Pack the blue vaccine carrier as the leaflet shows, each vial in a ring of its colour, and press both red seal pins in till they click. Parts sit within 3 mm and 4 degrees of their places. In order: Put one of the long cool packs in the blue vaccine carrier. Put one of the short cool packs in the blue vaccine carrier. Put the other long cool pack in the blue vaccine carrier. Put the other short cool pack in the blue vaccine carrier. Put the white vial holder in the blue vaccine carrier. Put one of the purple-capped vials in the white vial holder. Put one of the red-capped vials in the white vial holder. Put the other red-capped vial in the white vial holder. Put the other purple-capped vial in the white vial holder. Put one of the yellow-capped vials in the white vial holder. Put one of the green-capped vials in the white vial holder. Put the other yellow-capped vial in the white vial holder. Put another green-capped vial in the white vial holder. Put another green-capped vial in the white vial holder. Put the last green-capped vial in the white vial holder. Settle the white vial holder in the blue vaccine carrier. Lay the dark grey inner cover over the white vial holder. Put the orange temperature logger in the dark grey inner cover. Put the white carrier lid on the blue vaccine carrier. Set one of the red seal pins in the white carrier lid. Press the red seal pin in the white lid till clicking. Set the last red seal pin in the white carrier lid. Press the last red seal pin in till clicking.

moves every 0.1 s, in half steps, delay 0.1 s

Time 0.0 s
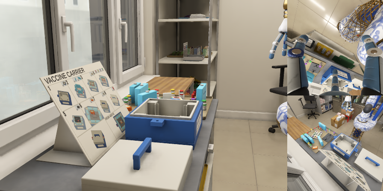C513 R648531581500600500478500402142t500418647i571541647m429541647e684444512

hold
B502497500
B507491499
B514482498
B521472497
B528464496
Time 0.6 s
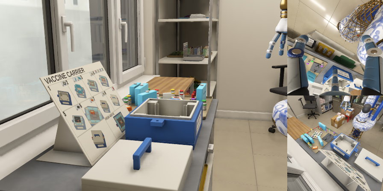C513 R644531589500600501478501403142t500418647i571541647m429541647e681444520

B533457496
B537452495
B540448495
B542446494
B542445495
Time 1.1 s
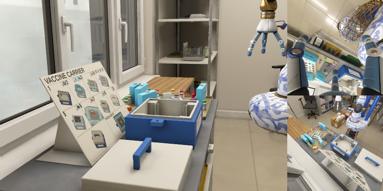C513 R632531618500600500476501403142t500418647i571541647m429541647e667444548

B540447495
B537451495
B533456495
B529463496
B522471497
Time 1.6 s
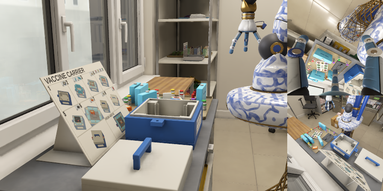C513 R622532647500600500474500403142t500418647i571541647m429541647e655444576

B515481498
B508490499
hold
hold
hold
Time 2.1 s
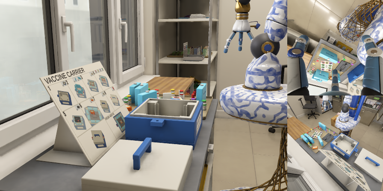C513 R619531653500600500474500403142t500418647i571541647m429541647e653444582

hold
hold
R498498499500502500500
R491494501502512499500
R482490505507526498500e472490487
R470488508511540497500e455484482
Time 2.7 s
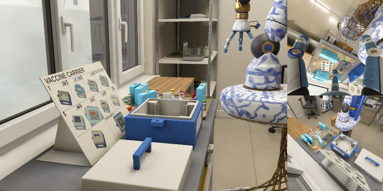C513 R618531653501600502468502405142t500418647i571541647m429541647e650443581

R457490510515554498500e441482482
R446498511515568500500e427482486
R438512510511576504500e417484498
R432528511509582505500e413488511
R431546508506584506500e415492526
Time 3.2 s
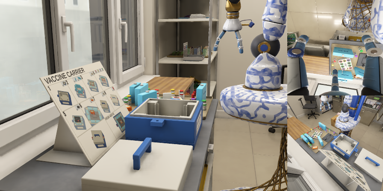C513 R605531656505599511423511438142t500418647i571541647m429541647e631439579

R434562503501584509500e423498539
R440572498496582511500e437504550
R445572494494576513500e451510552
R452566492492568512500e466510550
R463554491493556510500e478510544
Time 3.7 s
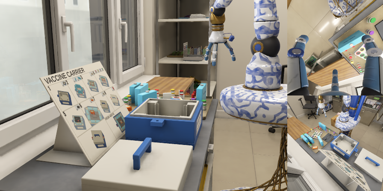C513 R589549655505600505400504505142t500418647i571541647m429541647e615440592

R473540492493540508500e488508534
R485522493496522507500
R493508496
R498500499499502502500
R500498500
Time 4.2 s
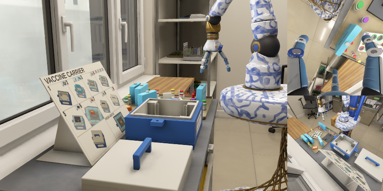C513 R584556653500600500405500531142t500418647i571541647m429541647e613441597

hold
hold
hold
R485512502t500505500i495497500m505497500
R470526501t500511500i491495500m509495500
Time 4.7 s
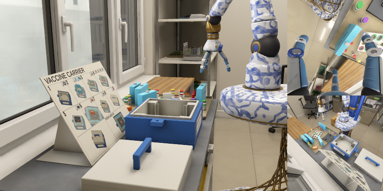C513 R584556654500600500405500531142t500418647i571541647m429541647e612442597

R455538503t500511500i490494500m510494500
R447544503t500509500i491495500m509495500
R449544503t500507500i491495500m509495500
R458540502502500501500t500505500i491495500m509495500
R473534500t500505500i491495500m509495500
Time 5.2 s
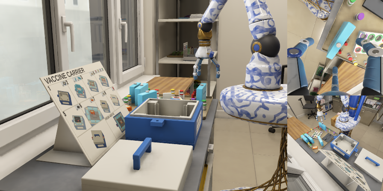C513 R572567654500600500405501531113t500434647i555532647m445532647e603446607

R483526501t500506500i491495500m509495500
R493514502t500508500i491495500m509495500
R498504499t500508500i490494500m510494500
Rt500508500i490494500m510494500
R500500500t500508500i491494500m509494500
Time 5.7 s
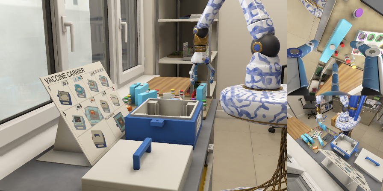C513 R569571654500600500405500531085t500445647i542524647m458524647e601448609

Rt500508500i496497500m504497500
Rt500509500i496498500m504498500
Ri499500500m501500500
R499498502t500504499i492496498m508496498
Rt500502500i499500500m501500500
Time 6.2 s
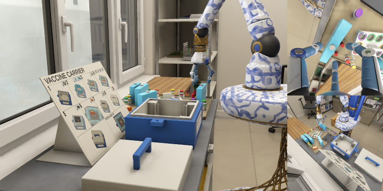C513 R569571654500600500405500531066t500457647i535520647m465520647e601448609

Rt500503499i497498499m503498499
Rt500503500i503501500m497501500
Rt500503500i502501500m498501500
R501508496
R504522493498500499500
R504532493
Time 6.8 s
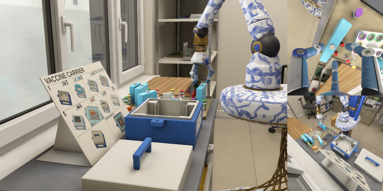C513 R569572654500600500405500531061t500461647i533519646m467519646e600448610

R501534496
R501526498
hold
hold
hold
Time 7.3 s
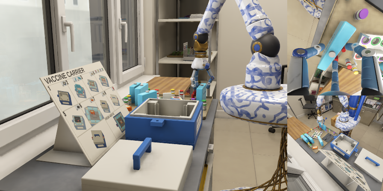C513 R569579653500600499405501531061t500461647i534519646m466519646e598450613

Rt500508502i494497501m506497501
hold
Rt500509500i493496500m507496500
Rt500512498i493496499m507496499
hold
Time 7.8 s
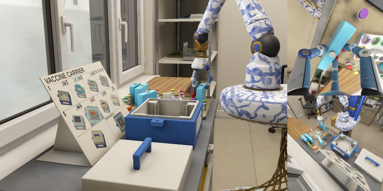C513 R569578653500600499405501531046t500470648i527516647m473516647e598450613

Rt500512498i495497499m504497499
Rt500512498i493494499m506495499
Rt500513497i494493499m506493499
Rt500515495i494491498m505491499
Rt500518493i493488497m506489498
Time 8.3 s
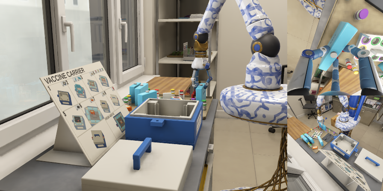C513 R569578653500600499405501531040t500476648i525517648m475517648e598450613

Rt500518492i494487496m507487496
hold
R500496500
R500474500
R500446500
R500416500
R499400498
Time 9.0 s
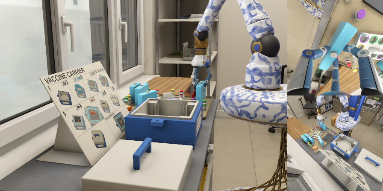C513 R569571653500600500405500531040t500476648i525516648m475516648e602446607

R491396487
R481402473
R468416455
R458432439
R452448425498498499500
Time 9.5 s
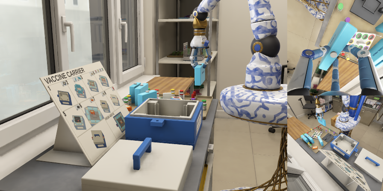C513 R564547646500600500405500531040t500476648i525516648m475516648e611441592

R447460419
R445470414
R443476413
R443482413500498500500
R443486413
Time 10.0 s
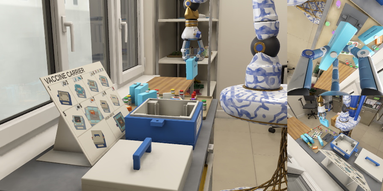C513 R551539625501600500405501530040t500476648i525516648m475516648e612440585

R443490412
R442492411498498501500
R442494411
R441496413
R443496413499498502500
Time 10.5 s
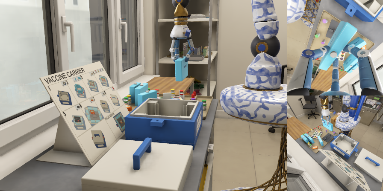C513 R536537602501600500404501528040t500476648i525516648m475516648e607440584

R443496413
R443498412
R442500411
R441500413
R443502413498498501500
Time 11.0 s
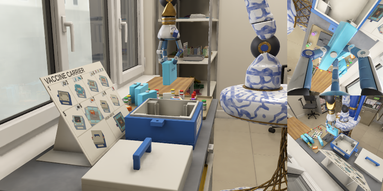C513 R521537579501600500404501528040t500476648i525516648m475516648e595443584

R443506413
R443508412499498502500
R443512413
R445516414e432536483
R448526423e437540481
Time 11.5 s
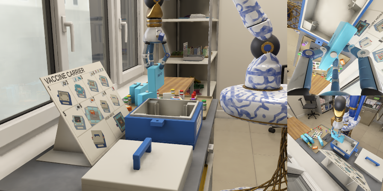C513 R506540556501600500404501527040t500476648i525516648m475516648e578451579

R455534434
R472538456
R486532477
R495520494
hold
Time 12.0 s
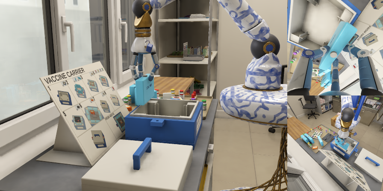C513 R498549543501600500404501527040t500476648i525516648m475516648e568459575

hold
hold
hold
R505502497501498504500
R508510494502498507500
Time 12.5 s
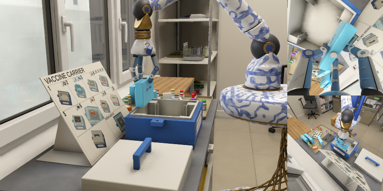C513 R498550543500600500404500527040t500476648i525516648m475516648e569458575

R507518496
R502526499
R500532500
R501538498
R500546500
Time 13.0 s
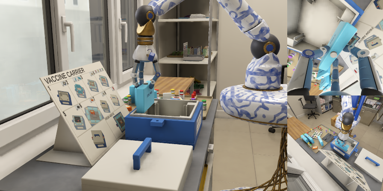C513 R499557542498600501403498526040t500475648i525516648m475516648e567459574

R502552501
R502548501
R500540500
R500530500
R502520501
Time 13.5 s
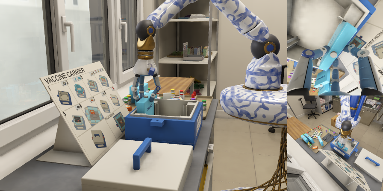C513 R499569542498600501404498526040t500475648i525516648m475516648e563463573

R502508501
hold
R500498500
hold
R500500500t500514494i494493497m506493497
Rt500505498i498497499m502497499
Rt500499500i501500500m499500500
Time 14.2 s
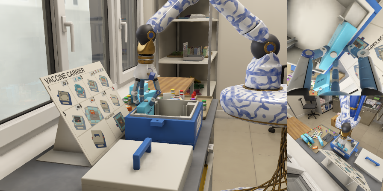C513 R499572542497600501403497526040t500475648i525516647m475516648e563464573

R500500500t500499500i502501500m499501500
Rt500499500m498501500
Rt500498499i503501500m497502500
Rt500494499i506503500m494503500
Rt500489499i511505499m489504499
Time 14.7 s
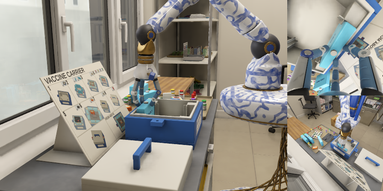C513 R499572542497600501403497526045t500472648i527517647m473517648e563464573

Rt500492499i511505499m490504499
Ri506502499m496501499
R500496500i499499500m502499500
R501476502i495497500m504497500
R501454511t500501500
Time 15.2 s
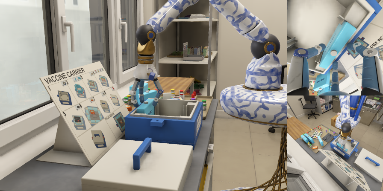C513 R499571542497600501403497526063t500463647i536521646m466520647e563463573

R501434532i497498500
R500428554500502500500
R500444582501506498500
R500470602501512498500
R501496613499516498500
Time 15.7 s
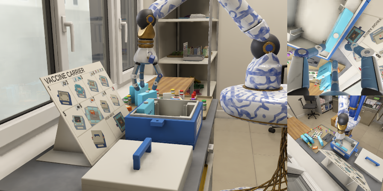C513 R499556556497600501404497529057t500464647i532518646m468518647e571456581

R500510615499518498500e506500550
R500520615499520496500
R501524613501522496500
R501526611501520498500
R501528611501520498500
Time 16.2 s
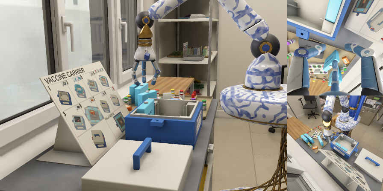C513 R499560585500600500411500545057t500464647i532518646m468518647e571458593

R502530609501518498500
R500530602501516498500
R502530590500514500500
R501528573500510500500
R501526551
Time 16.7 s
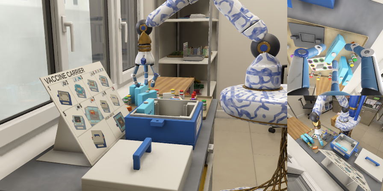C513 R499568612501600499418501558057t500464647i532518646m468518647e568463603

R501524532
R500514515502500501500
R501504504
hold
hold
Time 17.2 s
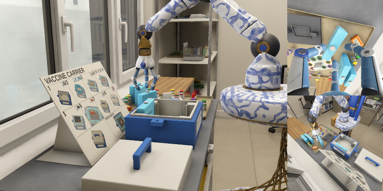C513 R500572618501600500419501558057t500464647i532518646m468518647e567465605

R500514500t500497500i502501500m498501500
R500528500499500502500
R500536500
R500530500
R500518500
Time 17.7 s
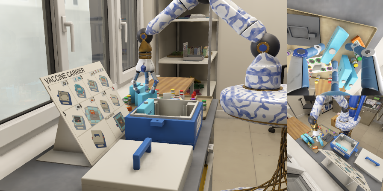C513 R500577618501600499419501559061t500461647i533519646m466519647e565468606

R500506500
hold
hold
Rt500510500i494496500m507496500
Rt500509501
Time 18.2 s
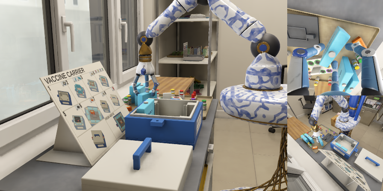C513 R500579618500600499419501559059t500463647i533519646m467519647e565468606

Rt500509501i494496500m507496500
Rt500510500i493497500m506497500
Rt500511499i495497500
Rt500512498i495497500m505497500
Rt500514496i494495499m507495498
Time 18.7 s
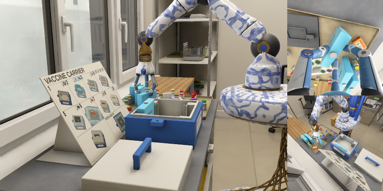C513 R500579617500600499419501559042t500475648i526517647m474517648e565468606

Rt500515495i494493499m508492498
Rt500517493i493490498m508489497
Rt500518491i493488496m507487496
Ri494487496
hold
R500496500
R500474500
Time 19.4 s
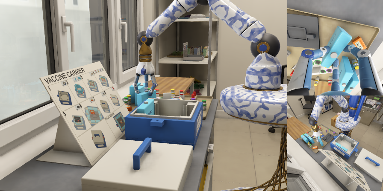C513 R500579618500600499419501559040t500476647i525516648m475517648e565468606

R500446500
R502418501
R503402497500502500500e536464492
R506398487500506500500
R514400475500514500500
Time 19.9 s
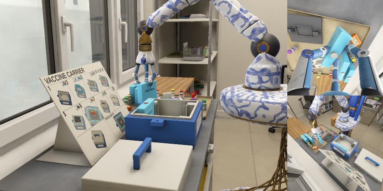C513 R500561617500600500419500559040t500476647i525516648m476517648e573460603

R522412455500528500500
R531426440500544500500
R537442428498556499500
R540458418498562499500
R544472411499566498500
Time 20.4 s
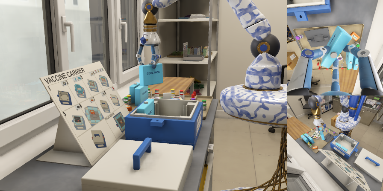C513 R507542603499600500445500583040t500476647i525516648m476517648e585449591

R545480409499568498500
R547486410498566499500
R547492408500564500500
R545502409500560500500
R544512411498554499500
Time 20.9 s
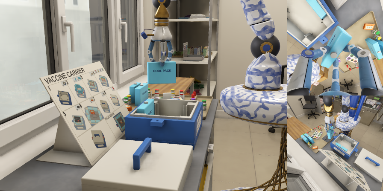C513 R519539579500600500500500600040t500476647i525516648m476517648e595443581

R538526424498540499500
R532538437498526499500
R519544460
R508538481
R503522497
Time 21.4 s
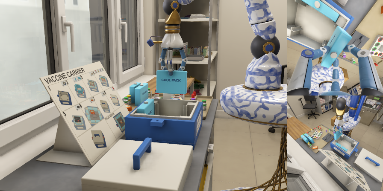C513 R527548563500600500526500596040t500476647i525516648m476517648e596443577

R500506500500500500500
hold
R500496500
R501498498
R500504494505500497500
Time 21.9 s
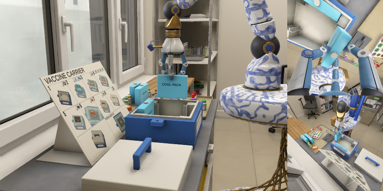C513 R527549563500600500526500596040t500476647i525516648m476517648e595443577

R497510491511502497500
R496518493509502497500
R499526498
R500534500
R500538500
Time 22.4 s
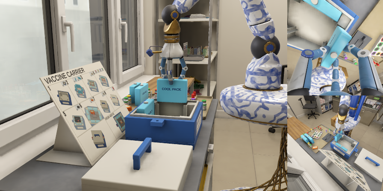C513 R527556562503600505527494596040t500476647i525516648m476517648e590445576

R500544500
R502552501
R502548499
R501540498
R500530500
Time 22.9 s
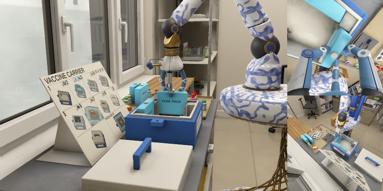C513 R527568561503600505527494596040t500476647i525516648m476517648e582449575

R500522500
R500510500
hold
hold
R500500500t500509496i497494498m504494498
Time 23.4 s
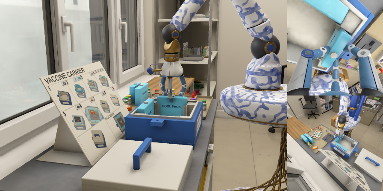C513 R527571561503600505527494596040t500476647i525516648m476517648e580450574

Rt500501500i499500500m501500500
Rt500499500i501500500m499500500
Rt500499500i502501500m498501500
Rt500499499i503501500m497501500
Rt500498499i503501500m496501500
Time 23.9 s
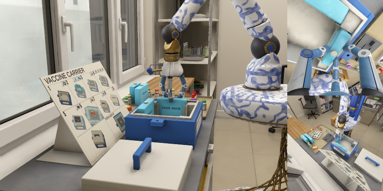C513 R527571561503600505527494596044t500473647i526517647m474518648e580450574

Rt500491499i508503499m492503499
Rt500490500i510504499m490503499
Rt500493500i507502499m494501499
Ri501500500m499499500
R499486502i497498500m503498500
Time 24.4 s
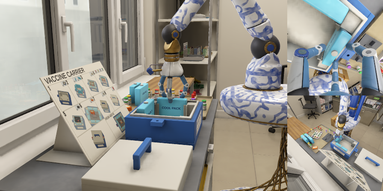C513 R527571561503600505527494596062t500464647i535521647m466520647e580450574

R498462506
R493440523
R481430549500502500500i499499500
R470438577500514500500
R462458597499534502500
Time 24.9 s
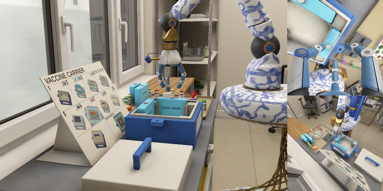C513 R523558571502600505531495595057t500463647i532519647m468518647e587446578

R458482609499552502500
R455500612499562504500e468516536
R456510610501568504500e464522537
R459516607501572504500
R460520603499572504500
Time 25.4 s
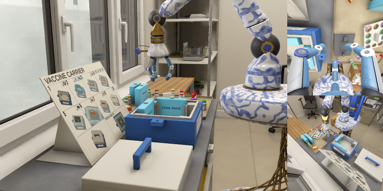C513 R512557599502600503576497565057t500463647i532518647m468518647e580451587

R461520601499572504500
R460522603499572504500
R460524603499572504500
R458526604499570502500
R457528606499566502500
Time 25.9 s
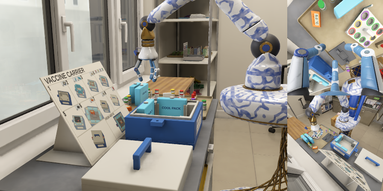C513 R501563626502600499600498505057t500463647i532518647m468518647e567463596

R461528599501556502500
R467528586501544502500
R474526563501528502500
R481526542
R489520524
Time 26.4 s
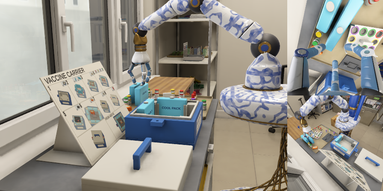C513 R493571645501600499596499472057t500463647i532518647m468518647e557477606

R495510511
hold
hold
hold
hold
R502514501t500498500i502501500m498501500
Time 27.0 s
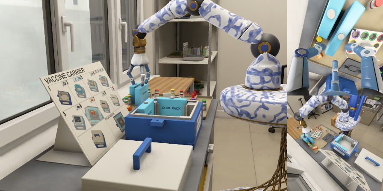C513 R492572647500600499596499472057t500463647i532518647m468518647e557479607

R502528501498500501500
R502534501t500498500
R502530499
R502518499
R500506500
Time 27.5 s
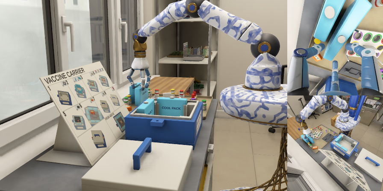C513 R493579647500600498596499472061t500461647i534519647m467519647e556481608

hold
hold
Rt500509501i494496500m507496500
hold
Rt500510500i493496500m507496500
Rt500511499i493496500m506497500
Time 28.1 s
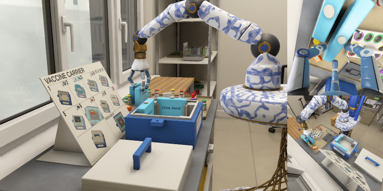C513 R493579647500600498596500472048t500469648i529516647m472516647e556481608

Rt500511499
Rt500512498i495497500m505497500
Rt500513497i493495499m507494499
Rt500516495i492493498m507491497
Rt500517492i492490496m507488496
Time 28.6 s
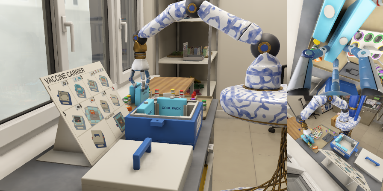C513 R493579647500600498596500472040t500476648i525517648m475517648e556481608

Rt500518492i493488496m506487496
Ri494487496
hold
R500496500
R500476500
R500448500
R502420501e521466498
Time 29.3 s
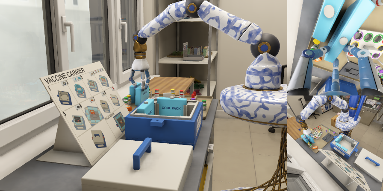C513 R493576647500600498596500472040t500476648i525516648m476517648e557479607

R502404501
R506398494502498501500
R510402480502492501500
R521414460500474500500
R528428444501454498500
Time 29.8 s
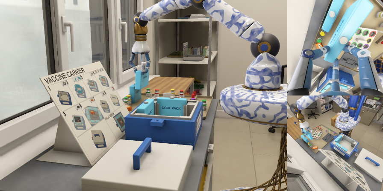C513 R494552644499600498597501476039t500476648i525516648m476517647e564467603

R532442428501438498500
R535454421500432500500
R537468419500428500500
R537476419502426501500
R535482421500426500500
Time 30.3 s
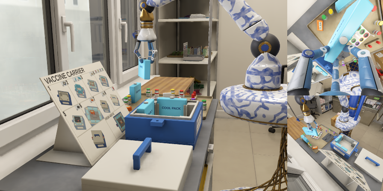C513 R503540625499600498594502533039t500476648i525516648m476517647e578453594

R534486425500428500500
R532490428501428498500
R532492428502426501500
R532492430500428500500
R532494430500428500500
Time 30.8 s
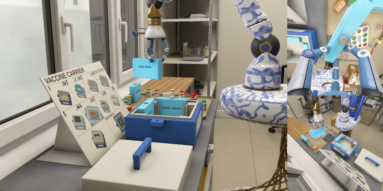C513 R512538606499600499554502584039t500476648i525516648m476517647e588446588

R531496432500428500500
R532496430499428502500
R532494430499428502500
R530496430500428500500
R532498430500428500500
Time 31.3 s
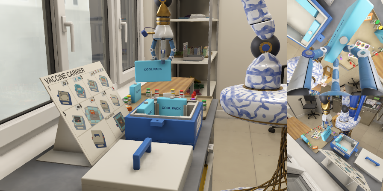C513 R520537588499600499491501600039t500476648i525516648m476517647e597443583

R532500428500428500500
R534500425499428502500
R534502423499428502500
R537504419500428500500
R538506416498428499500
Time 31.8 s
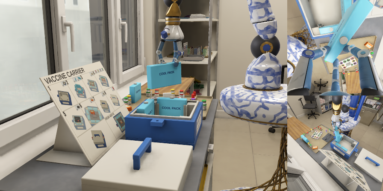C513 R529538568499600499432500574039t500476648i525516648m476517647e604441579

R537512413498432499500
R538518416498440499500
R534526425498454499500
R528534435498470501500
R519538458
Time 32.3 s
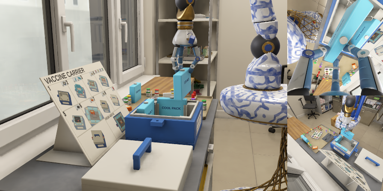C513 R538543547500600499404500529039t500476648i525516648m476517647e604441575

R511532478
R504518493498500499500
hold
hold
hold
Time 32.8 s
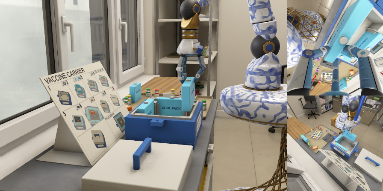C513 R541549542500600499403500526039t500476648i525516648m476517647e602441575

hold
R504504499494502505500
R507510498493504508500
R507518498496502507500
R502524499497500503500
R500532500
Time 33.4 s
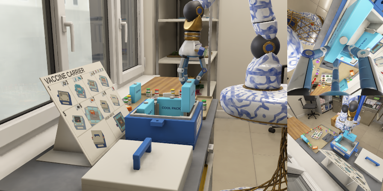C513 R541553542496600497404497527039t500476648i525516648m476517647e602441575

R502538501e469508507
R502546501e462512507
R500550500
R501548498
R501540498
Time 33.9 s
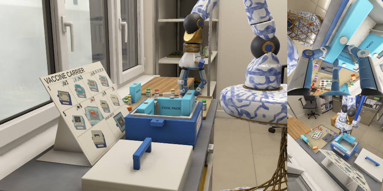C513 R542565542496600496404497528039t500476648i525516648m476517647e592444575

R500530500
R500520500
R502508501
hold
Rt500515494
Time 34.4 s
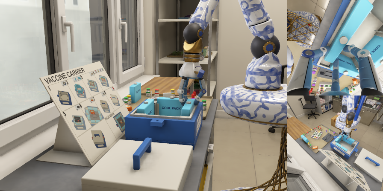C513 R542571542496600496404497528039t500476648i525516648m476517647e588446575

Rm505489497
R500502500t500511496i494493497m505493498
Rt500505498i498497499m501498499
Rt500501500i501501500m499500500
R500500500t500499500m498501500
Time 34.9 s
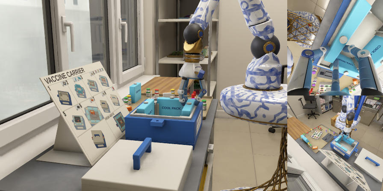C513 R542571542496600496404497528040t500475648i525517648m476517647e588446575

Ri503501500m498501500
Rt500498499i503501500m497501500
Rt500493499i505502500m495502500
Rt500488499i506502499m493502500
Rt500492499i503500499m496500499
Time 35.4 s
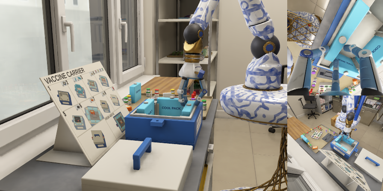C513 R542571542495600496404497528050t500470647i529519648m471519647e588446575

Rt500497499i500499499m499498499
R500496500t500501500i499498500m501498500
R499474504
R494450513502500501500i499499500m501499500
R482432538
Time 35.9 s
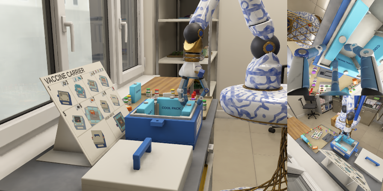C513 R541568542495600496404497528054t500465647i531518647m469518647e593444576

R470430564
R460444590
R453464605502500501500
R448480614
R446492615504500501500
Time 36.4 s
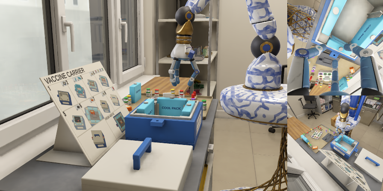C513 R532554563494600496404495527054t500465647i530517647m470518647e599442582

R448502616503500503500
R448508614505500504500
R448510616
R446514615505500504500
R448518614505500506500
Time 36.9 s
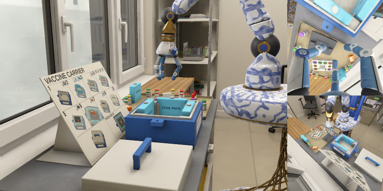C513 R518555593493600498404494527054t500465647i530517647m470517647e589447592

R448518614
R448518614505500504500e459538559
R446518615505500504500
R446520613505500506500
R446520613505500506500
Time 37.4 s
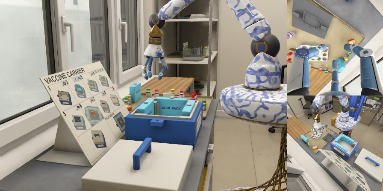C513 R504559623490599501404490527054t500465647i530517647m470517647e579457607

R446522613505500506500
R446524613
R449526612505502504500
R450526608
R454528595503500503500
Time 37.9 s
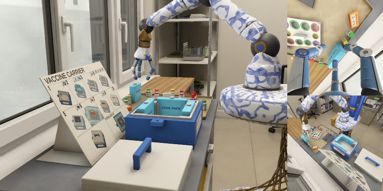C513 R491565652488599503405487527054t500465647i530517647m470517647e568475621

R461530580503500505500
R472530556
R481526536
R489516515
R496506505502500501500
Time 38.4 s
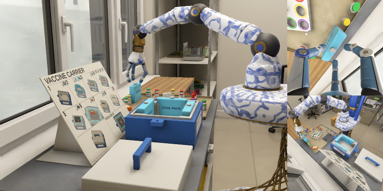C513 R484573668486599504405485527054t500465647i530517647m470517647e562491627

hold
hold
R498500499
hold
R500508500t500496500i504502500m496502500
R499520502499500502500
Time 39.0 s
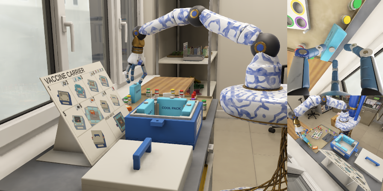C513 R483573668486599504405485527055t500464647i531518647m469518647e562491627

R499530502
R499532502
R499524502
R500510500
R500502500
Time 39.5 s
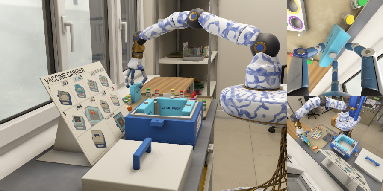C513 R483580669485599504405484527062t500461647i534519647m466519647e561494628

hold
hold
Rt500509501i493496500m507496500
hold
Rt500509500i493496500m507496500
Rt500511499i494496500m506496500
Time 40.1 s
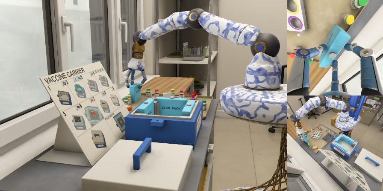C513 R483580669485599504405484527048t500469648i528516647m472516647e561494628

Rt500511499m505497500
Rt500511499i494497499m506496499
Rt500512497i492494497m508494498
Rt500515495i491492496m508492497
Rt500518493i492490497m508490497
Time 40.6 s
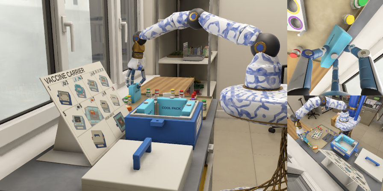C513 R483580669485599504405484527041t500474649i525517647m475516647e561494628

Rt500519492i493488496m507489496
Ri494487496m507487496
hold
R500494500
R500472500
R500446500
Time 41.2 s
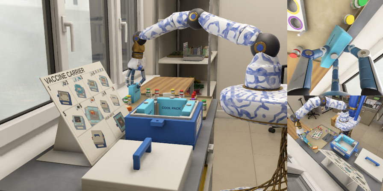C513 R483578669485599504405484527039t500475648i525516647m476516647e561493627

R502418499
R503402497
R505396485500498500500
R506404466500496500500
R511418443501490498500
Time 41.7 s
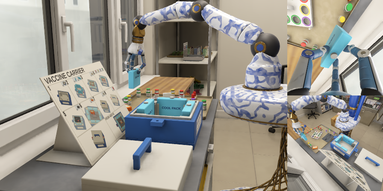C513 R484555666484599504405484525039t500475648i525516647m476516647e565482624

R515434425499482498500
R517450411499478498500
R518460407499476496500
R519468403501472496500
R520474401499470496500e530454470
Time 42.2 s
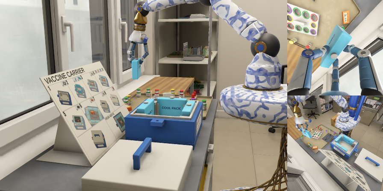C513 R488542643486599502401486506039t500475648i525516647m476516647e572465613

R520480400499470496500e530460471
R520482401499470496500e525466468
R518486399499468498500
R518488399499466498500
R520490400499466498500
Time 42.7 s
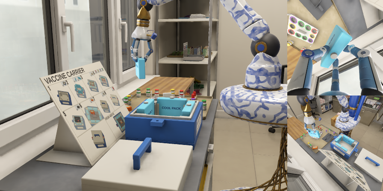C513 R493538617487599499403487478039t500475648i525516647m476516647e579456605

R520492400499466498500
R518492399499464498500
R518494399499464498500
R518496401499464498500
R518494401499464498500
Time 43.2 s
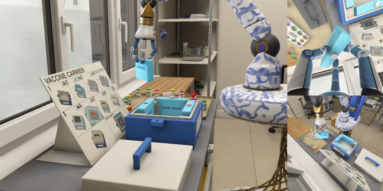C513 R498537591490599495415489449039t500475648i525516647m476516647e583451597

R518496399498464499500
R520496400498466499500
R520496400498466499500
R518500399496466499500
R518502401496468501500
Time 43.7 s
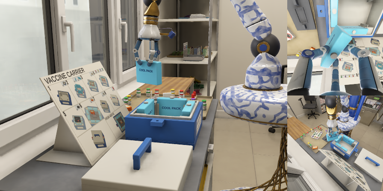C513 R503537564492599491435488425039t500475648i525516647m476516647e583449591

R518502401498468501500
R518502399498468501500
R518504399498470501500e480510483
R518506401498472501500
R518508401498474501500
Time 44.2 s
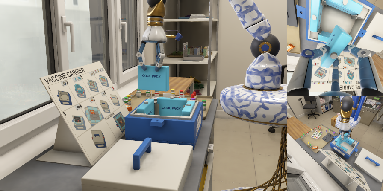C513 R508538538494599487458486410039t500475648i525516647m476516647e579451585

R518514401498476501500
R519520405498478501500
R516530413498484501500
R514538427498490501500
R509538450
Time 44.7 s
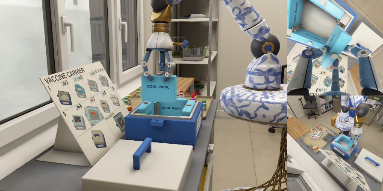C513 R512546514496599485473485405039t500475648i525516647m476516647e571456576

R506532475
R502518492
R500506500
hold
hold
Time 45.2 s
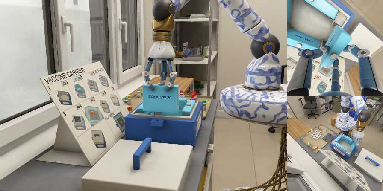C513 R513550511496599485474484405039t500475648i525516647m476516647e569458574

R501502504502500501500
R502510507
R503518505
R501526502
R500532500
R500538500
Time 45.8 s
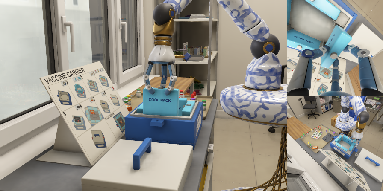C513 R513555512496599485474485405039t500475648i525516647m476516647e568459574

R500546500
R502552501
R502548501
R502538501
R500528500
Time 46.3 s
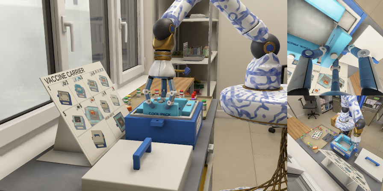C513 R513568512496599486474485405039t500475648i525516647m476516647e563464572

R500520500
R500510500
R500502500500500500500
Ri496492498m502496499
hold
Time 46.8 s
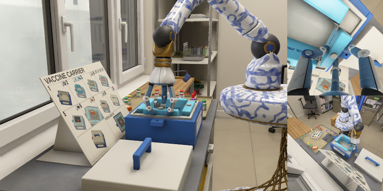C513 R513572512496599485474485405040t500475648i524516647m476516647e562465572

R500502500t500514495i497494499m502497499
Rt500504499i499497500m501498500
Rt500499500i500499500m500499500
Rt500498500i501500500m499499500
Rt500499500i502501500m498500500
Rt500499499i503502500m497501500
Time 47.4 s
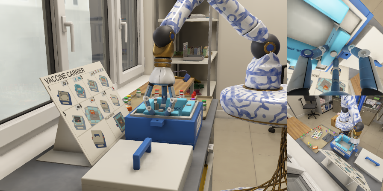C513 R513572511496599485474485405042t500472649i525516646m476516647e562465572

Rt500494499i507503500m494503500
Rt500488498i513506501m488505500
Rt500492499i513506501m488504500
Rt500497499i512505500m493502499
R500496500i503501500m501499500
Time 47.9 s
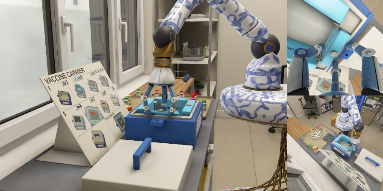C513 R513572511496599486474485405066t500462647i538522647m464521647e562465572

R499476502i496498500m504498500
R500450508t500501500i493496500m504498500
R503430530
R506424556501504498500i496498500
R508438588501520496500
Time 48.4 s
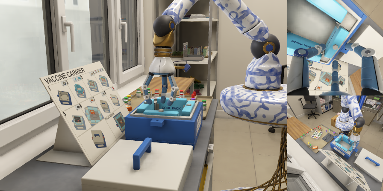C513 R514559517495599486473485405058t500463647i533519647m468519647e569458577

R511460608500536492500
R512480619501552490500
R513492621501562490500
R514502619501568490500
R512508617501570490500
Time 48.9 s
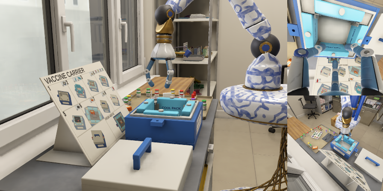C513 R516554547496599487432488427057t500464647i531519647m468519647e582449586

R512512612503570490500
R511512608503572490500
R510514604503572490500e513498521
R509516601502572492500e506500521
R509516599502570492500
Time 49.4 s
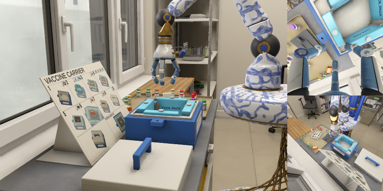C513 R519557575498600491401496483057t500464647i531519647m468519647e587448591

R510516597504570493500
R510518597504572493500
R510518597504572495500
R510518597504572495500
R509518599504572495500
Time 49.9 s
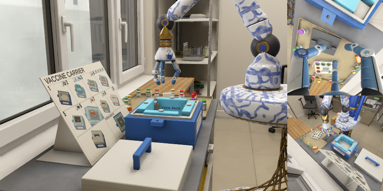C513 R521562601499600494411502547057t500464647i531519647m468519647e586449595

R509520601503572497500
R511522606505570497500
R512526610505570497500
R512530612505568497500
R512534612505564497500
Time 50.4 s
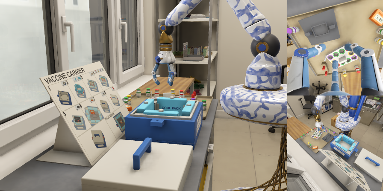C513 R524569629500600497457503590057t500464647i531519647m468519647e581454603

R511536606504556499500
R509538593504542499500
R508538576504528499500
R504536547
R504530528
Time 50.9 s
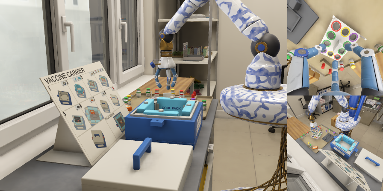C513 R527579651502600499490501599057t500464647i531519647m468519647e575462613

R501518511
hold
hold
R500500500
R500502500t500503500i498498500m502499500
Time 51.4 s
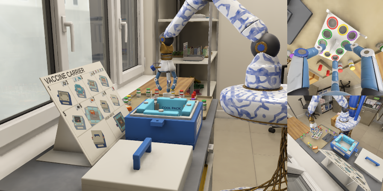C513 R527581652501600500490500599057t500464647i531519647m468519647e574464614

R500514500499500502500t500505500i496497500m504497500
R500528500t500505500i496497500m504497500
R500536500t500505500i495497500m504498500
R500532500501500502500t500504500i496498500m504498500
R500520500t500502499i498499499
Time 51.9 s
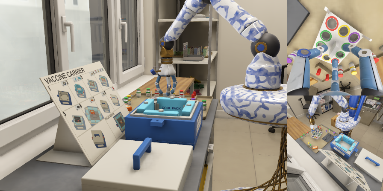C513 R526588652500600500490500599044t500471647i526515647m473516647e572467616

Rt500505498i493496498m507496498
Rt500501500i499500500m501500500
Rt500503500i496498499m504498499
Rt500503502i497498501m503498501
Ri497498501m503498501
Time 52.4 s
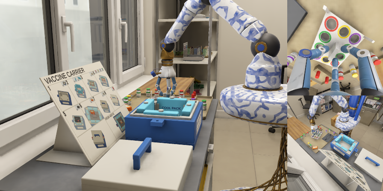C513 R527589652499600500490500599034t500475646i521512646m478513646e572467616

Rt500503501i497498501m503498501
Rt500504501i497498501m503498501
hold
Rt500504501i497498501m503498501
Rt500506499i497498500m503498500
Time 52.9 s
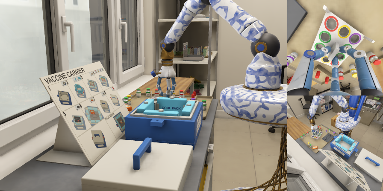C513 R527589652499600500490500599024t500480648i517510648m482510648e572467616

Rt500506499i496498500m504498500
Rt500507498i496498499m504498499
Rt500507498i495497499m505498499
Rt500508498i495496498m505497499
Rt500508497i495495497m505496498
Rt500509496i495494497m505494497
R500496500t500511495i496492497m504492497
R500474494t500511494
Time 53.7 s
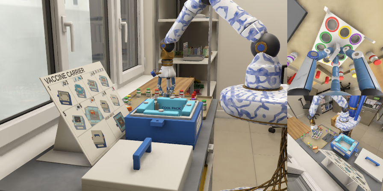C513 R527589652499600500490500599015t500486648i513509648m487509648e572467616

R500448485e524470484
R498426464500498500500
R497418443498496499500
R495424421498486499500
R495434408501478498500
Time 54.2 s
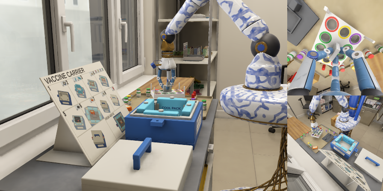C513 R526573643499600500487500599015t500486647i514509648m487509648e580456607

R493446400501470498500
R492452395498466499500
R492458395498464499500
R492464395500462500500
R492468395501462498500
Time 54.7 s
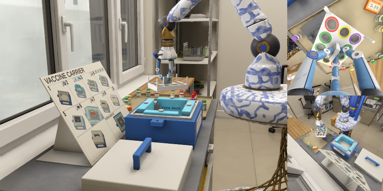C513 R524560617499600500460499592015t500486647i514509648m487509648e588448594

R492472397499462498500
R493474401498462499500
R493476401498460499500
R493476400498460499500
R491476399498462499500
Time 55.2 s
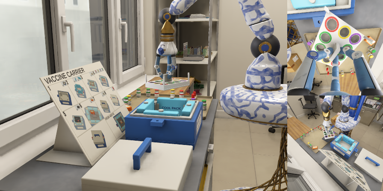C513 R523553591500600500430499572015t500486647i514509648m487509648e592445585

R492478397500462500500
R493480393500462500500
R492484391498462499500
R490488390498464499500
R490496388500468500500
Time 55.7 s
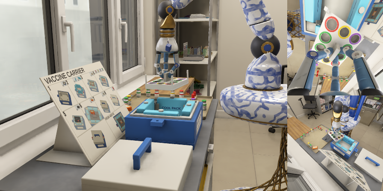C513 R521548563500600500410500544015t500486647i514509648m487509648e590445579

R492506391500472500500
R492522403498480499500
R494536425498488501500
R496542453
R498538479
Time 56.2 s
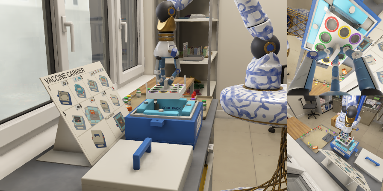C513 R519554538500600500404500526015t500486647i514509648m487509648e581450572

R500522494
hold
hold
hold
R502506501501500504500
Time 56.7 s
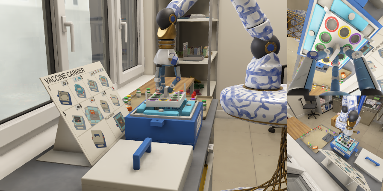C513 R519558537499600500404499526015t500486647i514509648m487509648e579451572

R504512499500502506500
R504522499
R502528501e487508502
R502528501e484510504
R502522501
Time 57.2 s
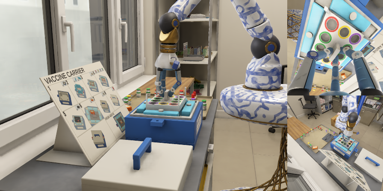C513 R519563537497600500404497527015t500486647i514509648m487509648e578452572

R500520500
R500524500
R500534500
R500544500
R500548500
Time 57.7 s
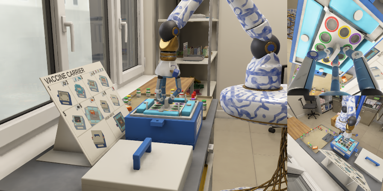C513 R519571537497600500404497528015t500486647i514509648m487509648e573455570

R502548501
R502540501
R501532498
R500524500
R500516500
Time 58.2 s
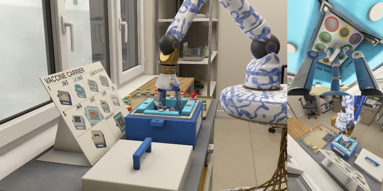C513 R520582537497600500404497528015t500486647i514509648m487509648e568459568

hold
R500502500
R500500500
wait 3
R498500501
hold
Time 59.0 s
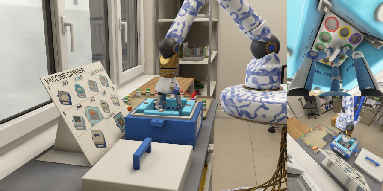C513 R520583537497600500404497527015t500486647i514509648m487509648e568460568

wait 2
Rt500506498i498496499m502496499
Rt500500499i499500500m501500500
Rt500499500i501500500m499500500
Rt500499500i502501500m498501500
Rt500498500i503501500m497501500
Rt500497500i503501500m497501500
Rt500492499i507503499m493503499
Rt500492499
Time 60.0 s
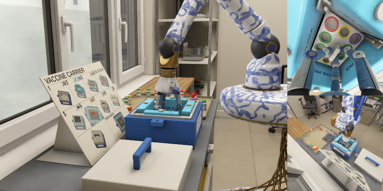C513 R519583537497600500404497528023t500482647i517511648m484511648e567460568

Ri505502499m495502499
Rt500498500i502500500m498500500
hold
hold
R500486500
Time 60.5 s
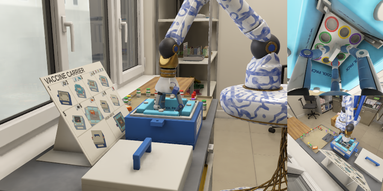C513 R519583537497600500404497528034t500475647i522513647m478513647e567460568

R502464501
R506436508
R514414521
R529412542501496498500
R547426565502490494500
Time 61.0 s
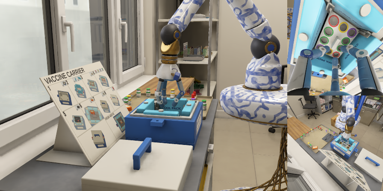C513 R522567541496600500404496526034t500475647i522513647m478513647e579451573

R560452583504482489500
R567476594503478484500
R568496598503474484500
R570508599501472482500
R570516599501470482500
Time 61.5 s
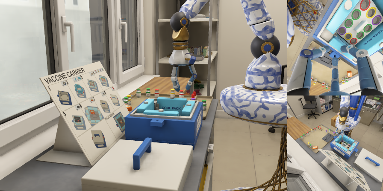C513 R539561564506600501400506506034t500475647i522513647m478513647e594444581

R569524596501472482500
R567534594501474484500
R563548586498476485500
R553558573500482487500
R539566552500490492500e459520540
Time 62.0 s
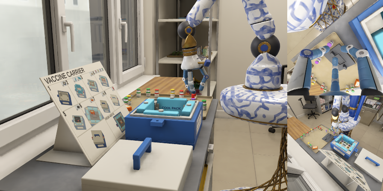C513 R555571587518598503403518485034t500475647i522513647m478513647e594444588

R524562532
R512550516
R505532506
hold
hold
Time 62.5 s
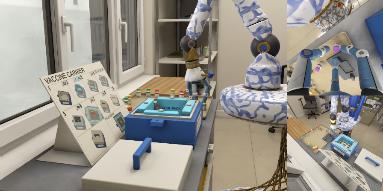C513 R558582592520598503403520483034t500475647i522513647m478513647e586449593

hold
R500514500t500502500i498499500m501499500
R500526500499498502500
R500532500
R501526498
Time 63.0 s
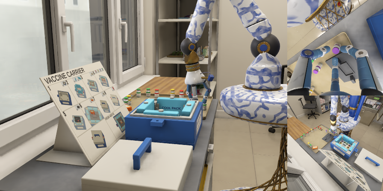C513 R559586592519598503403519482031t500477647i520512647m479512647e582451594

R501516498
hold
R500500500
hold
Rt500503500i497498500m503498500
Rt500505500i495497500m505497500
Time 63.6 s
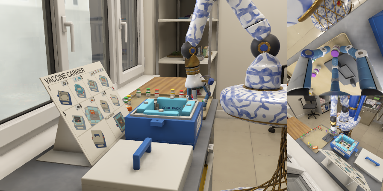C513 R559588591519598503403519482030t500477647i520512647m479512647e580452594

Rt500505500i495497500m505497500
Rt500505500i495497500m505497500
Rt500501500i498499499m502499499
Rt500504498i494496497m506496497
Rt500508496i490494494m511494494
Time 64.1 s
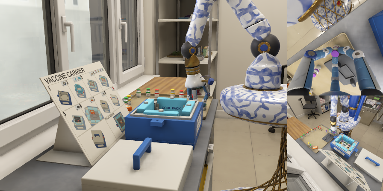C513 R559588591519598503403519482019t500482647i515508647m485509647e580452594

Rt500510495i487493493m513493493
R500496500i488494494
R500476500m511493494
R499450498
R493422489
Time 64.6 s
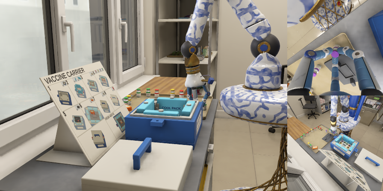C513 R558585591519598503403519482015t500484646i513507646m486508646e585449593

R486404477
R475398459501494498500
R464406441501488496500
R452422425502482494500
R445436412500478494500
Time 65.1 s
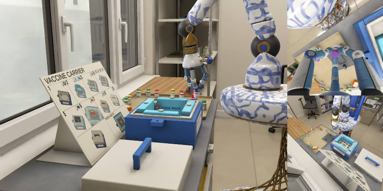C513 R552561581519598505405520477015t500484646i513507646m486508646e599442584

R441448405499476496500
R440460402501476496500
R439482400501478496500
R440508402499480496500
R452550425499484496500
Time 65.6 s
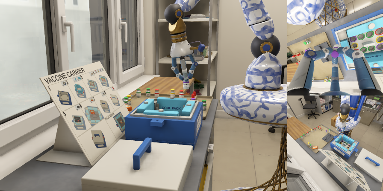C513 R537551557521597511412524458015t500484646i513507646m486508646e584448580

R468584448501488498500
R483594474500492500500
R495584490
R501566498
R500548500
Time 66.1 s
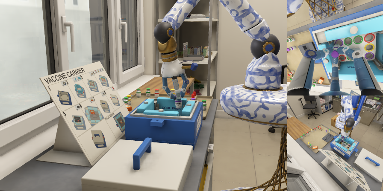C513 R532571547523596513416526452015t500484646i513507646m486508646e568459576

R500524500
hold
hold
hold
hold
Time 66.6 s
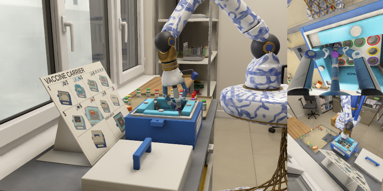C513 R532576547522597513416526452015t500484646i513507646m486508646e567460576

R500504500501500496500
R501506498502502492500
R501510498
R500510500501500498500
R502510501
R500512500
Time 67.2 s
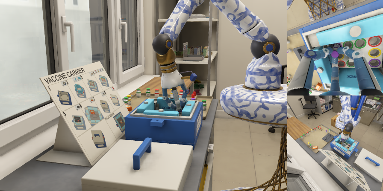C513 R532578547526596514417529453015t500484646i513507646m486508646e564462575

R500512500
R500512500
R500510500
R500510500
R500510500
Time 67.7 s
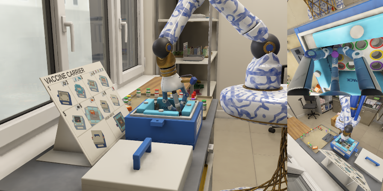C513 R532581547526596514417529453015t500484646i513507646m486508646e562464575

R500510500
R500506500
hold
Ri490495495m511493494
hold
Rt500498502i503502500m497502500
Rt500497502
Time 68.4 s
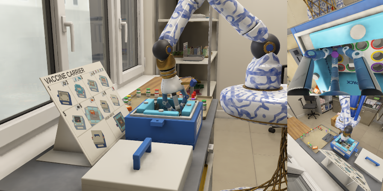C513 R532582547526596514417529453015t500484646i513507646m486508646e562465575

Rt500497502
Ri503502500m497502500
Rt500500499i503502500
Rt500502499i503502500
Rt500503498
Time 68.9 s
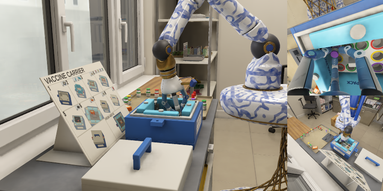C513 R532582547526596514417529453024t500481647i518510646m481510646e562465575

Rt500501499
hold
hold
hold
R500474500t500494501i501501501m499501501
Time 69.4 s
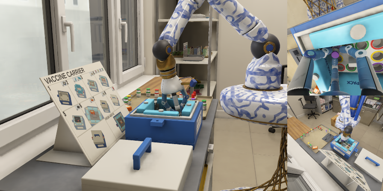C513 R532582547526596514417529453025t500483646i519511646m481511646e562465575

R501444502e525474514
R503414509t500495500
R503400524501502498500
R508408557500506500500
R512430591502512501500
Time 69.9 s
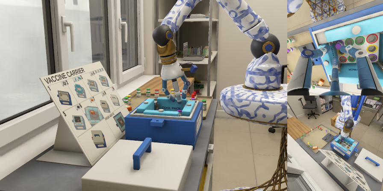C513 R532564550525596513416529453030t500476646i520512647m480511647e574454580

R515458615501518502500
R516482624501524502500
R518500627501526502500
R518510627501528504500
R516516626501532504500
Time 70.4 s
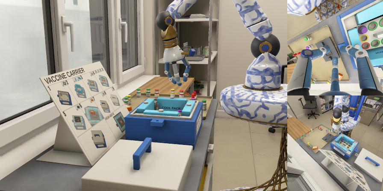C513 R536557581524597508408526470030t500476646i520512647m480511647e586448589

R516520626501534504500
R516524624501534504500
R517526622501534504500
R516526624501534502500
R516526624501534502500e497522558
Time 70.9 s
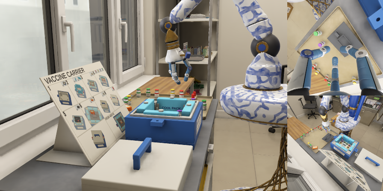C513 R540563613522598501402522499030t500476646i520512647m480511647e587450600

R514526624501534502500
R517528622501532502500
R515530622501532502500
R515530622501530502500
R515532622501528502500
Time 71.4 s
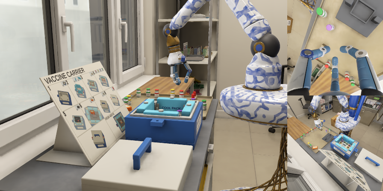C513 R544571645520598494406521528030t500476646i520512647m480511647e585458617

R514534617501524502500
R515534603500520500500
R512530585500514500500
R506528562502508501500
R502524540
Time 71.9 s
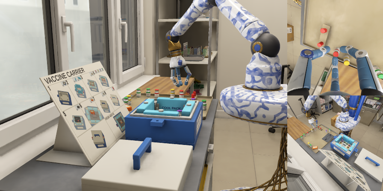C513 R547579672518598489413521544030t500476646i520512647m480511647e583471631

R500514519
hold
hold
hold
hold
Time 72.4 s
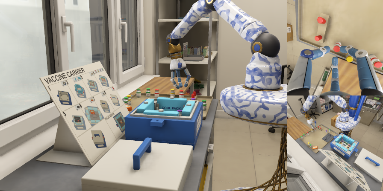C513 R548582675518598490413520545030t500476646i520512647m480511647e583473633

hold
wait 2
R499514498
R499526498501500502500
R499532498
R500528500
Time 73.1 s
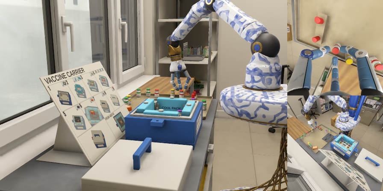C513 R547586675517598491413519545030t500476646i520512647m480511647e582474634

R500518500
hold
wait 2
Rt500502500i498498500m503498500
Rt500508500i496497500m505497500
Rt500505500i495497500m505497500
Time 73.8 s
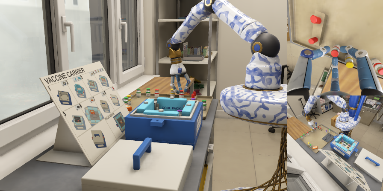C513 R547589675517598491413519545028t500478646i519511647m481511647e581476634

Rt500505500i495498500m505497500
Ri497499500m502499499
Rt500503499i496498498m505497497
Rt500506497i492495495m509495495
hold
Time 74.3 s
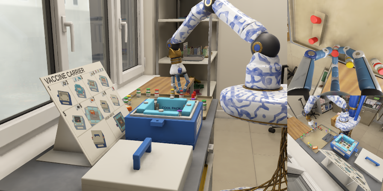C513 R547589675517598491413519545018t500483647i515509647m485508646e581476634

R498496499t500506497
R498474493i494496497
R498450480
R494432452500502500500
R490426424
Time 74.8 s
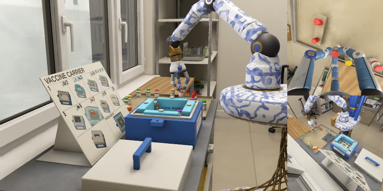C513 R547582672516598491413519545016t500483646i514508646m486508646e583469629

R486430402500506500500t500507497i493496496m509494495
R484442388498510499500i492495496m510493495e519442437
R484454380498512499500t500509496i491494495m511493494
R483460378498512499500
R482466375496514499500
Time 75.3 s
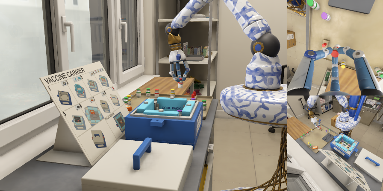C513 R543567645515598491416518552016t500484646i514508646m486508646e588454612

R482470375496516499500
R482474375496516499500
R482476375496516499500
R482480375496518499500
R480480373496518499500
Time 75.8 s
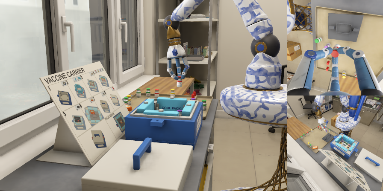C513 R538559613515598487424519562016t500484646i514508646m486508646e591447597

R480482373496518499500
R480482373496516499500
R480484373496516499500
R480486373496518499500
R480490375496518499500
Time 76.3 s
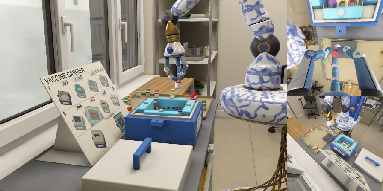C513 R534555580514598484435522573016t500484646i514508646m486508646e592445587

R480492375496516499500
R479496372496514499500
R479500372498514499500
R480508373498514499500
R480518375496514499500i491495496m510492495
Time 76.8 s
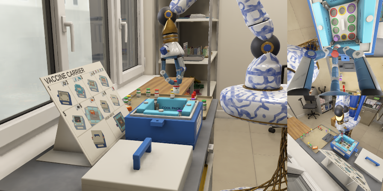C513 R529553547513597481446523581016t500484646i514508646m486508646e585447578

R479536383496512501500
R482556396496510501500
R488574429e442540476
R493580467
R496568493
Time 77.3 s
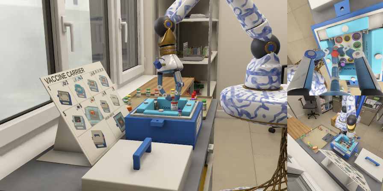C513 R525567522513597478453525584016t500484646i514508646m486507646e571457570

R499550498
R500528500
Rt500508496i493496496m509494495
Rt500506497i495497498m507495496
hold
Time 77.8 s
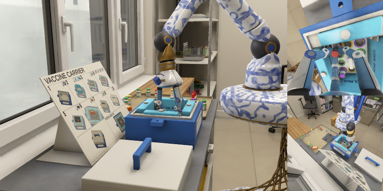C513 R525576521512597478453526584016t500484646i514508646m486508646e568460570

hold
R499504502495500494500i495496497
R498508501490500491500
R498510501492500491500
R500508500
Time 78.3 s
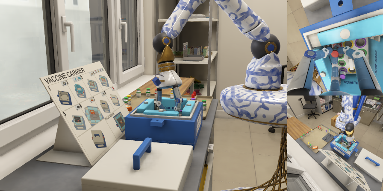C513 R525577522516595474454531583016t500483646i514508646m486508646e565462572

R500508500
R500510500
R500510500
R500508500
R500508500
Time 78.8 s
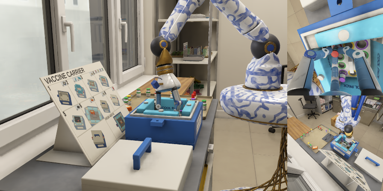C513 R525579521517595473454532583016t500483646i514508646m486508646e563463572

R500510500
R500510500
R500508500
hold
R502502501
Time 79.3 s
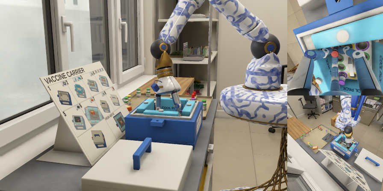C513 R525582521517595473454532583016t500483646i514508646m486508646e562464572

hold
hold
Rt500499501i503502499m497502499
Rt500498502m497502500
Rt500499502
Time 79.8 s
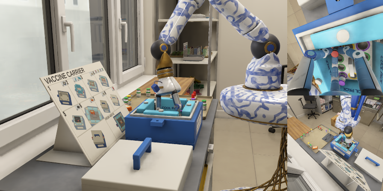C513 R525582521517595473454531583019t500482646i515509645m485509646e562464572

Ri503502500m496502500
Ri504502501m497501500
Rt500500499
Rt500500498
Rt500499498
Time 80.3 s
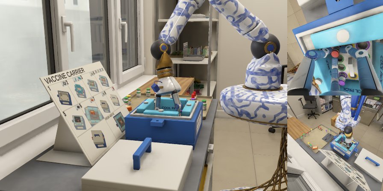C513 R525582521517595473454532583025t500483647i520511646m481510646e562464572

Rt500500499
hold
Rt500501501i500500501m500501501
hold
R500494500t500494501m499501501
R499474502t500494500m499501500
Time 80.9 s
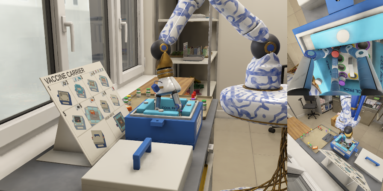C513 R525582521517595473454532583026t500483647i520511647m480511647e562464572

R498448506
R498426529t500498500
R496418555500498500500
R494432588501488502500
R492454608502474507500
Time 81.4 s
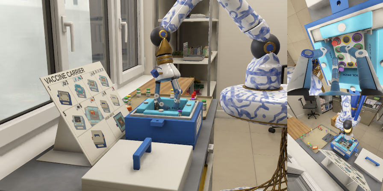C513 R524566529516595473452531582031t500477647i520511647m479512647e572455577

R492476621501464509500
R493488625501458509500
R492498627503454509500e509498551
R493504625505452510500e506502550
R493510625505448510500
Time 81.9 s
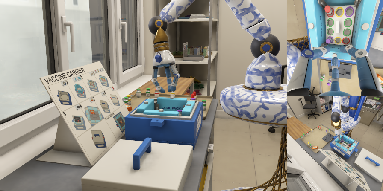C513 R522561561515597480425525561031t500477647i520511647m479512647e577453590

R491514625504444507500
R491516625504442507500
R491518625506442508500
R494518624506440508500
R492520623505438506500
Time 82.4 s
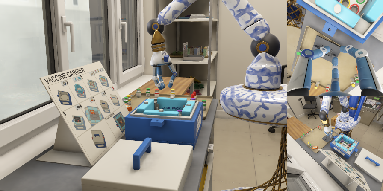C513 R520565594514599490403516517031t500477647i520511647m479512647e577456602

R491520625505438504500
R491520625507438504500
R493520625508440502500
R492520623506440500500e499534556
R491520625506442500500
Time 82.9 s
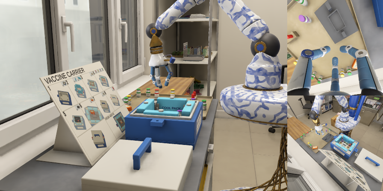C513 R518570626513599501407513464031t500477647i520511647m479512647e577463616

R491522625506444500500
R492522623507446498500
R492522623505450497500
R492522623506454495500
R493524619506458495500
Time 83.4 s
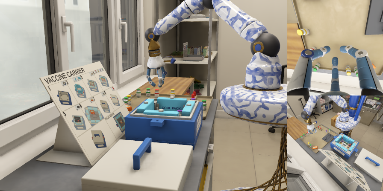C513 R515576658512599510435515426031t500477647i520511647m479512647e576475630

R492524606505464497500
R493522592504472499500
R494518567504484499500
R497516545
R497510522504498501500
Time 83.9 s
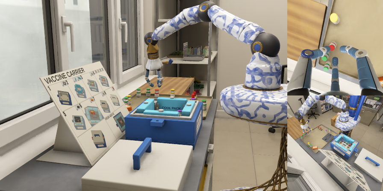C513 R514581682511598515455519413031t500477647i520511647m479512647e574488637

hold
hold
R500500500
hold
hold
R502512501499500502500
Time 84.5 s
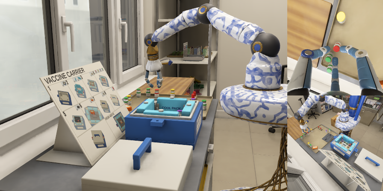C513 R514582684510598517455520413031t500477647i520511647m479512647e574488637

R502526501497500503500
R504532501497500503500
R502528501
R502516499
hold
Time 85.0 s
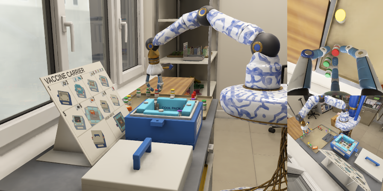C513 R514589684509598515455518413031t500477647i520511647m479512647e574490639

R500500500
hold
Rt500503500i497499500m503498500
Rt500505500i495498500m505497500
Rt500505500
Rt500505500i495497500m505497500
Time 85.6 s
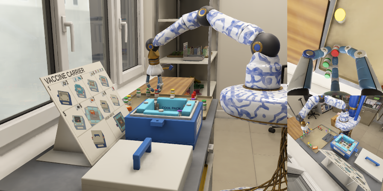C513 R514589684508598515455518413022t500481647i516510647m483510647e574490639

Ri498498500m503498500
Rt500504498i495497497m505497497
Rt500507496i491495494m509494494
Rt500510495i488493493m512493493
R501496498t500509496
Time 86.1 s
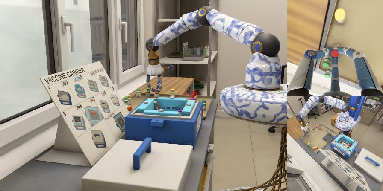C513 R514589684508598515455518413016t500484646i514508646m486508646e574490639

R502478488
R500456473
R501442444500496500500e520442477
R500438416500492500500e525428468
R502440398500486500500
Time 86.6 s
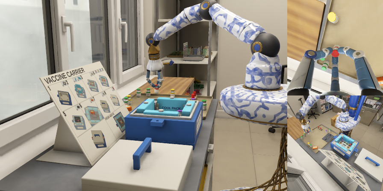C513 R515578673507598516457518412016t500484646i514508646m486508646e577479634

R503446388498480499500
R502454384498476499500
R503458382498474499500
R501460379499472502500
R501462379500472500500
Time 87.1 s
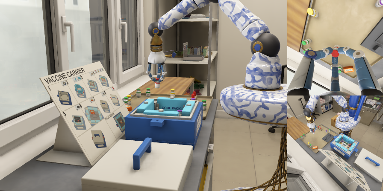C513 R515566643502598518476518405016t500484646i514508646m486508646e583461620

R501464379500470500500
R501466379500468500500
R501466379500468500500e516470455
R500468377501468498500e512476455
R500470377502468499500e508480454
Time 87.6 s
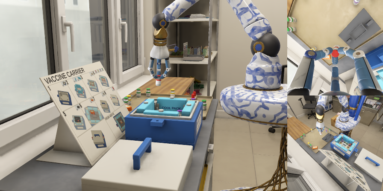C513 R515557612496598520504520402016t500484646i514508646m486508646e587452607

R500472377502468501500
R502476377502470501500
R500478377502470499500t500509496m511495495
R500484377504472499500
R500490377504474501500
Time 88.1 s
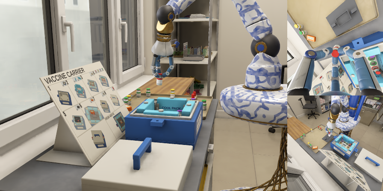C513 R515550580491597522530524408016t500484646i514508646m486508646e586449595

R500504377502476501500
R499520380502478499500
R498552405502482499500
R499580435502486501500
R500592466499492502500
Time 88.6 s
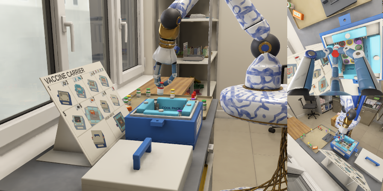C513 R515560553487596523546527415016t500484646i514508646m486508646e574455586

R500586487498496501500e451538495
R501568498
R499548502
R500524500
R499508502
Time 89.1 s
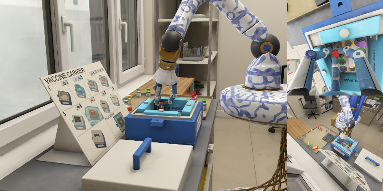C513 R515576551486597522547526416016t500484646i514508646m486509646e565462584

hold
hold
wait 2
R500500500504500499500
R500504500511502497500
R498508499512502495500
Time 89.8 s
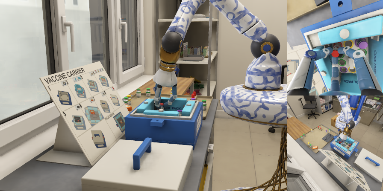C513 R515576552487596524547528416016t500484646i514508646m486509646e564463583

R500510500
R500508500
R500508500
R500510500
R500510500
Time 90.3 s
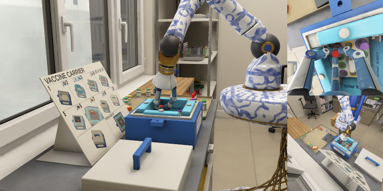C513 R515578552489595528547530417016t500484646i514508646m486509646e562465581

R500510500
R500508500
R500510500
R500510500
R500508500
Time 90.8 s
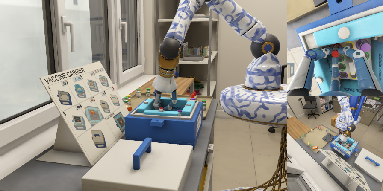C513 R515581552489595528547530417016t500484646i514508646m486509646e560466581

hold
hold
hold
Rt500497502i503502500m497502500
Rt500496502
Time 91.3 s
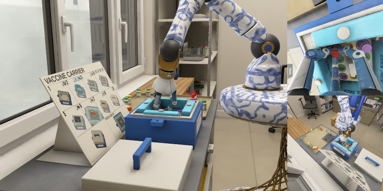C513 R515582552489595528547530417017t500484646i515508646m486509646e560466581

Rt500495502
Ri503502500m497502500
Rt500499500
Rt500502498i503502500
Rt500505497
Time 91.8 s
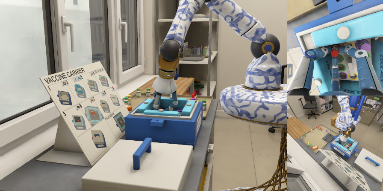C513 R515582552489595528547530417026t500480647i519511646m482511646e560466581

Rt500503498
Rt500501500
Ri500500501m499500501
hold
hold
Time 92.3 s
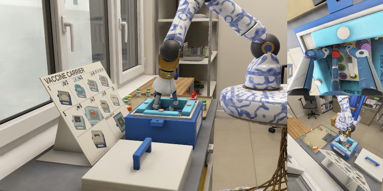C513 R515582552489595528547530417026t500483646i520512646m481512647e560466581

R500472500t500493500m499500500
R501442502
R507412511
R514400523500502500500
R528406552498512499500
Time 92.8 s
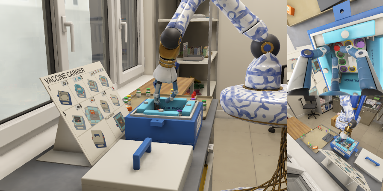C513 R516566554488595528547530417031t500476646i520512647m480512647e570457583

R544428582496524501500e587444537
R554460602493536502500
R560488611491546501500
R562508613490554499500
R564518614490558499500
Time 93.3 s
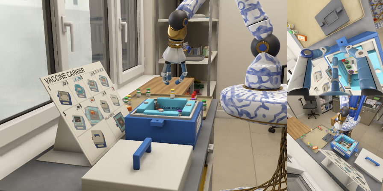C513 R530557579495597524516525404031t500476646i520512647m480512647e592445590

R562524611492560500500
R563526609494560500500
R559530608494558498500
R560536606496556499500
R558544604499550498500
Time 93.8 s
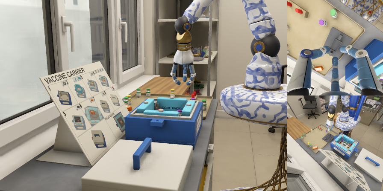C513 R546564607506598517465518408031t500476646i520512647m480512647e599444596

R556550597499544498500
R547556579501532498500
R536560559501520498500
R521554534
R508542515502502501500
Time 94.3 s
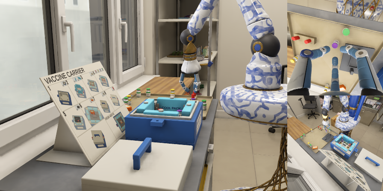C513 R557579626512598513443518420031t500476646i520512647m480512647e594449608

R501522504
R500508500
hold
hold
R500512500
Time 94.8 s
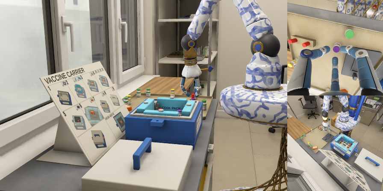C513 R557582626512598514443518420031t500476646i520512647m480512647e592450609

R500526500502498501500e485514514
R501530498e481516515
R501526498e480514511
R501516498e486508504
hold
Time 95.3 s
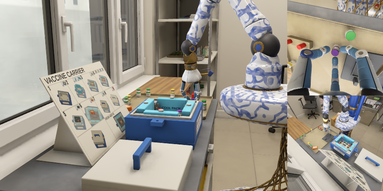C513 R557588626511598515444519419031t500476646i520512647m480512647e588454612

hold
hold
Rt500502500i498499500m502499500
Rt500507500i496497500m504498500
Rt500510500m504498500
Rt500504500i496497500m504498500
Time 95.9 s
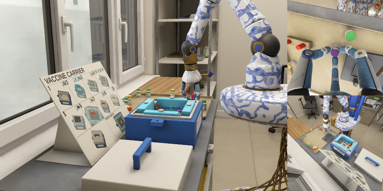C513 R557588626511598515444519419022t500482646i517510647m483510647e588454612

Rt500504500i496498500m504497500
Rt500501500i499500500m501499500
Rt500504498i495498497m505497497
Rt500508496i491495494m510495494
R500496500t500509495i489493493m512493493
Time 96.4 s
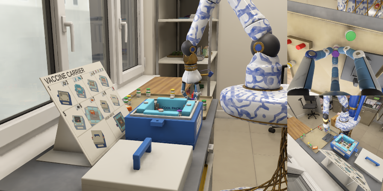C513 R557588626511598515444519419017t500485646i514508646m485509646e588454612

R498474499i490494495
R497446495
R490420478
R480408456498494499500t500508497
R467414431494472498500
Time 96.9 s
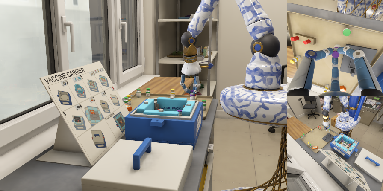C513 R555573621510598515445519419016t500486645i514508645m485509646e598446603

R459428414489446496500
R453448408486430498500
R453462408485426500500
R456472411485424500500
R457478414487424500500
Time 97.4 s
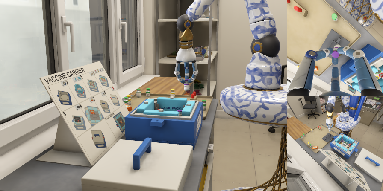C513 R543559598504599510499510400016t500486646i514508645m485509646e602443594

R459484416489424503500e490504512
R458488418490424505500
R459490421492424506500
R461492421492422506500
R461492423494422506500
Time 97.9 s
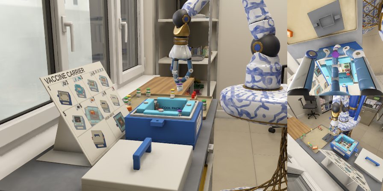C513 R533556577496600502563505422016t500486646i514507645m485509646e598444597

R461492423495424509500
R461494421496426511500
R462496419498426512500
R461500417500424513500
R457502414502424513500
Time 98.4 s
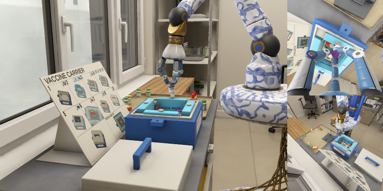C513 R523555556487599495597511479016t500486646i514507645m485509646e587450601

R455508409502426515500
R453514406504426516500
R452532404505430516500
R455550409505438516500t500509496i491495496m510492495
R465566431503460511500
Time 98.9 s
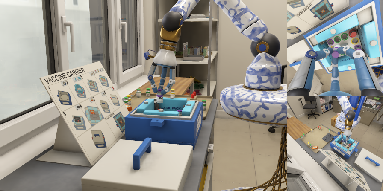C513 R511561532480597488588523541016t500486646i514508645m485509646e567462596

R479572460500482506500
R493564483
R499548496
R501526502
hold
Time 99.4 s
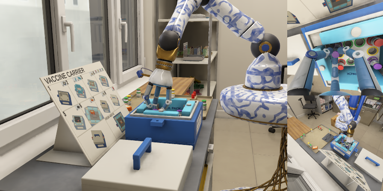C513 R508576526479597487584525549016t500486646i514508646m485508646e559469591

R499500502
hold
R500500500498500501500
R499504502494502506500
R501506502493502508500t500509495i492494496m511493494
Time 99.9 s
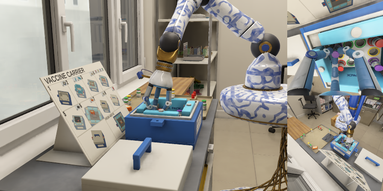C513 R508576526477596485584528547016t500486646i514508646m485508646e559468591

R502506501494500506500
R502508501
R500510500
R500510500
R500508500
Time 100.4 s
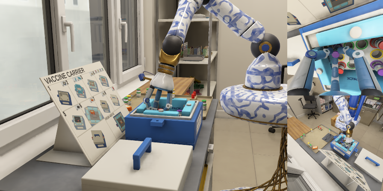C513 R508578526474595483583531547015t500486645i514507646m485509646e560468591

R502508501
R502508501
R500510500
R500510500
R500508500
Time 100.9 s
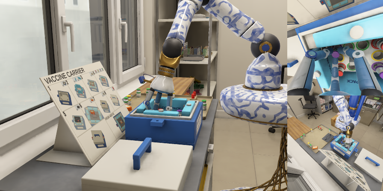C513 R508581526474595483583531546015t500486645i514507646m485509646e559469590

R500504500
hold
hold
hold
Rt500494502i503502499m497502499
Rt500491503
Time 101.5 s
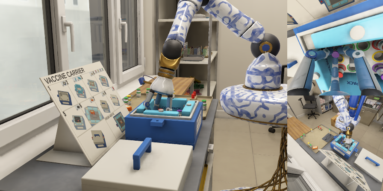C513 R508582526474595483583531547017t500485646i515508646m485509646e558469590

Rt500490503
Rt500495502i503502500m496502501
Rt500500501i504502501
Rt500503500m498501501
Rt500506498
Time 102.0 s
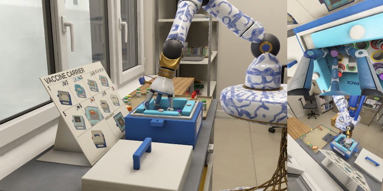C513 R508581526474595483583531547027t500480648i520510645m480512646e559469590

Rt500506497
Rt500502499
Rt500499500
Rt500496501
Rt500497501
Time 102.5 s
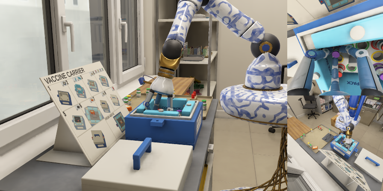C513 R508582526474595483583531547026t500483646i520511646m480512646e558469590

Rt500499500
Rt500501500i500501501
hold
hold
Ri499500500
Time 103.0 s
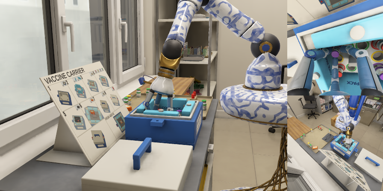C513 R508582526474595483583531547027t500483647i520512647m480512646e558469590

R500488500t500494500i499500500
R502464501i500501500
R503438511i501500500
R505416531i501500500
R509416559499506498500e558462557
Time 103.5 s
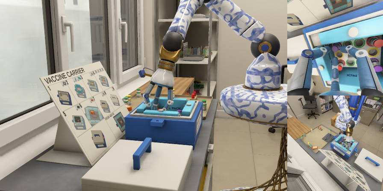C513 R509570529473595483583532546031t500477647i521512647m480512646e565464594

R515434588498520493500e566466566
R519458610495534490500
R521478622491544487500
R523492624490550484500
R522500626490554484500
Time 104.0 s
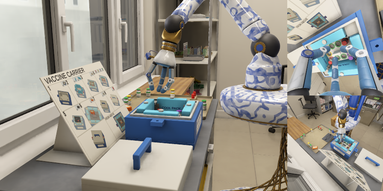C513 R513559556476596485595526518031t500477647i521512647m480512646e582456610

R522506626491560483500
R523512624491564483500
R521514622493566483500
R523516624493568483500
R523518624495570484500
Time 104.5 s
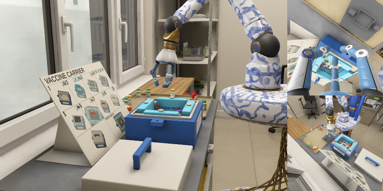C513 R519562589483598488592511461031t500477647i521512647m480512646e594455619

R521520622495572484500
R520518619496572486500
R521518622496574486500
R521518622498572487500
R522520620500572487500
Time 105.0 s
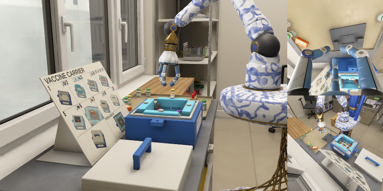C513 R525567621490599491549497413031t500477647i521512647m480512646e597457624

R522520620502570488500
R519520621502568488500
R519522621503564490500
R522524620503562490500
R522524620505558491500
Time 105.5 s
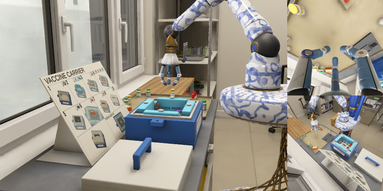C513 R531573652496600495491495401031t500477647i521512647m480512646e596464631

R520526619504554493500
R520526611506546495500
R518526598506536495500
R514524576503524497500
R509524553502512499500
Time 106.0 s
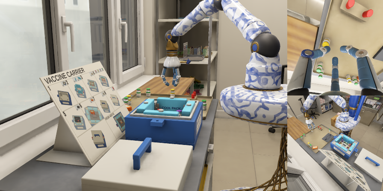C513 R536580679501600497454498411031t500477647i521512647m480512646e593475640

R505518533
R500508515
hold
hold
R499514498502498501500
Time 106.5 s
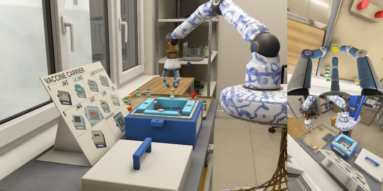C513 R536583683501600498453499412031t500477647i521512647m480512646e592477642

R499528498504498501500
R499532498
R500528500502498501500
R500518500
hold
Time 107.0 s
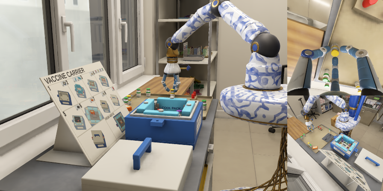C513 R536590683500600500455500411031t500477647i521512647m480512646e591480643

hold
hold
Rt500503500i498499500m501499501
Rt500505500i496498500m506496501
Rt500505500i496498500m504498500
Rt500505500i496498500m505497500
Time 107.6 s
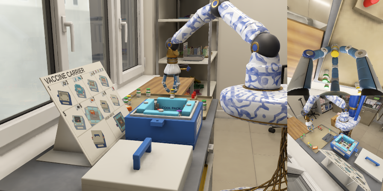C513 R536590683500600500455500411023t500481647i518510647m484509647e591480643

Rt500505500i496497500m504498500
Ri496497500
Rt500502499i497498499m503498498
Rt500505497i493496496m508496495
R501496498t500509495i489494493m511493493
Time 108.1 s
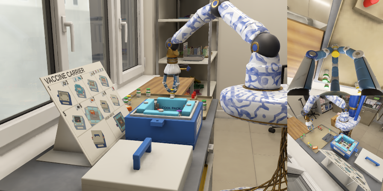C513 R536590683500600500455500411016t500484647i515508647m487508646e591480643

R499478489
R497458474t500509496i489494494m511494494
R494444446e515450471
R490442417e515440459
R487446398498498501500e509438449
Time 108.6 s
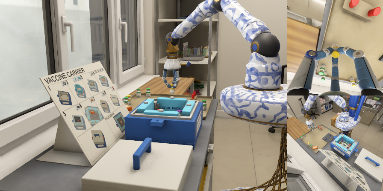C513 R535579672500600501455500411015t500485646i514508646m487507646e593470637

R486454389498496501500
R486460387498496499500
R485464385498496499500
R484468382496494499500
R484472382496494501500
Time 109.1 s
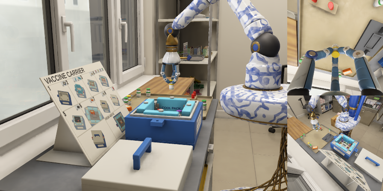C513 R531569643499600500458500409014t500485646i514508646m487507646e594457621

R484474380496496501500
R486474381496496499500
R486476383496494499500
R484478382498494501500
R484478382498494501500
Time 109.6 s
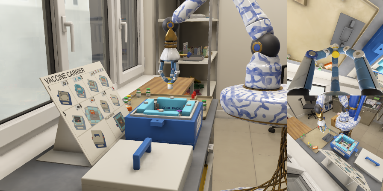C513 R527562612499600498462498407014t500485646i514508646m487507646e593450607

R484478380496494501500
R484480382496494501500
R484482382496494501500
R484482380498494501500
R484484380498494501500
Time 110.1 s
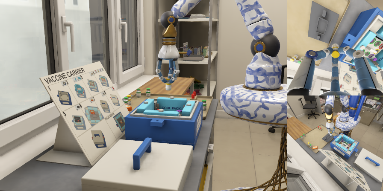C513 R524557581498600496467496406014t500485646i514508646m487507646e590447597

R484486380498494501500
R484490382496494501500e467512477
R484494380496494501500
R482498382
R483506380498496501500
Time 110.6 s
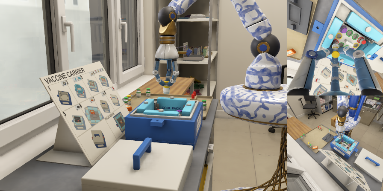C513 R520555550499600495472495404014t500485646i514508646m487507646e581450588

R482516382498494501500
R485536391
R487554406497498503500
R491570441497498503500
R497574476
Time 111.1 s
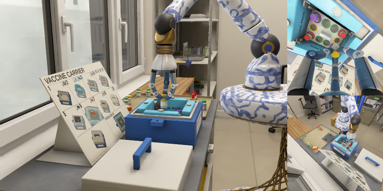C513 R516566524499600494475494403014t500486646i514508646m487507646e567459577

R499564498
R500546500
R499524502
Rm510494495
hold
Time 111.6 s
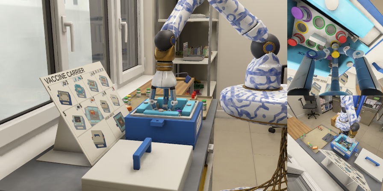C513 R516576523498600493475493403014t500486646i514508646m487507646e563464575

hold
R500500500
R499504502498502499500
R499506502498504499500
R499508502
R500510500
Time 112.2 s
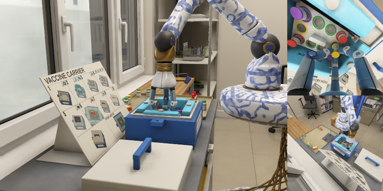C513 R516577524498600492473492404015t500486646i514508646m487507646e562464575

R500510500
R500510500
R500510500
R501510498
R501510498
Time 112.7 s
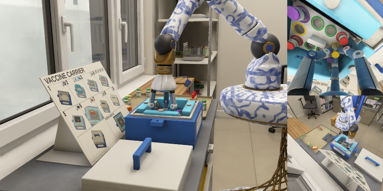C513 R516580524498600492473492404015t500486646i514508646m487507646e561465575

R502508501
R500506500
R500502500
hold
hold
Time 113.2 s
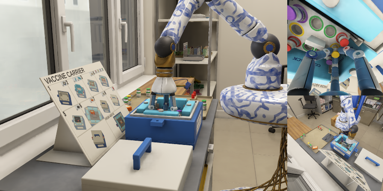C513 R516582523498600493473492404015t500486646i514508646m487507646e560466574

Rt500497500i503502500m497502500
Rt500496500
Rt500496499
Ri503502499m497502499
Rt500501500m497502500
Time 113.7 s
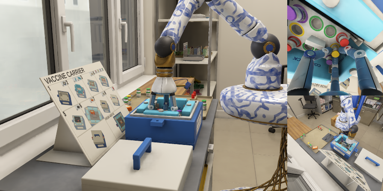C513 R516581523498600492473492404021t500482646i517510646m484509646e560466574

Ri503502500m497502501
Rt500502501i504502501m498501501
Ri504502502
Rt500501500i502501502
Ri499500501
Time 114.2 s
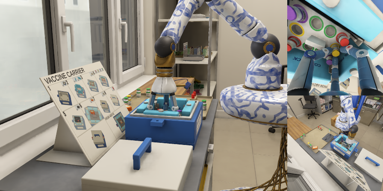C513 R516581523498600492473492404026t500483646i521512646m481511646e560466574

Ri496499500
Ri495498499
Ri494498498
Ri499499499
Ri501500500
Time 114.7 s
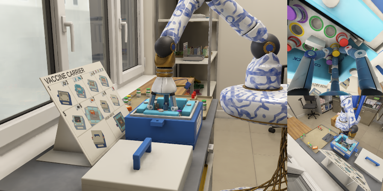C513 R516581523498600492473492404022t500484646i516510646m481511646e560466574

Ri503501500
hold
hold
R499474504t500494501i501501501
R496446511t500493500i502501501m499501500
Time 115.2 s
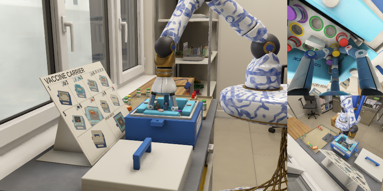C513 R516581523498600492473492404024t500483646i519511645m481511646e561465575

R489426536t500494500i501501501
R477422562501504498500m499501500
R466434590501512496500
R461454607501520496500
R457474614503526497500
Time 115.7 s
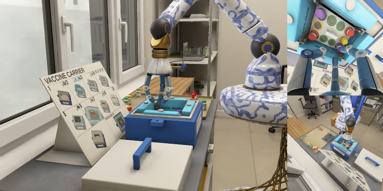C513 R511564538498600493468493406031t500476646i520512647m480512646e569458585

R455486618503530497500e502504547
R455494618503534497500e496512547
R457500621503536497500e493516542
R457504619503536497500
R458508617502538499500
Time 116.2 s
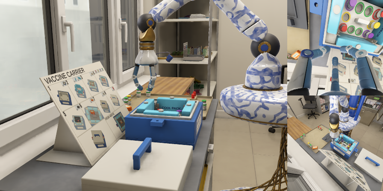C513 R499561569500600495442495419031t500476646i520512647m480512646e568461597

R456510616502538499500
R456512616504538499500
R456514616504538499500
R455516618504538499500
R456520616504536499500
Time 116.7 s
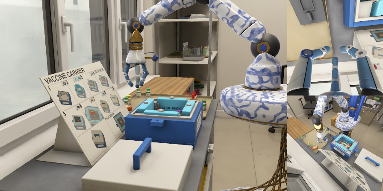C513 R488564600501600497418499443031t500476646i520512647m480512646e562471605

R457526614504534501500
R459534613504530501500
R461542607504526501500
R464550589504518501500
R473554567502510501500
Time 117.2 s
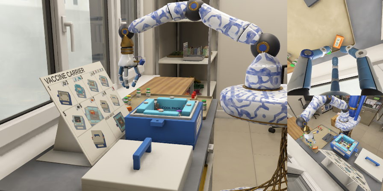C513 R477573629501600499405501467031t500476646i520512647m480512646e553491613

R483550541501504502500
R490542520
R496522507
R498508499
hold
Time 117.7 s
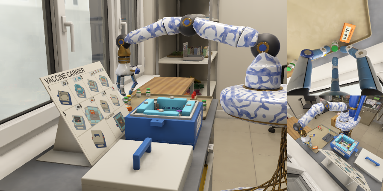C513 R474583637501600499405500470031t500476646i520512647m480512646e550501615

hold
R500512500
R502526501
R502532499501498502500
R502530499
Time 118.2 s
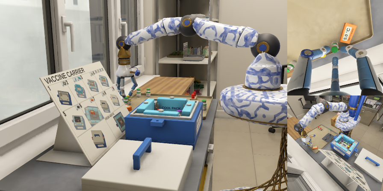C513 R474587637500600499405500470031t500476646i520512647m480512646e550501615

hold
R500506500
hold
hold
Rt500505500i496497500m504497500
Rt500510500
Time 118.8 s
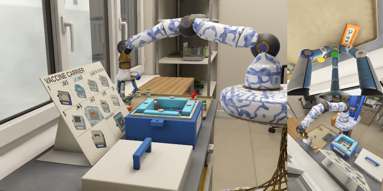C513 R474590637499600500405499469031t500477646i520512647m480512646e550502615

Rt500504500i496497500
Rt500504500i495497500m504498500
Rt500502500i495498500m504498500
Rt500501500i498499499m502499499
Rt500505497i494497496m506497496
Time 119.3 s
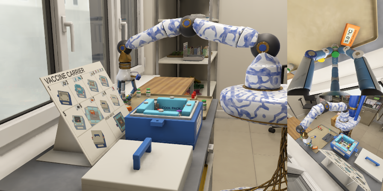C513 R474590637499600500405499469018t500484647i515508647m485509647e550502615

Rt500508496i490494494m511494494
R501486498t500509496i489493494m511494494
R501460496
R507432483
R517410465500502500500
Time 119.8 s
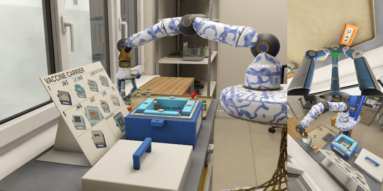C513 R474584636499600500405499469015t500485646i514507646m486508646e551496615

R526404441500506500500i489495495
R535410421500510500500e540402472
R539424405500514500500
R544438396498518499500
R546448391498520499500
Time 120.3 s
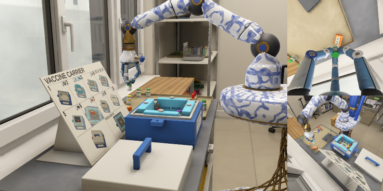C513 R482562617498600501403498477015t500486646i513508646m486508646e562471606

R547456387498522501500
R548462385499524502500
R548466385499524502500
R548470385498524499500
R548474383498524499500
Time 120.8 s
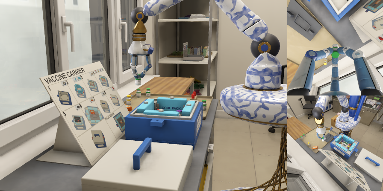C513 R494552588496600501400496497015t500486646i513508646m486508646e573456591

R546478382498524501500
R549486381498524501500
R548498383498522501500
R546516384498520501500
R539542399498516501500
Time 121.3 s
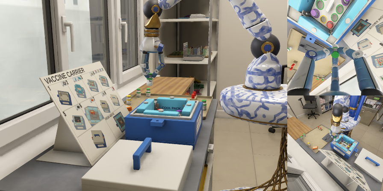C513 R507549557495600501402495518015t500486646i513508646m486508646e581450578

R529576425499512502500
R515596457500508500500
R506596481498504499500
R501580496
R501560502
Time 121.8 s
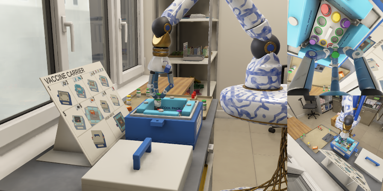C513 R512570543495600502404495527015t500486646i513508646m486508646e572456572

R501536502
R500516500
hold
hold
R499498502
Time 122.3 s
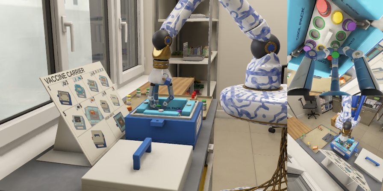C513 R512576544495600501404495527015t500486646i513508646m486508646e569458571

hold
hold
R499498502
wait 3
R500502500
R501506496
R501508496
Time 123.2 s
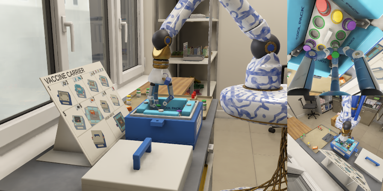C513 R512577544495600501404495527015t500486646i513508646m486508646e569458571

R501510498
R500510500
R500510500
R500508500
R500510500
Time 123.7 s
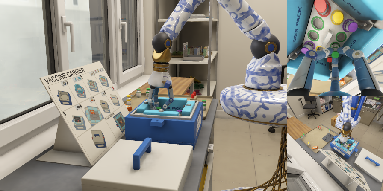C513 R512579543495600501404495527015t500486646i513508646m486508646e568459571

R500510500
R500510500
R500506500t500508496m509494495
hold
R500500500
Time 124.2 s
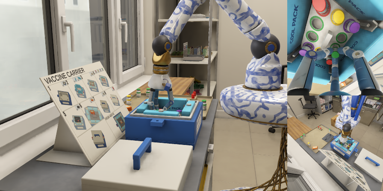C513 R512581543495600501404495527015t500486646i513508646m486508646e567460570

hold
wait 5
Rt500494502i503502500m497502500
Rt500492503
Rt500491503
R502500499i503502500m497502500
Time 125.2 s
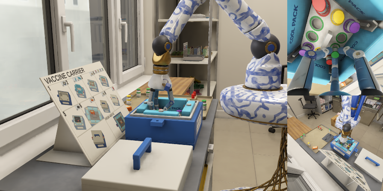C513 R512581543495600501404495527021t500481647i515509646m483509646e567460570

Rt500498501i503502500
Rt500501499
Rt500503498i503502499
Rt500505498i503502500
Ri502501500
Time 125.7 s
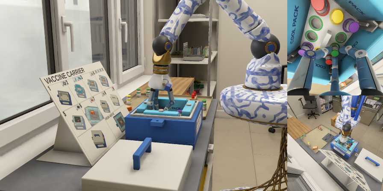C513 R513581543495600501404495527025t500482646i519511645m481511646e567460570

Rt500501500
Rt500498501i500500501
Ri498499501
hold
Ri499499500
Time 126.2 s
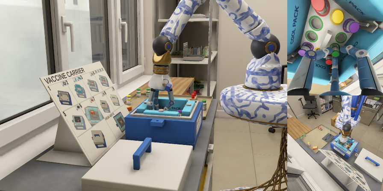C513 R513581543495600501404495527025t500483646i519511646m481511646e567460570

Rm500500501
Ri501500500
hold
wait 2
R500474500t500494500i501501500m499501500
R499446502e523478520
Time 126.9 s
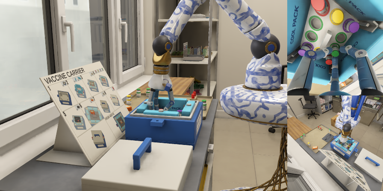C513 R513581543495600501404495527025t500483647i519511646m481511647e568459571

R496416511e536468526
R490402526
R481412555501506498500
R472434585502516499500
R465462608502524499500
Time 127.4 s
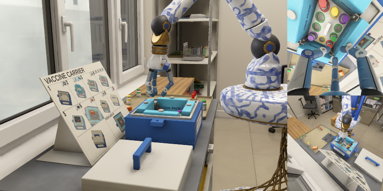C513 R510560551495600501405494529031t500477647i520512646m480512647e577452578

R463484614504528499500
R462504616504532499500
R460512615504536501500
R461518614505538504500
R462522610507538504500
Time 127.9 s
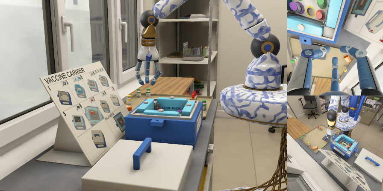C513 R499558581496600505416494555031t500477647i520512646m480512647e573455586

R463524606507536504500
R465526606505536504500
R465526606505538506500
R463528608505538506500
R462530610506536506500
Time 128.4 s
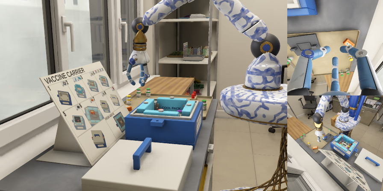C513 R490565609496599511440489579031t500477647i520512646m480512647e563465594

R462532610506534506500
R462536610506532508500
R463540606504530507500
R467540593505522506500
R473540575505514504500
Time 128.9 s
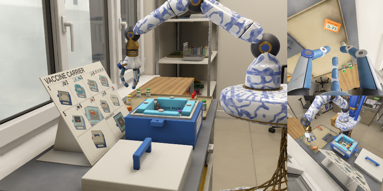C513 R481574637496599516465484592031t500477647i520512646m480512647e554482604

R481538549503508503500
R489534528
R495520511
R497506503
hold
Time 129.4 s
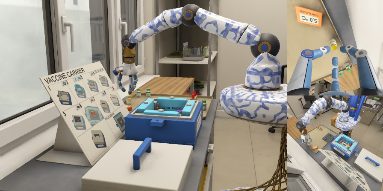C513 R477582647496598517470482594031t500477647i520512646m480512647e551490607

hold
R501514498499498502500
R500528500498498501500
R502532501498500501500
R500528500
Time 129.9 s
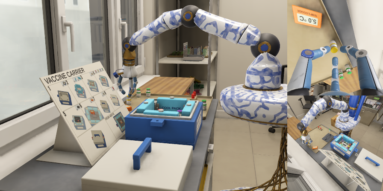C513 R477587647495599516470483594031t500477647i520512646m480512647e550492608

R501518498
hold
hold
hold
Rt500505500i496498500m504497500
hold
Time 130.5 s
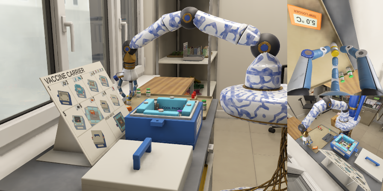C513 R477589647494599516470483594029t500478647i520511646m480511647e550493608

Rt500505500i496498500m504497500
Rt500505500i496497500m505498500
Rt500504500i496497500m505498500
Rt500501500i499499500m501499500
Rt500504498i495497497m505496497
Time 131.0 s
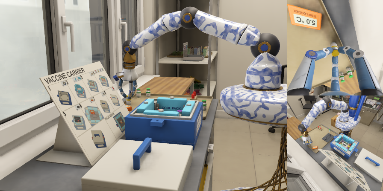C513 R477589647494599516470483594019t500484647i516509647m485509648e550493608

Rt500507496i490495494m510494494
Rt500510495i488493493m513493492
Ri489494494m512494493
R504488495
R509466484m511494494e515466498
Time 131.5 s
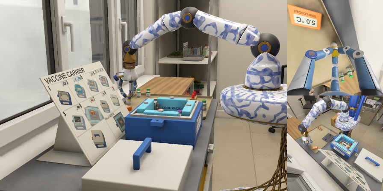C513 R477588646494599516470483594016t500485646i514508646m486508646e550492608

R520446462500502500500e524440484
R532434437498506499500
R541434414498510499500
R547438401496514499500
R551444396496516499500
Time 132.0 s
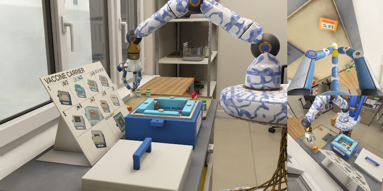C513 R486573629495599516476483596016t500485646i514508646m486508646e558472599

R551448394496518499500
R552452392496520499500
R552454392494522498500
R552456392494524498500
R552458391494524498500
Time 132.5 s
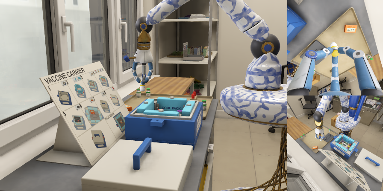C513 R499560602497599514494486599016t500485646i514508646m486508646e571456584

R552460391497524497500
R552462391497522497500
R553466389495522496500
R554472387494522498500
R555484387496520499500
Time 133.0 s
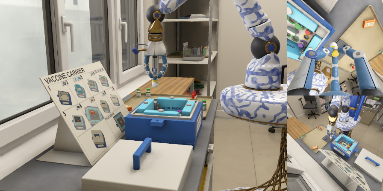C513 R513551573500599511513489598016t500485646i514508646m486508646e584448573

R554500385497518497500
R548530400497516497500
R534568425499512498500
R520592456498508499500
R508594480
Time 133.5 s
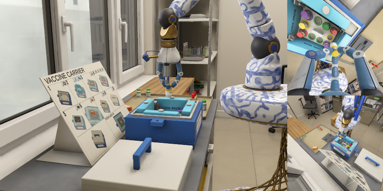C513 R524562551503599510525489596016t500485646i514508646m486508646e584449565

R502578494
R500560500
R499536502
R499516502
hold
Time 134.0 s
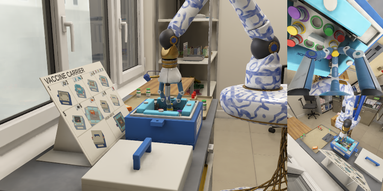C513 R524576550503600510526490596016t500485646i514508646m486508646e576454562

hold
hold
R502500499502500499500
R503504497507500496500
R501508496509500497500
R501510498
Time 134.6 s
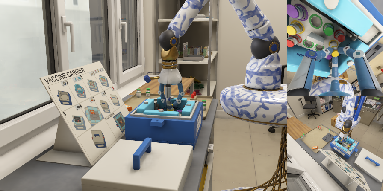C513 R524577550504599513526486596016t500485646i514508646m486508646e575455560

R502510499502502499500
R502510501
R500512500500500500500
R499512502
R500510500
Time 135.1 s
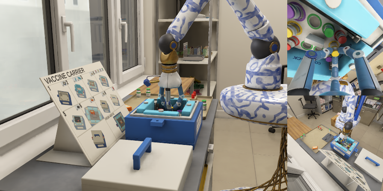C513 R524580550505599514526485595016t500485646i514508646m486508646e574457559

R500508500
R500510500
R499510502
R499508502
hold
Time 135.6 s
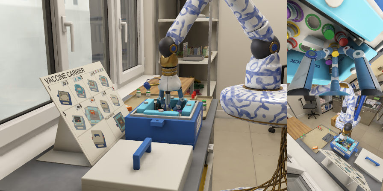C513 R524582550505599514526485595016t500485646i514508646m486508646e572458558

hold
Rt500496501i503502500m497502500
Rt500494502
Rt500493502
Ri503501500m497502500
Rt500496501i503502500
Rt500498501i502501500
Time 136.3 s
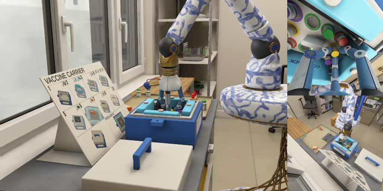C513 R524582550505599514526485595024t500481647i518510646m482510646e573458559

Rt500500501
Rt500502500
Rt500503499
hold
hold
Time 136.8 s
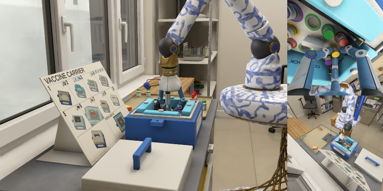C513 R524582550505599514526485595024t500484646i519511646m481511646e572458558

hold
Rt500499500
Rt500497500
Rt500496501
Rt500496501
Rt500496502
Rt500497502
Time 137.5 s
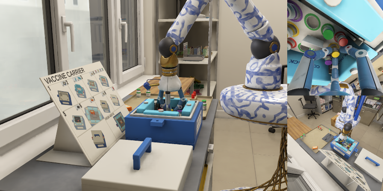C513 R524582550505599514526485595025t500482646i519511646m481511646e572458558

R501490498t500494500i501501501m499501501
R500466500t500493500
R499434504t500495499e530472524
R498406514t500499500
R495400538501498498500t500501500
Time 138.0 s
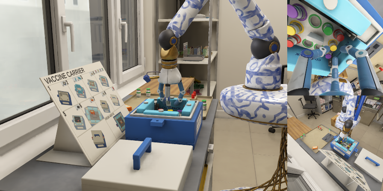C513 R524570551504599514526485595031t500475647i520512647m480511647e579452563

R490418572501492498500
R484444602498484499500
R481470618498478499500
R481488624500474500500
R483502624500470500500
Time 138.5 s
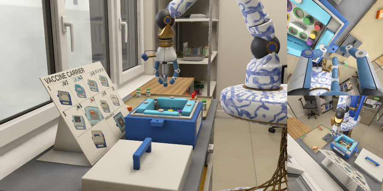C513 R520557576502599513511487598031t500476647i520512647m480511647e585447574

R483510624500466500500
R483516624500464500500
R483520623500464500500
R481522622502464501500
R482524620502462501500
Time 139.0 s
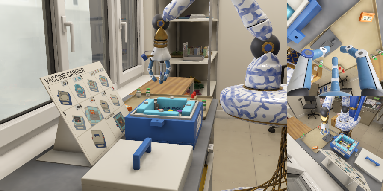C513 R515561609498599512480488597031t500476647i520512647m480511647e581450586

R482526620501462502500
R484526621501462502500
R484524621501462502500
R482524620501462502500
R481526622503462503500e489544583
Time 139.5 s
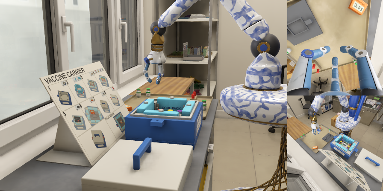C513 R510568640493599510449488585031t500476647i520512647m480511647e575458604

R482528620504464501500
R482528620504466501500
R482528620503466503500
R482530620503470503500
R482530612503474503500
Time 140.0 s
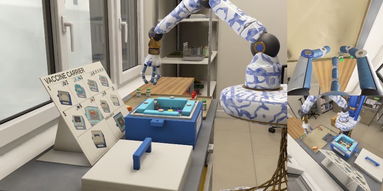C513 R506576672489599509426485566030t500476647i520512647m480511647e572474625

R483528597504480501500
R487524578504486501500
R489520555
R494514534501496502500
R496506513
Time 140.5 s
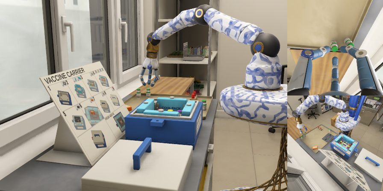C513 R503582690487599509419484557030t500476647i520512647m480511647e570491636

hold
hold
hold
R500512500
R498526499
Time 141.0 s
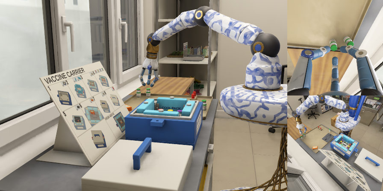C513 R503583691486599509419483556030t500476647i520512647m480511647e570491636

R498532499
R498528499
R500516500
hold
hold
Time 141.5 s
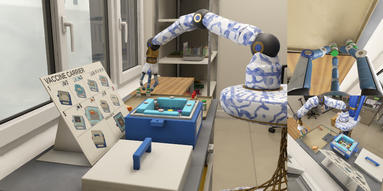C513 R502588691486599509419483556030t500476647i520512647m480511647e569494637

R500500500
Rt500503500i498498500m503499500
Rt500505500i496497500m505497500
Rt500505500i496497500
Rt500505500i495498500m505497500
Rt500505500i495498500m504498500
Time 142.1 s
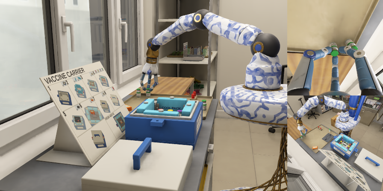C513 R502589691486599509419483556020t500482647i516509647m484509647e569494637

Rt500502499i497499499m503498499
Rt500505497i494496496m507495495
Rt500506496i493495495m509494494
R501496498
R500478487i494497497m507495496
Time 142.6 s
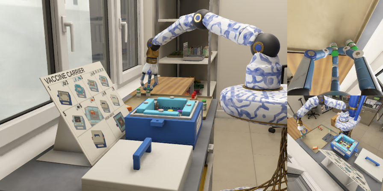C513 R502588690486599509419483556017t500483646i514508646m486508646e569494637

R501458471
R503444442
R505442416500498500500
R504446397499496498500t500507497i492496496m508494496
R505452387499494498500t500508497i491495496m510494495
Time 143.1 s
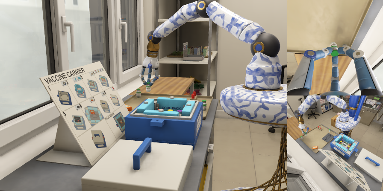C513 R503576674486599510418483555017t500483646i514508646m486508646e572476627

R506458385499494498500t500509496i490495495m511493494
R507460383499494498500e521440446
R505464382497492497500e520448448
R505466380497492497500
R505468380497492497500
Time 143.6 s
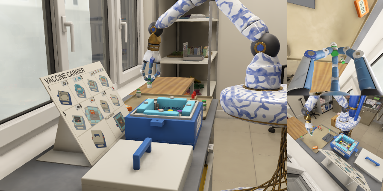C513 R504566644487599509415484550016t500484646i514508646m486508646e577460611

R505470380497492497500
R505470380497490497500
R506472378499490498500
R505472380499490498500
R505474380497492497500
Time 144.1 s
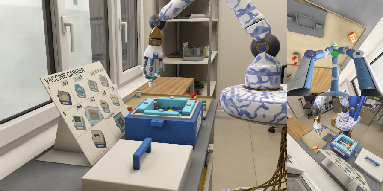C513 R506558612488599507411486543016t500484646i514508646m486508646e582451596

R505474380497492497500
R505476380499490498500
R505478380499490498500t500507497i493495496m509493495
R503480380497490497500t500506497i494496497m507494496
R503482380497492497500
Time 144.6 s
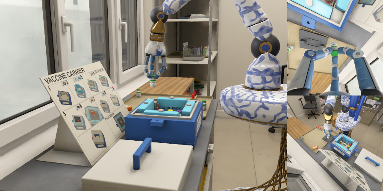C513 R508552581489599505407488535016t500483646i514508646m486508646e585448585

R504486378498492499500i494497497
R506492378498492499500
R503498380498492499500
R503510380498492499500
R504524384498494499500
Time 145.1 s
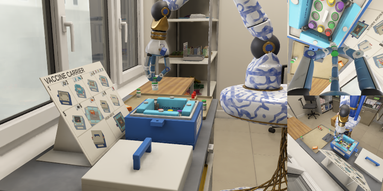C513 R509551549490599503405490529017t500483646i514508646m486508646e582449575

R505554408498496499500e457528470
R503580436498496499500
R502590467t500508497i492495496m510494495
R501584490t500509496i491494495m511493494
R502566501
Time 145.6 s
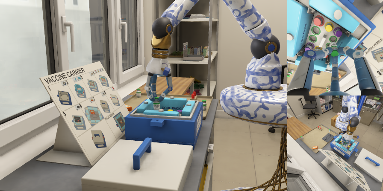C513 R510570534491600503404491527016t500483646i514508646m486508646e570457568

R501546502
R500522500i491495495
R499508502t500506498i494497498m507495497
hold
hold
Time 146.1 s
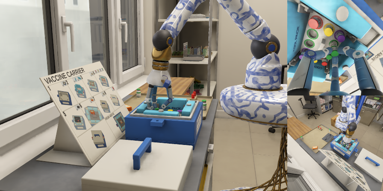C513 R510576534491600502404490527017t500483646i514508646m486508646e568460567

Ri494497497m507494496
R499500502500500506500
R499502502501500509500
R499506502502498507500
R500508500
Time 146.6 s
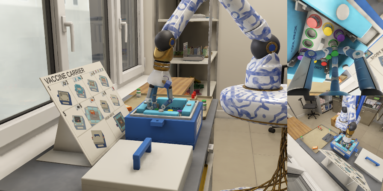C513 R510577534486599503404486526017t500483646i514508646m486508646e569459566

R499510502
R502510501
R500512500
R500510500
R500510500
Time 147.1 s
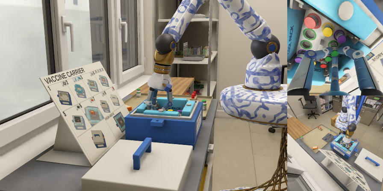C513 R510580535486599503404486526017t500483646i514508646m486508646e568460565

R500510500
R500510500
R499508502
R499506502
hold
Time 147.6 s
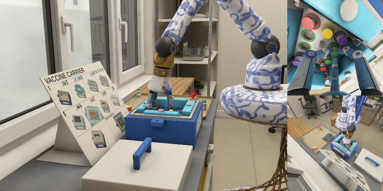C513 R510582535486599503404486526017t500483646i514508646m486508646e567461565

hold
Rt500499501i503502500m497502500
hold
hold
Ri503502500m497501500
Rt500501499i503502500m497501500
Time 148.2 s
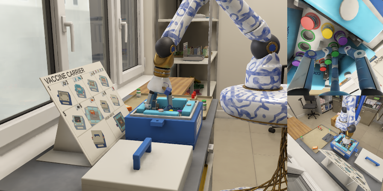C513 R509582535486599503404486526022t500482647i517510646m483510646e567461565

Rt500502498i503502500m498501500
Ri503502500
Rt500501500i504502500
Rt500499501
hold
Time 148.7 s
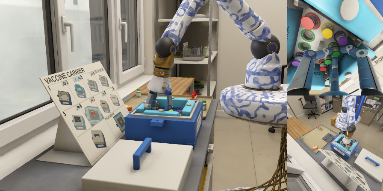C513 R509582535486599503404486526026t500484646i521512645m481510646e567461565

hold
Ri499499500
Ri497499500
Ri496499500
hold
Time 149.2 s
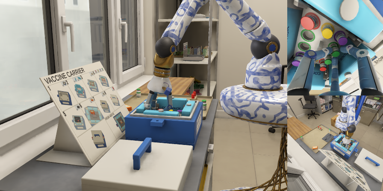C513 R509582535486599503404486526025t500483647i520511646m481510646e567461565

Ri497500500
Ri499501501
R500488500t500494500i502501501m499501500
R500462500i503501501
R506434508t500495500
R518412524
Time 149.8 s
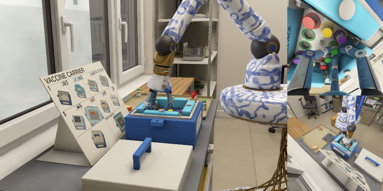C513 R509577535486599503404486526029t500478647i520512646m480511646e570458567

R533410548501492498500
R553426573501474496500
R566452591502456494500
R573474602502442494500
R575492604500434492500
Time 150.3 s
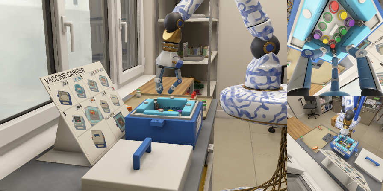C513 R521559551487599500401487504031t500477647i521512647m480511646e591445579

R575504604500428492500
R573510602500424494500
R572512599499424496500
R572516599497424497500
R571518597497424497500
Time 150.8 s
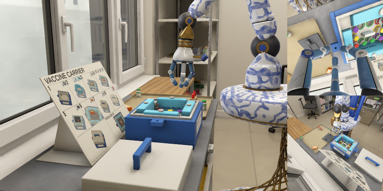C513 R540560577492599492419488443031t500477647i521512647m480511646e605441585

R572522599496424499500
R572526599496426501500e513502540
R572534599495430503500
R573540598495438503500
R566548585498450501500
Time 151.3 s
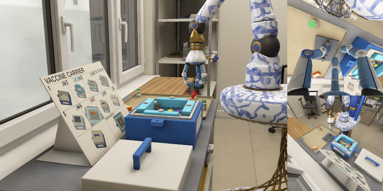C513 R558567603497598483470483406031t500477647i521512647m480511646e608442596

R552556568499466502500
R535558548500482500500
R521550527500492500500
R509536511
R503518503
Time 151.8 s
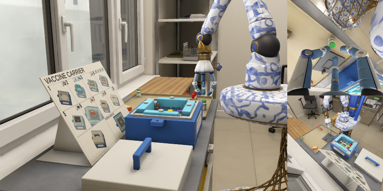C513 R568580616499598480492480402031t500477647i521512647m480511646e606448612

hold
hold
R499512502
R498524501501500502500
R498530501
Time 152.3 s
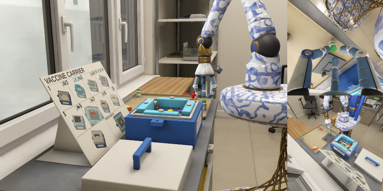C513 R569583617499598481492481402031t500477647i521512647m480511646e604449615

R500526500
R500518500
hold
hold
hold
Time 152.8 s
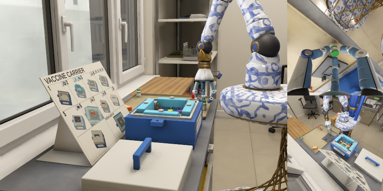C513 R568588617498598482492481402031t500477647i521512647m480511646e601452618

Rt500505500i496497500m504498500
Rm508496500
Rt500505500i495497500m504498500
Rt500505500i495498500m504498500
Rt500505500i495498500m503498500
Rt500503498i496498497m504498498
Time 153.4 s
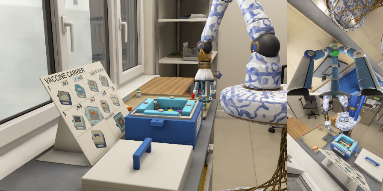C513 R568588617498598482492481402019t500483647i516509647m485509647e601452618

Rt500505497i492495495m509495495
Rt500509495i488492493m513493493
R500486500i489493494m511493494
R499460498
R494432486
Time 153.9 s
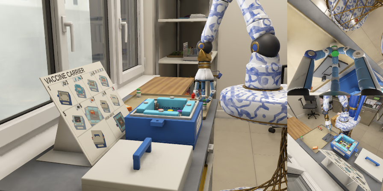C513 R568586617498598482492481402016t500484646i514508646m487508646e604449615

R487410469
R474406448500490500500
R462412428502472501500
R454426413504458501500
R451440401503448503500
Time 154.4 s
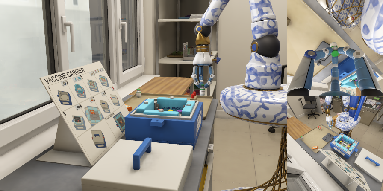C513 R562564604500599484504484401016t500484646i514508646m487508646e612440589

R449452394503442503500
R448460390501436502500
R444464389502434501500
R442468388502432501500
R443476386500434500500
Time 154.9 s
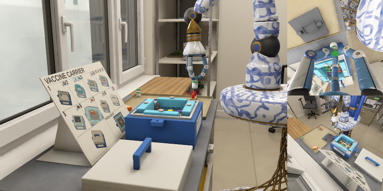C513 R549552577506599490555489417016t500484646i514508646m487508646e609440584

R443482384500434500500
R441494384498438499500i491494495
R439510385498442499500
R447538400498450499500
R459570421498460499500
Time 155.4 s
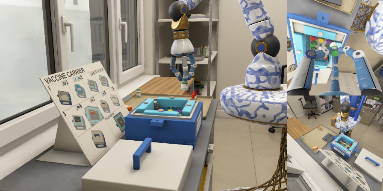C513 R535551548511599495590488459016t500484646i514508646m487508646e583449591

R474590448498474501500
R486594477498488501500
R497580495
R500560500
R502538501
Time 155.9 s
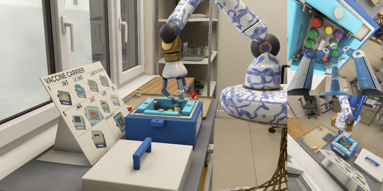C513 R531573539513599497595486474016t500484646i514508646m487508646e566461588

R499516502499500502500
hold
hold
hold
R501500498498500499500
R501502496497500497500
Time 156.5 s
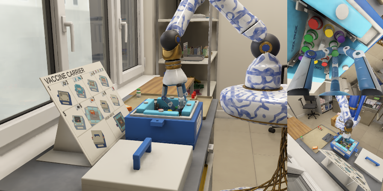C513 R531576539512599496596487474016t500484646i514508646m487508646e565462588

R499504496495500496500
R499508498
R500510500
R502512501
R500512500m510492494
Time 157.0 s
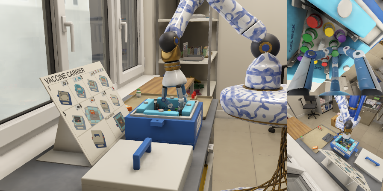C513 R531578538514599494595485474016t500484646i514508646m487508646e564464589

R500512500
R500510500
R502510501
R502508501
hold
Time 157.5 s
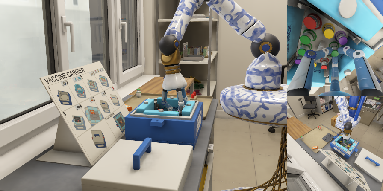C513 R531581538514599494595485474016t500483646i514508646m487507646e562465589

R500502500
R500500500
hold
Rt500499501i503502500m497502500
Rt500498501
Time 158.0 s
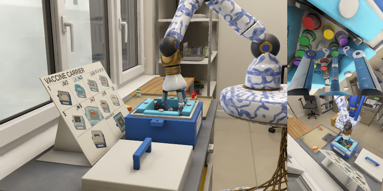C513 R531581538514599494595485474016t500483646i514508646m487507646e562465589

Rt500498501
Ri503501499m497501499
Rt500499500m497501500
Rt500500499i503502499m496502500
Rt500501499i504503501
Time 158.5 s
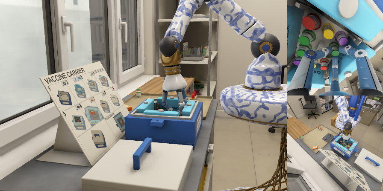C513 R531581538514599494595485474023t500482647i518510645m482510645e562465589

Ri504503502m499501500
Ri500502501
Ri497500501
hold
Ri497499500
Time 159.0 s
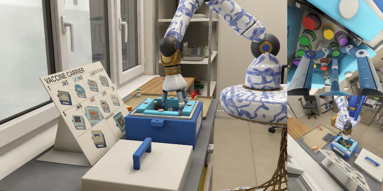C513 R531581538514599494595485474025t500483646i519512646m480511645e562465589

hold
Ri500499499
Rm500500501
hold
Ri501500500
Rm500501500
R500488500t500494500i502501501
R500466500m499502500
R500438506m499502501
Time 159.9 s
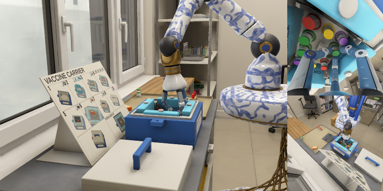C513 R531579538514599494595485474027t500480646i520511646m480511646e564464589

R497414518501502498500
R489410543502508499500m500500501
R479426575504518499500m500499499
R473450601506532502500m501499499
R469470614506546502500
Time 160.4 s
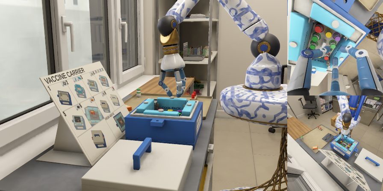C513 R528560549513599494593486465031t500477646i520511646m480512647e577454595

R471486616508556502500
R468498618507562504500
R468506618509566505500
R469510616508570507500
R470512612506570506500
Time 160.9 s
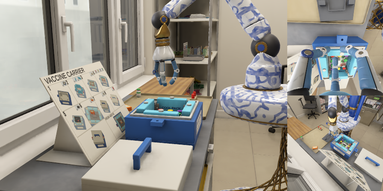C513 R519558580507600495562492422030t500477646i520511646m480512646e582453601

R471516608506572508500
R472518606504572507500
R473518603504572507500
R473518603502572507500
R472518598501572509500
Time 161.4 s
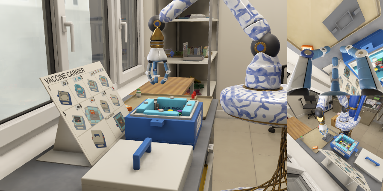C513 R511563608499600496502496400030t500477646i520511646m480512646e581456608

R471520600499572510500
R473520601499572510500
R473520603497572510500
R473518603495572509500
R470520604495572509500
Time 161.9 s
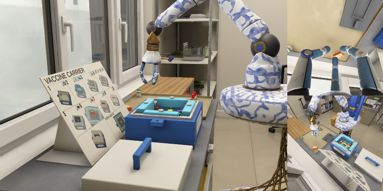C513 R504568634490599497441492420030t500477646i520511646m480512646e576464616

R469522608493570508500
R469524610493570510500
R469524614493568510500
R470526612493564510500
R470528612491558510500
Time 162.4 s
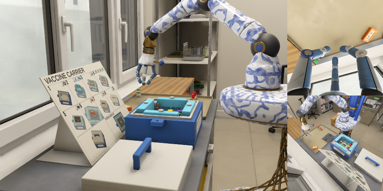C513 R496574663483598499406483471030t500477646i520511646m480512646e569479627

R472528604493550508500
R474524592494540506500
R478520573496528505500
R484520554499516504500
R490514533
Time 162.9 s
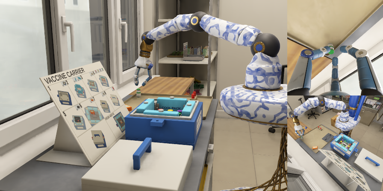C513 R489581687478598500403478508030t500477646i520511646m480512646e564504635

hold
R497502503
hold
hold
R502512501
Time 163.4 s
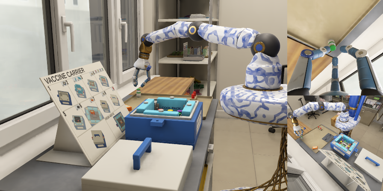C513 R488582689477597500403477509030t500477646i520511646m480512646e563508636

R502524501
R502532501
R502528501
R502518499
hold
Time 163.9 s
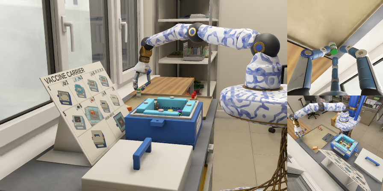C513 R489588690477597500403477509030t500477646i520511646m480512646e563510636

hold
hold
Rt500502500i498499500m502499500
Rt500507500i496498500m506496500
Rt500504500m503498500
Rt500504500i496498500m504498500
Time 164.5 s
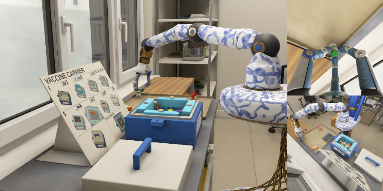C513 R489589689477597500403477509022t500482646i517510646m483509646e563510636

Rt500504500i496498500m504498500
Ri496498500
Rt500501500i498499499m502498499
Rt500504497i494496496m506495496
Rt500507496i490494494m510493494
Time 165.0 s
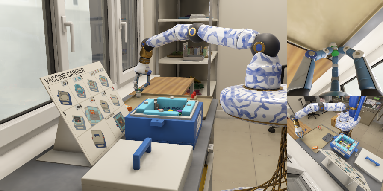C513 R489589689477597500403477509018t500483647i515508646m485509647e563510636

Rt500508496i491495495m510494494
R501496498t500506497i493497497m508496496
R503476490i494498497m507496496
R507454477
R514438448500494500500i493497497m508495496
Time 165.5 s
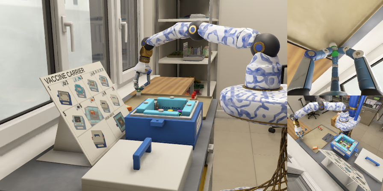C513 R489584687477597501403477509017t500484646i514508646m485509646e564503635

R521436419502484499500
R527440397506470495500t500506497i492495496m509494495
R528450387509456492500t500507497i491495496m511493495
R530458382509444490500t500508497i490495495m511493494
R529464379507438490500
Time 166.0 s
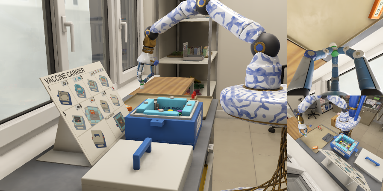C513 R496570662480598501404481479016t500484646i514508646m486508646e572473623

R529468379507434490500
R529472379509430490500
R529474379507428490500
R529476379507426490500
R528478383505424489500
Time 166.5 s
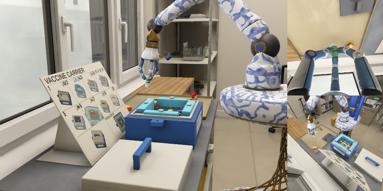C513 R504563631487599499434491426016t500484646i514508646m486508646e579458610

R528480383505422489500
R526482387504424489500
R526482389503424490500
R526482387501424490500
R526484387501424490500
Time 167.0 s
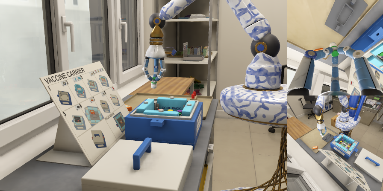C513 R511558601496600498496497400016t500484646i514508646m486508646e584452601

R525486384499424491500
R526488382496424493500
R528490381496426493500e492500485
R529492379496426493500
R529496379494428492500
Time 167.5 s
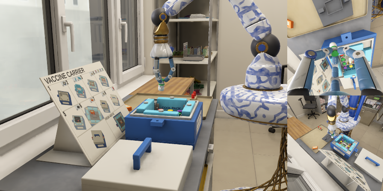C513 R519555570504600497559495420016t500484646i514508646m486508646e583451596

R527498377494434494500t500507497i492497497m509494496
R525504376494438494500t500508496i491496496m510493495
R527514379492442493500t500507496i492496496m509494495
R524534386491450495500t500505497i494497497m508495495
R522552400492460498500
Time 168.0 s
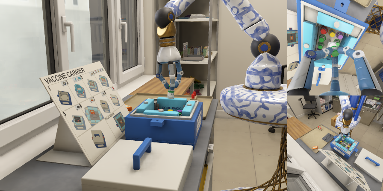C513 R526558538512599495592487463016t500484645i514508646m485508646e573456589

R514568435496476499500t500506497i492496496m509494495
R506576468t500508497i491496496m510494495
R503566490498498501500i490495495m511493494
R501548498498500501500
R499524502
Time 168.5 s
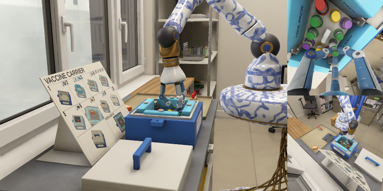C513 R528575529513599495596486474016t500484646i514508646m486508645e562465584

R499508502t500506497i492496497m509494496
Rt500505498i494498498m507495497
hold
Ri494497497
R501500498504500493500m508495496
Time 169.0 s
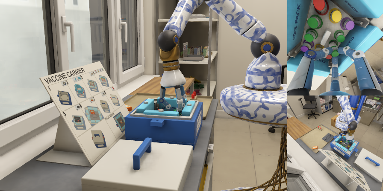C513 R528576529513599495595486474017t500484646i514508646m485508646e562465584

R499502496506500487500
R499506498505500489500
R500508500
R500510500
R500510500
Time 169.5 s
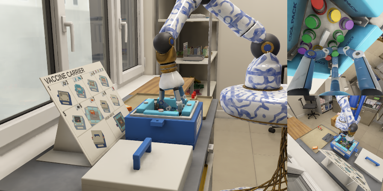C513 R528577529519598498594481473017t500484646i514508646m485508646e558468582

R500508500
R500508500
R500510500
R502510501
R502508501
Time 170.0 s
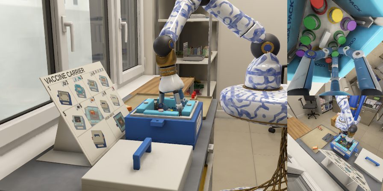C513 R529580529519598498594481473017t500484646i514508646m485508646e557470582

R500508500
hold
hold
hold
Rt500498502i503502500m497502500
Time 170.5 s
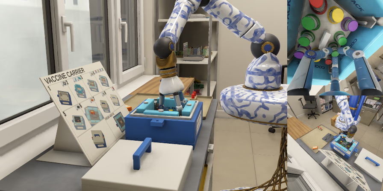C513 R529581529519598498594481473017t500484646i514508646m485508646e557470582

Rt500497502
Rt500497502
Ri503502500m497501500
Rt500498500m497501500
Rt500499499m498501500
Rt500499498
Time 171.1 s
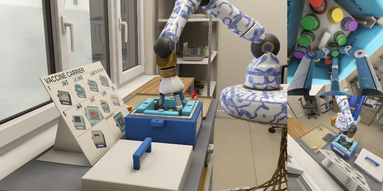C513 R529581529519598498594481473025t500482647i518511646m481511646e557470582

Rt500500498
Rt500501499
Rt500502500
Rt500503501
Rt500500501
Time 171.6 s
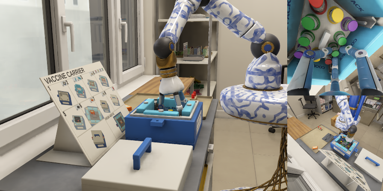C513 R529581529519598498594481473025t500483645i519511646m480511646e557470582

Rt500499501
hold
R500492500t500493501i502501501m499501501
R502474501t500493500
R502456501
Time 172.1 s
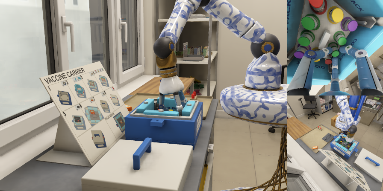C513 R529580529519598498594481473028t500480647i520511646m480511646e558469582

R500446500
R499446502
R499454502
R500468500
R500484500
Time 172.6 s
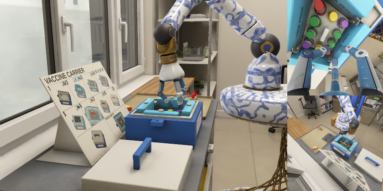C513 R529567529519598498594481473032t500476647i520512647m479512647e563463584

hold
hold
hold
R494498505504518501500
R488496511508536502500
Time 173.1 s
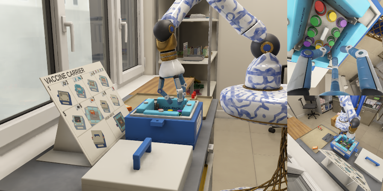C513 R528566529519598498593482469032t500476647i520512647m479512647e563463583

R488498511510554503500
R491502508511566504500
R494504506511574504500
R494504505511574504500
R494504505511574504500
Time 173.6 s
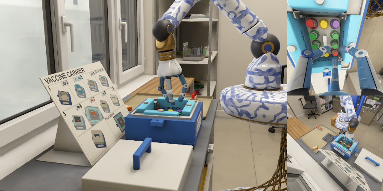C513 R526567531516599498560489421032t500476647i520512647m479512647e567460579

R496504505511574504500
R496504505509574505500
R496504505509574505500
R494504505509574505500
R494502505507574504500
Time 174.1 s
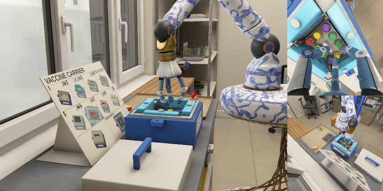C513 R524568533511599499498499400032t500476647i520512647m479512647e570457574

R496502505507574504500
R496504505507574504500
R495504503505574504500
R494504505505574504500
R496504505505574504500
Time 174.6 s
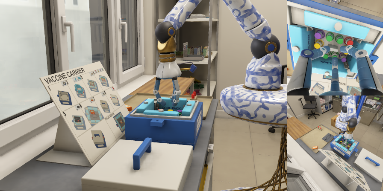C513 R523569534507600498436503423032t500476647i520512647m479512647e573455569

R496504505505574504500
R497504503503574503500
R497506503503574505500
R496506505503574505500
R494506505503574505500
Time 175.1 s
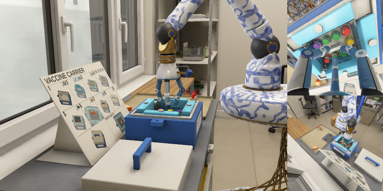C513 R522571535503600499402503480032t500476647i520512647m479512647e575454565

R494508505501574502500
R494512505501570502500
R494522506501546502500
R494530506
R496522505
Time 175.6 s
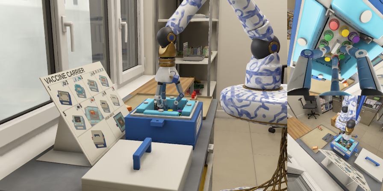C513 R520576536501600499404501527032t500476647i520512647m479512647e574456561

hold
hold
hold
R498508499
R498518501
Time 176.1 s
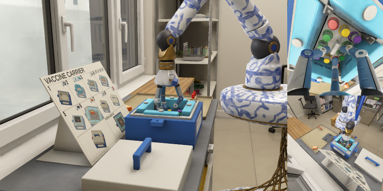C513 R520577537501600499404501527032t500476647i520512647m479512647e573457561

R496524501
R498522501
R498514501
hold
R500500500
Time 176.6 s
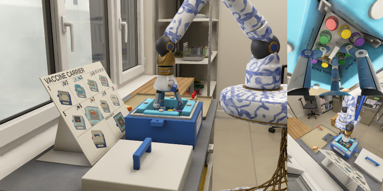C513 R519582537501600499404501527032t500476647i520512647m479512647e570459560

hold
Rt500503501i497498500m503498500
hold
Rt500503501
Rt500505500i497498500m503498500
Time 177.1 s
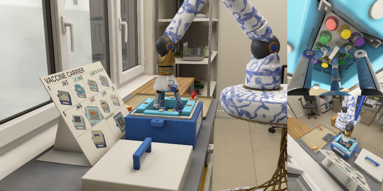C513 R519582537501600499404501527026t500479648i518510647m482510647e571459560

Rt500505499i497498500m503498500
Rt500506499i497498500m504498500
Rt500506499i497498500
Rt500506499m503499499
Rt500507499i496497499m504498499
Rt500508497i495496498m505496498
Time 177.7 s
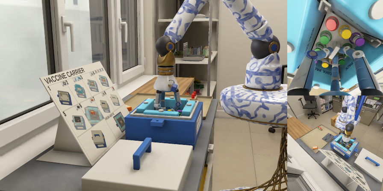C513 R519582537501600499404501527017t500485648i515509648m486509647e571459560

Rt500509496i495495497m505495498
Rm504494497
Rt500508496i496494497m504493497
Rt500507496i496493497m503492497
R501500502
hold
R501500502
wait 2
R499498502
hold
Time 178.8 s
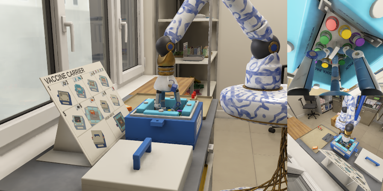C513 R519582537501600499404501527016t500484647i514508647m486508647e571459560

R499500502
hold
hold
R498500499
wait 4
Rt500501500i499500500m501500500
R500494500t500499500i499500500m501500500
R499474504i501500500m499500500
R499452510t500499500i502500500m498500500
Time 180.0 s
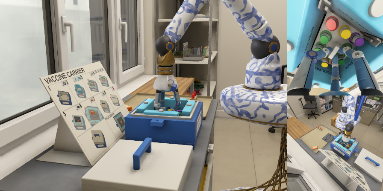C513 R519580537501600499404501527017t500482648i514509647m486508647e571458560

R501428530t500499500i503501500m497501500
R502420555t500495499i505503500m495503500
R504432583t500493499i506503500m494504500
R504456604501498498500t500495499
R502480616501496498500
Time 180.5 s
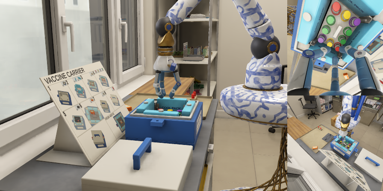C513 R519563554500600499403501526031t500476647i520511647m480511647e582450570

R501494620
R503506620502496499500
R504514618
R504524618502496501500
R504532616502496501500
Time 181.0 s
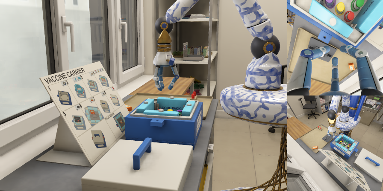C513 R520565585501600499403501523033t500476647i521512647m479512647e582449581

R503546606502496501500
R503558593
R504566570501498498500
R502566547
R499556525
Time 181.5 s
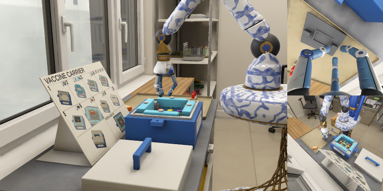C513 R520580606502600499402502520033t500476647i521512647m479512647e573456592

R499542510501500502500
R501524502
hold
hold
hold
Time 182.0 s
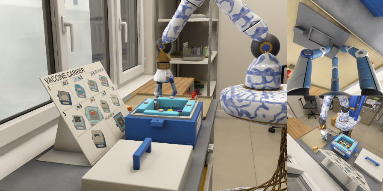C513 R520586608501600500402501520033t500476647i521512647m479512647e569459593

R500512500t500499500i501501500
R499526502
R499532502
R498526501
R500516500
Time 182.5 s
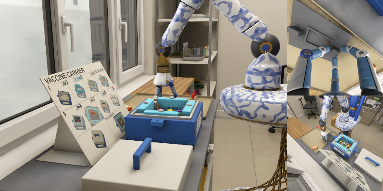C513 R520592608501600500402501520034t500475647i522512647m479512647e566462594

hold
hold
hold
Rt500503500i496498500m503498500
Rt500509500i492495500m508495500
Rt500512500i488494500m511494500
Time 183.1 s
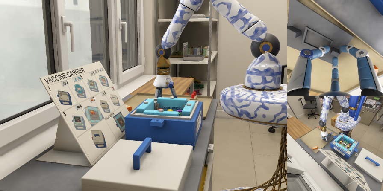C513 R520593608501600500402501520031t500476647i520512647m480511647e566463595

Rt500502499i496498498m504498498
Rt500507497i490495495m510495495
Rt500511494i485491491m515492491
Rt500514494i482490490m518490490
R500498500i482490490m518490490
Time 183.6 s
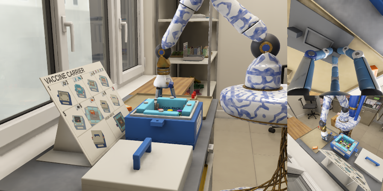C513 R520593608501600500402501520012t500485645i513507646m488507646e566463595

R500494500
R500472500
R500444500i482491490m517491490
R500420494
R500406487
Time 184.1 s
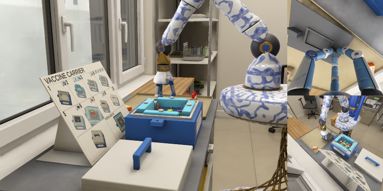C513 R520585608500600500402500520012t500486646i512506646m488506646e572457593

R499404470501492498500
R498410453501480498500
R497422434501468498500
R496434424500458500500
R495446413498450499500
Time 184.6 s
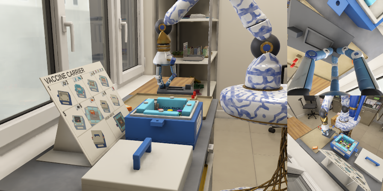C513 R520562597500600500400500504012t500485646i512506646m488506646e585448585

R495454406499444498500i482492490m518492490
R494462402501440498500
R495468400500438500500
R495472400498438499500
R495474400499438498500
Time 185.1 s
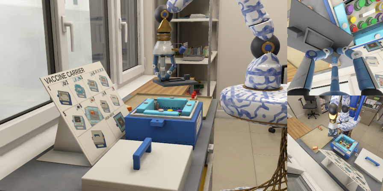C513 R518551572500600501412500453012t500486646i512507646m488506646e588446579

R494480398499438498500
R494484396498438499500
R494488396498442499500
R494494398500446500500
R495510400500452500500
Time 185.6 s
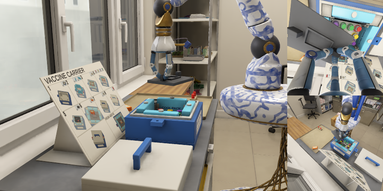C513 R517547545501600500449501414012t500486646i512507646m488506646e584448573

R494524404498458501500
R495544419498472501500
R497558443500486500500
R498558466
R500546487498500501500
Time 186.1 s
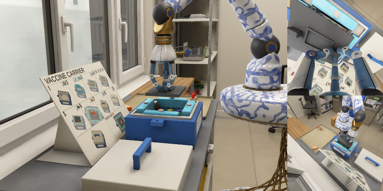C513 R516557524501600501474501404012t500486646i512507646m488506646e573455566

R501524498i482492489m519493489
hold
hold
hold
R501506502502500499500
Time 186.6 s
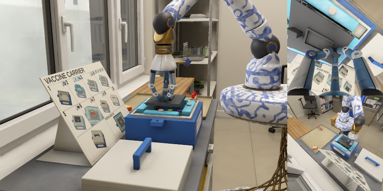C513 R516561523501600500473500404012t500486645i512507646m488507646e573456566

R501512504
R499520504
R499524502
R500526500
R502524499
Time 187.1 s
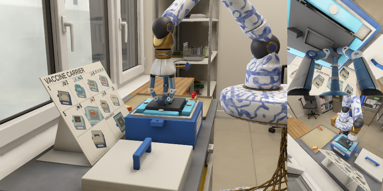C513 R516567524501600501473501404012t500486645i512507646m488507646e570458565

R502520501
R500516500
R500516500
R500516500i481493489
R500514500
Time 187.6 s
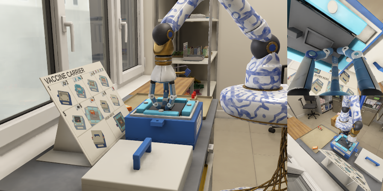C513 R517572524501600501473501404012t500486645i512507646m488507646e568460564

R499512502
hold
R500502500
hold
hold
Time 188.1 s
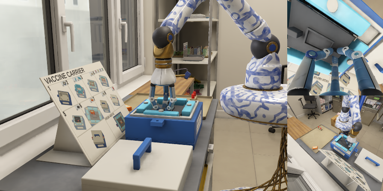C513 R516573524501600501473501404013t500486646i513507647m487507646e567461564

Rt500508496i485494492m515494492
Rt500503499i495498498m505498498
Rt500499500i501500500m499500500
Rt500499500i501501500m499501500
Rt500498500i501501500m499501500
Rt500498500i501501500m499501500
Rt500494500i505503500m495503500
Rt500494500i507504500m493504500
Rt500495500i505503500m495504500
Rm497502500
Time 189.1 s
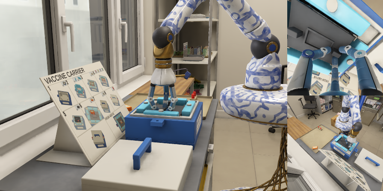C513 R516573524501600501473501404029t500478646i520511647m480511647e567461564

R502496501
R499474502t500499501
R498446508
R486424531
R476420558501502498500
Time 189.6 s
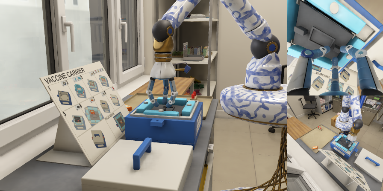C513 R515564526501600501473501404031t500476647i520512647m479512647e571457566

R461440586501510498500
R453468607500516500500
R448494616500522500500
R449510618502526501500
R449522618502528501500
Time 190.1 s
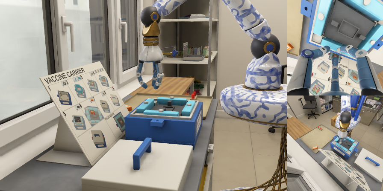C513 R503556553501600500459501409031t500476647i520512647m479512647e571456577

R450528616500528500500
R448530616500530500500
R448532614501530502500
R448536614501530502500
R451538613501530502500
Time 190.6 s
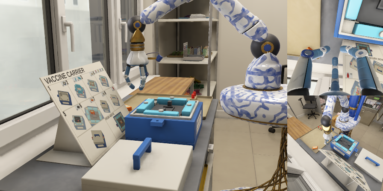C513 R490565583502600500436501423031t500476647i520512647m479512647e562465588

R449542612501530502500
R451544611501528502500
R452550609501526502500
R454556601501522502500
R462562584501516502500
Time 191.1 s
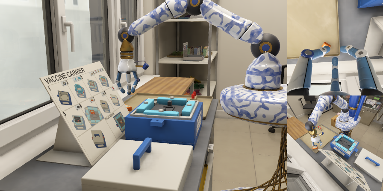C513 R477577611501600500420501440031t500476647i520512647m479512647e551483599

R470562564501510502500
R482554538
R490544520
R496524507
R498508501
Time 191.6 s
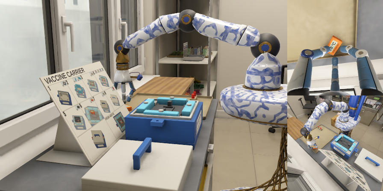C513 R473590621501600500417501444031t500476647i520512647m479512647e547496604

R501500498500500500500
hold
hold
R500508500t500498500i502501500m498501500
R499516498t500492500i507504500m493504500
R497518497t500487500i512507500m489507500
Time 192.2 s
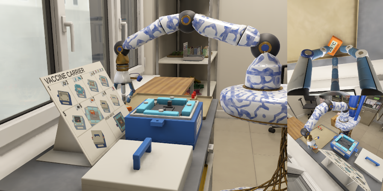C513 R473591621501600500417501444034t500475647i521512647m478512647e546498604

R493516496t500485500i513508500m487508500
R492514493
R488514490500498500500
R488510492
R488510492
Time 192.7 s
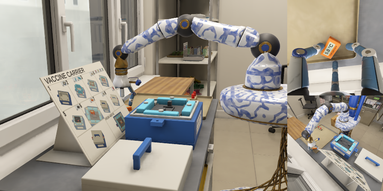C513 R471595620501600500418501443066t500458647i535520647m465521647e544503603

R493508496
hold
R500500500
hold
Rt500504500i497498500m502498500
Rt500509500i493496500m507496500
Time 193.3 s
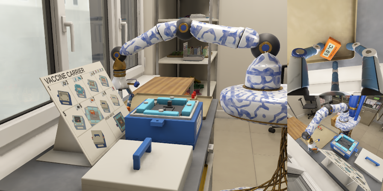C513 R470596619501600500418501443067t500458647i535521647m464521647e544504602

Rt500513500i489494500m510494500
Rt500511500i490494500m507496500
Rt500501499i498499499m504498499
Rt500503497i497497497m508495496
Rt500505496i495496496m512492495
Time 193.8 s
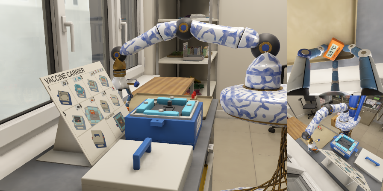C513 R470596619501600500418501443051t500468647i526516647m468519647e544504602

R500498500i494496497m510493496
R500492500t500509498i494496498m510492497
R502472499i494496499m506496499
R506450494m503499500
R512426481t500505499i494495498m506497499
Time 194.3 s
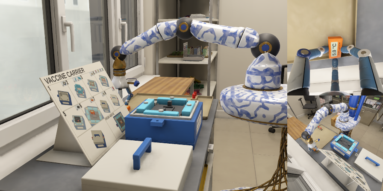C513 R470593619501600500418501443034t500474645i521513644m479512644e545500602

R521414465500498500500t500506499i493494498
R532416449500480500500
R543426436500460500500t500506499i492493497
R548440427501442498500t500507498i492492496m503498499
R551450422499432498500
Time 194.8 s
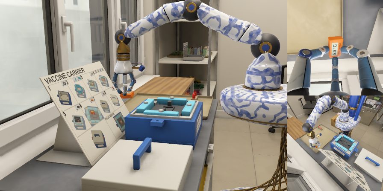C513 R477573607499600501430500429031t500475645i520513645m482511644e554477597

R550462419499428498500m503499499
R549468421499428498500t500506499i494492497m502499500
R548474425501426498500t500505499i495493497m502500500
R546478426501426498500m501500500
R545480428501426498500t500503499i497494498m498501501
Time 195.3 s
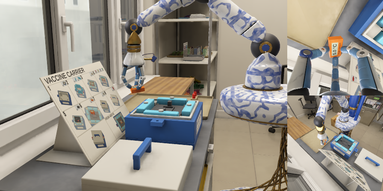C513 R490564587499600501487501401031t500475646i521513646m483511644e565463592

R544482430499428498500t500502499i498495498m496502501
R544484430499428498500t500501500i499497499m496501501
R545486428501428498500t500501500i499499500m496501501
R548486427501428498500i497498499m499500501
R549488423501428498500i496497498
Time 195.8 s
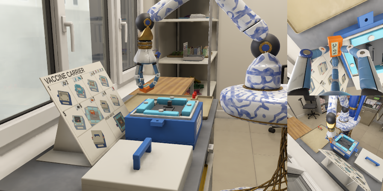C513 R502560568499600501550501414035t500474646i522513646m478512645e572457589

R550492419501430498500t500503500i496497499m502499500
R553496416501430498500i498498500m501500500
R555506415501434498500t500502499m499500500
R553516416500440500500t500501499i499498499
R546532426498458499500i499499499m498501500
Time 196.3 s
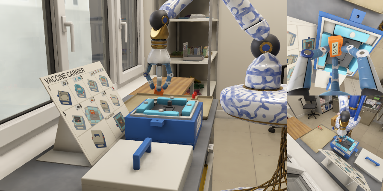C513 R516559546499600501591501459034t500475646i522514647m479512646e575454584

R534544443498478499500
R521544467t500501500
R509538484t500500501i500499500
R503522497
Rt500501499
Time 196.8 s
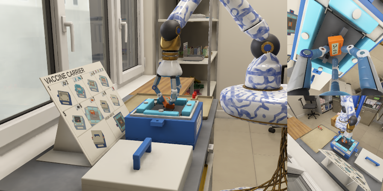C513 R522569536499600500596501473036t500473647i522514646m477513646e570457580

hold
Ri500498500
Rt500503499i499497499
R499500502498504499500t500505499i496495499m503498500
R496500499489520501500
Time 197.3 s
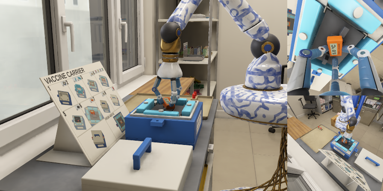C513 R522569536499600500596501473038t500473647i523515646m477513646e570457581

R494502498479540500500
R492502500473552500500i496495498
R492502500471554498500
R492502498470552495500
R492502498473548494500t500503499i498496499m499501500
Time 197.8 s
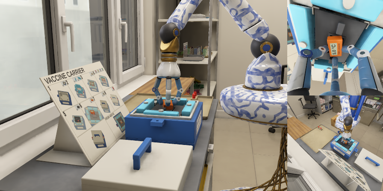C513 R520570535496598481579491439035t500473647i523515647m480511646e572456587

R494504500483530495500i499496499m498501500
R498506499
R500508500498502499500t500502499i499497499m498501500
R500506500
hold
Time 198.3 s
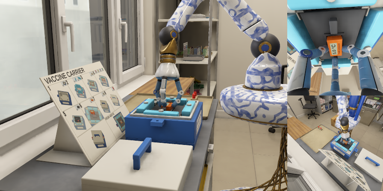C513 R519571534495596472566482427037t500473647i524515647m478512646e571457590

R500500500t500503499i497496499m501500500
Rt500505498i495495498m503499499
hold
R500500500t500504499
R499500498
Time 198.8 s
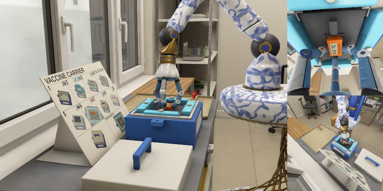C513 R519571534495596472566482427035t500474646i523515647m480512645e571457590

hold
R499500498
hold
Ri497495499m499500501
Rt500503499i497496499
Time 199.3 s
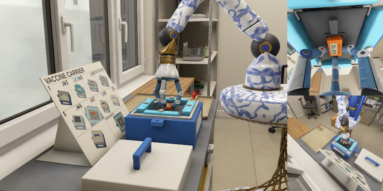C513 R519572534495596472566482427035t500474647i523515647m480512645e571457589

Ri498496499m498501501
hold
Rt500502499i499497499
Rt500501500i499499500m501500500
Rt500499500i500501500m501500500
Ri501501500m499500500
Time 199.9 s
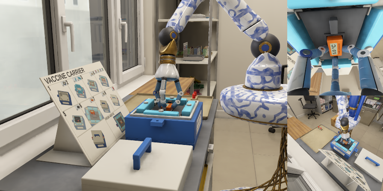C513 R519571534495596472566482427037t500473647i524516647m479512646e571457589

Rt500498500i502501500m498501500
Rt500497500i503501500m497501500
Rt500494500i505502500m494503500
Rt500490500i509504500m489506501
Rt500491500m489507501
Rm491505501
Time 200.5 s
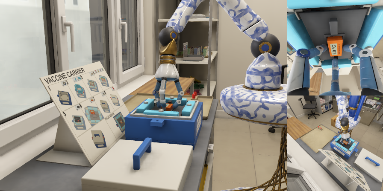C513 R519572534495596472566482427053t500464647i531519647m473515646e571457590

Rm491505501
Rm490506501
Rm490506501
Ri500499500m498501500
Rm502499500
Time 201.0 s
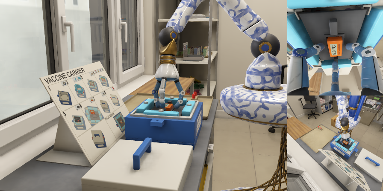C513 R519572534495596472566482427066t500460647i534520647m462522647e571457589

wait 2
Rt500503500i497498500m502499500
Rt500509500i492495500m507496500
Rt500513500i489494500m511494500
Rt500506500i495497500m511494500
Rt500503499i497499499m503498499
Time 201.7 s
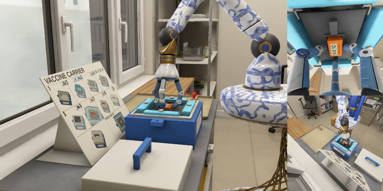C513 R519571534495596472566482427048t500470647i526515647m469518647e571457590

Rt500505499i494496498m506497498
Rt500509498i489494497m509495497
Rt500510497i488493495m512493496
hold
Ri492492497m505497499
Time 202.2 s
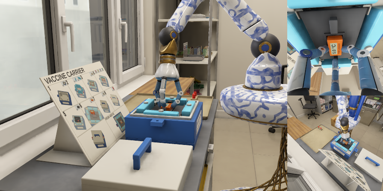C513 R519571534495596472566482427034t500475646i521515646m480512644e571457590

Rt500504499i497493499m497501502
Rt500503499i499493499m495503502
Rt500502500
hold
Rt500504499
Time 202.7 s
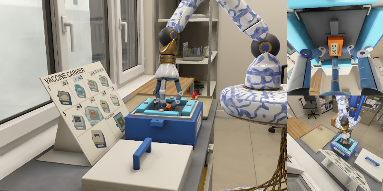C513 R519571534495596472566482427036t500474647i522515646m478513645e571457589

hold
R499500502i497493498
R501500504t500505498i496493498m501499500
Rt500506498i495492497m502499499
Rt500504498i498494498m500500501
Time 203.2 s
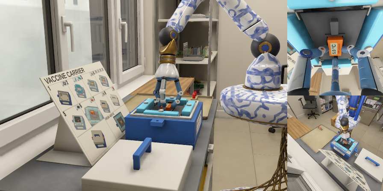C513 R519571534495596472566482427036t500474646i522515646m478513645e571457590

Rt500504499i498494499m499501501
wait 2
Rt500502499i499497499
Rt500500499i500500499
Rt500499500i501500500m499500500
Rt500498500i501501500m498501500
Rt500498500i502501500m497501500
Rt500497500i503501500m497502500
Rt500492500i508503500m492504500
Rt500490500i509504500m491505500
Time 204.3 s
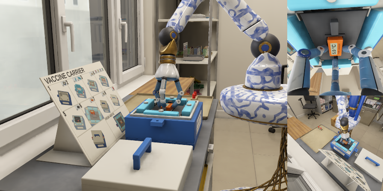C513 R519571534495596472566482427047t500468646i527517646m473516646e571457590

Rt500492500i508503500m493504501
Rm495503501
hold
hold
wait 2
R498478493i499500500m501500500
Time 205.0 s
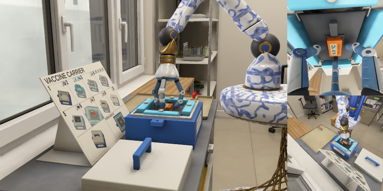C513 R519571534495596472566482427063t500460646i534520646m466520647e571457590

R495456482500502500500t500507499i491495498m509495498
R490450459501516496500t500502500i498499500m502499500
R487460441503532490500t500506499i493496499m507496499
R485474439502550486500t500500501i501501501m499501501
R487486448503562484500
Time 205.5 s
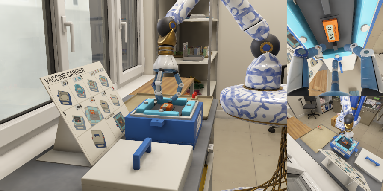C513 R516562524495597475548480415051t500466646i529517646m472517646e573455581

R489494455503570482500
R488498457503572484500t500499500
R490498459503572484500i501500500m499500500
R491500462505572485500
R492500464504572487500
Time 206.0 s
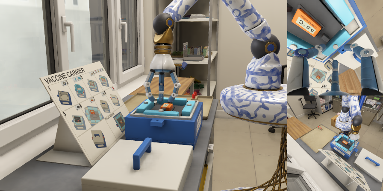C513 R514561513497598481484481403055t500464647i531518646m469518647e571457568

R492502466505572489500
R492502466505572489500
R490502464504572489500
R490502464505572491500
R490502464505574491500
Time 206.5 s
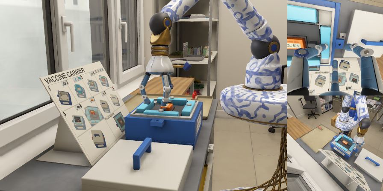C513 R511562504498599488427491432056t500464647i531518646m469518647e570461555

R491502462504574493500
R491504462506572494500
R491506460506572494500
R488506457506574495500
R487510454505574497500
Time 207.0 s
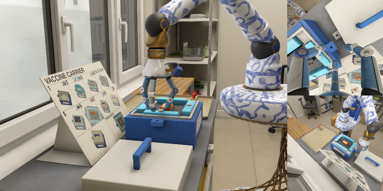C513 R509563494500600495400499491056t500464647i531518646m469518647e569468542

R488514450507568498500
R489522455504546499500
R490528464502522501500
R493520481
R499508491
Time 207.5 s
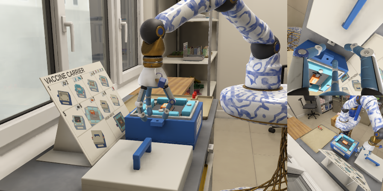C513 R506569484500600500404500526056t500464647i531518646m469518647e567479532

hold
hold
hold
B500505500
B500513499
B500523499
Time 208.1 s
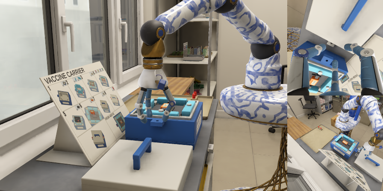C513 R506568483500600499403500526056t500464647i531518646m469518647e566478530

B499531499
B499537498
R500500500 B499540498
B499541498
B499538498
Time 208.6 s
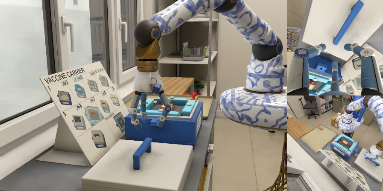C513 R501569466500600499404500526056t500464647i531518646m469518647e562478512

B499534498
B499526499
B499517499
hold
hold
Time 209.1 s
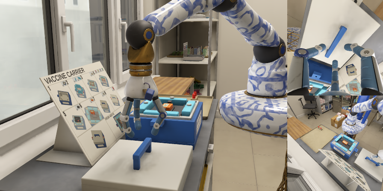C513 R498569454500600499404500527056t500464647i531518646m469518647e559478501

hold
hold
hold
hold
R500512500
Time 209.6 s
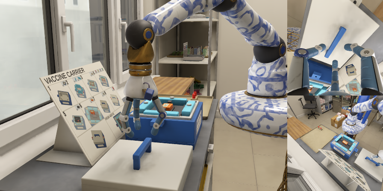C513 R498569454500600499404500527056t500464647i531518646m469518647e559478502

R500524500
R500530500
R500528500502500501500
R502530501
R500530500
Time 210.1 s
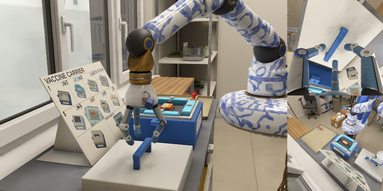C513 R498576454500600500404500527056t500464647i531518646m469518647e558481500

R500528500
R500524500
R500514500
hold
hold
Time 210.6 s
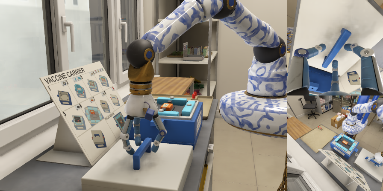C513 R498581454500600500404500527056t500464647i531518646m469518647e557484499

Rt500510500i492495500m508495500
Rt500511502i493496502m507496502
Rt500512501i493496502m507496502
Rt500513499i493496501m507496501
Ri493496501m507496501
Ri492496500m508495500
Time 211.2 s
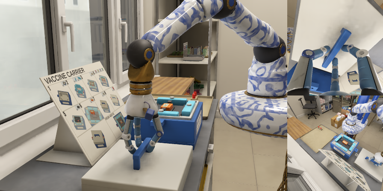C513 R498581454500600500404500527031t500480647i522512648m478512649e557484499

Rt500508499i492495500m508495500
R500500500t500511497i492494499m509494498
Rt500514495i491493498m510493497
Rt500516493i491492497m508493497
Rt500518491i493492497m506493498
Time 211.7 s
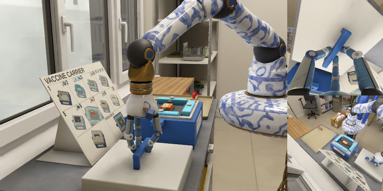C513 R498581454500600500404500527021t500482648i516511650m485512650e557484499

Rt500519489i494492497m505493498
hold
hold
R495474494
R490446491
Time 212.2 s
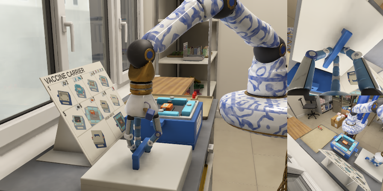C513 R498580453500600500404499527021t500485647i515513651m485513651e557483499

R491418489
R494404492
R497398497
R501400504
R506406521
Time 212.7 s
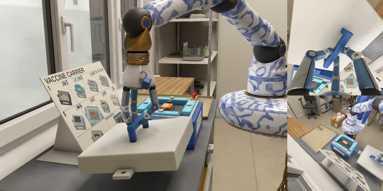C513 R496557452499600500404499527021t500486646i515514651m485514651e560477502

R512412537502500501500
R517424555
R521436569501500502500
R523452580501500502500
R526460587501500502500
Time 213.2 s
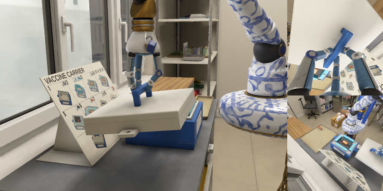C513 R500539466497600500404497527021t500486646i515514651m485514651e568461512

R525470589501500502500
R526476592503500503500
R526484592503500503500
R526488592503500503500
R526490592503500505500
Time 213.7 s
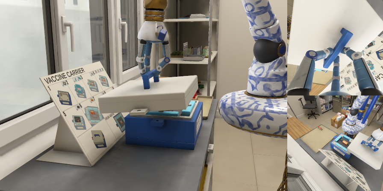C513 R506534490493600502404493527021t500486646i515514651m485514651e581449526

R526490592
R526494592501500502500
R526498592501500502500
R526502592503500503500
R526506592503500503500
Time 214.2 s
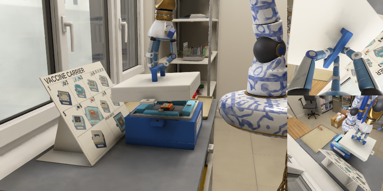C513 R513534514489599503404489526021t500486646i515514651m485514651e593442537

R527514590501500502500
R526524585501500502500
R521538573
R517550560
R512550537
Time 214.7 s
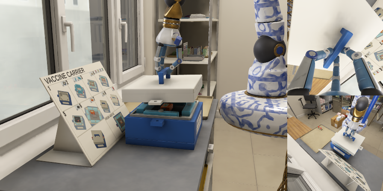C513 R518542535487599503404486526021t500486646i515514651m485514651e598440542

R507540517
R503520505
R499504502
hold
hold
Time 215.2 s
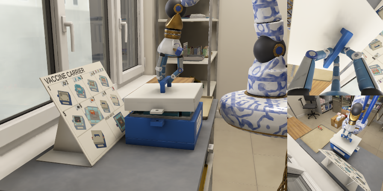C513 R519548537487599504404486526021t500486646i515514651m485514651e595441542

hold
hold
R501496498
hold
hold
hold
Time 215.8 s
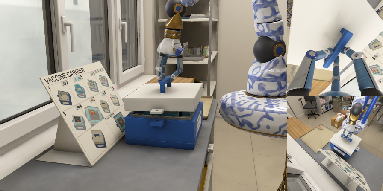C513 R519548537487599504404487526021t500486646i515514651m485514651e595441542

R504502499501500502500
R506508500500500506500
R506510500500500506500
R506508500500500506500
R504506499
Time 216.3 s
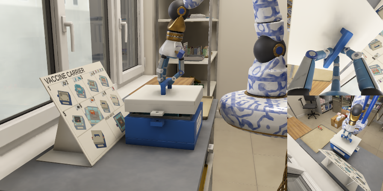C513 R520551537483598504405483526021t500486646i515514651m485514651e597441542

hold
hold
hold
hold
R500500500502500501500
R500506500
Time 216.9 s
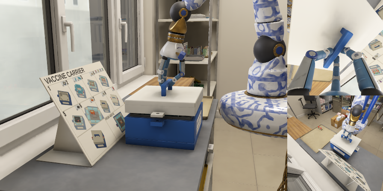C513 R520551537482598504405482526021t500486646i515514651m485514651e597441542

R500508500
R500508500
R502508501
R502508499
R500506500
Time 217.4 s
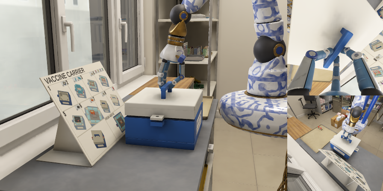C513 R520554537482598505405482526021t500486646i515514651m485514651e595441541

R500504500
R500504500
R502504501
hold
hold
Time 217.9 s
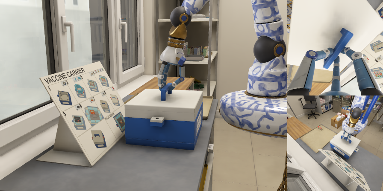C513 R520556537482598505405481526021t500486645i515515651m485515651e594441541

R500506500t500499501i497494499m502495499
Rt500499500i499500500m500499500
Ri501500500m499500500
Rt500499500i502501500m498501500
Rt500499500i503501500m497501500
Rt500498500i504501500m497501500
Rt500490500i509501497m491502497
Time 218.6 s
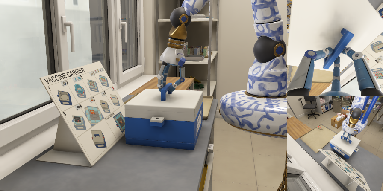C513 R520556537482598505405481526026t500484646i517516651m483516651e594442541

Rt500487500i508500496m492500496
Rt500491501i505498497m495498497
Rt500498501i502497498m499497499
R502486501t500502500i500496498m501496499
R501462502t500502500i500496499m501496499
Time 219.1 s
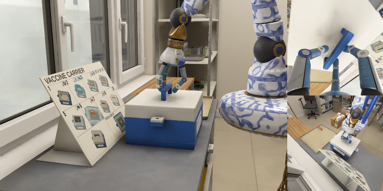C513 R520556537482598505405481526040t500473647i524515647m476516647e594441541

R507440517i499496499m501496499
R516428543m501497499
R528442573i499500500m501500500
R535470597500498500500
R540500608500494500500m500501500
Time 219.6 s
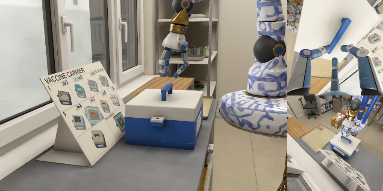C513 R524542547482598505405481526036t500474647i523512646m478512646e608439547

R541518613501494502500
R541530611501494502500
R540538608501494502500
R541542607501492502500
R539546606503492505500
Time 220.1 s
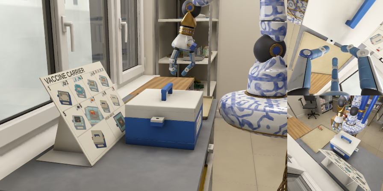C513 R534548576479598503404479520036t500474647i523513646m477513646e609439550

R539546606503492505500
R539546606503492505500
R540546608503492505500
R540548608503492503500
R539548606503492503500
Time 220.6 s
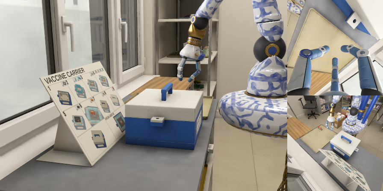C513 R544560604474597502404474513036t500474647i523513646m477513646e594442558

R539546606503492505500
R539546606503492505500
R539546606503492503500
R539548604503492503500
R538548602503494505500
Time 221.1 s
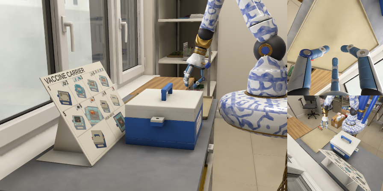C513 R554573632471596500404471505036t500474647i523513646m477513646e583452581

R536544595503496505500
R530540580501496502500
R522534563502496501500
R514526544
R509516526
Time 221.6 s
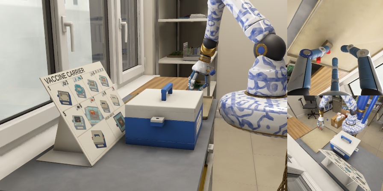C513 R562584653468595499405468501036t500474647i523513646m477513646e583464598

R503508511
hold
hold
R501498498
R502504501t500502500i498500500m502499500
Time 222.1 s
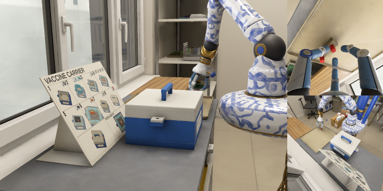C513 R563585655468595500405468501036t500474647i523513646m477513646e583465599

R507514504t500505498i494497498m506497498
R507524504t500501500i499500500m502499500
R505526504m499501501
R502520501t500498501
R500510500
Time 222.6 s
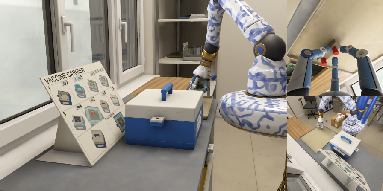C513 R564590656468595500405468501032t500476646i521512646m480512646e583468602

hold
hold
hold
Rt500510501i493496501m507496501
hold
Rt500511500i493496501m507496501
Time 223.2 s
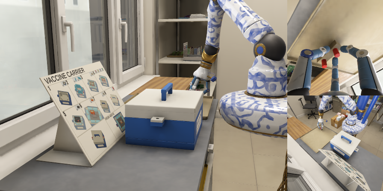C513 R564591656468595500405468501026t500480647i519511647m481511648e583468602

Rt500507499i493496500m508495499
Rt500505499i492496499m509495498
Ri493496500m509495498
Rt500502500i492496500m510495498
Rt500504499i491496499m511495496
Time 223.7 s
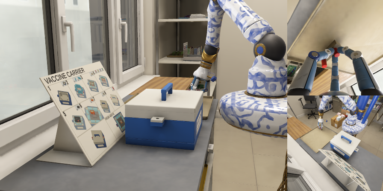C513 R564590656468595500405468501012t500489647i514507649m487507649e583468602

Rt500505499i489496497
Rt500506497
hold
hold
R500494500
R500484500
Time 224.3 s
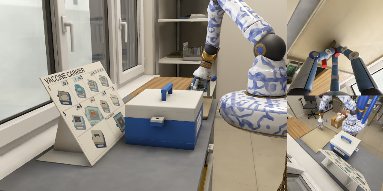C513 R564590656468595500405468501010t500490647i513507651m487507650e583468602

R500472500e495486482
R499462496
R491456481500498500500
R483454461501494498500
R470456434501480496500
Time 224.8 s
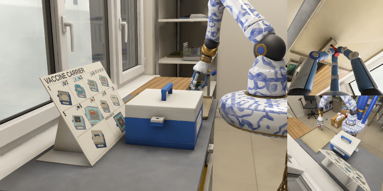C513 R562580652469595500405469499010t500490647i513507651m487506650e583461595

R460458412502464494500
R457460401502452494500
R454464398500446492500
R453468396500440494500
R453470396497436495500
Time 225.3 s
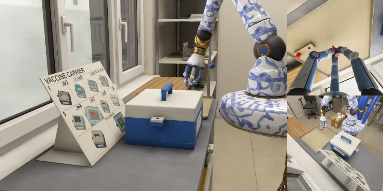C513 R551570627476597491412474460010t500490647i513507651m487506650e585451578

R454472396497434497500e498480451
R453472396495432496500
R451474393494434498500
R453474396493438502500
R454478396493444504500
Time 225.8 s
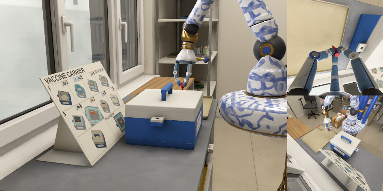C513 R540563599487596477448473419010t500490647i513507651m487506650e585446566

R457482401493450504500
R462490413493462504500
R468496427493474502500
R478506449
R485514466498496501500
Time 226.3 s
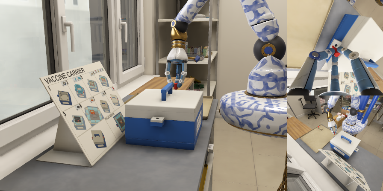C513 R531561578493595469475468409010t500490647i513507651m487506650e584446562

hold
R497504495
hold
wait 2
R501502502499500498500
R501504502496502493500
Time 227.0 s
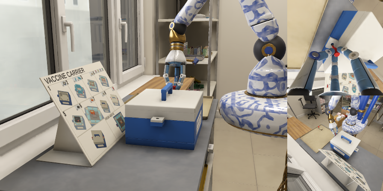C513 R530563576493595468475467409010t500490647i513507651m487506650e583446562

R499506502
R500510500
R500512500
R500510500
R500506500
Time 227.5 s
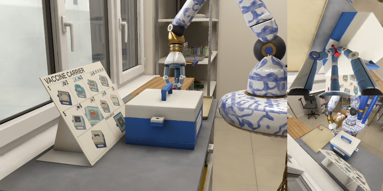C513 R530565576495594467473467410010t500490647i513507651m487506650e580448563

hold
hold
R500504500
R500508500
R500510500
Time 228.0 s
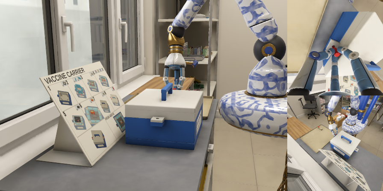C513 R530566576495594467473467410010t500491647i513508651m487506650e580448563

R500512500
R500512500
R500512500
hold
hold
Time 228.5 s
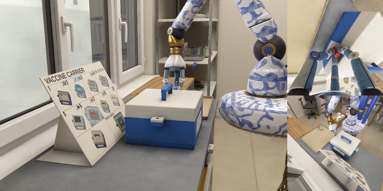C513 R530568576495594467473467410010t500491646i513508651m487507650e579449564

hold
Rt500499500i495498498m506498498
Rt500501500i499500500m501500500
Rt500499500i501500500m499500500
Rt500499500i501501500m499501500
Rt500497500i502501499m498501499
Rt500497500i502502499m498501499
Rt500491500i506504498m495503498
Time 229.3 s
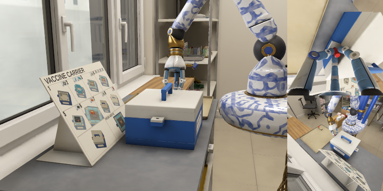C513 R530568576495594467473467410015t500488647i515509651m485508650e578449564

Rt500490500i506503497m495504498
Rt500494500i504502497m497503498
Rt500498500i502501498m500501499
Ri500500498
Rm501501500
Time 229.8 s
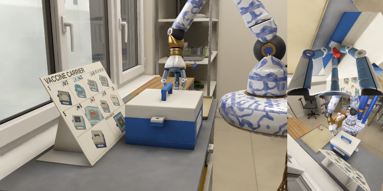C513 R530568576495594467473467410027t500479647i519511646m481510647e578449564

R500494500i499500500
R500482500
R500472500
R502472501
R502480501
R500490500
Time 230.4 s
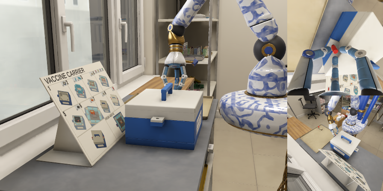C513 R530563576495594467473467410026t500479647i519511646m482511647e582447562

hold
hold
hold
Rt500505500i496498500m504497500
hold
Rt500505500i496497500m505497500
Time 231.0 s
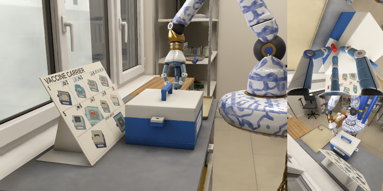C513 R530563576495594467473467410020t500483647i516510647m484509647e582447562

R501500498t500505500i496497500m505497500
Rt500505500i496497500m505497500
Rt500505500i496498500m505497500
Rt500505500i495498500m505497500
Rt500505500i495498500m505497500
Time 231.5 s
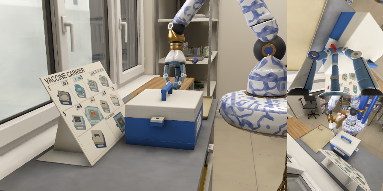C513 R530563576495594467473467410005t500490647i511506647m491505647e582447562

Rt500505500i495497500m505497500
Rt500504500i495497500m504498499
Rt500502499i498498499m504498498
Rt500506497i494496496m508495495
R498498499506500500500i494496496m508495496
R499498496517498499500
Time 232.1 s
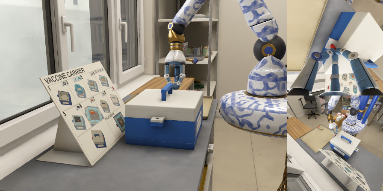C513 R530563576495594467473467410000t500493647i507504647m494504648e582447562

R500498492526498497500
R499500491530500499500
R498502493525500501500
R499506496m507496496
R500510500t500505497
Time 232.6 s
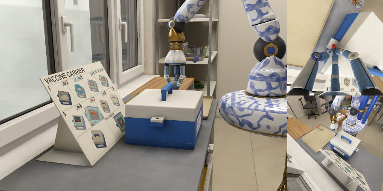C513 R530563574496599487474486404000t500493647i507504647m494504648e586444556

R498512501m506497496
R500514500t500507496i492495495m510495494
R502518499m510494495
R503520497t500508497
R501524496
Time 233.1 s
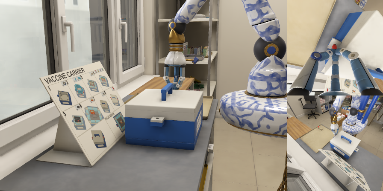C513 R530564575495599488474487404000t500493647i507504647m494504647e584445556

R501524498
R501524498
R501526498t500509496i490495495m510493495
R498500499t500509495i489494494m511492493
R499500498t500510495i488493493m512492493
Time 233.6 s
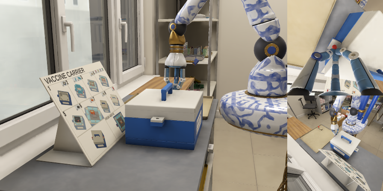C513 R530565575495599488474487404000t500494647i507504647m495504647e584445556

Rt500509495i490494494m511493493
R502502499500500500500t500507497i492495496m510494495
hold
R501502498
R503494503499500498500t500506497i493496496m508495495
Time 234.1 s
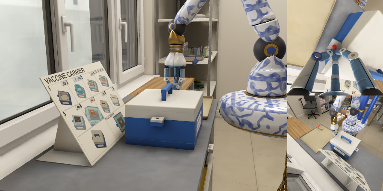C513 R530565575495599488474487404000t500493648i507504647m495504648e584445556

R510476516t500497498i501501498m499500497
R519466541500504500500t500486499i511506499m488506498
R531474576502514501500t500485499i514508500m484509499
R538492600502528501500t500486501
R544508610504544501500t500493500
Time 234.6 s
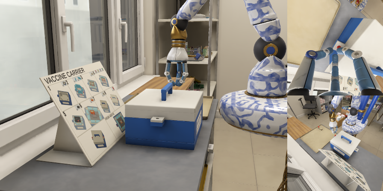C513 R534560586495599488467487406023t500480646i517509646m483510646e588444559

R546520610505558504500i503502500
R546526610505568506500
R544530608502572507500
R541530605502572507500
R542530603501572509500
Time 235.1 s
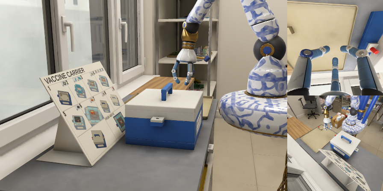C513 R546566615486599495423486438034t500475646i521512647m478513646e586447569

R540530600501572511500
R542530601498574512500e487526555
R542532603496572513500e488532559
R541532605495570515500e494536567
R542534607495566515500e501540573
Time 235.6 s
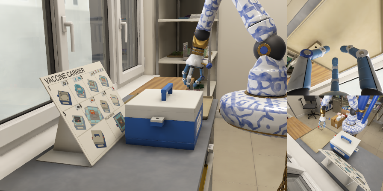C513 R556574642477597505403477497034t500475646i521512647m478513646e583455585

R540534600495556515500e506544571
R536534588496544513500
R527530569497530510500
R518524550501516504500
R510516530501506502500
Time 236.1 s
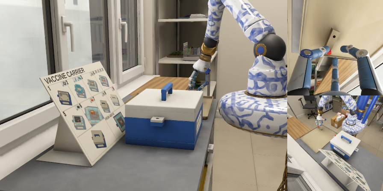C513 R565583665470595511413468537034t500475646i521512647m478513646e584466600

R504508514
hold
hold
hold
R504510501
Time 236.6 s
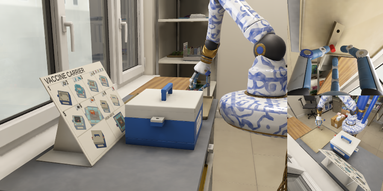C513 R566584667470595512413467537034t500475646i521512647m478513646e584467602

R509524505
R507530504
R501528502
R500518500
hold
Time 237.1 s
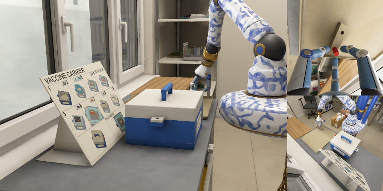C513 R567590668470595512413468537034t500475646i521512647m478513646e585470605

hold
hold
Rt500510500i492495500m507495500
Rt500509502i493496501m507496501
Rt500510501i493496501m507496501
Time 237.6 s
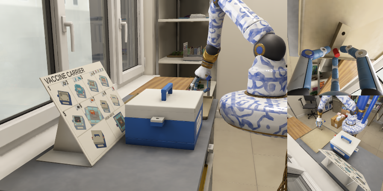C513 R567591668470595512413467537022t500482647i517510647m482510647e585470605

Rt500508500i493496501m507496501
Rt500506499i492495499m508496500
Ri491495498m508496499
Ri489495496m509495498
Rt500502499i489495496m511495497
Rt500503498
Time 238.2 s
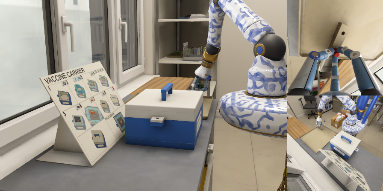C513 R567590668469594512413467537011t500489647i513506649m486507650e585470605

Rt500504497i489496496m511496496
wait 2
R500494500
R500484500
R500472500
R501460498
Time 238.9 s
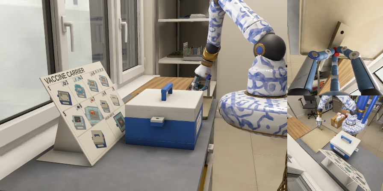C513 R567587668470594512413467537010t500490646i513506650m486506650e585468604

R497446489
R492432477
R484422451500502500500
R473420423498506499500
R465428402497512497500e501436396
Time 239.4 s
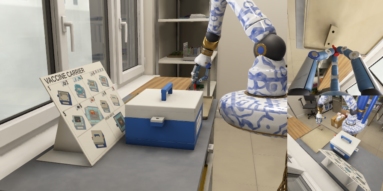C513 R564569659470594513414467539010t500490646i513506650m486506650e587456589

R462440392495518496500e506442393
R459452387495522496500e518450395
R460458385495526496500e529456398
R459462381495528496500
R459466381495530496500
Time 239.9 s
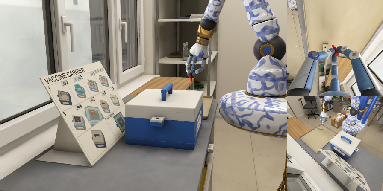C513 R554556630476596516423471557010t500490646i513506650m486506650e593443562

R459470381495530496500
R457472380495532496500
R456474378495534496500
R457474380497534497500
R457474380497536497500
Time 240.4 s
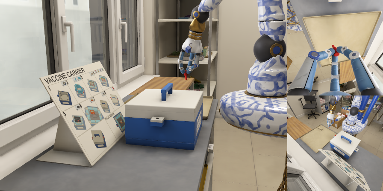C513 R544549598483597520442474577010t500490646i513506650m486506650e610439552

R457476380499536498500
R457478380499536498500
R456478378499536498500
R456480378499536498500
R456482378501536498500
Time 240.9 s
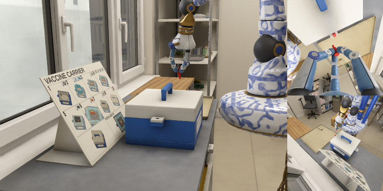C513 R533543567492597524470475592010t500490646i513506650m486506650e608439548

R456482378501536498500
R455484375502534501500
R455488375502532501500e442516444
R456490376502532501500
R456494376502530501500
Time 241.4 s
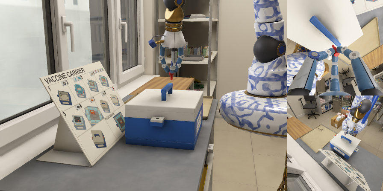C513 R522539535501596528498472596010t500490646i513506650m486506650e593442535

R458498378502528501500
R457506380504526501500
R459518383504526501500
R461544394502522501500
R467566410501516502500
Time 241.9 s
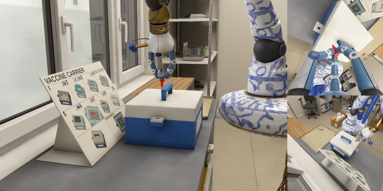C513 R512543504508595531521468592010t500490646i513506650m486506650e577453517

R481582446
R491584481499502502500
R498570499
R499552502
R501526502
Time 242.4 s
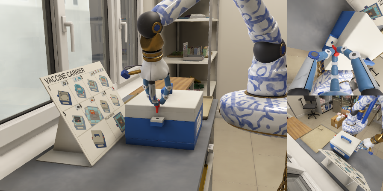C513 R510562497508595531525468591010t500490646i513506650m486506650e570463509

R499508502
hold
R500500500
hold
R499500502504500495500
R499504504507502490500
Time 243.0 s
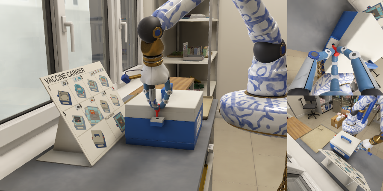C513 R510563497508595531525468591010t500490646i513506650m486506650e569463508

R499508502
R499510502
R501510502
R499510502
R500506500
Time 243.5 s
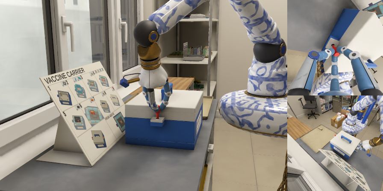C513 R510565498513593534524464590010t500490646i513506650m486506650e567466507

hold
hold
hold
R500504500
R500508500
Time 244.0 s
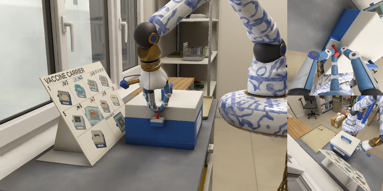C513 R510566498512593534524464590008t500491645i512505650m487506650e566466507

R500510500
R500512500
R500512500t500498503
R500512500i489495495
Rt500498504
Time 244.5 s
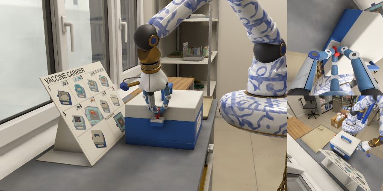C513 R510568498512593534524464590010t500489647i513506650m487506650e566467506

R501504502t500500501
Rt500502499
Rt500504496
R500504500t500502498i492497497m508498497
Rt500500501i497499499m503499499
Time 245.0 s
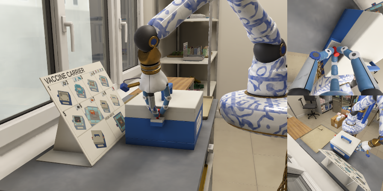C513 R510568498512593534524464590011t500489648i513506650m486505650e566467506

Rt500499502i501500500m499500500
R500504500t500498501i501501500m499501500
Rt500497500i501501500m499501500
Rt500497500i502501500m498501500
Rt500495500i503502499m497502499
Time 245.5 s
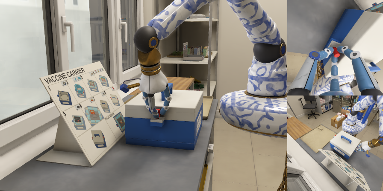C513 R510569498512593534524464590016t500485649i515507650m484507650e566467506

Rt500493498i505504497m496504497
Rt500493498m496504497
Rt500496498i502503498m498503498
Rt500499499i500501499
Rm501500500
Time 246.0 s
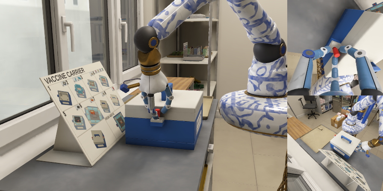C513 R510569498512593534524464590027t500478647i519511647m481511647e566467506

R500498500t500501500
R500488500
R500476500
R499472502
R499476502
R500486500
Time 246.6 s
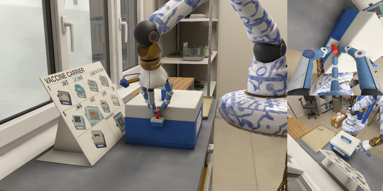C513 R510564498512593534524464590026t500479647i519511647m482510647e567465507

hold
hold
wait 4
R501500502
hold
hold
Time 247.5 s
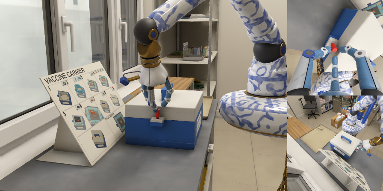C513 R510563498512593534524464590026t500479647i519511647m482510647e567465508

hold
Rt500506500i496498500m506497500
hold
R499500502t500506500i496498500m506497499
Rt500506500i495497500m506497499
Rt500506500m505497500
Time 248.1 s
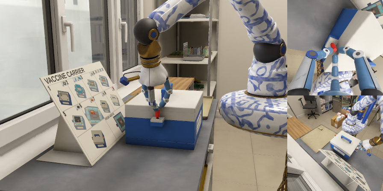C513 R510563498512593534524464590013t500486647i514508647m488507647e567465508

Rt500506500i495497500m505497500
Rt500506500i495497500m505497500
Rt500506500i495497500m505497500
Ri495497500
Rt500502499m502498499
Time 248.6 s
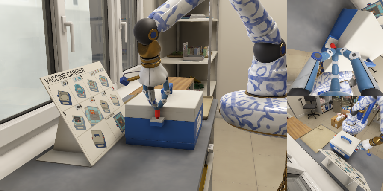C513 R510563498512593534524464590000t500493648i508505648m493505648e567465508

R502498501493500502500t500506497i494497497m507495496
R503498505481500507500t500505497i495497497m506496496
R504498507472500510500t500506497m507496496
R504498507469500512500i495497497m507495496
R502500507474500509500m507495496
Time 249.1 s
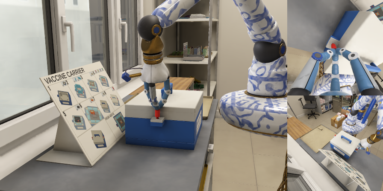C513 R510563499507598518526481595000t500494648i507504647m494504648e571458515

R501506504
R500510500496500501500
R501512498m507496496
R501516502t500514492i482489488m519488487
R501520502t500511494i487492492m514491491
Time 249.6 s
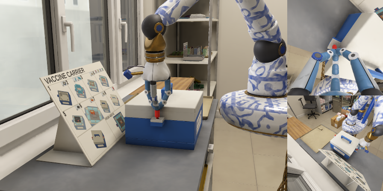C513 R510564499504599511526488596000t500495647i507505647m494505648e571457517

R501522502t500508497i492495495m510493494
R502524501
R500524500t500507497
R502524501
R502528501
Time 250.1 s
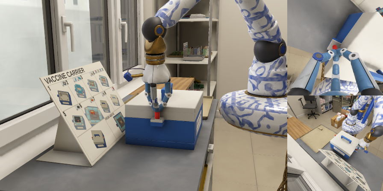C513 R510566499504599511526488596000t500497646i507506647m494507648e570457517

R498502499500500500500
R499502502
hold
hold
R500504500
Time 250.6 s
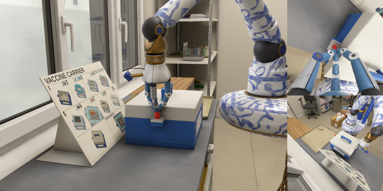C513 R510565499504599511526488596000t500496647i507506647m494506648e571457517

hold
R500502500
R504486501501500498500t500500498i497497497m504495496
R503460503t500483501i513506500m487505500
R512428508t500467501i527514500m473514500
R525406514498500501500t500466500i528516500m470516500
R545400522493500502500
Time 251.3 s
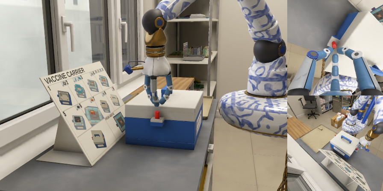C513 R511555500504599511526489596037t500472648i523513647m478513648e578451521

R563406532489500503500
R571422534487502502500i504502500
R565436533489500501500
R551452524492500500500
R536464517
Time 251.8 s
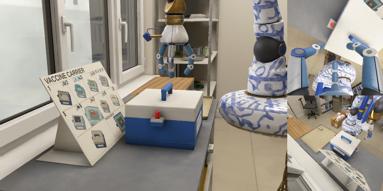C513 R527534507500600501526499597069t500457647i537521647m463521647e598441537

R522480511
hold
hold
R500500500
hold
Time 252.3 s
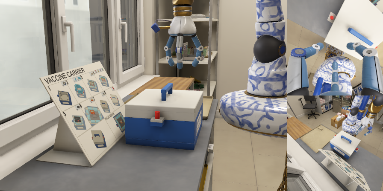C513 R530530509501600500526500596069t500457647i537521647m463521647e601440539

hold
hold
hold
hold
hold
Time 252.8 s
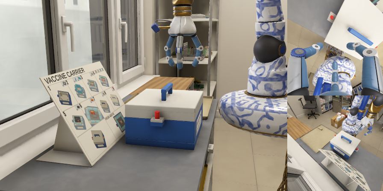C513 R530530509501600500526500596069t500457647i537521647m463521647e601440539

hold
hold
hold
hold
hold
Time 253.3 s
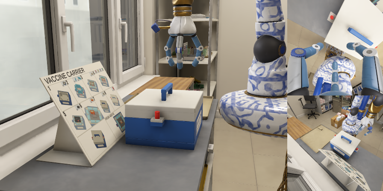C513 R530530509501600500526500596069t500457647i537521647m463521647e601440539

done
